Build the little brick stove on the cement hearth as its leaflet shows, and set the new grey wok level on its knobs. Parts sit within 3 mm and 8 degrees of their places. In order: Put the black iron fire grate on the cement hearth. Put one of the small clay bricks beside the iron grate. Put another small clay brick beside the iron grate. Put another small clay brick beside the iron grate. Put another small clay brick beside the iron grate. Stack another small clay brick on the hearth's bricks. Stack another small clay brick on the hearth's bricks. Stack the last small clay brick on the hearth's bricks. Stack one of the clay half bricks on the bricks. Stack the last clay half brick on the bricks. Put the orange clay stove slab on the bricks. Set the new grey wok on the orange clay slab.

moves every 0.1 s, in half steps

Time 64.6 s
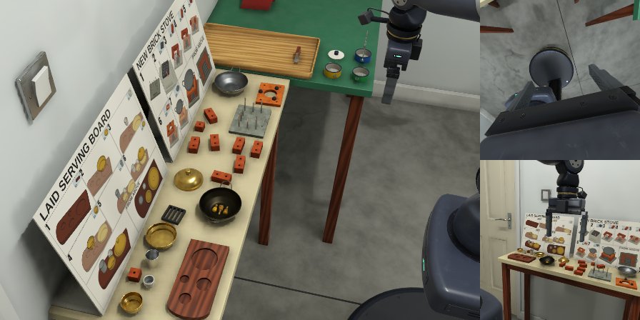C545 R587688495501600500528500596110e631599431

hold
B504498500
B513493500
B526486500
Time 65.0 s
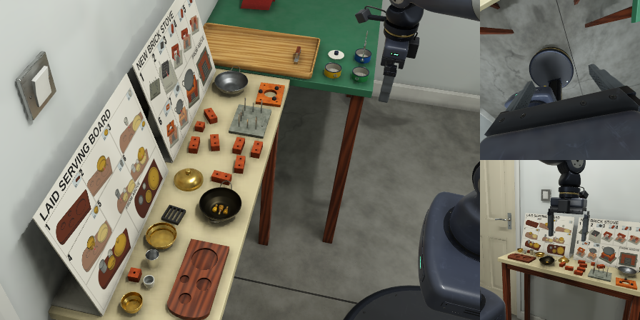C545 R584688498501600500528500596110e629599433

B538480500
B546476500
B551474500
B552473500
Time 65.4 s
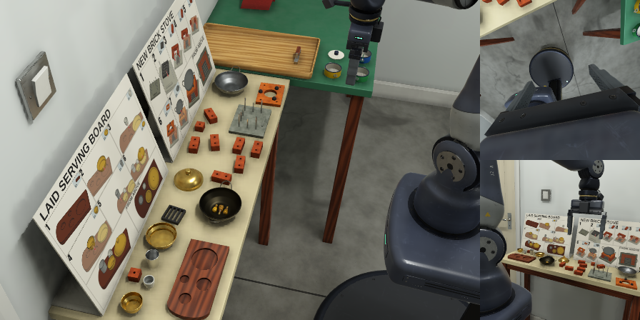C545 R567688514501600500528500596110e613599448

B549474500
B543477499
B535481499
B523488500
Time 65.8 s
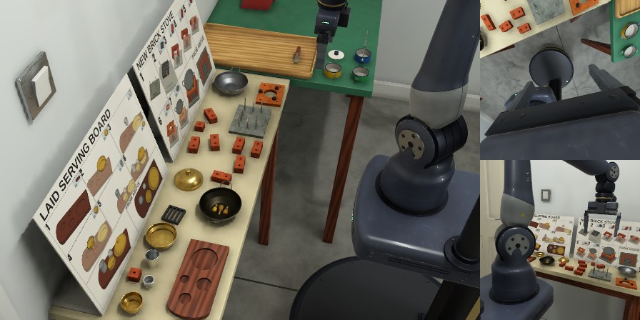C545 R552689528501600500528500596110e598599463

B510495500
hold
hold
hold
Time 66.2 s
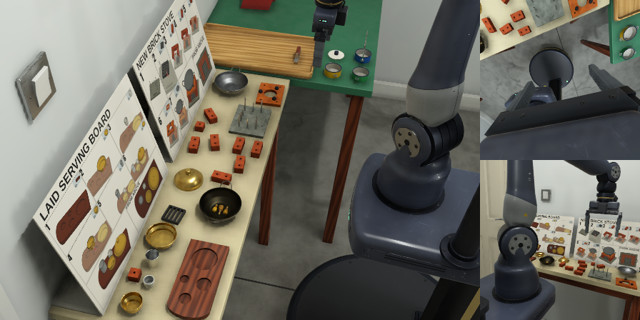C545 R552688529501600500528500596110e596599465

hold
hold
hold
R490504492500506500500
R476512480500512500491
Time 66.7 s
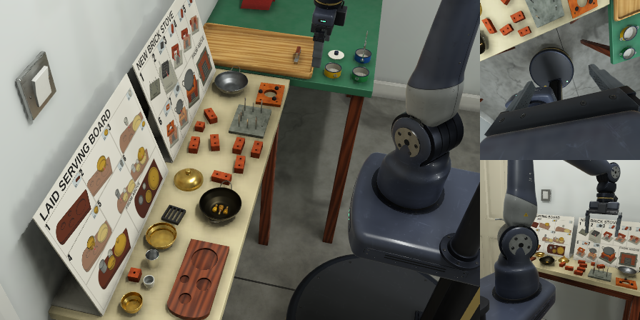C545 R551689528501600500530500595110e595599465

R459522463500520500500
R442528449500530500489
R435534440500534500500
R430536439498536502493
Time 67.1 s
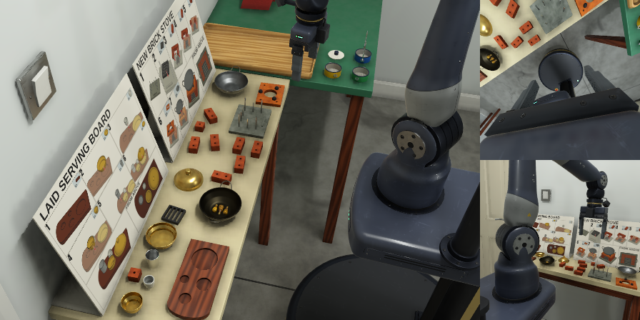C545 R540695518502600500548499588094e593599466

R430536437498536502500
R430536437498536500493
R430536437498536500500
R430534439500536502493
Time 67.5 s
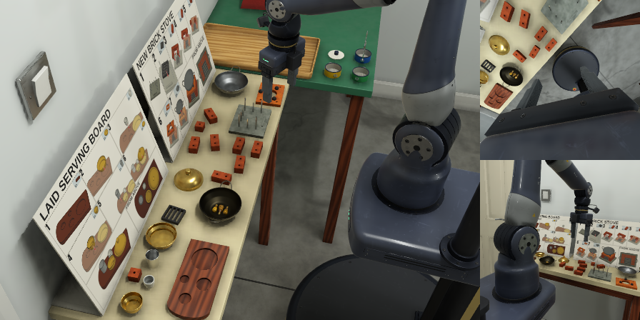C545 R524703505502600500570499571080e585600468

R432534439500536502500
R430536437498536502493
R428536437498536502500
R430536439498536502493
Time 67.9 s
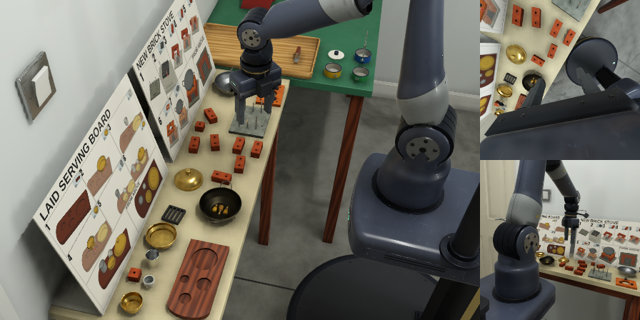C545 R510710492501600500587499550066e573603469

R430536439498536502500
R430536439498536500500
R430536437498536500500
R432534439500536502500
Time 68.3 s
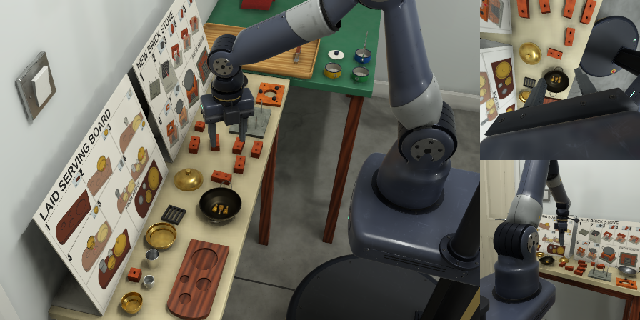C545 R494718478501600500597499525058e559608467

R432536439500536502500
R432536439498536502497
R433540441498536500497
R435544444498536500500
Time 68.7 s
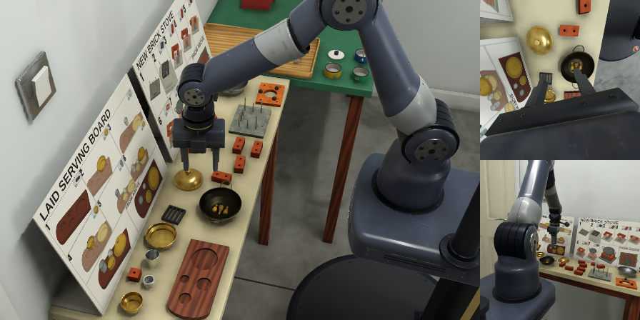C545 R479726465501600500600499498055e545616462

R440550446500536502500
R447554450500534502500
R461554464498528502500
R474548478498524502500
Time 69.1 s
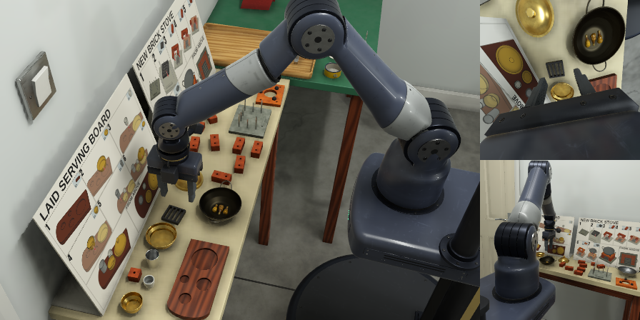C545 R467738454501600500596499473055e533627457

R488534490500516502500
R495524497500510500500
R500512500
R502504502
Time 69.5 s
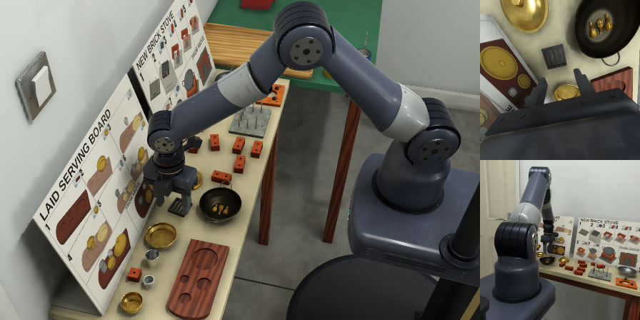C545 R465744453501600500593500464055e529631456

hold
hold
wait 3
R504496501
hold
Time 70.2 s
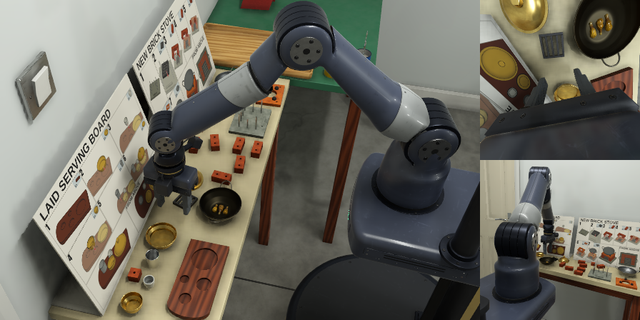C545 R465744453500600500594500465055e529631456

hold
hold
R506496509500504502500
R509494519500510502497
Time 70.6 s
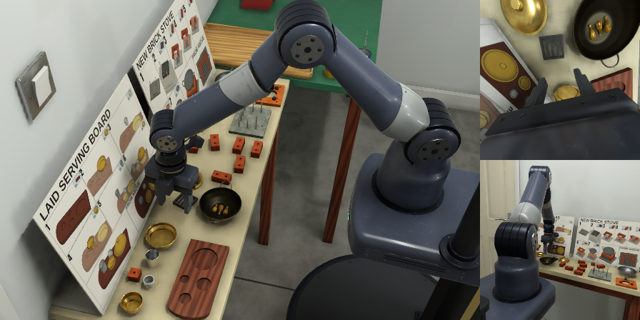C545 R466744454500600500593500463055e530630456

R514494534500516500500
R520496545500520500500
R520498545500518500500
R517498538500516500500
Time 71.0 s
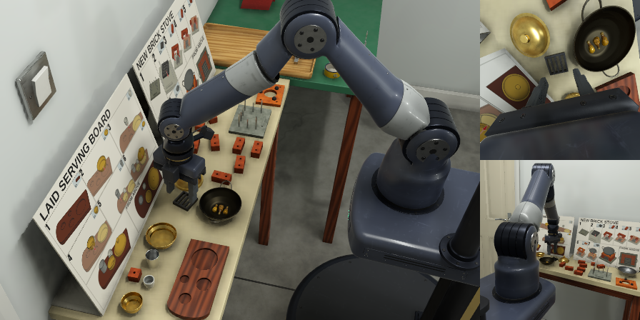C545 R469744463500600500587500451052e532628460

R513498526500510500500
R507496517500506500500
R505498507
R503498504500502500500
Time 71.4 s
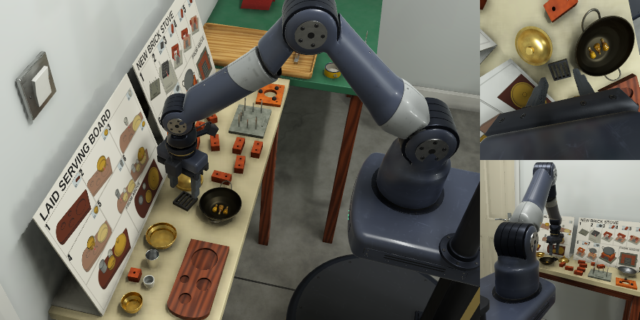C545 R471743466500600500585500447052e532627462

hold
hold
hold
R502514500
R502528500
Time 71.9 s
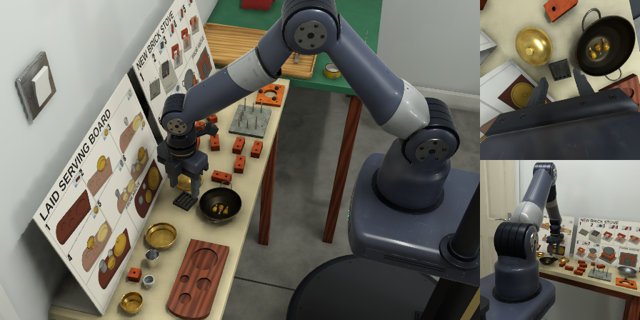C545 R471745466500600500584500447052e532628463

R502534502
R504532501
R504524499
R502516500
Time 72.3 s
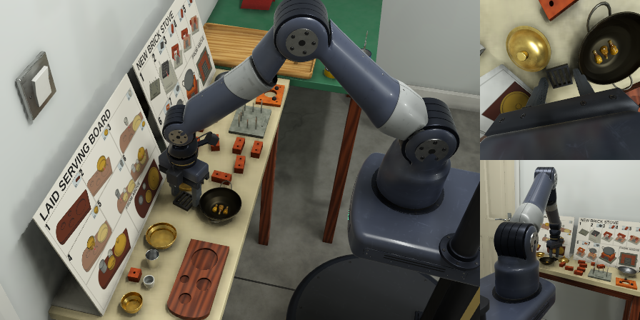C545 R471751466500600500585500447052e529632463

hold
hold
R502498502500500500496
hold
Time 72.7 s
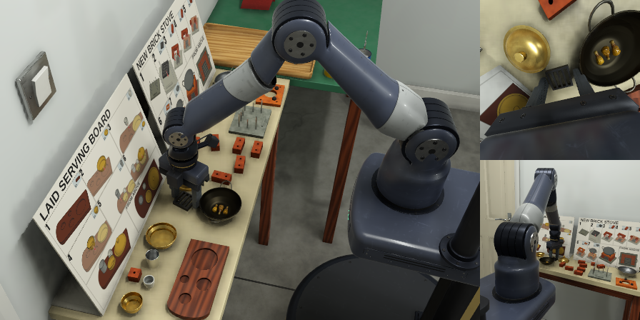C545 R471753466500600500585500447051e528632463

hold
R500498500498500500496
hold
R502498502500500500496
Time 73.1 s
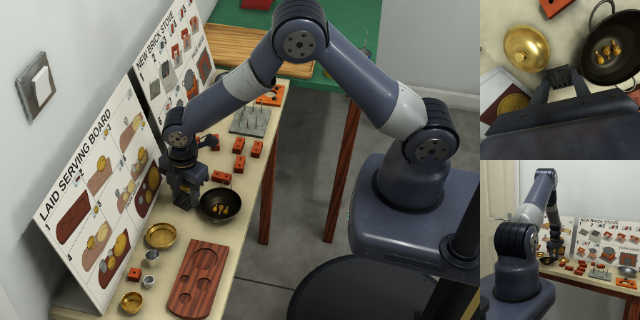C545 R471753466500600499585499447044e528632463

hold
R502498500500500502496
R502498500
hold
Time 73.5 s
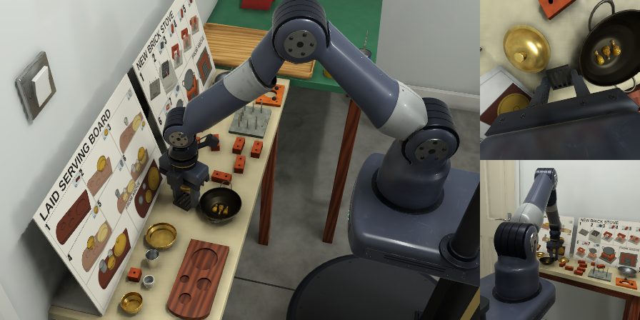C545 R471753466500600500584500446044e528632463

hold
R502482502
R503462504500498500500
R511436516500496500500
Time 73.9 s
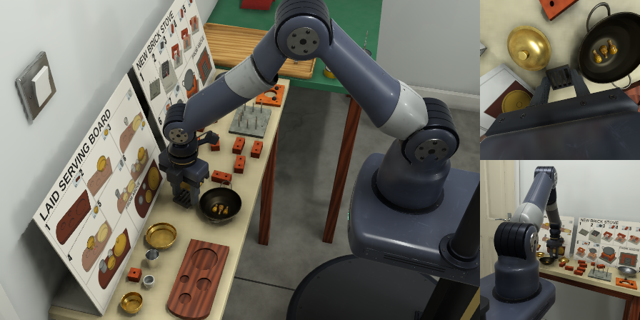C545 R471749466499600500585500447044e530630463

R522420535500492500500
R537428561500490500500
R549450581500490498500
R555470594500490498500
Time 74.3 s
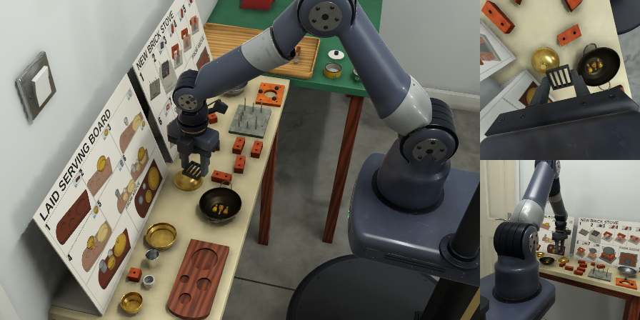C545 R478735478500600499588500453044e540620468

R556480598502488500500
R557490596502488500500
R558494597502490500500
R558498599500490500500
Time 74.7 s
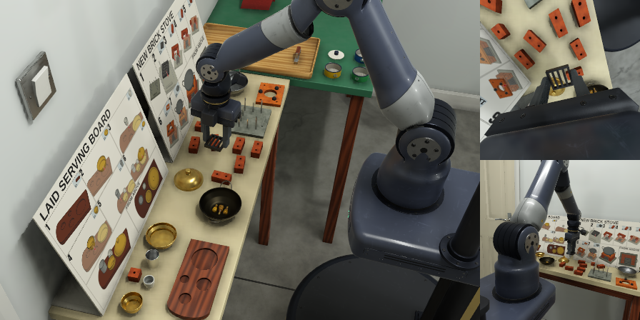C545 R490732498500600500592500460044e548616478

R558498597500488500500
R558500597502488500500
R558498597502490500500
R557500596502490500500
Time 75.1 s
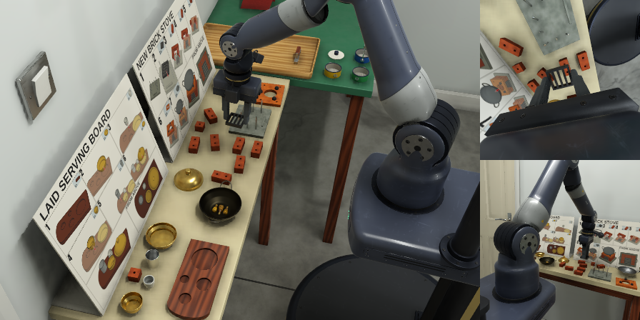C545 R502732520500600499595500468044e554615488

R557502592502490500500
R546508577502490500500
R535512559500492500500
R523514537
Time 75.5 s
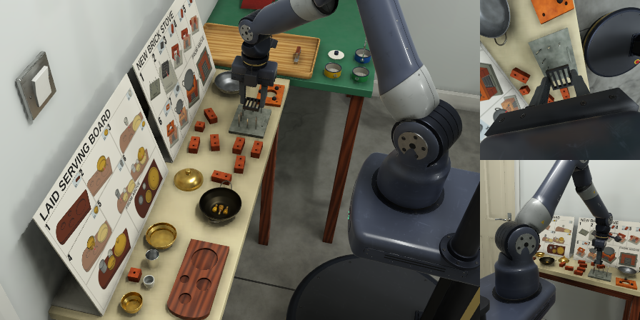C545 R512734537499600499597500475044e558617497

R511516518502498500500
R505512507
hold
hold
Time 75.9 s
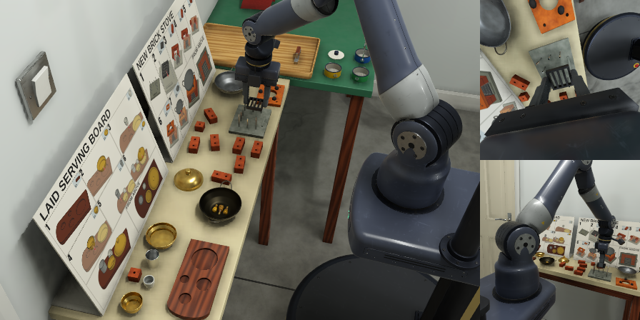C545 R514737539500600500597500476044e557618499

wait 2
R500500498
hold
R500500498
R500498498
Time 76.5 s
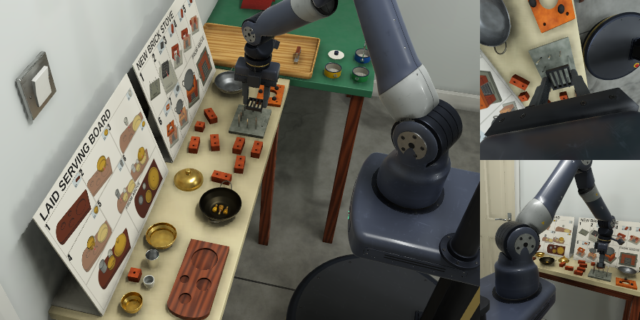C545 R514737539500600500597500476044e557618498

hold
hold
R502502502
R502506502500498500500
R502510502
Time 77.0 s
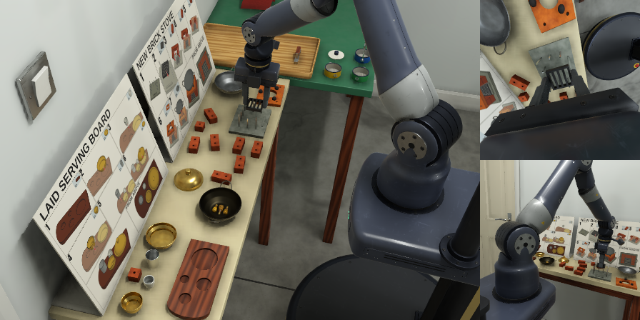C545 R514737539500600500597500477044e557619499

R502516500
R502524500
R502528500
R502528500
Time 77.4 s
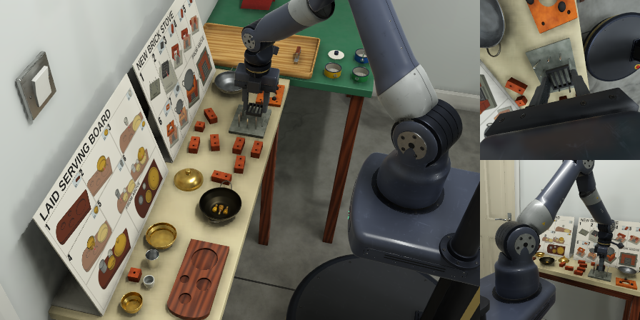C545 R514742539500600500597500477044e555621501

R502530500
R500530500
R500528500
R502518498
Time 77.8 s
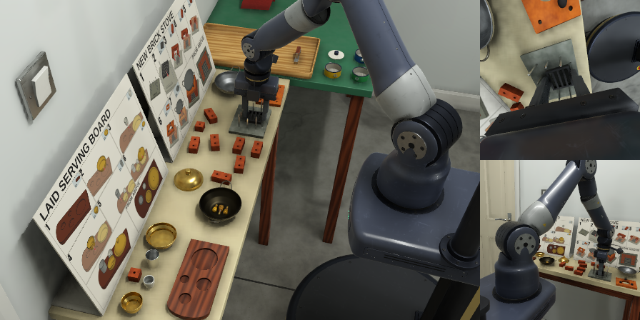C545 R514749539500600500597500477044e552625503

R502508498
hold
hold
R502502500500500500510
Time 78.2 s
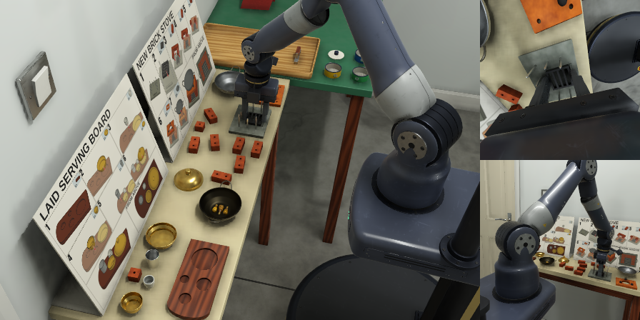C545 R514750539500600500597500477045e552625504

R502502500500500500505
hold
hold
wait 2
R502484500
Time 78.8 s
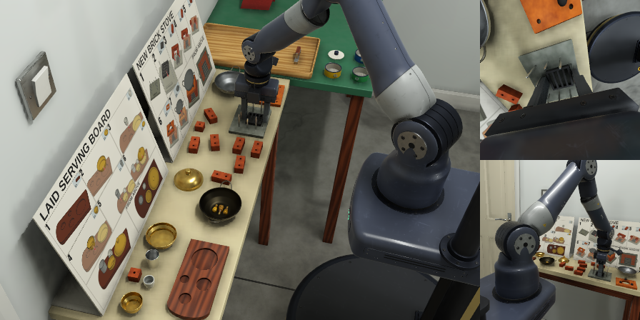C545 R514750539500600500597500477048e552625504

R502464498
R499436492
R496420478500498500496
R488438443500496500500
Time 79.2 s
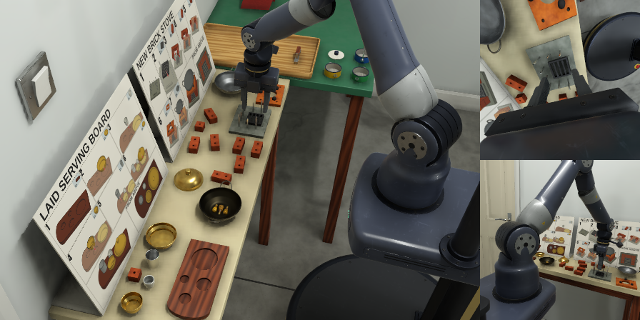C545 R513738537500600500597500478044e556619498

R480470410498494500496
R475490393498494498500
R475498391500494498496
R475508393500494500500
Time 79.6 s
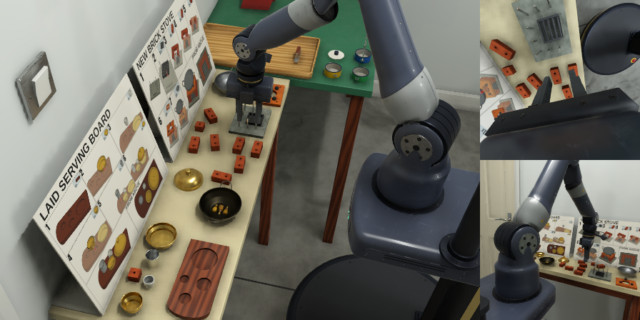C545 R508734516501600500598499482036e556614486

R478518400498494502500
R484528422498494500500
R488536445498496500500
R493534471500496500500
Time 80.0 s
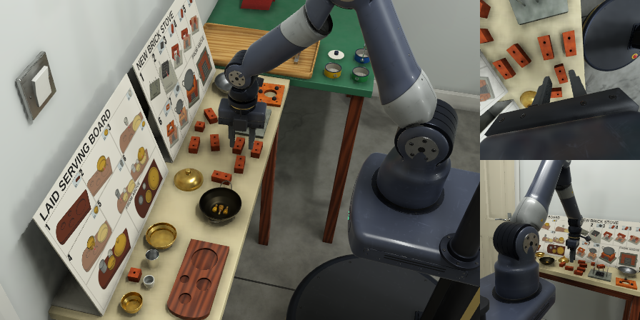C545 R504740498500600500599500486036e551615479

R498524488
R501514496
R502506500
hold
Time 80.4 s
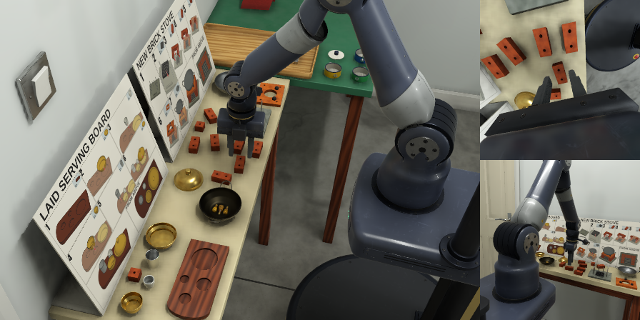C545 R504744497501600500599499487036e548616479

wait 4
R502498502
hold
hold
hold
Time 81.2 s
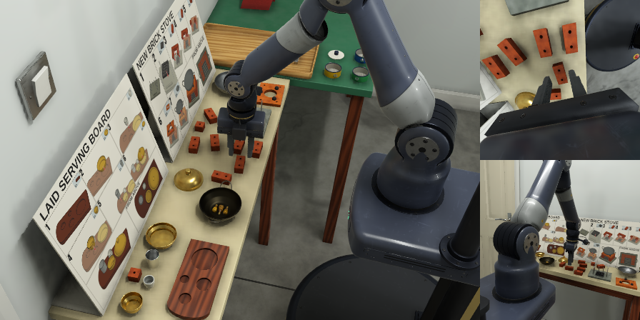C545 R504744497500600500599500487036e548616479

R500512500
R502522500498502502500
R502526500
R502526502500502500500
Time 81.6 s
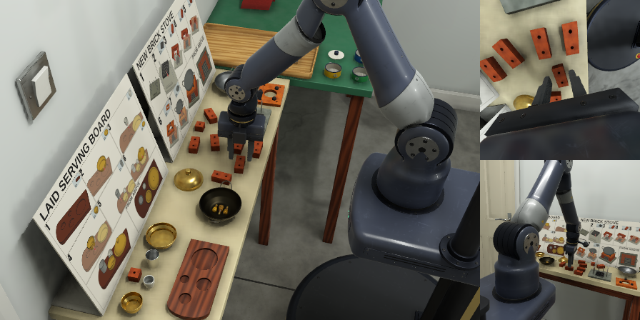C545 R504748497500600499599500486036e546618480

R502522500
R502514500
hold
hold
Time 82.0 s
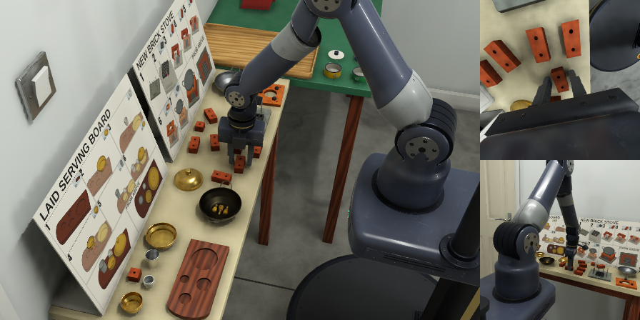C545 R504751497500600499599500486036e544620481

R500500500500500500496
hold
R502498500500500500496
R502498500500500500496
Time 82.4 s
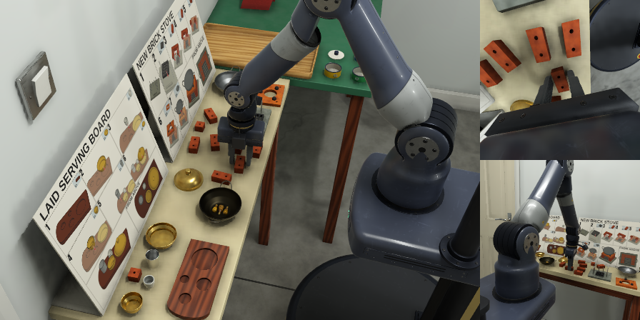C545 R504751497500600499599500486028e544620481

hold
R502500502500500500496
hold
R502498500500500500496
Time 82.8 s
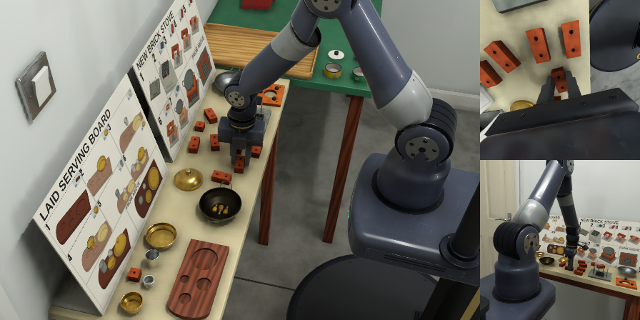C545 R504751497500600499599500486023e544620481

hold
R500498500500500500496
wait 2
R502500500
hold
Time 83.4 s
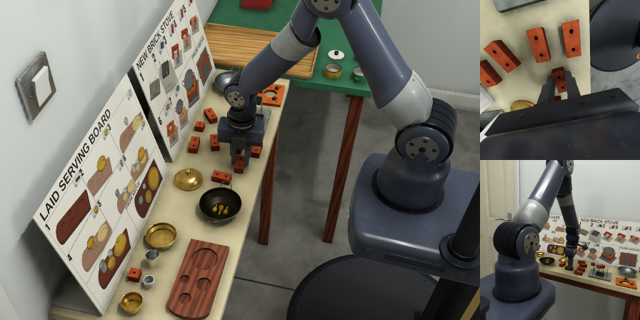C545 R504751497500600499599500486023e544620481

hold
R502484500
R500466502
R502440510
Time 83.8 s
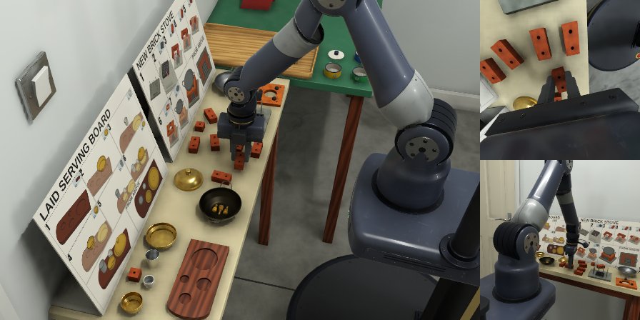C545 R504746497500600499599500486023e546618480

R502424522500502500500
R502428546500504500500
R500444571500506500500
R501466589500506500500
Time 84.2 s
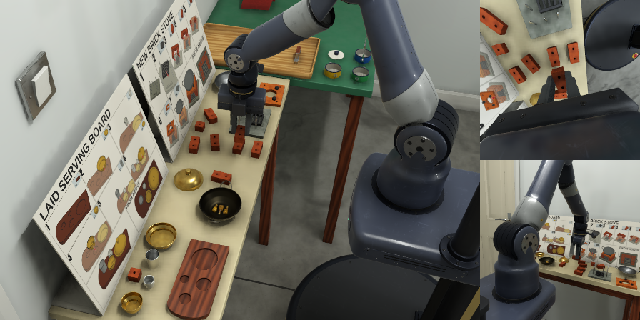C545 R504733509500600499598500482023e555613482

R500484595500506500500
R501496597500506500500
R500502593502506500500
R502508579
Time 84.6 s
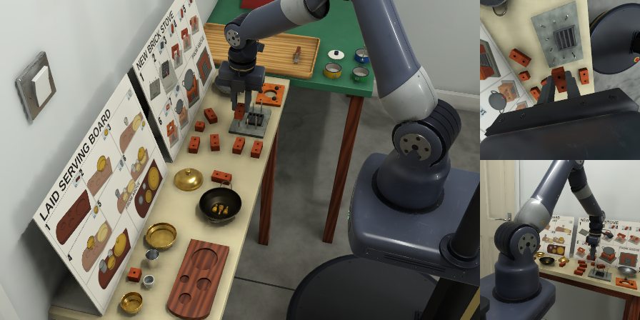C545 R504732529500600499598500478023e554617491

R501512561502502500500
R501514538500502500500
R501514518
R501510506
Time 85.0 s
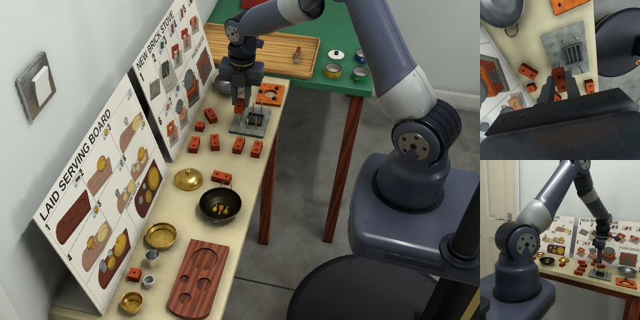C545 R504735536500600499597500477023e552621497

hold
R502500500
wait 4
R502498498
hold
hold
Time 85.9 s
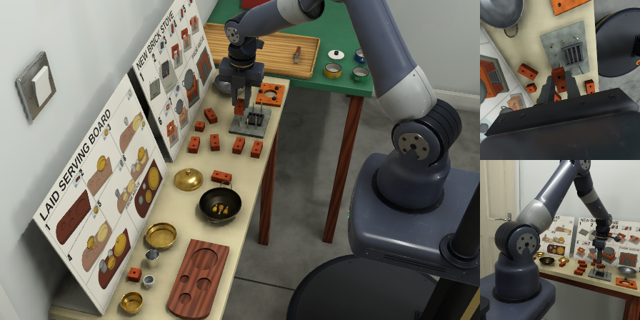C545 R504736536500600499597500477023e552621497

hold
R502502500500502502500
R502506502
R502510502
R502516500
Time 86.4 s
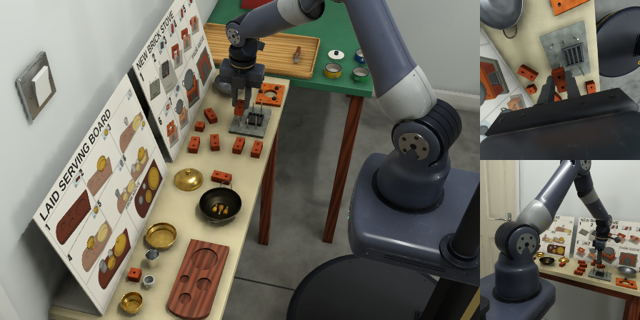C545 R504737537499600499597500476023e552621498

R502522500
R502526500
R502530500
R502530500
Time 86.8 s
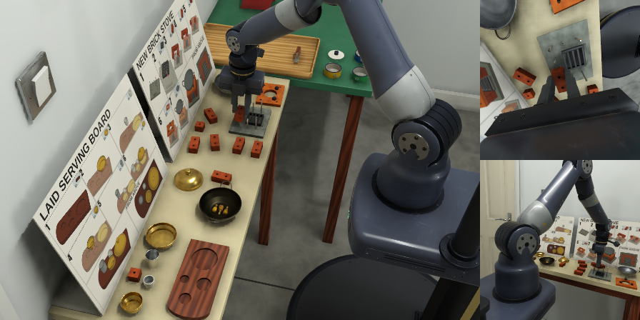C545 R504743537500600499597500476023e550624500

R500530500
R502528500
R502518500502500500500
R502508500
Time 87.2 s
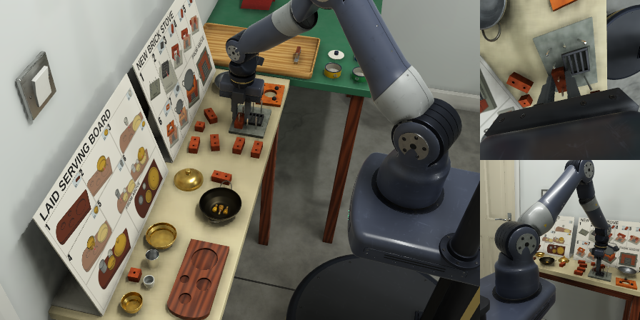C545 R504749537500600500597500477023e547627501

hold
hold
R502502498500500500510
R502502498500500500508
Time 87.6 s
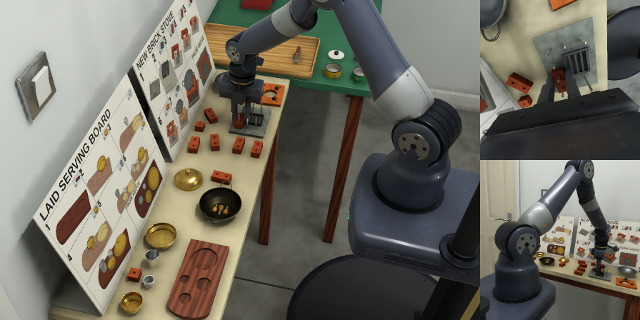C545 R504749537500600500597500477028e547627501

hold
R502500500
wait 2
R502486500
R502468498
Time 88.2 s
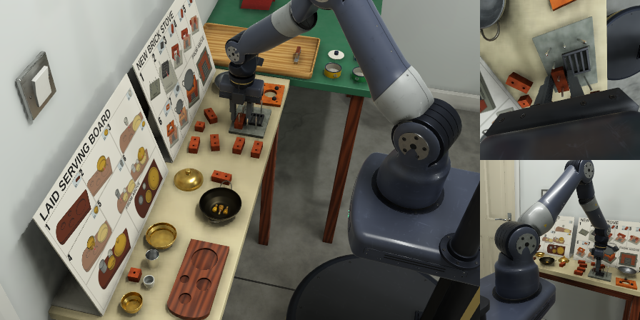C545 R504748537500600500597500477031e547627501

R501444494
R499428484500500500503
R498442454
R497472423
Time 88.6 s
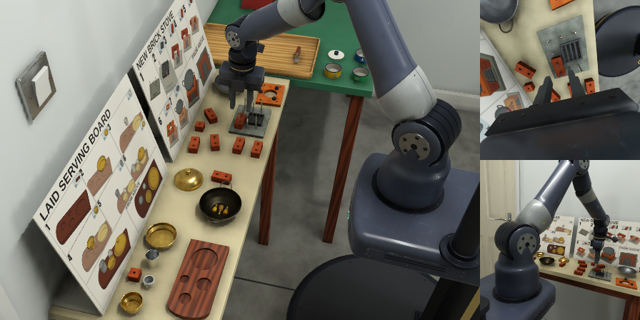C545 R504736532500600500597500477034e552619495

R496498409
R497512415
R499528435498502500500
R499536460
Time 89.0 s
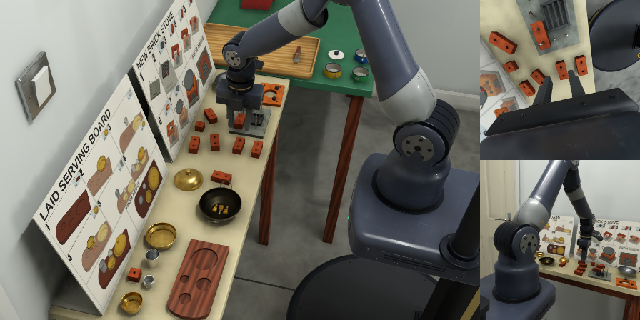C545 R503738514500600500597500476034e551617487

R500534480
R501524492
R502512500
R500504502
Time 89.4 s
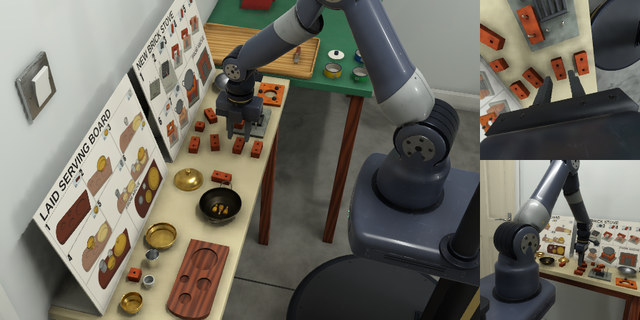C545 R502744512500600500597500476034e548619487

hold
R502500500
hold
hold
R502510500
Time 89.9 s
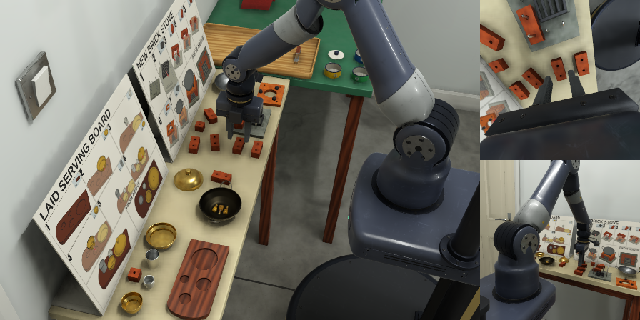C545 R502744512500600500597500476034e548619487

R502522500500502500500
R502526500
R502524502
R502520500
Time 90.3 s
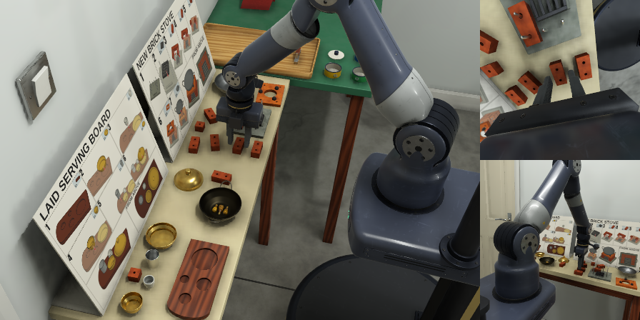C545 R503749512500600499597500475034e545622489

R500514500
hold
hold
R502498500500500500496
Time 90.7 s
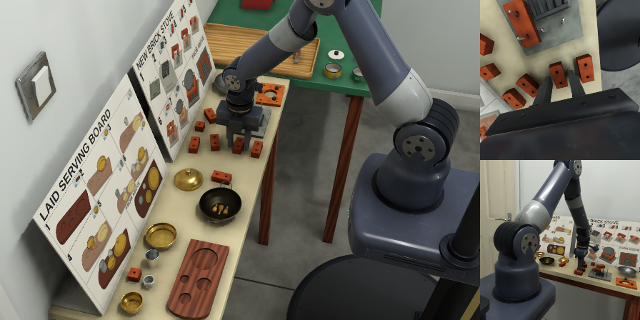C545 R503751512500600499597500475034e544623489

hold
hold
R502500500500500500496
hold
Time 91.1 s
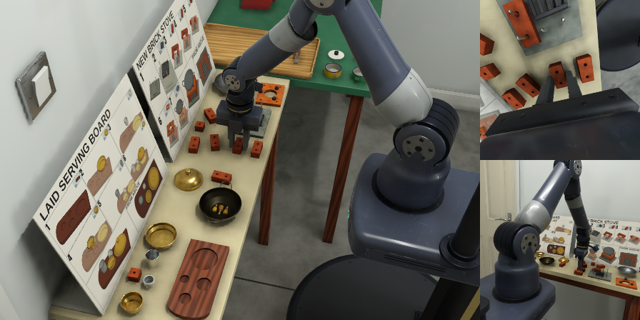C545 R503751512500600499597500475026e544623489

R502500500500500500496
hold
R502498500500500500496
hold
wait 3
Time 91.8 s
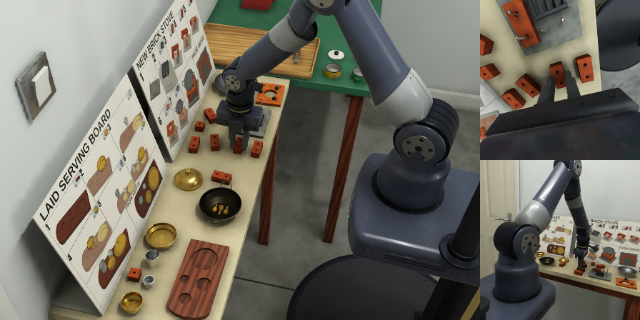C545 R503751512500600499597500475023e544623489

R500482502
R500462502
R502436512
R505416528
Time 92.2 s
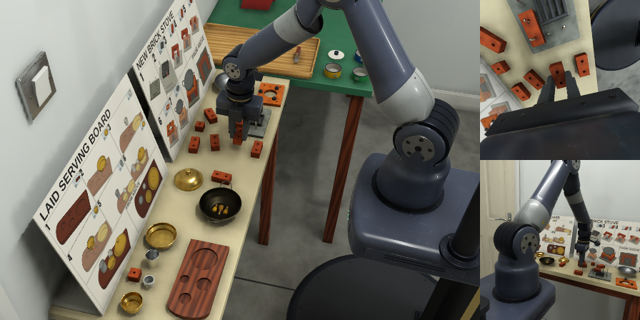C545 R503741514500600500597500475023e548619488

R508424557500498500500
R509448586
R512474602
R512492603
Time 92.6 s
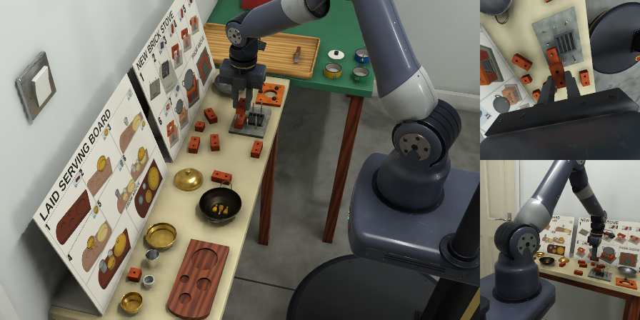C545 R505732532500600499597500476023e555617492

R510504590502498500500
R508510570
R506514544
R504516522
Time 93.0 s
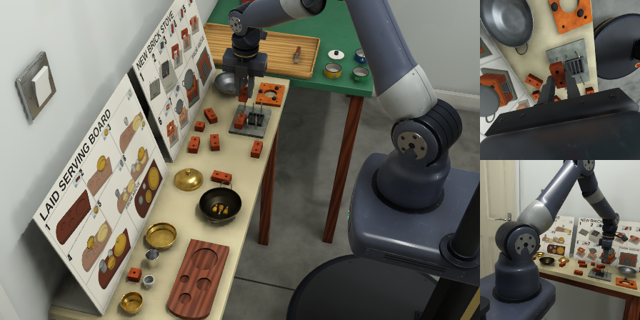C545 R506734545500600499597499477023e554622501

R501510508
R500504502
hold
hold
hold
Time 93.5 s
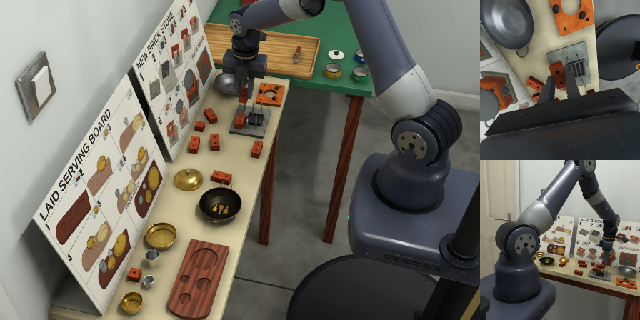C545 R506735546500600500597500477023e553623502

R502502498500500502500
R502506498
R502510500
R502516500
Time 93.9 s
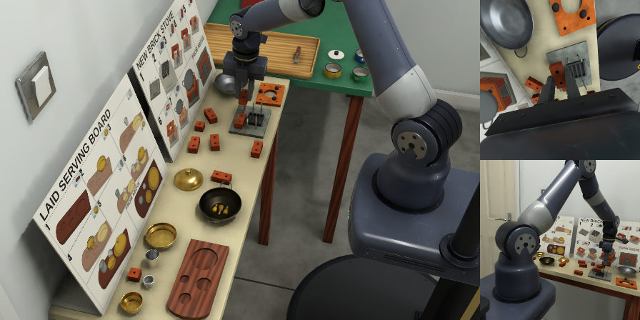C545 R506737546500600500597500477023e553623502

R502522498
R502526498
R500528500
R502530500
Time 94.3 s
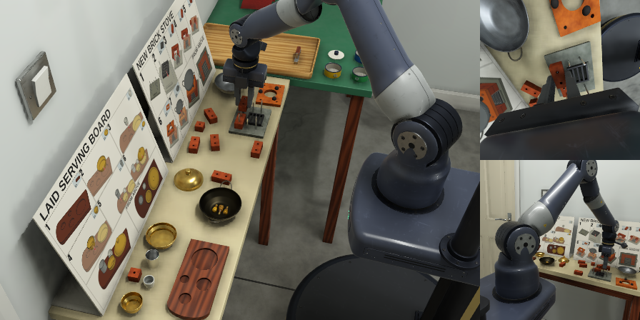C545 R506744546500600500597500477023e551626504

R502530500
R502528500
R502518500
R502508500
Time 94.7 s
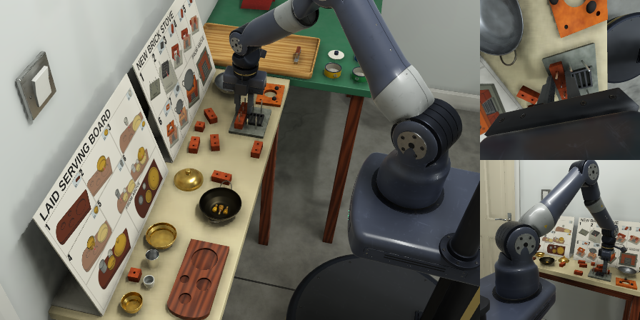C545 R506749546500600500597500477023e549629506

hold
hold
R502500500500500500510
R502500500500500500508
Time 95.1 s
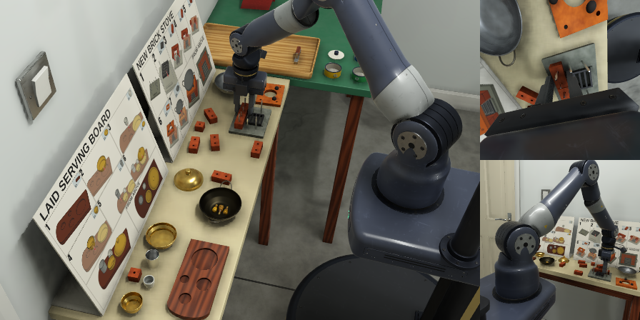C545 R506749546500600500597500477031e549629506

hold
R500498498
hold
hold
hold
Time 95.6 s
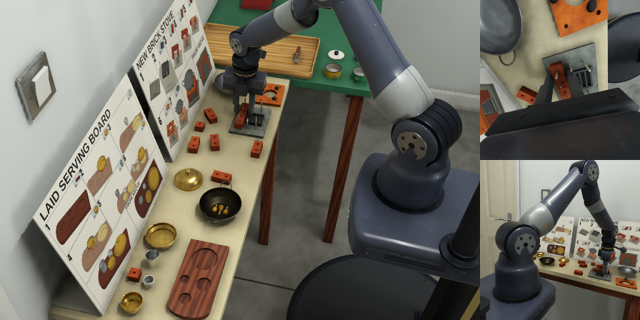C545 R506749546500600500597500477031e548629506

R502484500
R502468500500498500500
R499444496500496500500
R492428487500494500503
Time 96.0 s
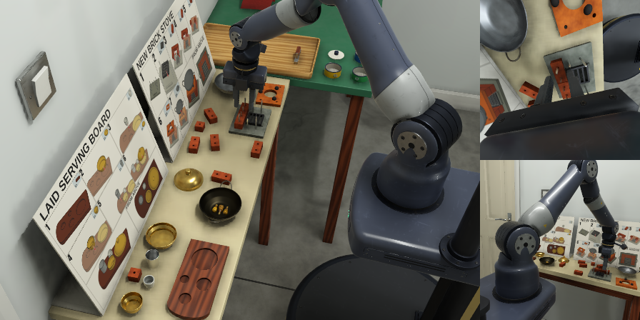C545 R506742545500600500598500478031e551626504

R477444459500488500500
R460470434500482500504
R452490421500478500500
R449498420500478500500
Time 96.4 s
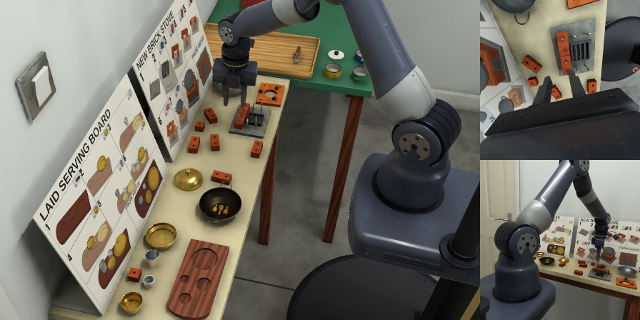C545 R498734533500600500600500490035e550621495

R452508423500478500500
R455518427500478500500
R466530443498482500500
R479536463498486500500
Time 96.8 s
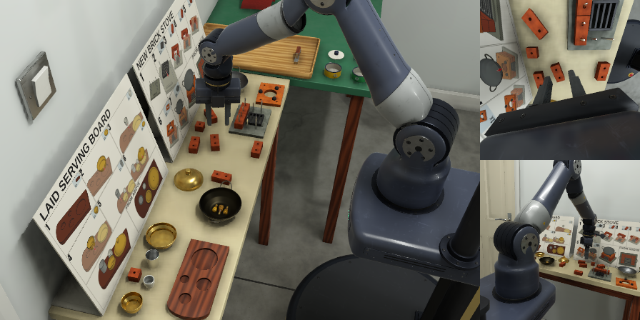C545 R488738518500600500600500506035e543623489

R491532481500490502500
R497520492500494502500
R500510500
R502504502
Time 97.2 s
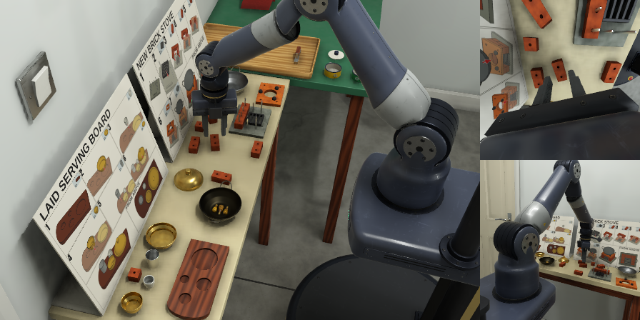C545 R487744516500600500599500511035e540626489

hold
R502500500
hold
hold
R502510500
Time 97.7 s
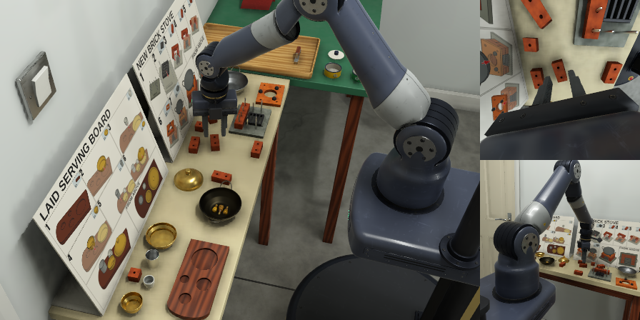C545 R487744516500600500599500511035e540626489

R502520502500502500500
R502526502
R500526502
R502520500
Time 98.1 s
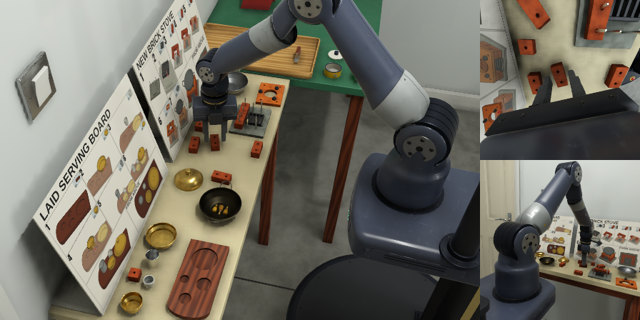C545 R487749516500600500600500510035e538629490

R502514500
R502506500500500500500
hold
hold
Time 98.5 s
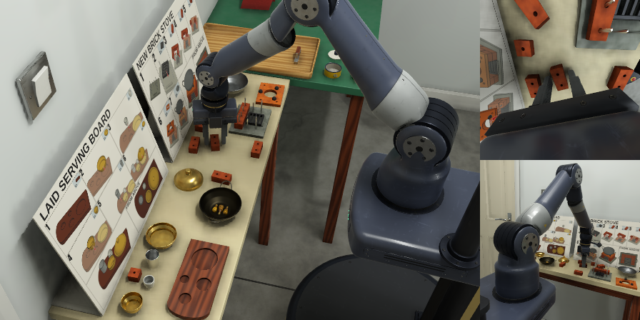C545 R487751516500600500600500510035e537630491

R502498500500500500496
hold
R500498500500500500496
hold
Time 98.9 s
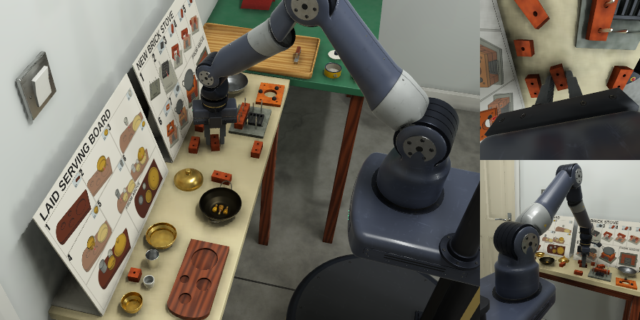C545 R487751516500600500600500510027e537630491

R502498500500500500496
hold
R502498500500500500496
hold
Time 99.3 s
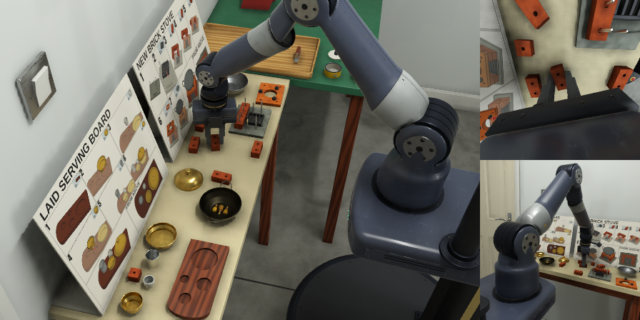C545 R487751516500600500600500510023e537630490

hold
hold
R502484500
R502466502500496500500
R505446503500476500500
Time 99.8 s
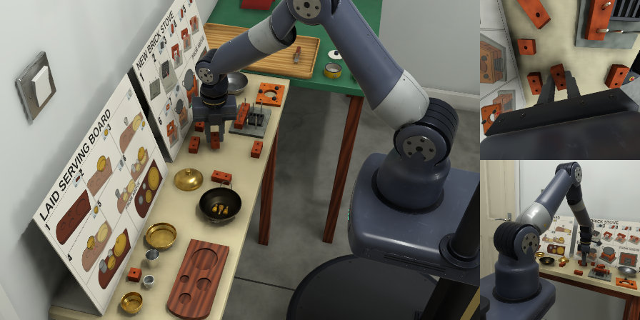C545 R487748516500600500599500511023e538628490

R511434504500454500500
R526432512500438500500
R540442521500432500500
R554460531500430500500
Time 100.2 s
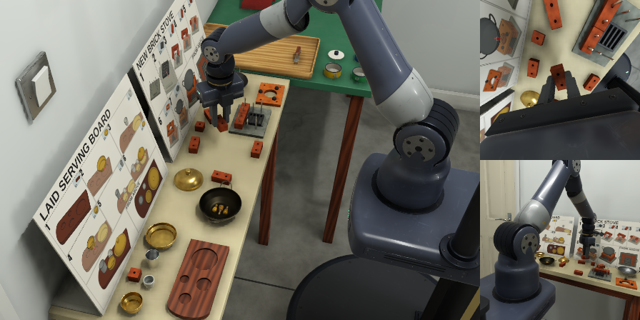C545 R492734519500600500586500551023e547620488

R563478538500430500500
R568492539502430500500
R565500537502432500500
R554506529502442498500
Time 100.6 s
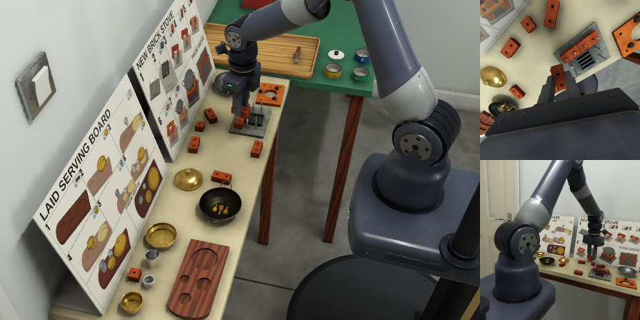C545 R505732527500600500549500587023e555616491

R543510523500454498500
R527514514500468500500
R514514508500482500500
R505508503502490500500
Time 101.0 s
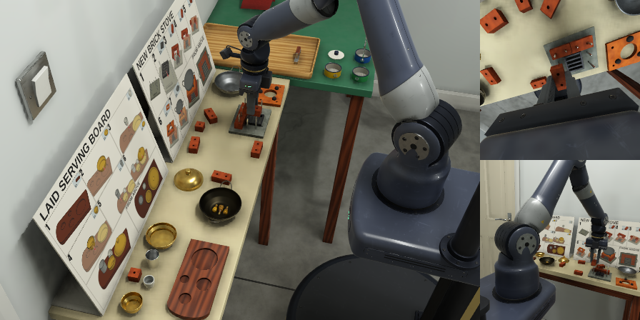C545 R512735530500600499525501597023e557616493

R502502502
hold
hold
R500502498
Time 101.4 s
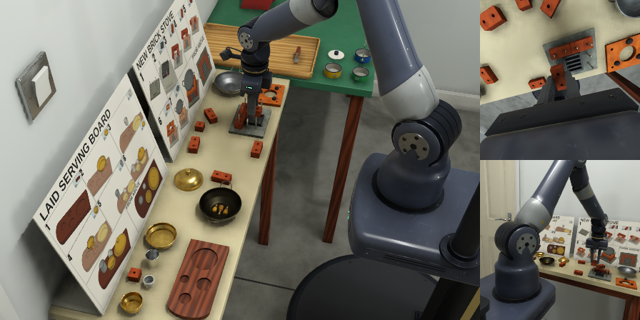C545 R512735530500600500523500597023e557616493

R500506498
R500510498
R502516500
R502522500
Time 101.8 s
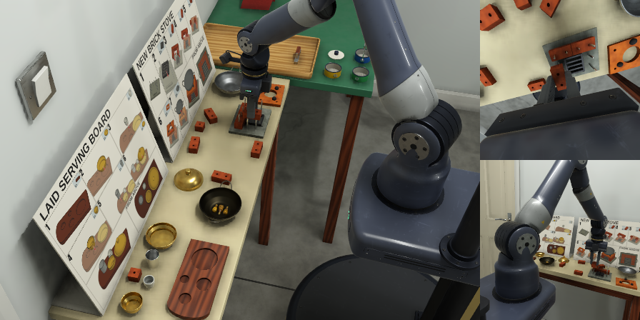C545 R512738530500600500523500597023e556617494

R502528500
R502530500
R502530500
R502530500
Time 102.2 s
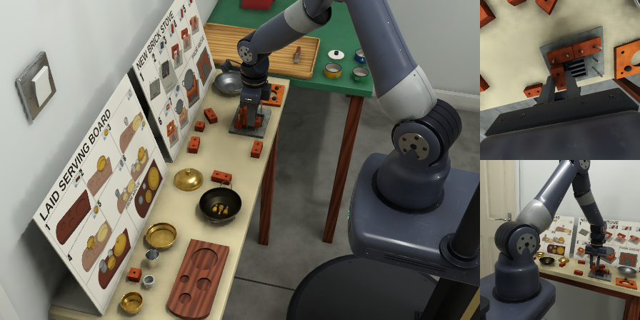C545 R512745530500600500523500597023e553620497

R502528500
R502520500
R502508500
hold
hold
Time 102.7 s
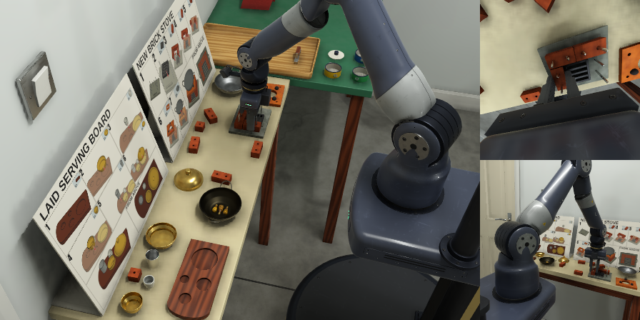C545 R512749530500600500523500597023e550623498

R502500498500500500510
R502500498500500500508
R500500500
hold
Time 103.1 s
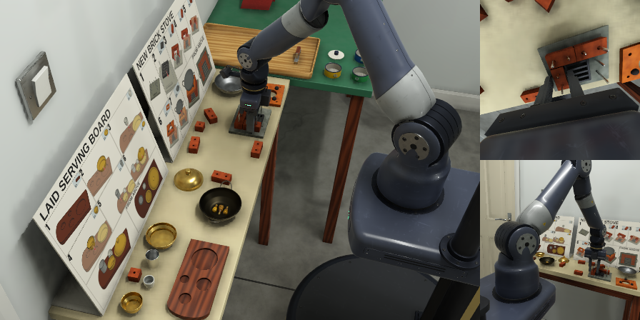C545 R511749530500600500523500597031e550623498

hold
hold
R502482500
R500462500
R490440504500512500500
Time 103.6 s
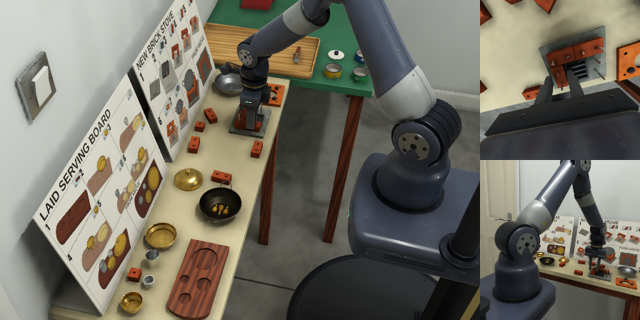C545 R511745530500600500523500597031e552621497

R474428513498528500503
R442446526498548500500
R416478539500564500503
R404502543500572500500
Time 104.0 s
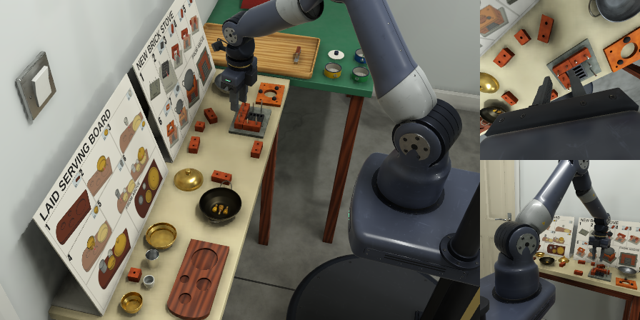C545 R499734536500600500555500584035e550622497

R410514542500570500500
R429528533500560502500
R453538520500548502500
R477534510500532502500
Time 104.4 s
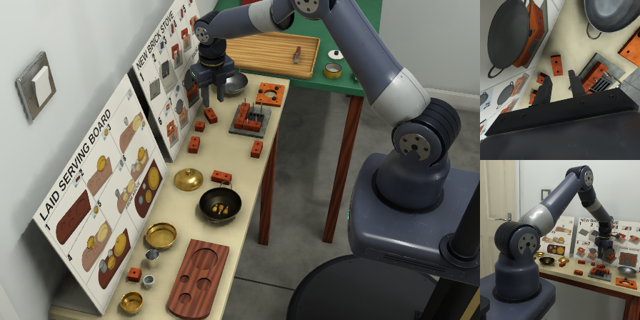C545 R484740543500600500586500551035e540634502

R492526503500520502500
R500512502500510502500
R500504500500504500500
R500500500
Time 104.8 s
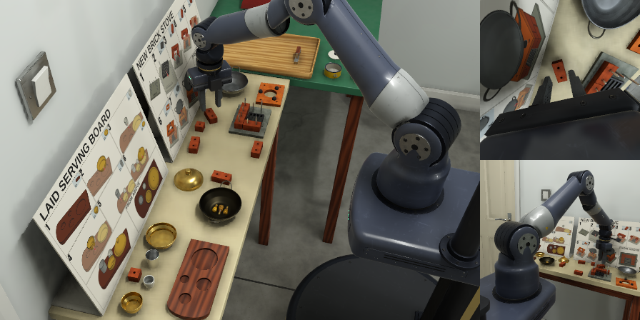C545 R482744544500600500591500542035e538637503

hold
hold
R504510499
R504522499500502502500
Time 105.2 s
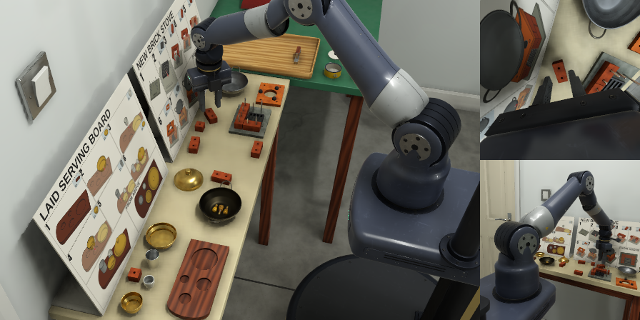C545 R482745544500600500591500542035e538638503

R504526499
R502524500500502500500
R500520500
R500512500
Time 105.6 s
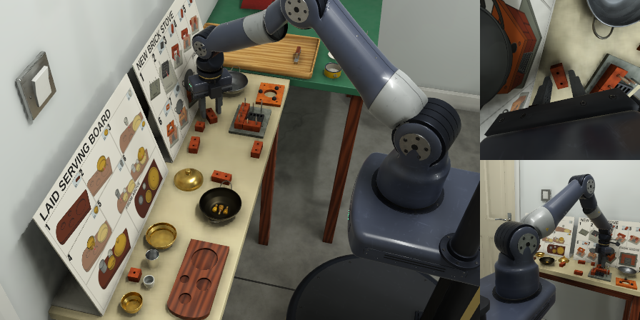C545 R482750544500600500591500541035e537640504

R502504500
hold
R502498500500500500496
R502498500
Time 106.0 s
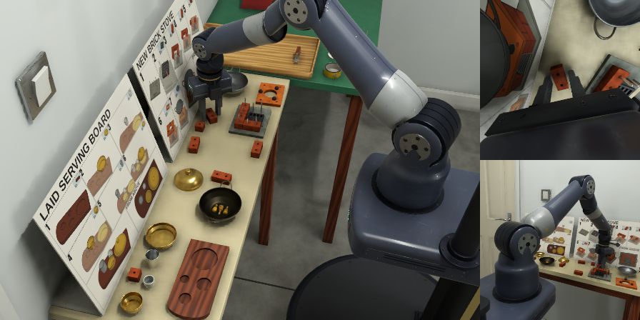C545 R482751544500600500591500541031e536641505

R502500500500500500496
hold
R502498500500500500496
hold
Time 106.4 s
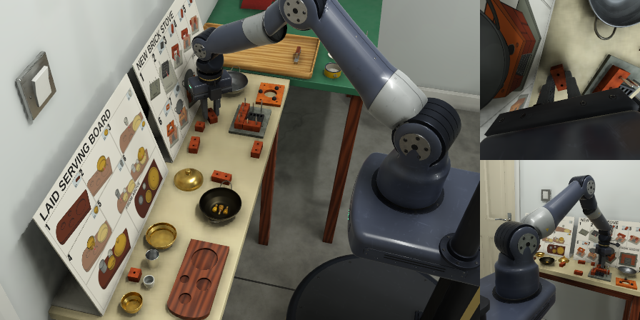C545 R483751544500600500591500541023e536641505

R502498500500500500496
hold
hold
hold
R502482500
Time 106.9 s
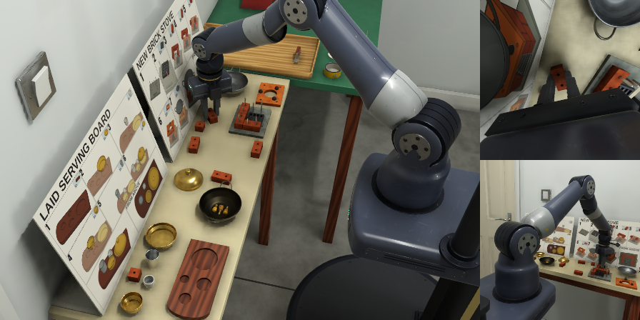C545 R483751544500600500591500541023e536641505

R504462499500496502500
R512434500500476502500
R527416503500454500500
R556424506500442498500
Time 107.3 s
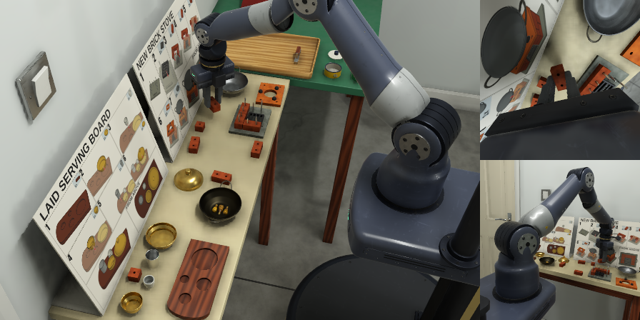C545 R485739544499600500582501557023e541633502

R583446510502436500500
R600472513502436500500
R604490512500438498500
R589504511500446498500
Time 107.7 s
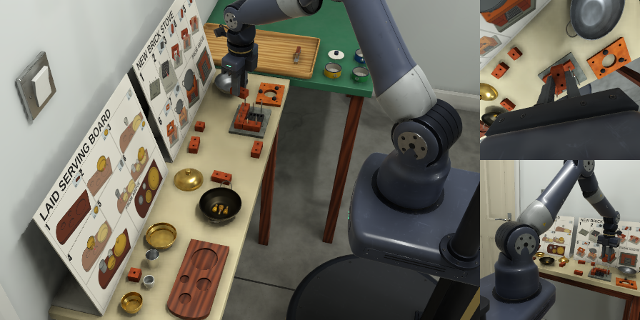C545 R505732546500600500547501588023e554622501

R568510508500458500500
R543514505500470500500
R523514502502482500500
R510510500502490498500
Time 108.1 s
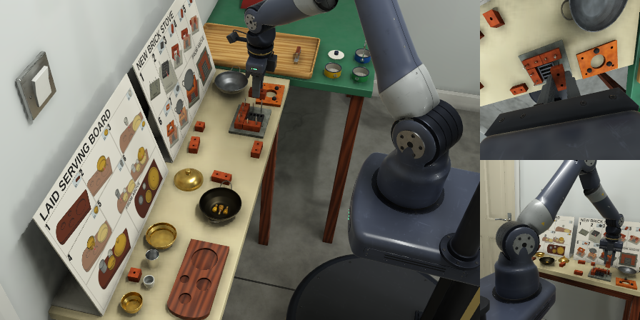C545 R515735548500600500525500597023e558620502

R504504499
hold
hold
R500502500
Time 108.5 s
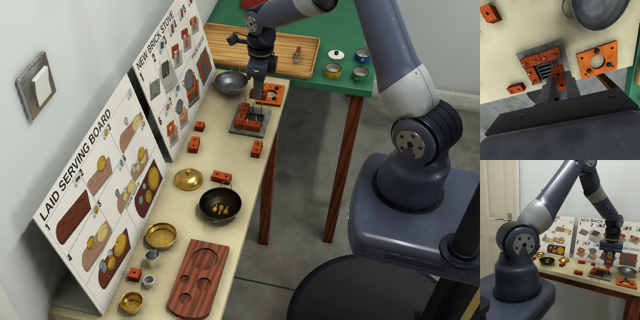C545 R516735548501600500523500597023e558620502

R500506498
R500510498500500502500
R500516498
R502524500
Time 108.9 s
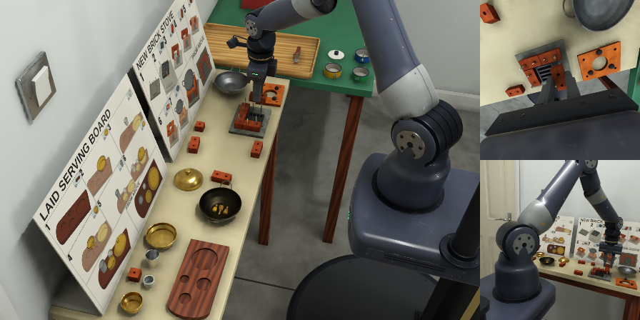C545 R515738548500600500523500597023e557621503

R502528500
R502530500
R500530500
R502530500
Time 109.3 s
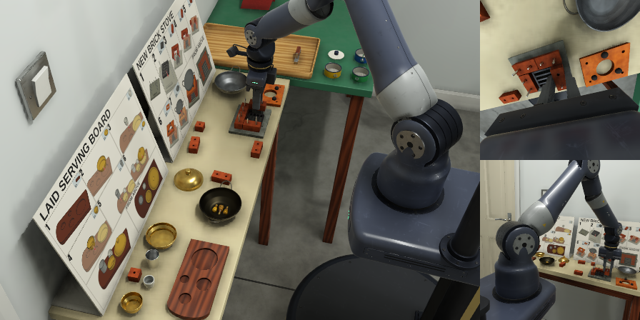C545 R515745548500600500523500597023e555624506

R502528500
R502520500
R502508500
hold
hold
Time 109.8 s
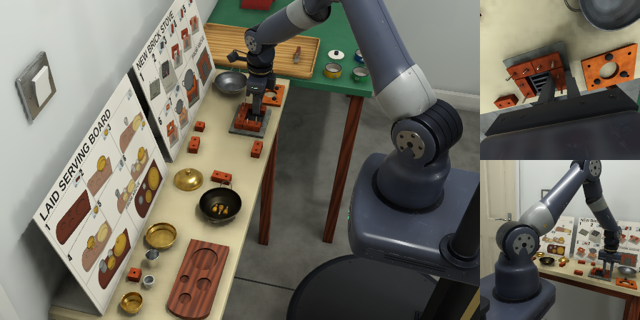C545 R515749548500600500523500597023e553627508

R502500498500500500510
R502500498500500500508
R500500500
R500500500
hold
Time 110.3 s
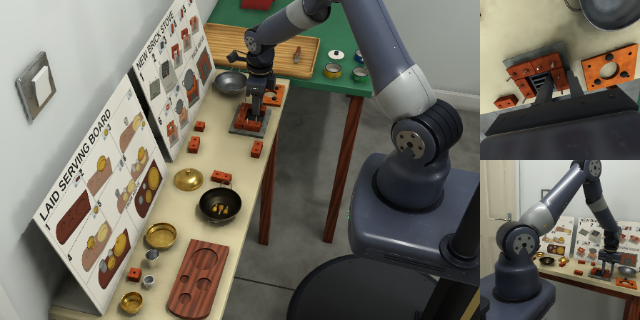C545 R515749548500600500523500597031e553627508

hold
R502484500
R500464498500500500503
R495440493
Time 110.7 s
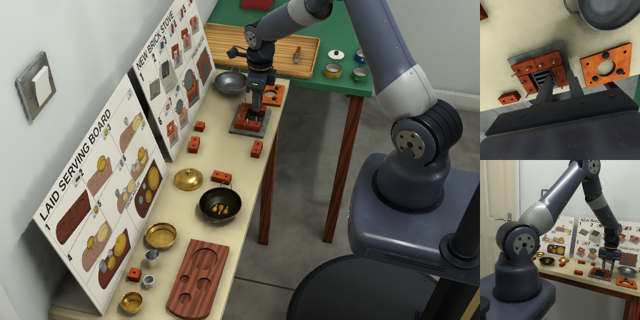C545 R515744547500600500523500597034e554625506

R483426485500498500512
R459442463500496500500
R437470442500494500509
R425490430500494500500
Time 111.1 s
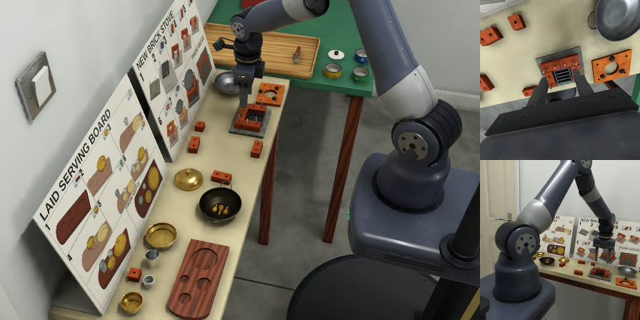C545 R505734538500600500520500598051e554620498

R422496428500494500508
R423500430498494500500
R425504430498492500500
R427512432498492500500
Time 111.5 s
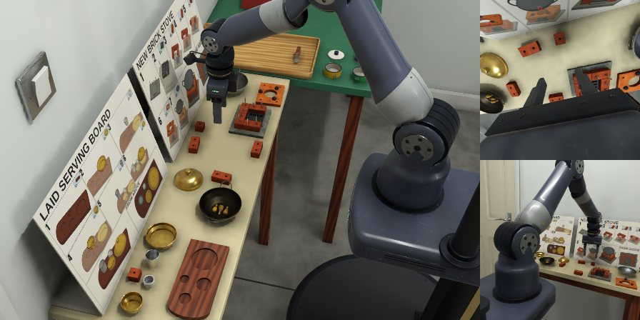C545 R488735523501600500515500599059e546623491

R430520435500494502500
R445528451500496502500
R461534464500496502500
R480530481
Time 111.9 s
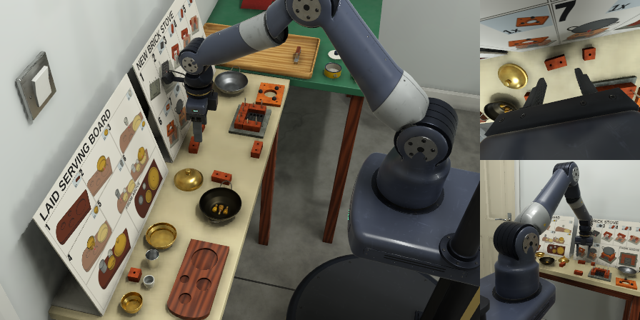C545 R477741513500600500511500599059e537629487

R495522493498498500500
R502512498
R502506500
hold
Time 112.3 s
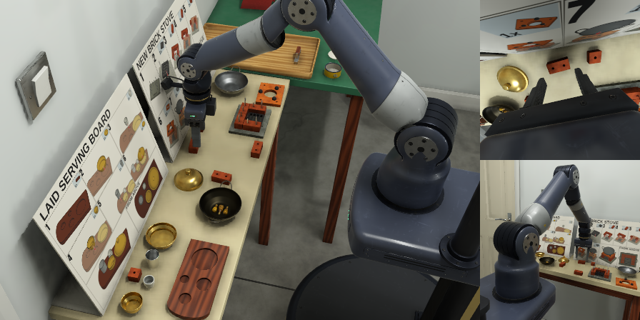C545 R476744513500600499511501599059e535631487

hold
hold
R500510502
R500524502
R500530500502502500500
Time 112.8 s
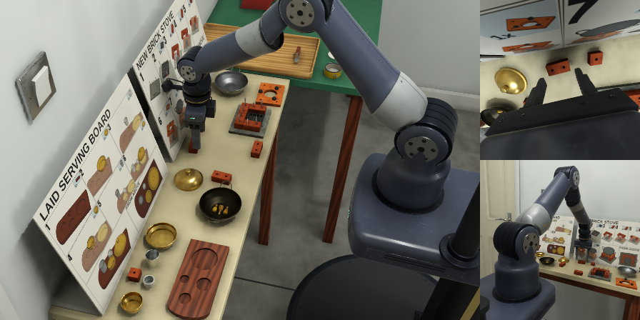C545 R476747513500600499511501599059e534632488

R502528500
R502522500
R502516500
R502506500
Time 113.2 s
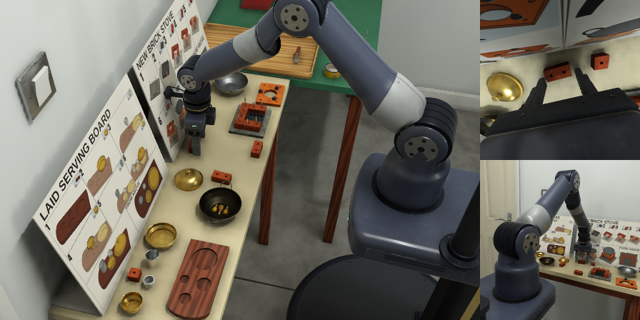C545 R476752513500600500512500599059e532635488

hold
hold
R502498500500500502496
hold
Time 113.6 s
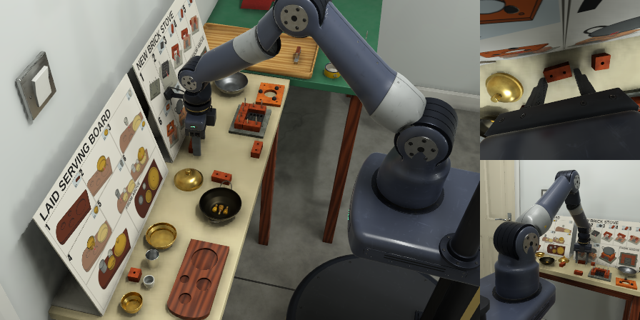C545 R476752513500600500512500599055e532635489

R502498500500500500496
hold
R502498500500500500496
hold
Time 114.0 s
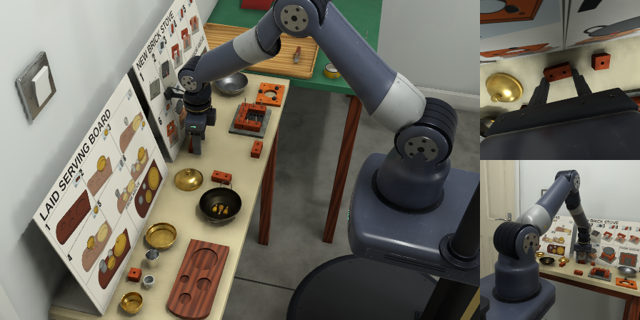C545 R476752513500600500512500599047e532635488

R502498502500500500496
hold
R500500500500500500496
hold
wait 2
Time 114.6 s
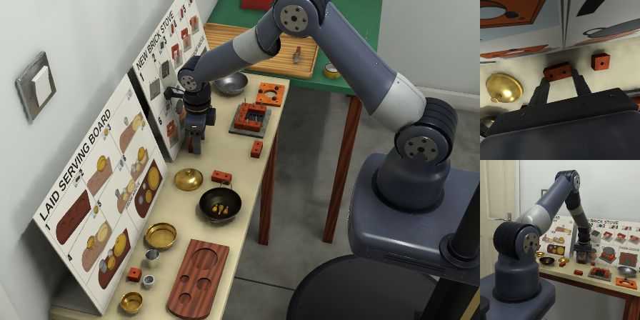C545 R476752513500600500512500599046e532635489

R502484500
R504468499500496500500
R507446503500476500500
R512434508500454500500
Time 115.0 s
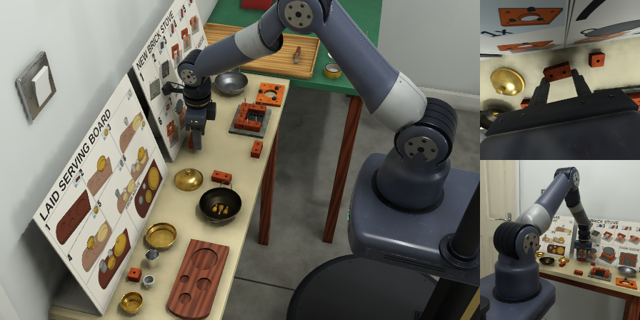C545 R477746513500600500504500600046e534632488

R524434518500442500500
R539444528500434500500
R551458536500432500500
R558474543500432500500
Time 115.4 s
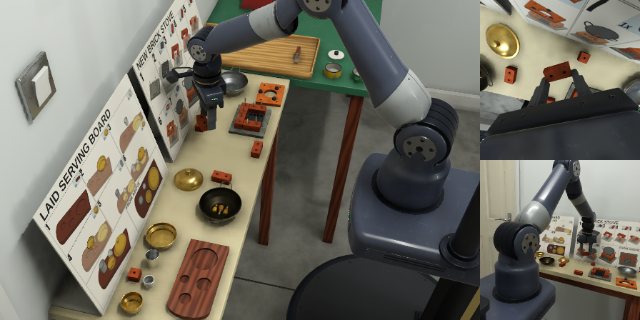C545 R484734519500600500458500591046e543624488

R563488546500432500500
R565494545502432500500
R563498544502432500500
R560502542502434500500
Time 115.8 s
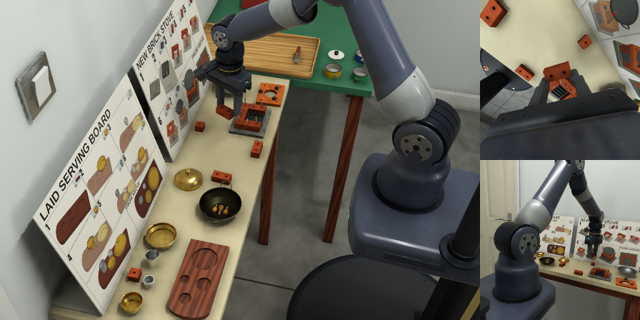C545 R497733528500600500419500558046e550620492

R551508536502444500500
R539512526502458500500
R523514516500470500500
R512512508500480500500
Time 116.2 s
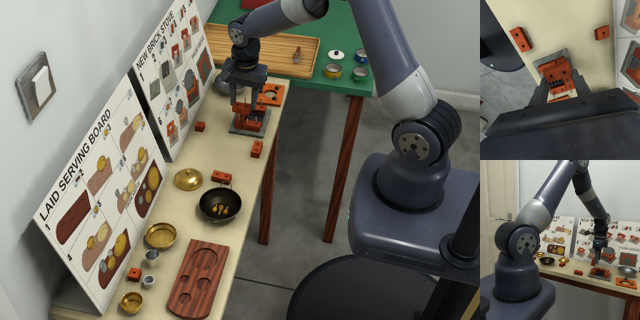C545 R506735534500600500404500528046e554619496

R505508503500490500500
hold
R502500500500500500500
hold
hold
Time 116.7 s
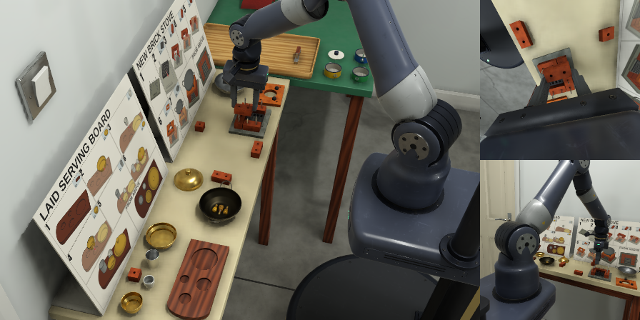C545 R506736535500600500403500523046e553620496

R502502500
R502506500
R502510500
R502514500
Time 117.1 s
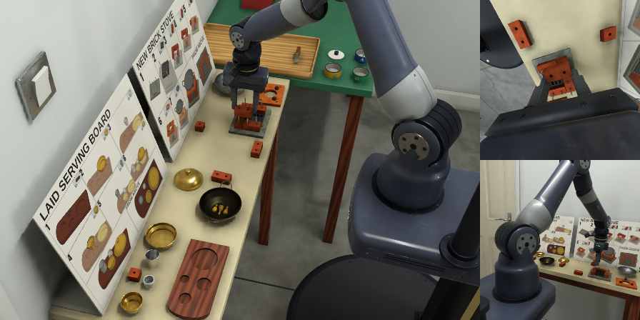C545 R506738535500600500403500523046e553620497

R502520500
R502522500
R502524500
R502522500
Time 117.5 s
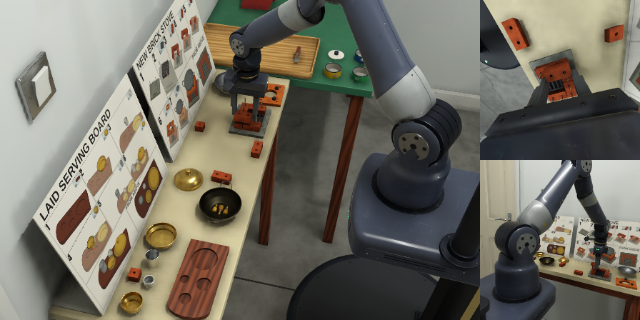C545 R506743535500600500403500523046e551623499

R502514500
R502506500
hold
hold
R502500498502498500510
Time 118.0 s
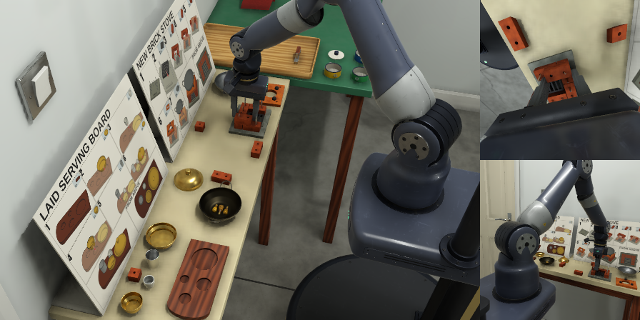C545 R506745535500600500403500523046e550624499

R502500498502498500508
R500500500500500500500
hold
hold
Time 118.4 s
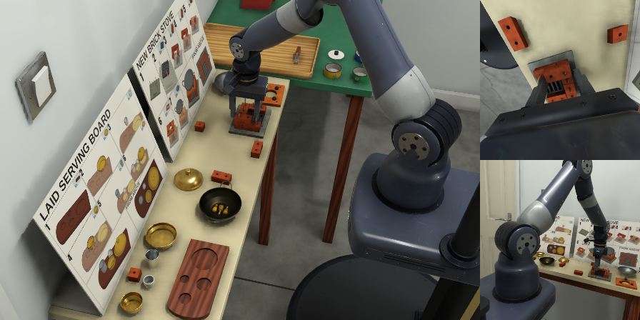C545 R506745535500600500403500523054e550624499

hold
R502484500
R501468496
R497452482
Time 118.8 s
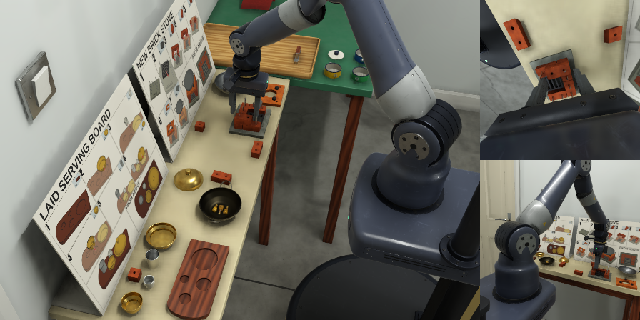C545 R506741534500600500403500523054e551622498

R491448461500502500503
R482458434500504500500
R479482416500506500500
R476494411
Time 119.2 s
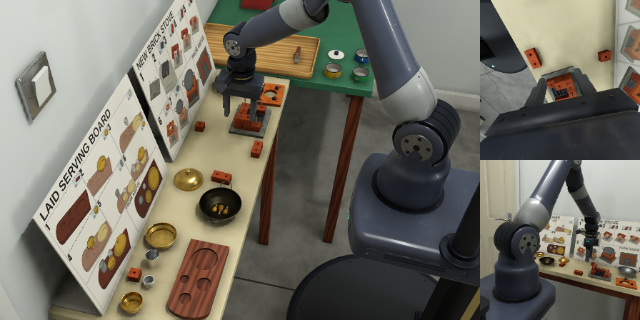C545 R502734520500600501403500526057e553616489

R476498409498504500500
R478502408498504500500
R478506408498504500500
R478512410498504500503
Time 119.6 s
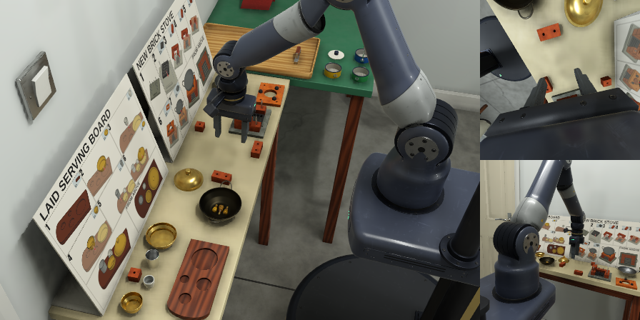C545 R497735500500600500404500529057e551615480

R479520416498504500500
R485528436500504500500
R490532457500504500500
R494528477
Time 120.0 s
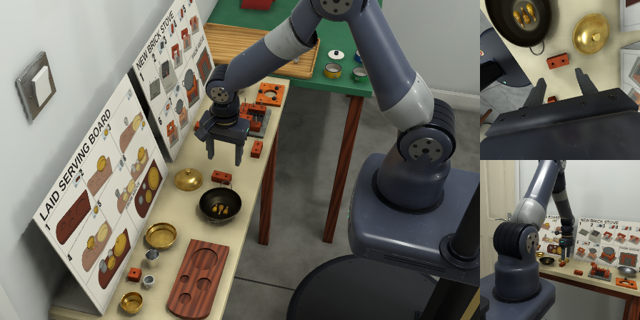C545 R494741487500600501405500532060e546617474

R498522490
R500512498
hold
R502500502
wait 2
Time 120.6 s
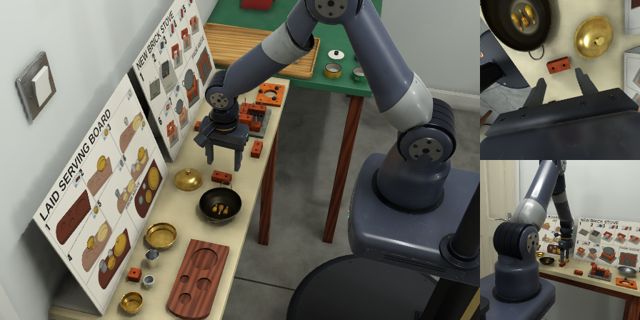C545 R493744487500600500405500531060e543619474

hold
R500512500
R500524498500502500500
R500532498
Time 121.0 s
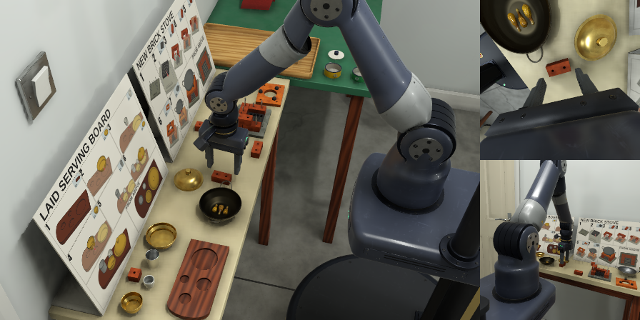C545 R493747487500600500405500532060e542620474

R500530500
R500524500
R500514500
R502506502
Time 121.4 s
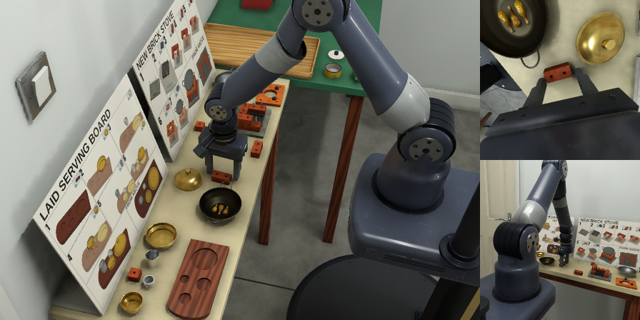C545 R493752486500600500405500532060e538623475

R502502502
hold
R502498500500500500496
hold
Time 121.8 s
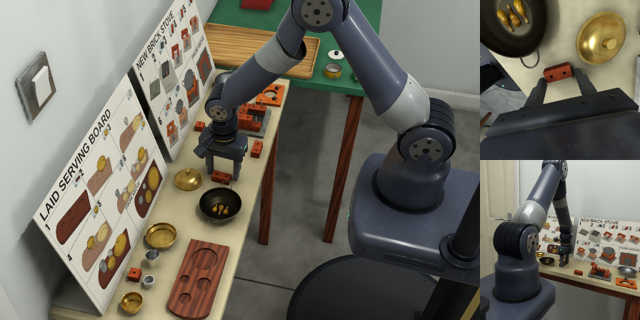C545 R493752487500600500405500532056e538624475

R502498500500500500496
R502498500500500500496
R502498500500500500496
R500500502498500500496
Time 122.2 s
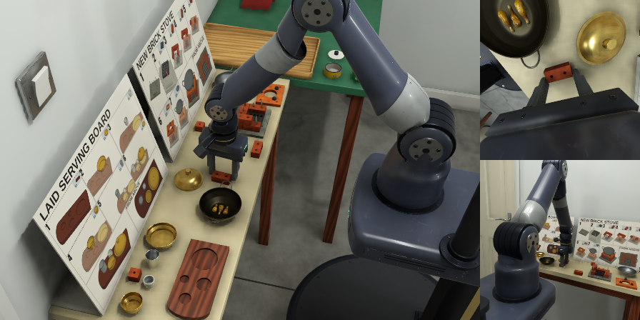C545 R493752486501600500405500532048e538623475

R500500502498500500496
R502498500500500500496
R502498500500500502496
hold
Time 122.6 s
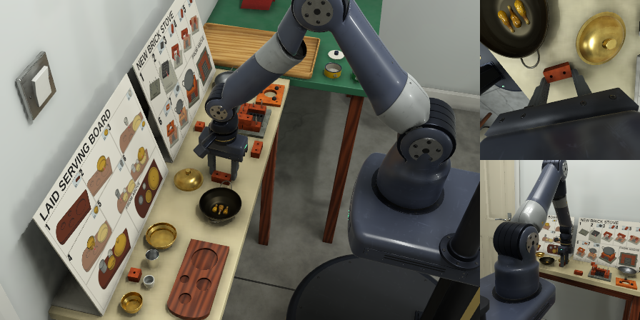C545 R493752487500600500405500532046e538623475

R502500502500500500500
hold
hold
R502482500
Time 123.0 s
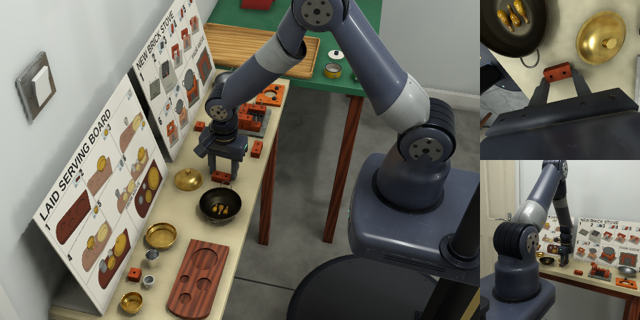C545 R493752487500600500405500532046e538623475

R502464502
R505440515500498500500
R510424533
R517428560500496500500
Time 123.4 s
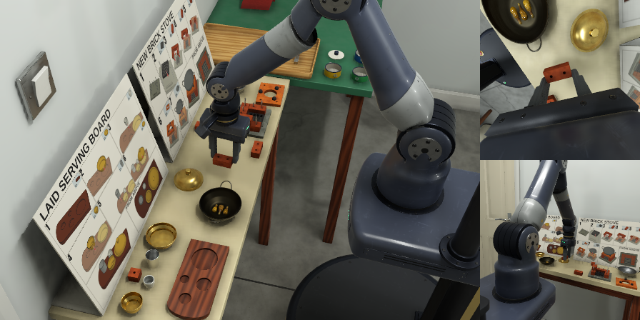C545 R494738492500600500405500531046e546617475

R522448581
R527466597500496500500
R528480601
R529488605502496500500
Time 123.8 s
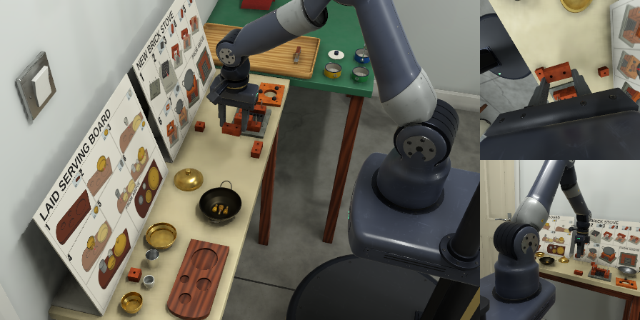C545 R500732512500600499404500528046e553615483

R530496602502496500500
R528498603502496500500
R528500603
R528500601502496500500
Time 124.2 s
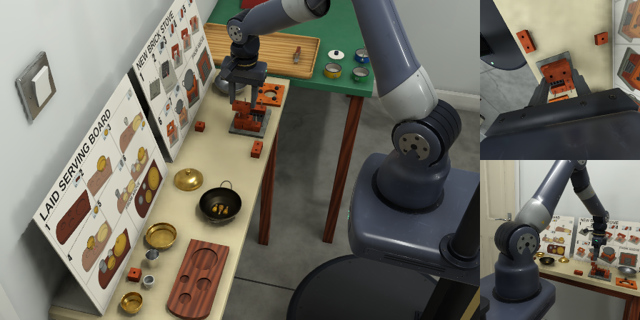C545 R506732535500600500403500526046e555617494

R527502597
R522508581500498500500
R519516560500498500500
R511518537
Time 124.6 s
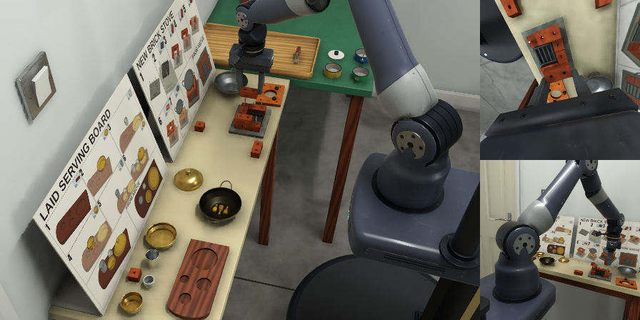C545 R510734551500600499403500524046e556622503

R505516519
R503510506
R502504500
hold
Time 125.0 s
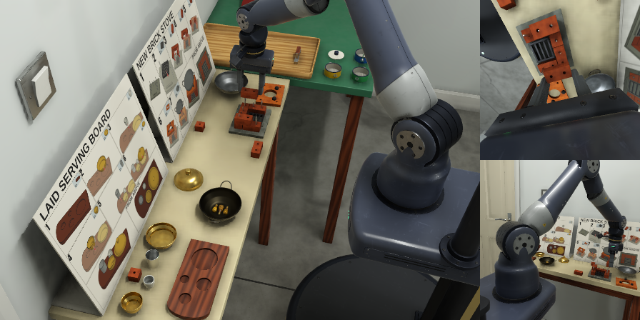C545 R511737552500600500403500524046e555624506

R502500500500498500500
R502498500
hold
hold
R500502498
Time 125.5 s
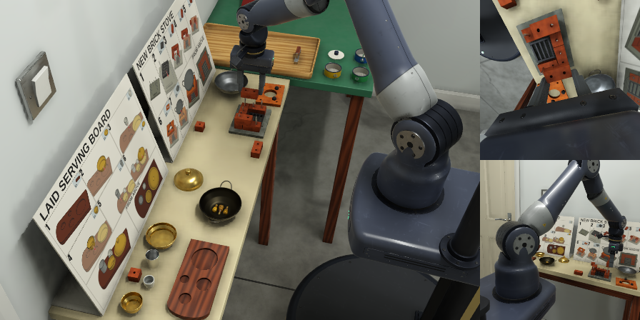C545 R511736552500600500403500523046e555624506

R500506498
R500510498
R502514500
R502520500
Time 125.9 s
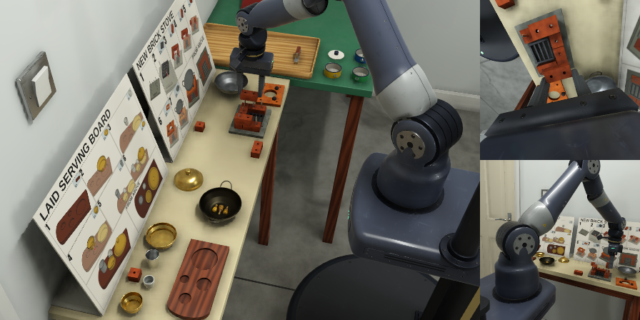C545 R510739552500600500403500523046e554625506

R502524500
R502522500
R502522500
R502516500
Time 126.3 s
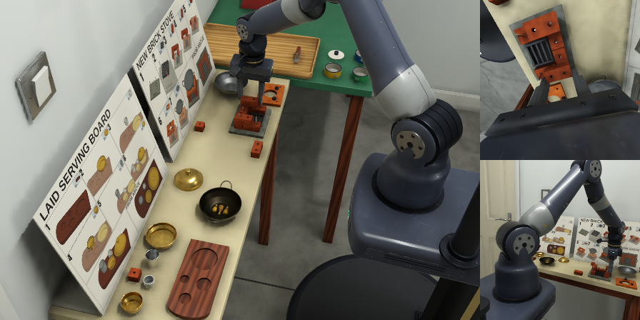C545 R510744552500600500403500523046e552628508

hold
R500500500
hold
R502500498502502502500
hold
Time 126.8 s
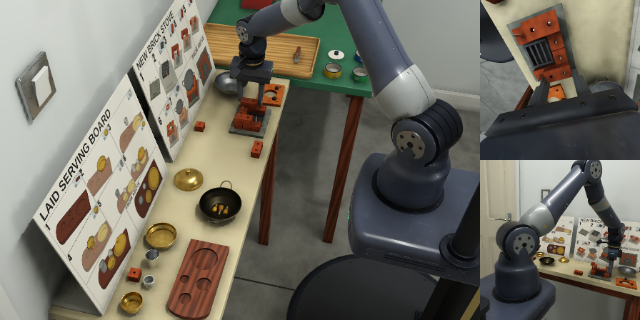C545 R510745552500600500403500523046e552628508

R502500500500500500500
R500500500
hold
R500500500500500500510
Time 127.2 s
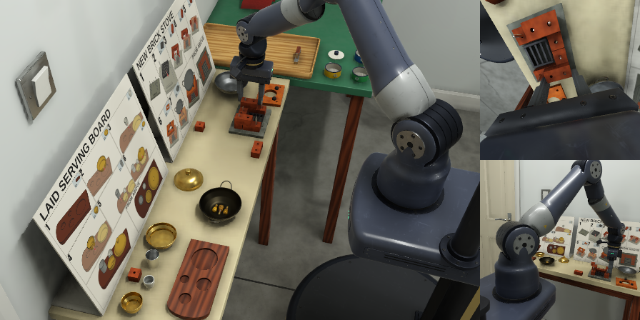C545 R510745552500600500403500523046e552628508

R502500500500500500508
hold
hold
hold
hold
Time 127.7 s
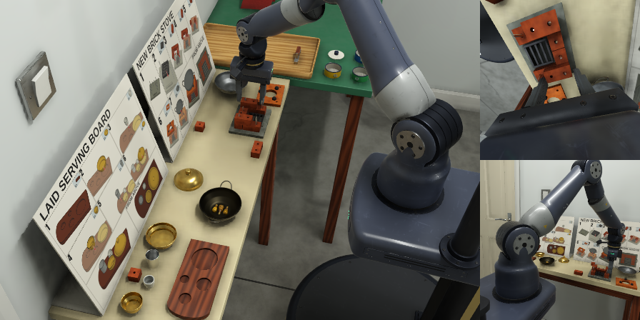C545 R511745552500600500403500523054e552628508

R500484498
R501468496500500502496
R502452479
R507446456500500500496
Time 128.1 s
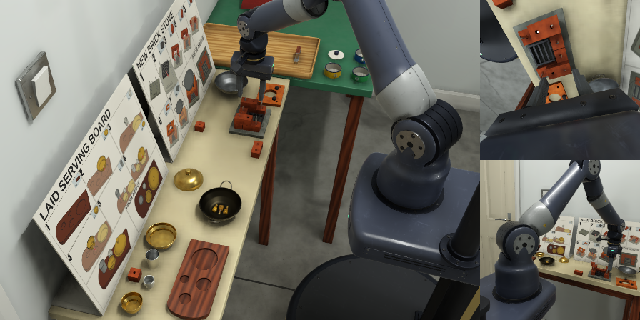C545 R511740551499600500403499523050e554625506

R507458424
R510480407500500500496
R511496401
R511502401500500498496
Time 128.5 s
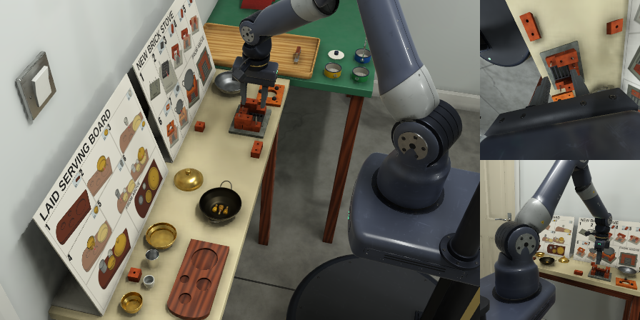C545 R512734533500600500403499523042e558616494

R511510401
R510518409498500500497
R510528427
R508534452
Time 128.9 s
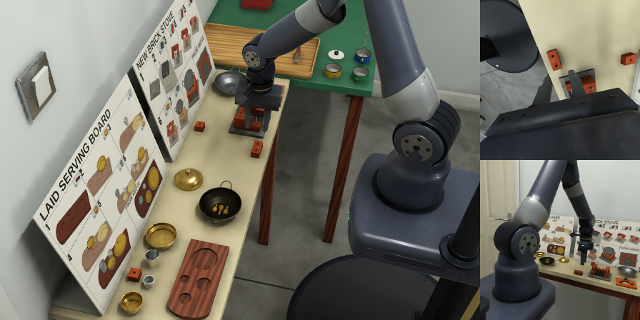C545 R514738514500600500403500523035e558613486

R503532473
R502522489
R502512498
R502506500
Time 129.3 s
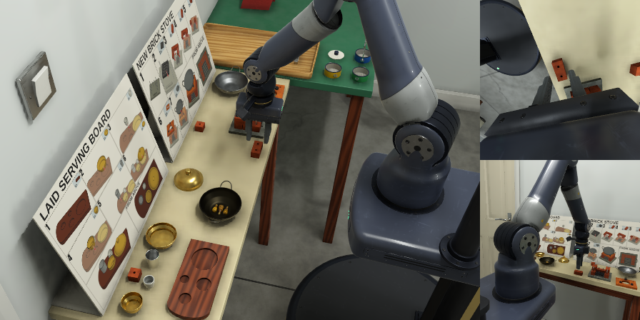C545 R515743510500600500403500523035e555614486

hold
hold
hold
R500512500
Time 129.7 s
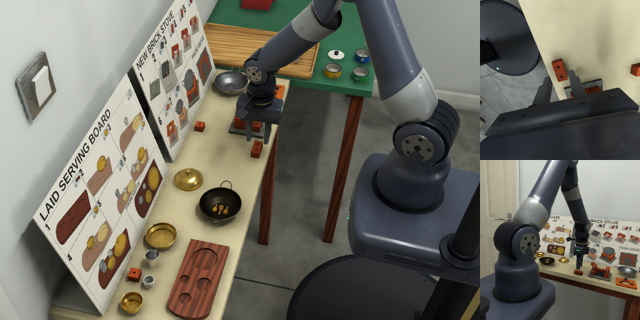C545 R515744510500600500403500523035e554615486

R500526498
R499532496
R500530498
R502522500
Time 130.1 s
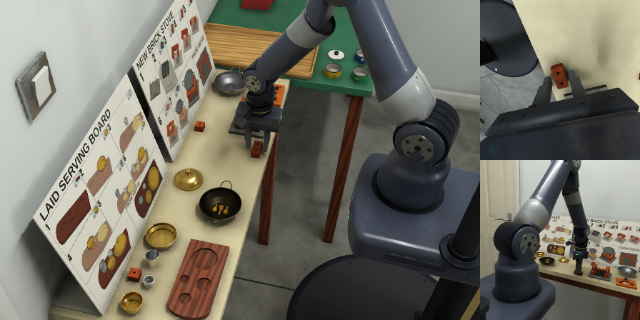C545 R515751509500600500403500523035e550618488

R502514500
R502508500
hold
hold
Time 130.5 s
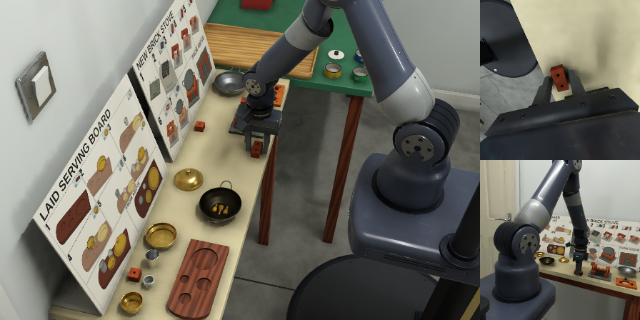C545 R515752509500600500403500523035e549619489

R500498500502502500496
hold
R502498500500500500496
hold
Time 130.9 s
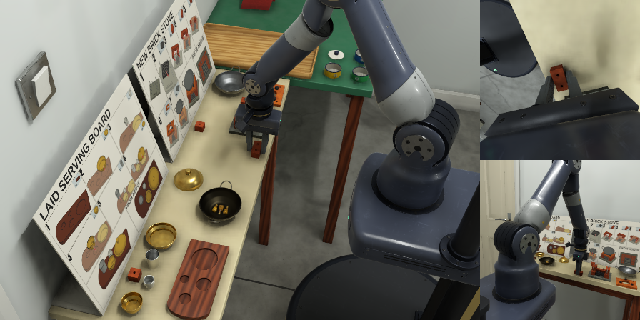C545 R515752509500600500403500524027e549619489

R502500500500500500496
hold
R500500500500500500496
hold
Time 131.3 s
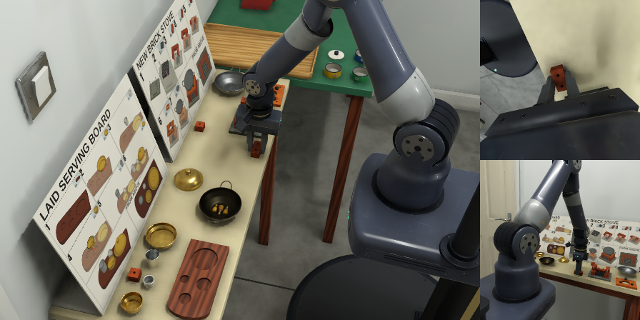C545 R515752509500600500403500524023e549619489

R502498500500500500496
hold
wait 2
R500484500
R500464502
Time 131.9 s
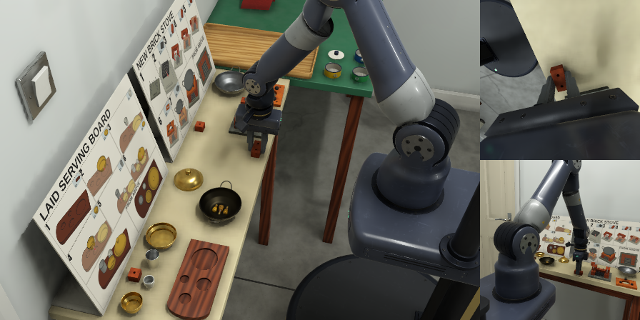C545 R515751509500600500403500524023e549619488

R498436511
R494418525
R485426551
R477448577
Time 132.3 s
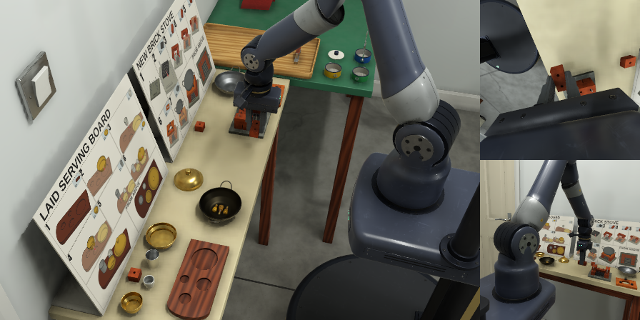C545 R513736515500600501403500524023e558613486

R472474594
R470492597
R474506584500498502500
R481512564
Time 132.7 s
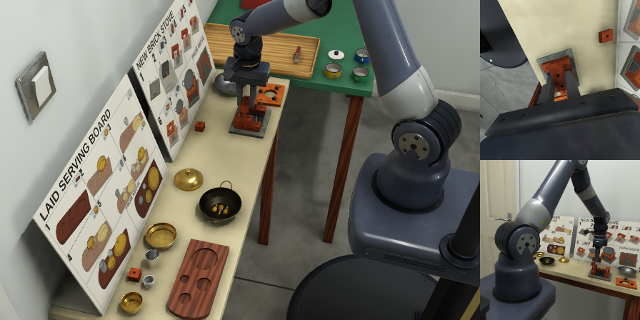C545 R506733535500600500403500523023e555618495

R489514541
R495514519
R499510506
R500504502
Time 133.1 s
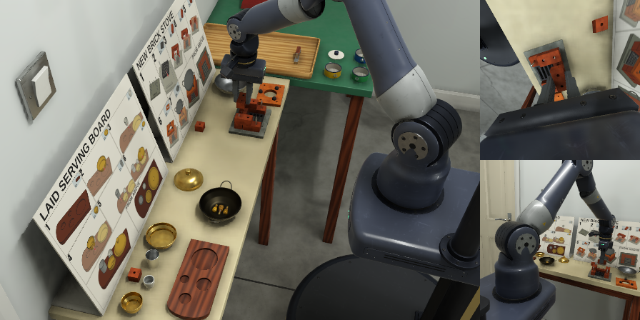C545 R505736541500600500403500523023e552622499

hold
hold
R502502498
R502506498
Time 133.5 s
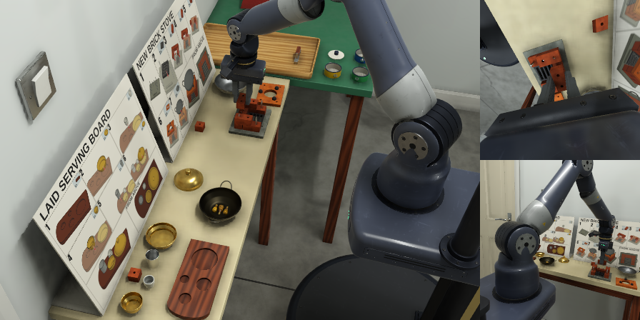C545 R505737541500600500403500523023e552622500

R502512498
R502516500
R502520500
R502522500
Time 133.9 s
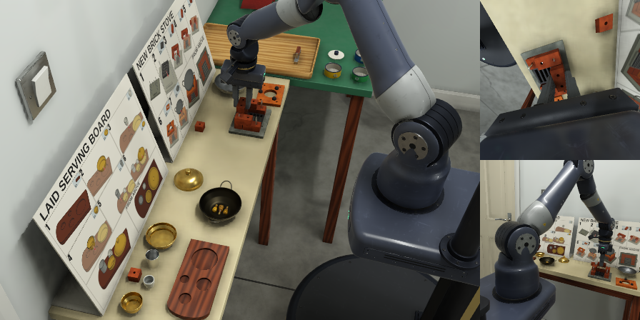C545 R505741541500600500403500523023e551624501

R502524500
R502522500
R502516500
hold
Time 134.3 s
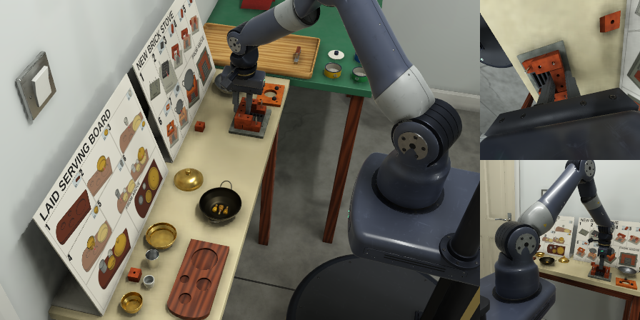C545 R505745541500600500403500523023e549626502

hold
R502502500500500500510
R502502500500500500508
hold
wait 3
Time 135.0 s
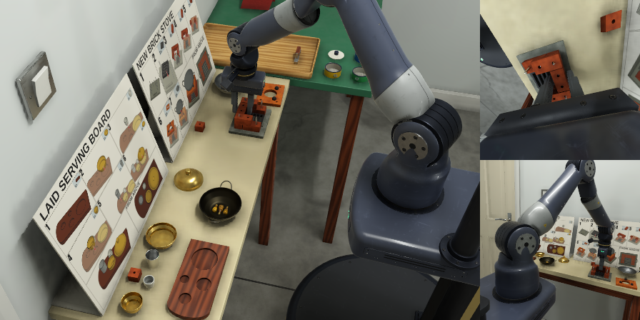C545 R505745541500600500403500523031e549626502

R500482500
R499464496500502500500
R492444479500510500500
R484436456500520500500
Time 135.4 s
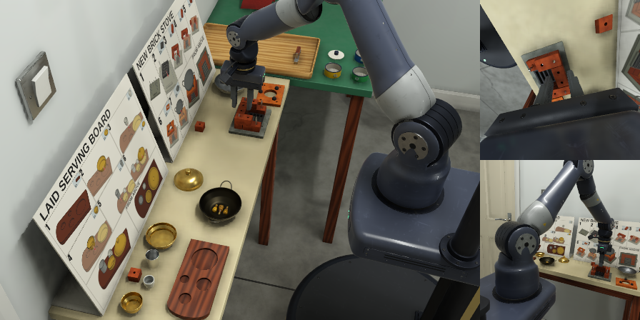C545 R504739539500600500403500526031e551623499

R471450428500526500500
R461474407500530500500
R458492398498532500500
R458498398498532500500
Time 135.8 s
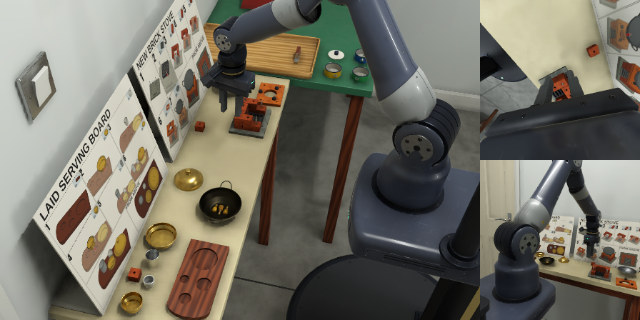C545 R496732521500600501411500546031e551618488

R458500400498532500500
R458498398498532500500
R458498400498532500500
R458498400498534500503
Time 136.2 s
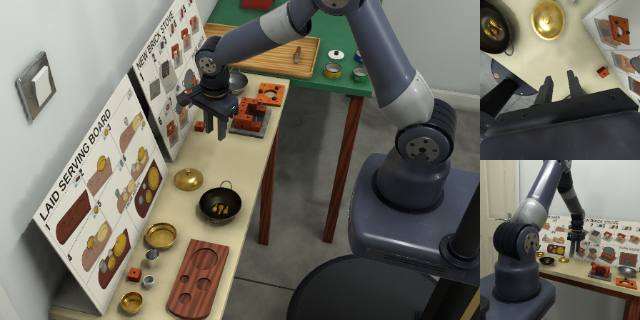C545 R487732499500600500425500566031e546617478

R460500397498534500500
R460500397500532500500
R458498400500532500500
R458498400498532500500
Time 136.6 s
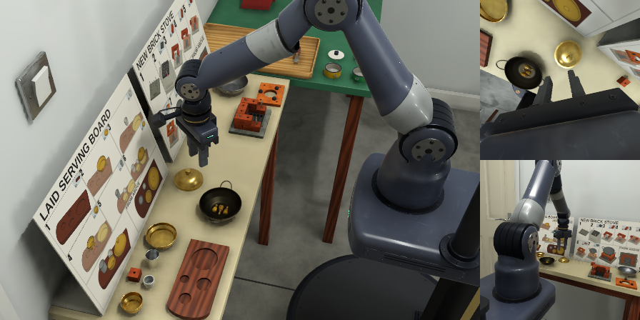C545 R477732477501600501444500583034e541619467

R460500399498532500500
R458500398498532500500
R460498399498532500500
R460498401498532502500
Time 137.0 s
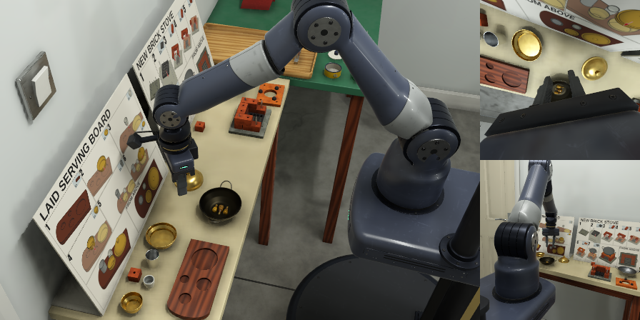C545 R468732455501600500465500594034e536624457

R460498399498532500500
R458500400498532500500
R458502400498534500500
R461506403498532500500
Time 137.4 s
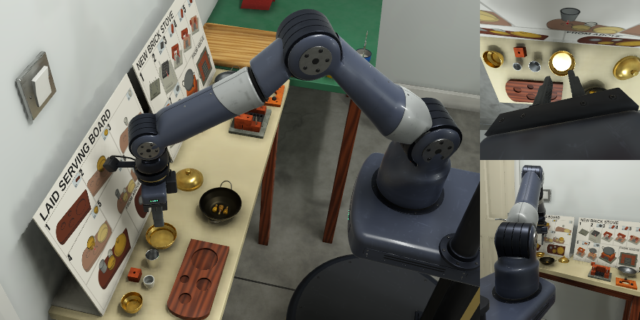C545 R458732433501600500490500599034e530632446

R461514403500532500500
R464526409500530500500
R474536432498526502500
R482540454498520502500
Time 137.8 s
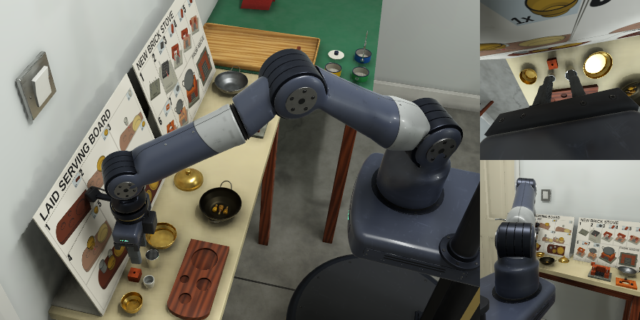C545 R450738414501600500512499599034e524644436

R490532477498514502500
R499524492498508500500
R502514500500504500500
R502506502500502500500
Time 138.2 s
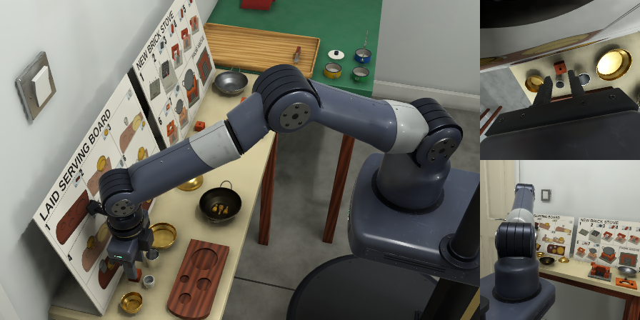C545 R449744411501600500520500598034e521649434

hold
hold
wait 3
R503496504
hold
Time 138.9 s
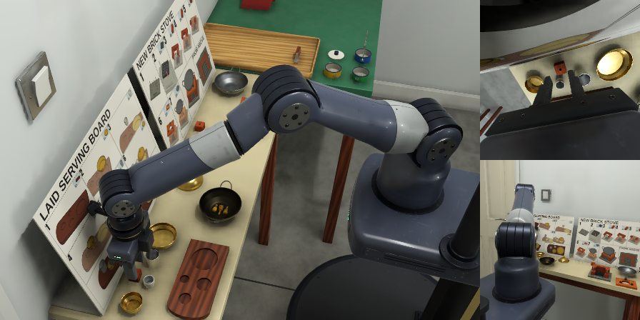C545 R449744411501600500520500598034e521649434

hold
hold
R498502502
R495506505
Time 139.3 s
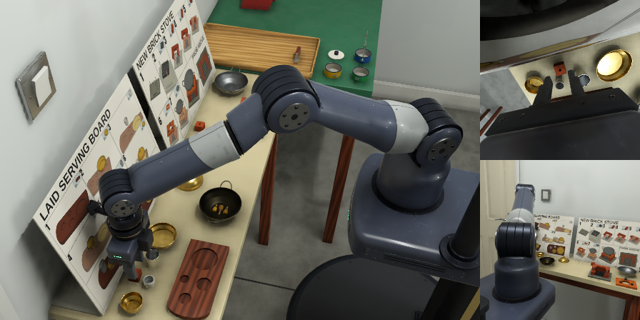C545 R448744411501600500520500598034e521649434

R495510507
R497512507500498502500
R499520504
R500526502
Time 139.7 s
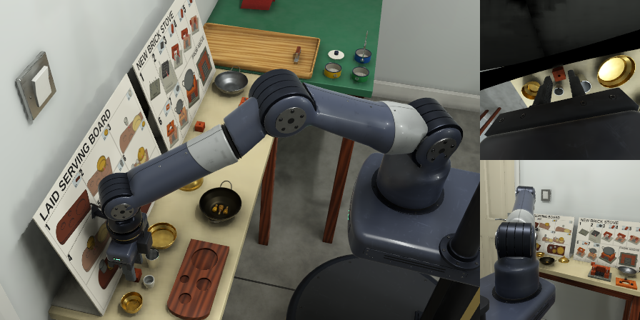C545 R447748412500600500519500598034e520652435

R502522500
R502514500
hold
R502500502
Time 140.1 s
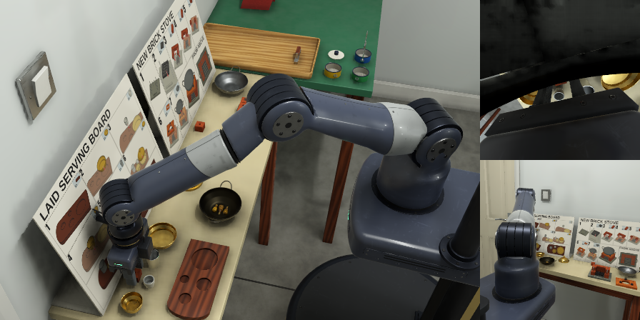C545 R447751412500600500519500598034e519654434

R502498502500500500496
hold
R502496502500500500496
R502496502498500500496
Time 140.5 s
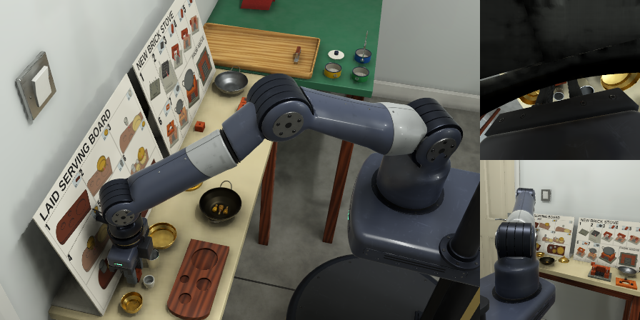C545 R447751412500600500519500598026e519654434

R502498502498500500496
R502498502500500500496
R502498500500500500496
hold
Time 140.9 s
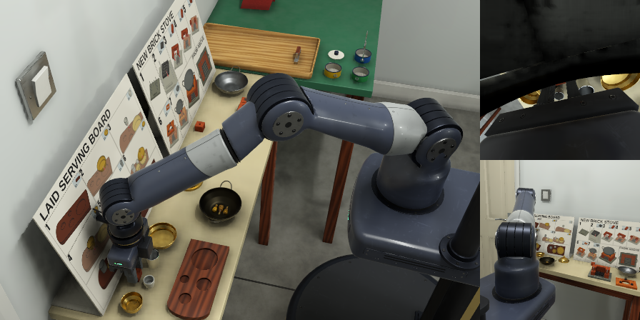C545 R447751412500600500519500598023e519654434

R502498502
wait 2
R502482502
R503464504
R508438513
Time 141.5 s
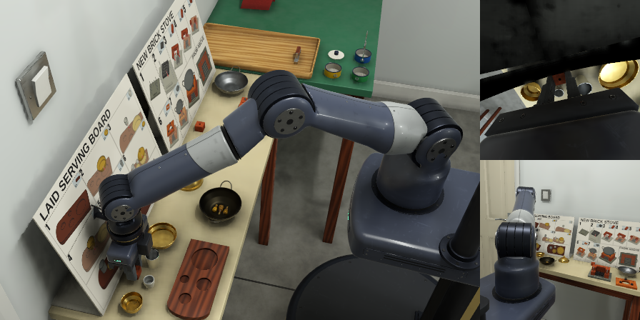C545 R447748412500600499519501598023e520652435

R517422527
R529424552500502500500
R541442572
R549458585
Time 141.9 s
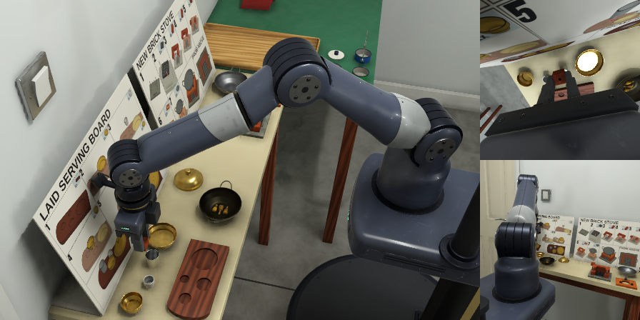C545 R453733422500600499520501598023e527637441

R552472590
R553484592502502500500
R555490592
R555494594
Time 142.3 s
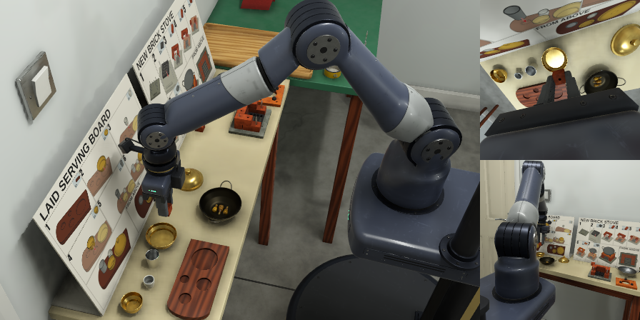C545 R464729442500600500521500598023e535625451

R553496592
R553498592
R555498592
R555498594500502500500
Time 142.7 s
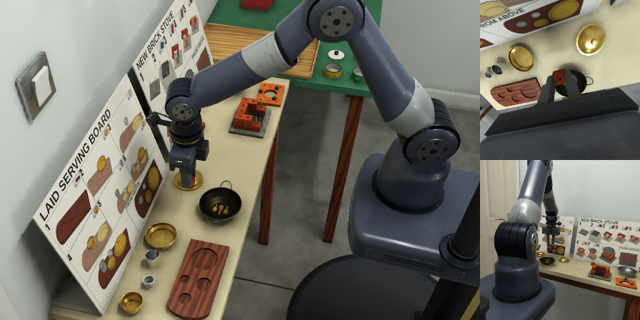C545 R476729462500600499521501598023e542618461

R553498592
R553498594502502500500
R553498594
R555498592
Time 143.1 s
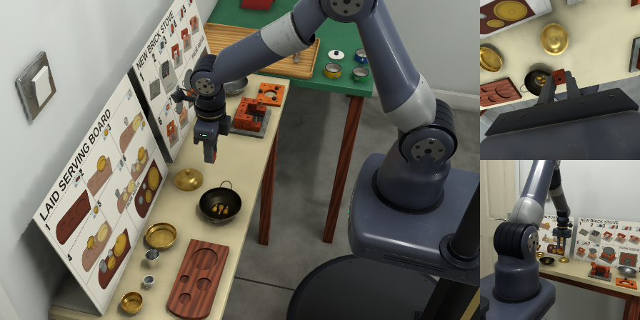C545 R487729482500600499522501598023e549614470

R555498592
R555500594
R555500594
R553498592502502500500
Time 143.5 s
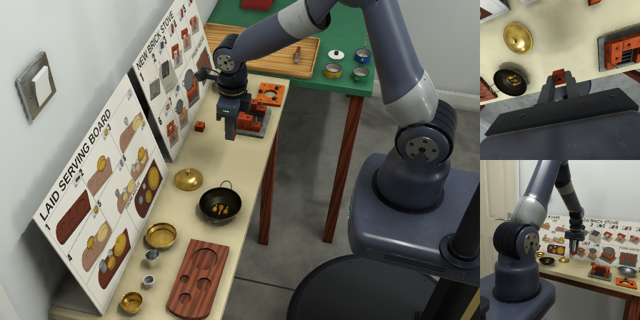C545 R499729502500600499522501598023e555612478

R552498590
R552502590
R552508588
R541516572
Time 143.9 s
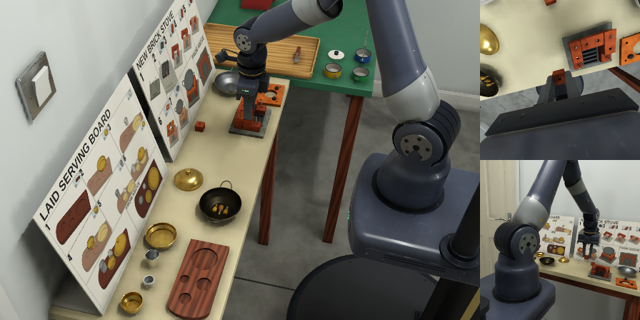C545 R510730521500600499523501597023e559612487

R530522554
R518522531
R511518514502502500500
R505512503
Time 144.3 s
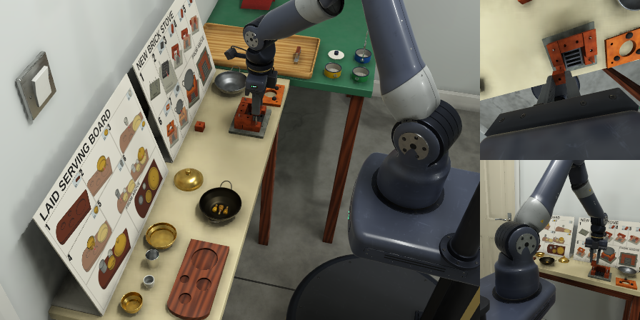C545 R515734529500600500523500597023e559614493

R502506500
hold
hold
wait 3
R500500498
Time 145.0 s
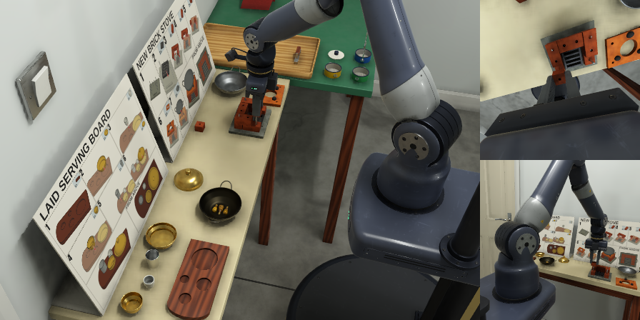C545 R515735529500600500523500597023e559615493

hold
hold
hold
R500502500498500500500
R500506500
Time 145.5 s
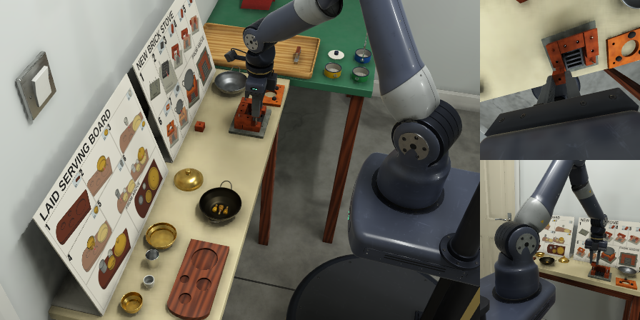C545 R514736529500600499523501597023e558615493

R502510502
R502516500
R502520500
R502522500
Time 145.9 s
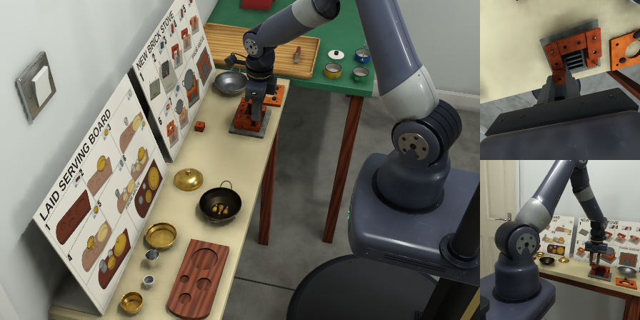C545 R515740529500600499523501597023e557617495

R502524500
R500524500
R500516500
R500506500
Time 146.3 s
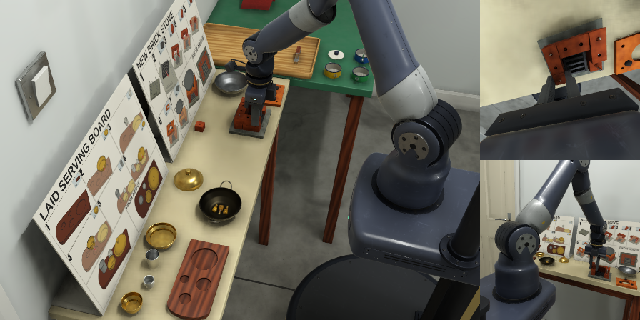C545 R514744529500600499523501597023e554619497

hold
hold
R502500500500500500510
R502500500500500500508
hold
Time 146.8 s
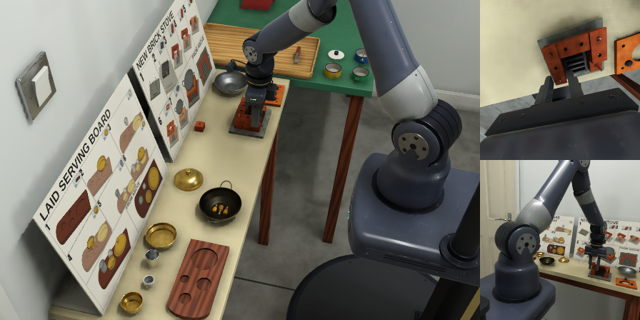C545 R515744529500600499523501597031e554619497

hold
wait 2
R502486500
R498470498
R480456500
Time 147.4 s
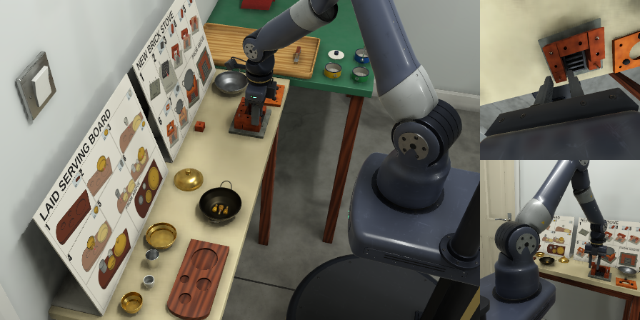C545 R514741529500600499523501597031e556618495

R458452501500500500503
R436466505
R418486506
R410498506
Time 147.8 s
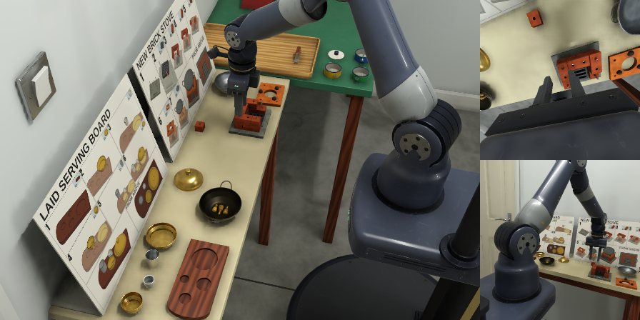C545 R501734530500600499523500597034e552620494

R409502504
R413510503
R419520504
R438530503
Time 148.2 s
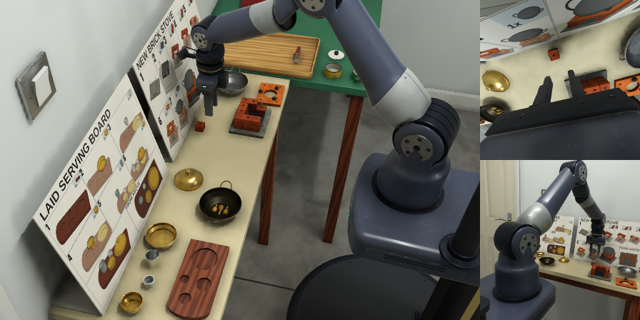C545 R482737531501600499523500597034e540630495

R460534503500502502500
R480530501
R494520501
R500510500
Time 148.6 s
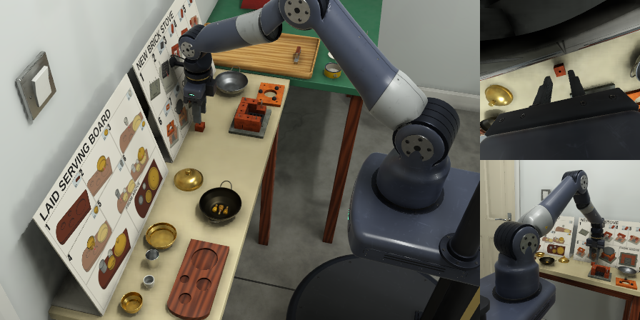C545 R476743532500600499524500597034e535636497

R502504500
hold
hold
hold
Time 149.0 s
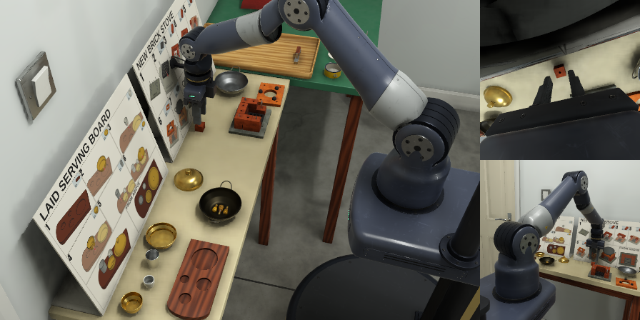C545 R476744532500600500524500597034e535636497

R502512500
R502524500
R502530500
R502530500
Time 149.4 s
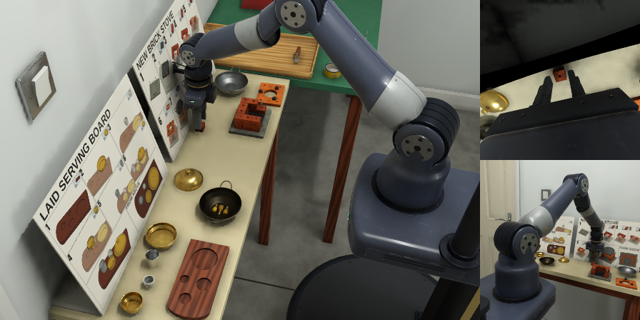C545 R476749532500600500524500597034e534639498

R502524500
R502514500
R502506500
hold
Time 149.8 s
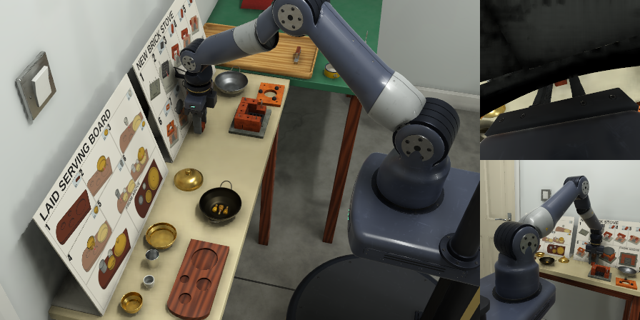C545 R476752532500600500524500597034e532641499

R500498500500500500496
hold
R502498500500500500496
R502498500500500500496
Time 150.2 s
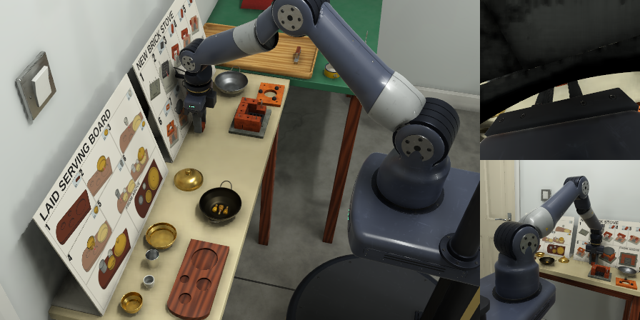C545 R476752532500600499524500597026e532641499

R502498500500500500496
R502498500500500500496
R502498500500500500496
hold
R502498500500500500496
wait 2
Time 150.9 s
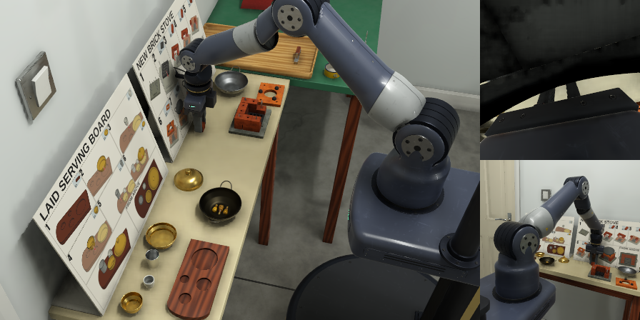C545 R476752532501600499524500597022e532641499

R502482500
R504462501
R515436503
R530420509500498500500
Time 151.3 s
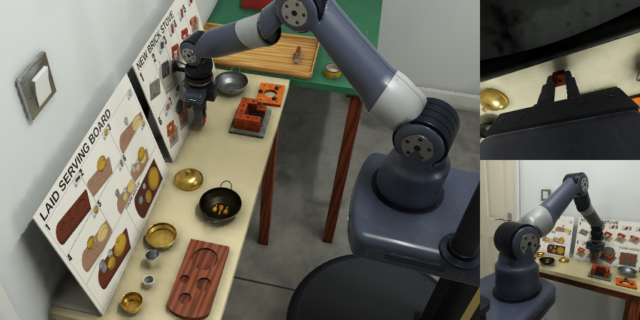C545 R477745532500600500524500597022e535637497

R556426519
R580448529
R595470534
R602484537
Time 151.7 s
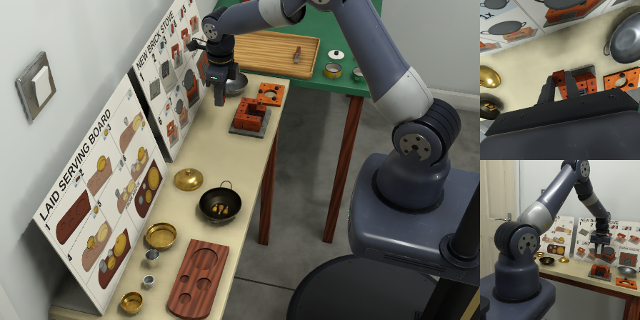C545 R492733538500600499523501597022e547625498

R604496537
R599500533
R582506528502500500500
R563510521
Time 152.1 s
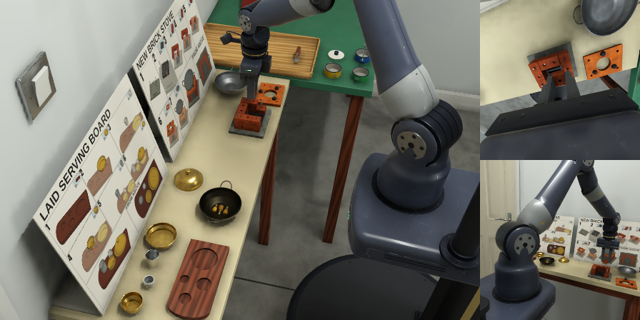C545 R513733545500600500523501597022e558619500

R541514513
R521516506
R509512503
hold
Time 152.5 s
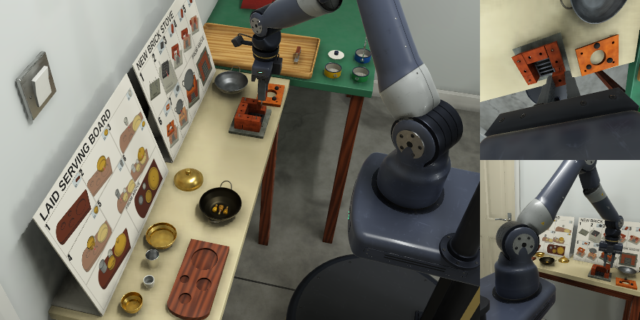C545 R519736547500600500523500597022e560619502

hold
hold
R500502498
R500506498
R500512498
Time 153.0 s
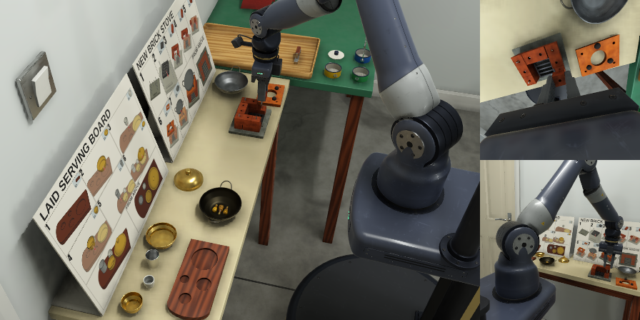C545 R519737547500600500523500597022e559620503

R502516500
R502520500
R502522500
R500524498
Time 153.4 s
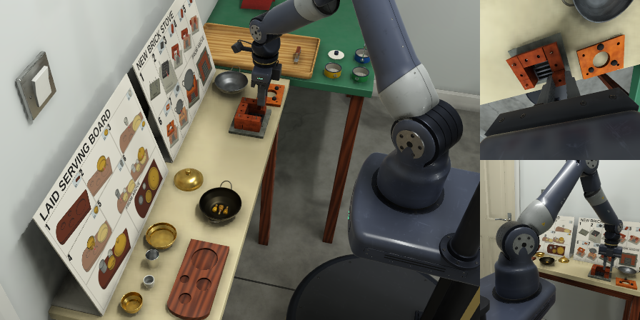C545 R519741547500600500523500597022e558622504

R502524498
R502516500
R502506500
R500500500
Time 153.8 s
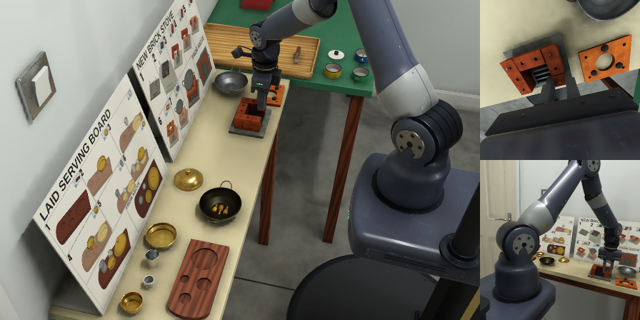C545 R519745547500600500523500597022e556623506

hold
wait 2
R502500500500500500510
R502500500500500500508
hold
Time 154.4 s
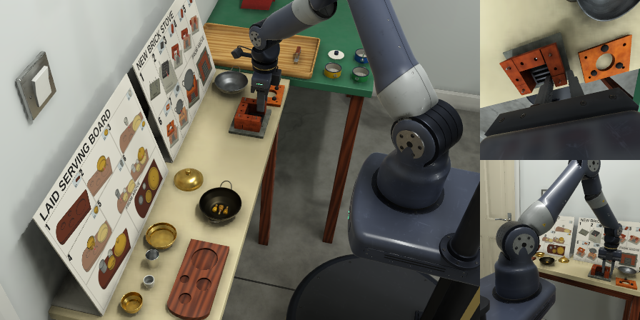C545 R519745547500600500523500597030e556624506

hold
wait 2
R500486498
R500472502500500500521
R504456513500498500500
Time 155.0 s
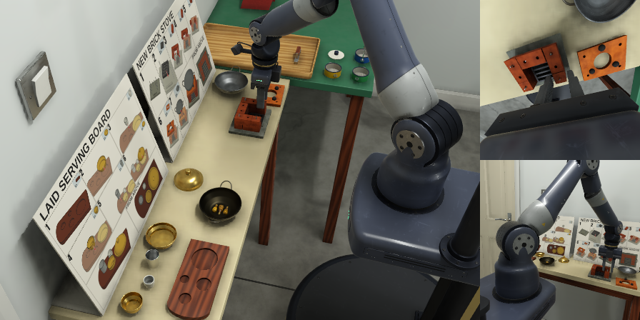C545 R519741547500600500523500597035e557622505

R511448529500498500540
R518460554500498500540
R523484573500496500540
R524506579500496500540
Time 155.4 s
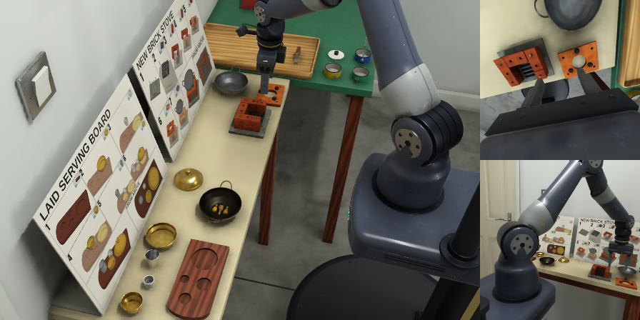C545 R522735560500600500521500598071e561622508

R523518573500496500540
R518528556500496500532
R512534534
R507530515502498500500
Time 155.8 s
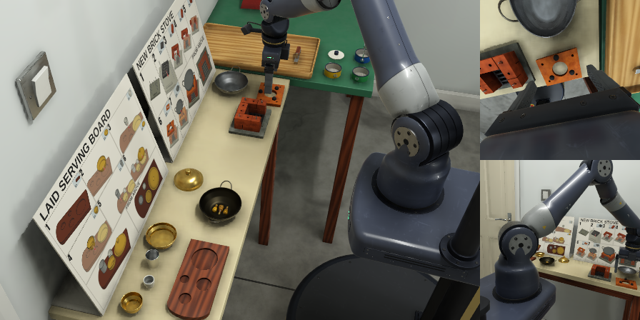C545 R526741571500600499518501598107e561629516

R503520506
R500510500
R500504498
hold
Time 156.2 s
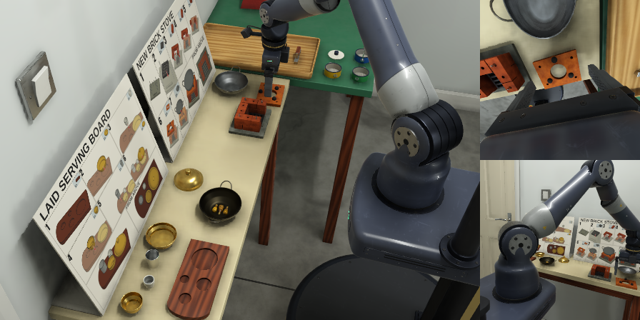C545 R526744571500600500518500598108e560630518

hold
hold
R501512496
R501528494
R501536494500502500500
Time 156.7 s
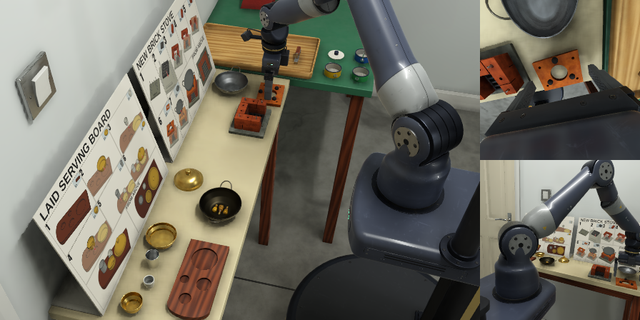C545 R526747570500600500518500598108e560632518

R502534498
R502526498
R502518498
hold
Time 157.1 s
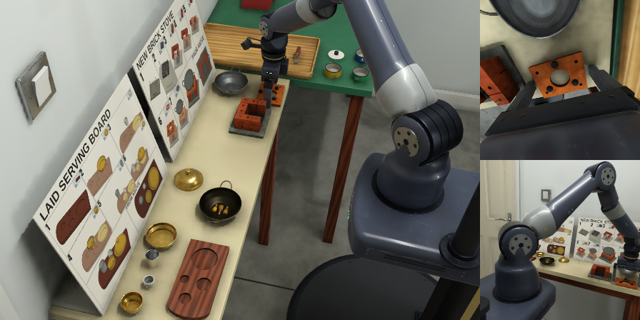C545 R526753570500600500519500598108e558635520

R502502500
R502500500500500500496
hold
hold
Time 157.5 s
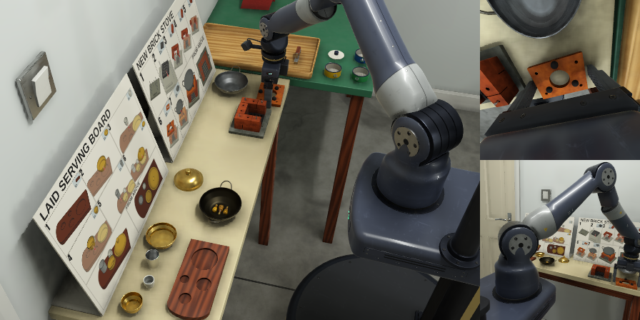C545 R526753570500600500519500598104e558635521

R500498498500500502496
hold
R502498500500500500496
hold
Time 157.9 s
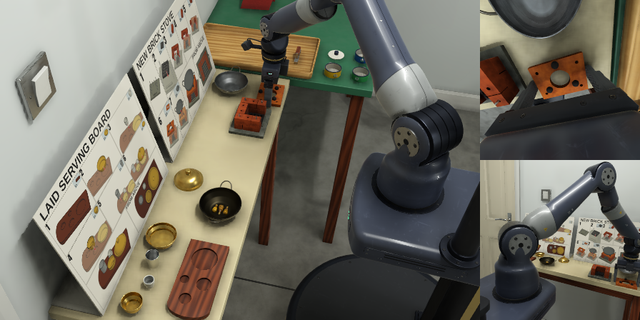C545 R526753570500600500519500598096e558635521

R502498500500500500496
hold
hold
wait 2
R500482498
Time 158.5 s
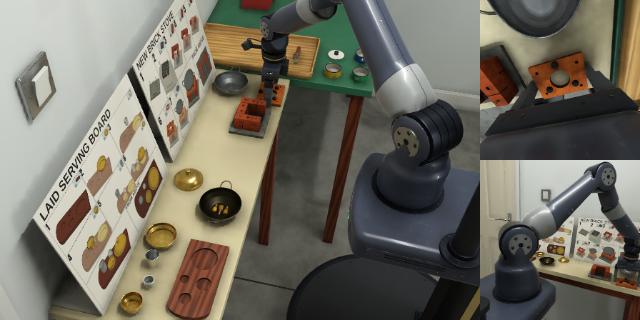C545 R526753570500600500519500598096e558635521

R499462496
R496434489
R490416475500502500500
R475424448500504500500
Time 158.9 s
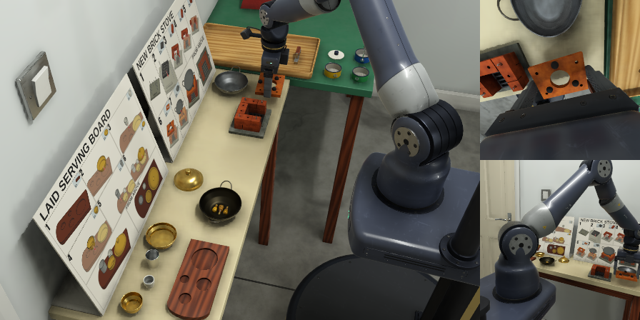C545 R525741568500600500519500598096e561628515

R462448421
R453472407500502500500
R453490407500504500500
R461504419
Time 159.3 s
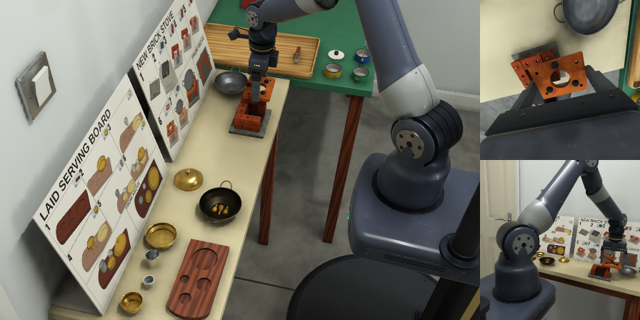C545 R515734549500600501522499598096e558620503

R471510438498502500500
R481514461
R490514479
R499510492
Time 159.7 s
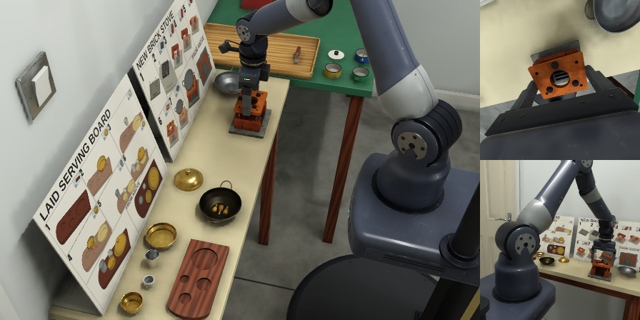C545 R510737540500600500523500597096e555620499

hold
R502500500
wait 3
R500500500
R500504498
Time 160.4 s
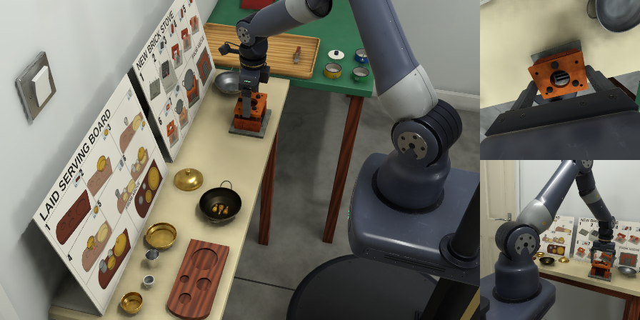C545 R510738540500600500523500597096e555620499

R502510498
R502512500
R502512500
R502508500
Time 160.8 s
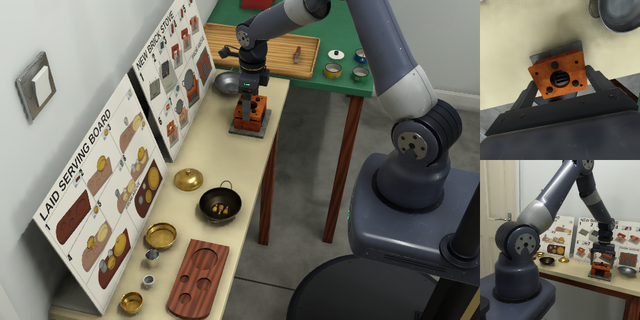C545 R510740540500600500523500597096e554621500

R502506500
hold
hold
R500500500500500500513
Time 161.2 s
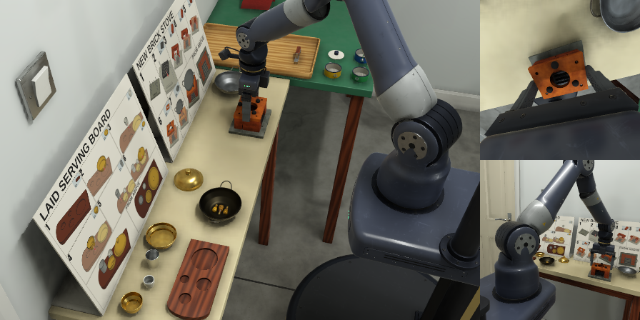C545 R510741540500600500523500597096e553622501

hold
hold
hold
hold
hold
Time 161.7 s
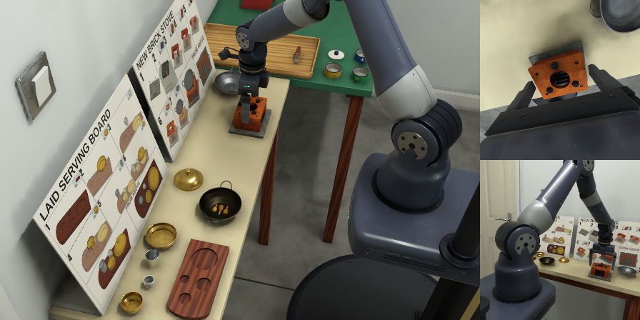C545 R510741540500600500523500597109e553622501

R502482500500504500500
R499468506500510500500
R487464539500532500500
R476472571500554500500
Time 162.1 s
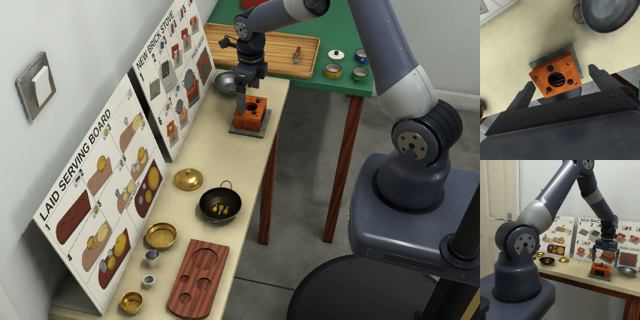C545 R508735545500600500539500592109e554621501

R470484593500566500500
R465494600500570500500
R463502604500572500500
R467508599500568502500
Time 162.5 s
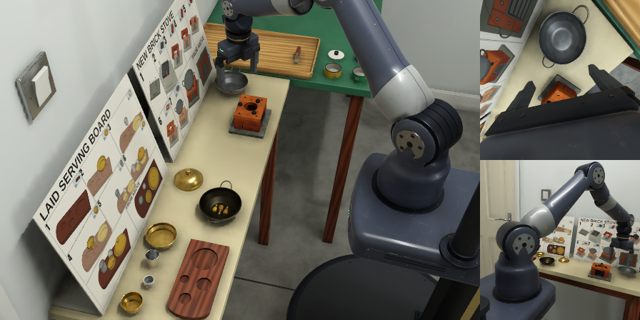C545 R500735567501600500580500560109e550633512

R473518580500558502500
R480524558500546500500
R488524535502532500500
R495520515502518502500
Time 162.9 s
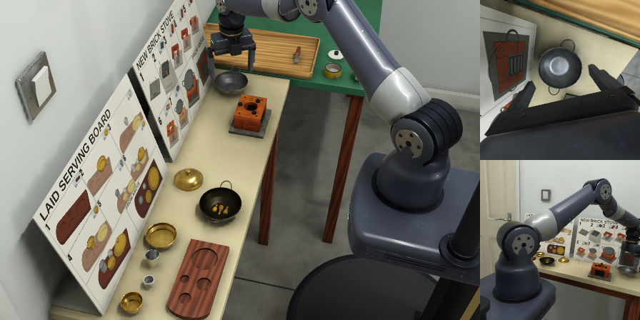C545 R496740578501600500595499532109e546646520

R498512502500510502500
hold
hold
R502498500
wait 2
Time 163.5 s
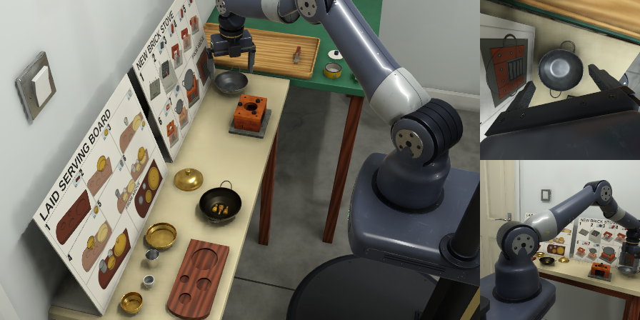C545 R496741579500600499596500529109e546647521

R504512497502502500500
R504526497
R504532497500502500500
R502530498
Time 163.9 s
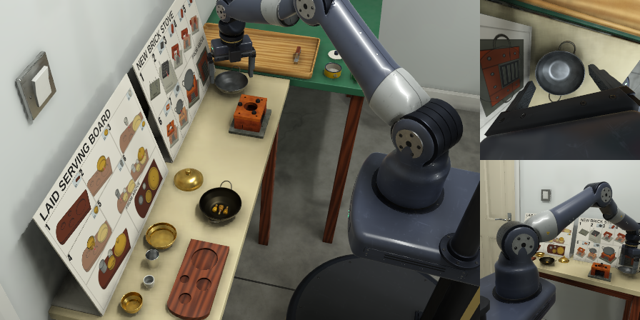C545 R497746579500600500596500528109e545649521

R502522498
R502514498
R502508498
hold
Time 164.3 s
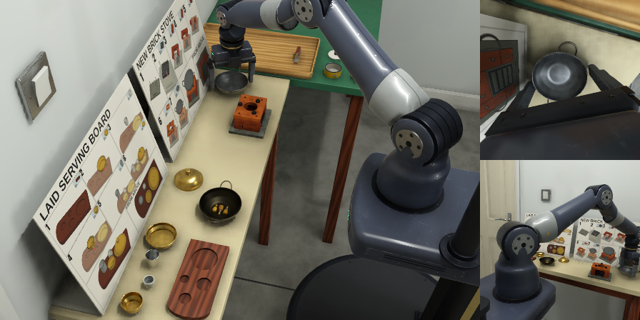C545 R497750578500600500596500528109e545651522

hold
R502496500500500500496
hold
R502498500
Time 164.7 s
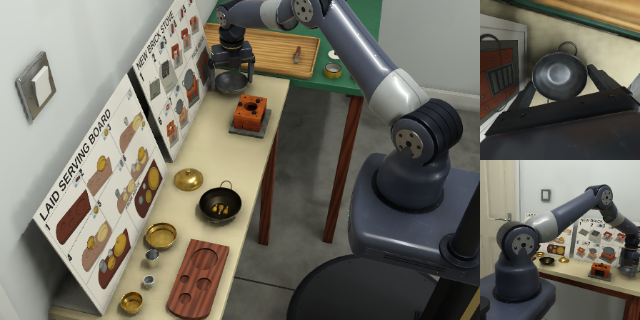C545 R497750579500600500596500528105e545651522

R502498498500500500496
hold
R502498500500500500496
hold
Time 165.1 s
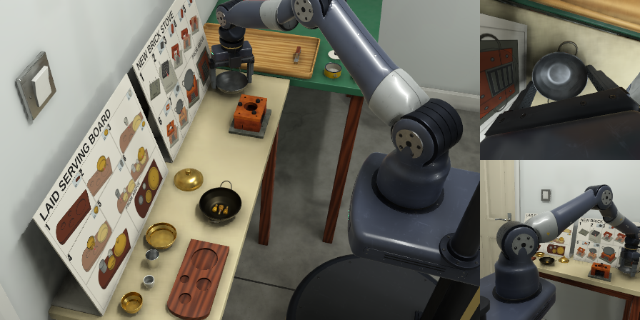C545 R497749579500600500596500528100e545651522

R502498500500500500496
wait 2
R502484498
R502466498
R505440491
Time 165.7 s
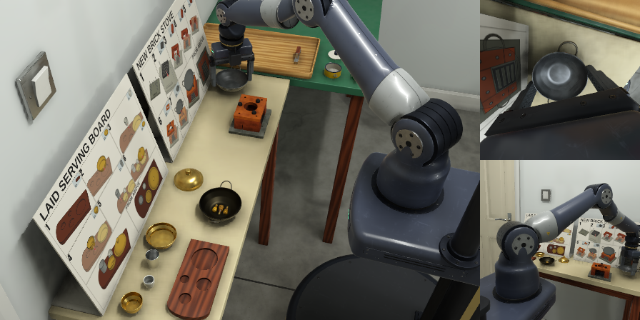C545 R497746578500600500596500528100e545649521

R508422478
R516424454
R524442431
R530464416
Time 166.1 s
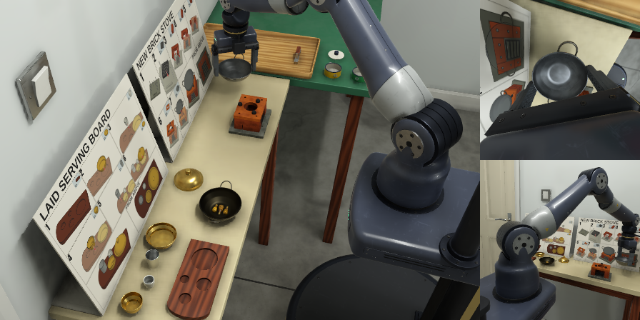C545 R500732569500600500596500528100e550635513

R533480411
R533492409
R533496411
R529498424
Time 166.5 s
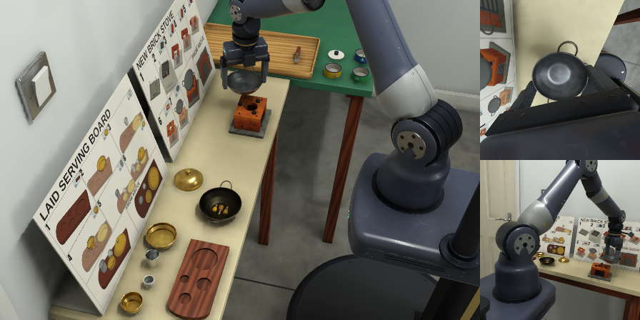C545 R507730550500600500596500528100e555622502

R522498441
R513500461
R510500474500498500500
R506500487
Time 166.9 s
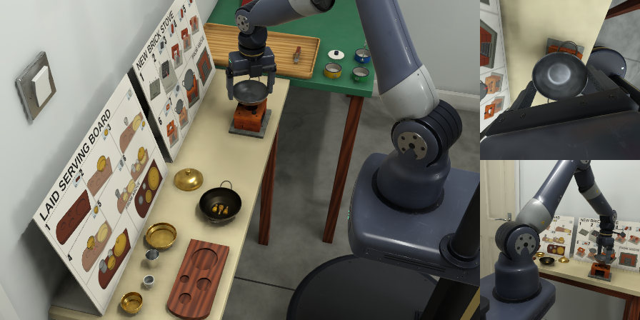C545 R510730540500600500596500529100e558617497

R503500495
hold
hold
hold
R502502500
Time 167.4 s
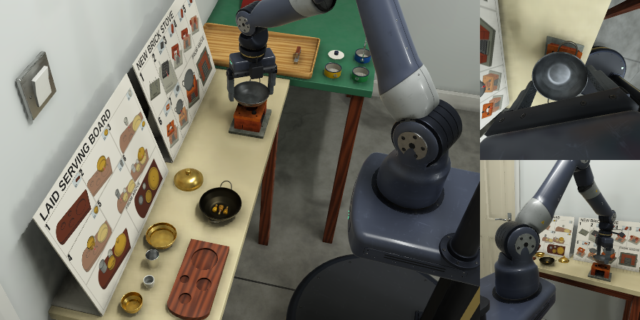C545 R510730540500600500596500529100e558617497

R502504500
R502506500
R502508500
R502510498
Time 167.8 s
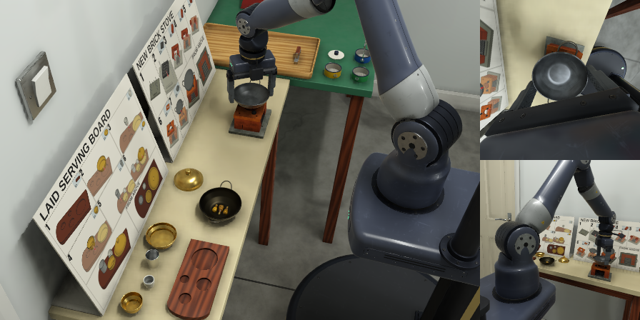C545 R511732540500600500596500529100e557618497

R502508498
R502504500
hold
R500500500
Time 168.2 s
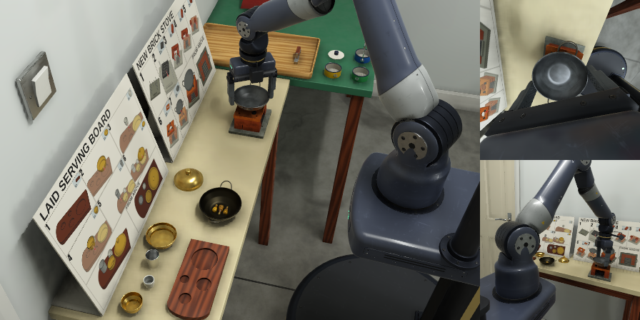C545 R511734540500600500596500529100e557618498

hold
hold
hold
R502498500500500502510
hold
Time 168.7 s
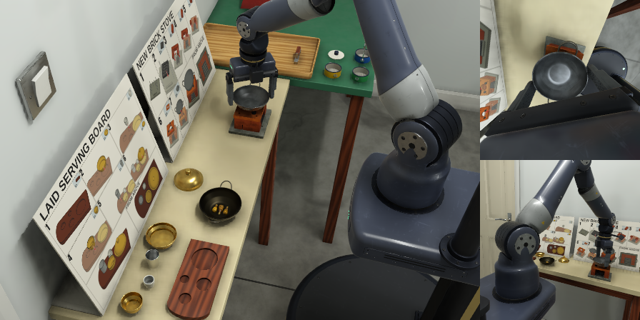C545 R511734540500600500596500529109e557618498

hold
hold
R502492500
R502480500
R500460500
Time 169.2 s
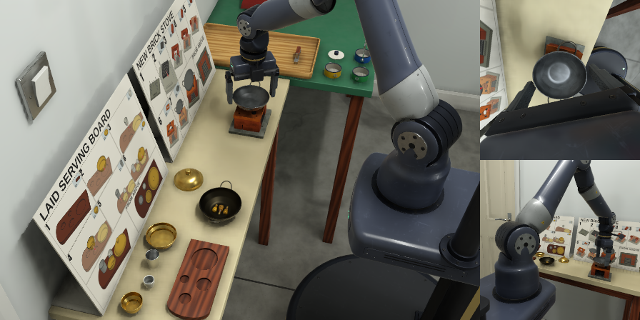C545 R511732540500600500596500529110e557617497

R500438500
R504422497
R507416493
R516420485
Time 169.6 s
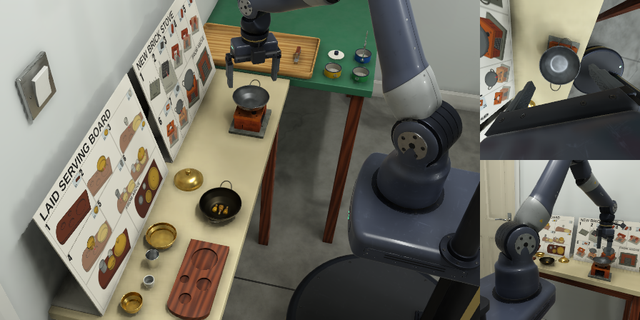C545 R511716539499600500596500529110e564612491

R530430474
R539454467
R540480464
R533496470
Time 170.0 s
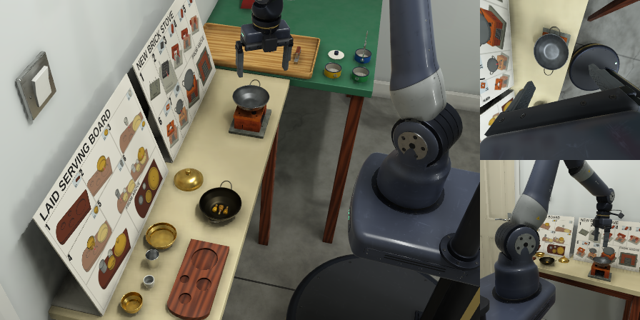C545 R518706533499600501596500529110e573606483

R523500480
R514500489
R507500495
R504498497
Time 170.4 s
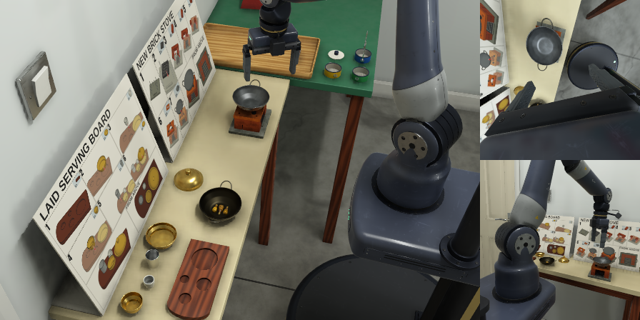C545 R522706530500600500596500529110e575604481

hold
hold
hold
hold
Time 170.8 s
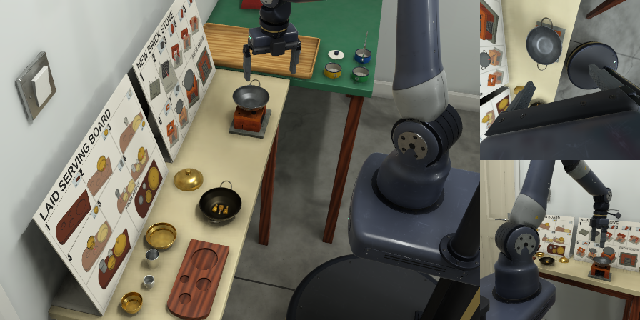C545 R522706529500600500596500529110e575604481

hold
hold
hold
hold
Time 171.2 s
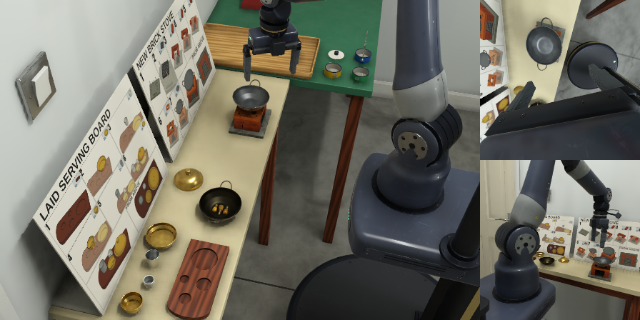C545 R522706529500600500596500529110e575604481

done
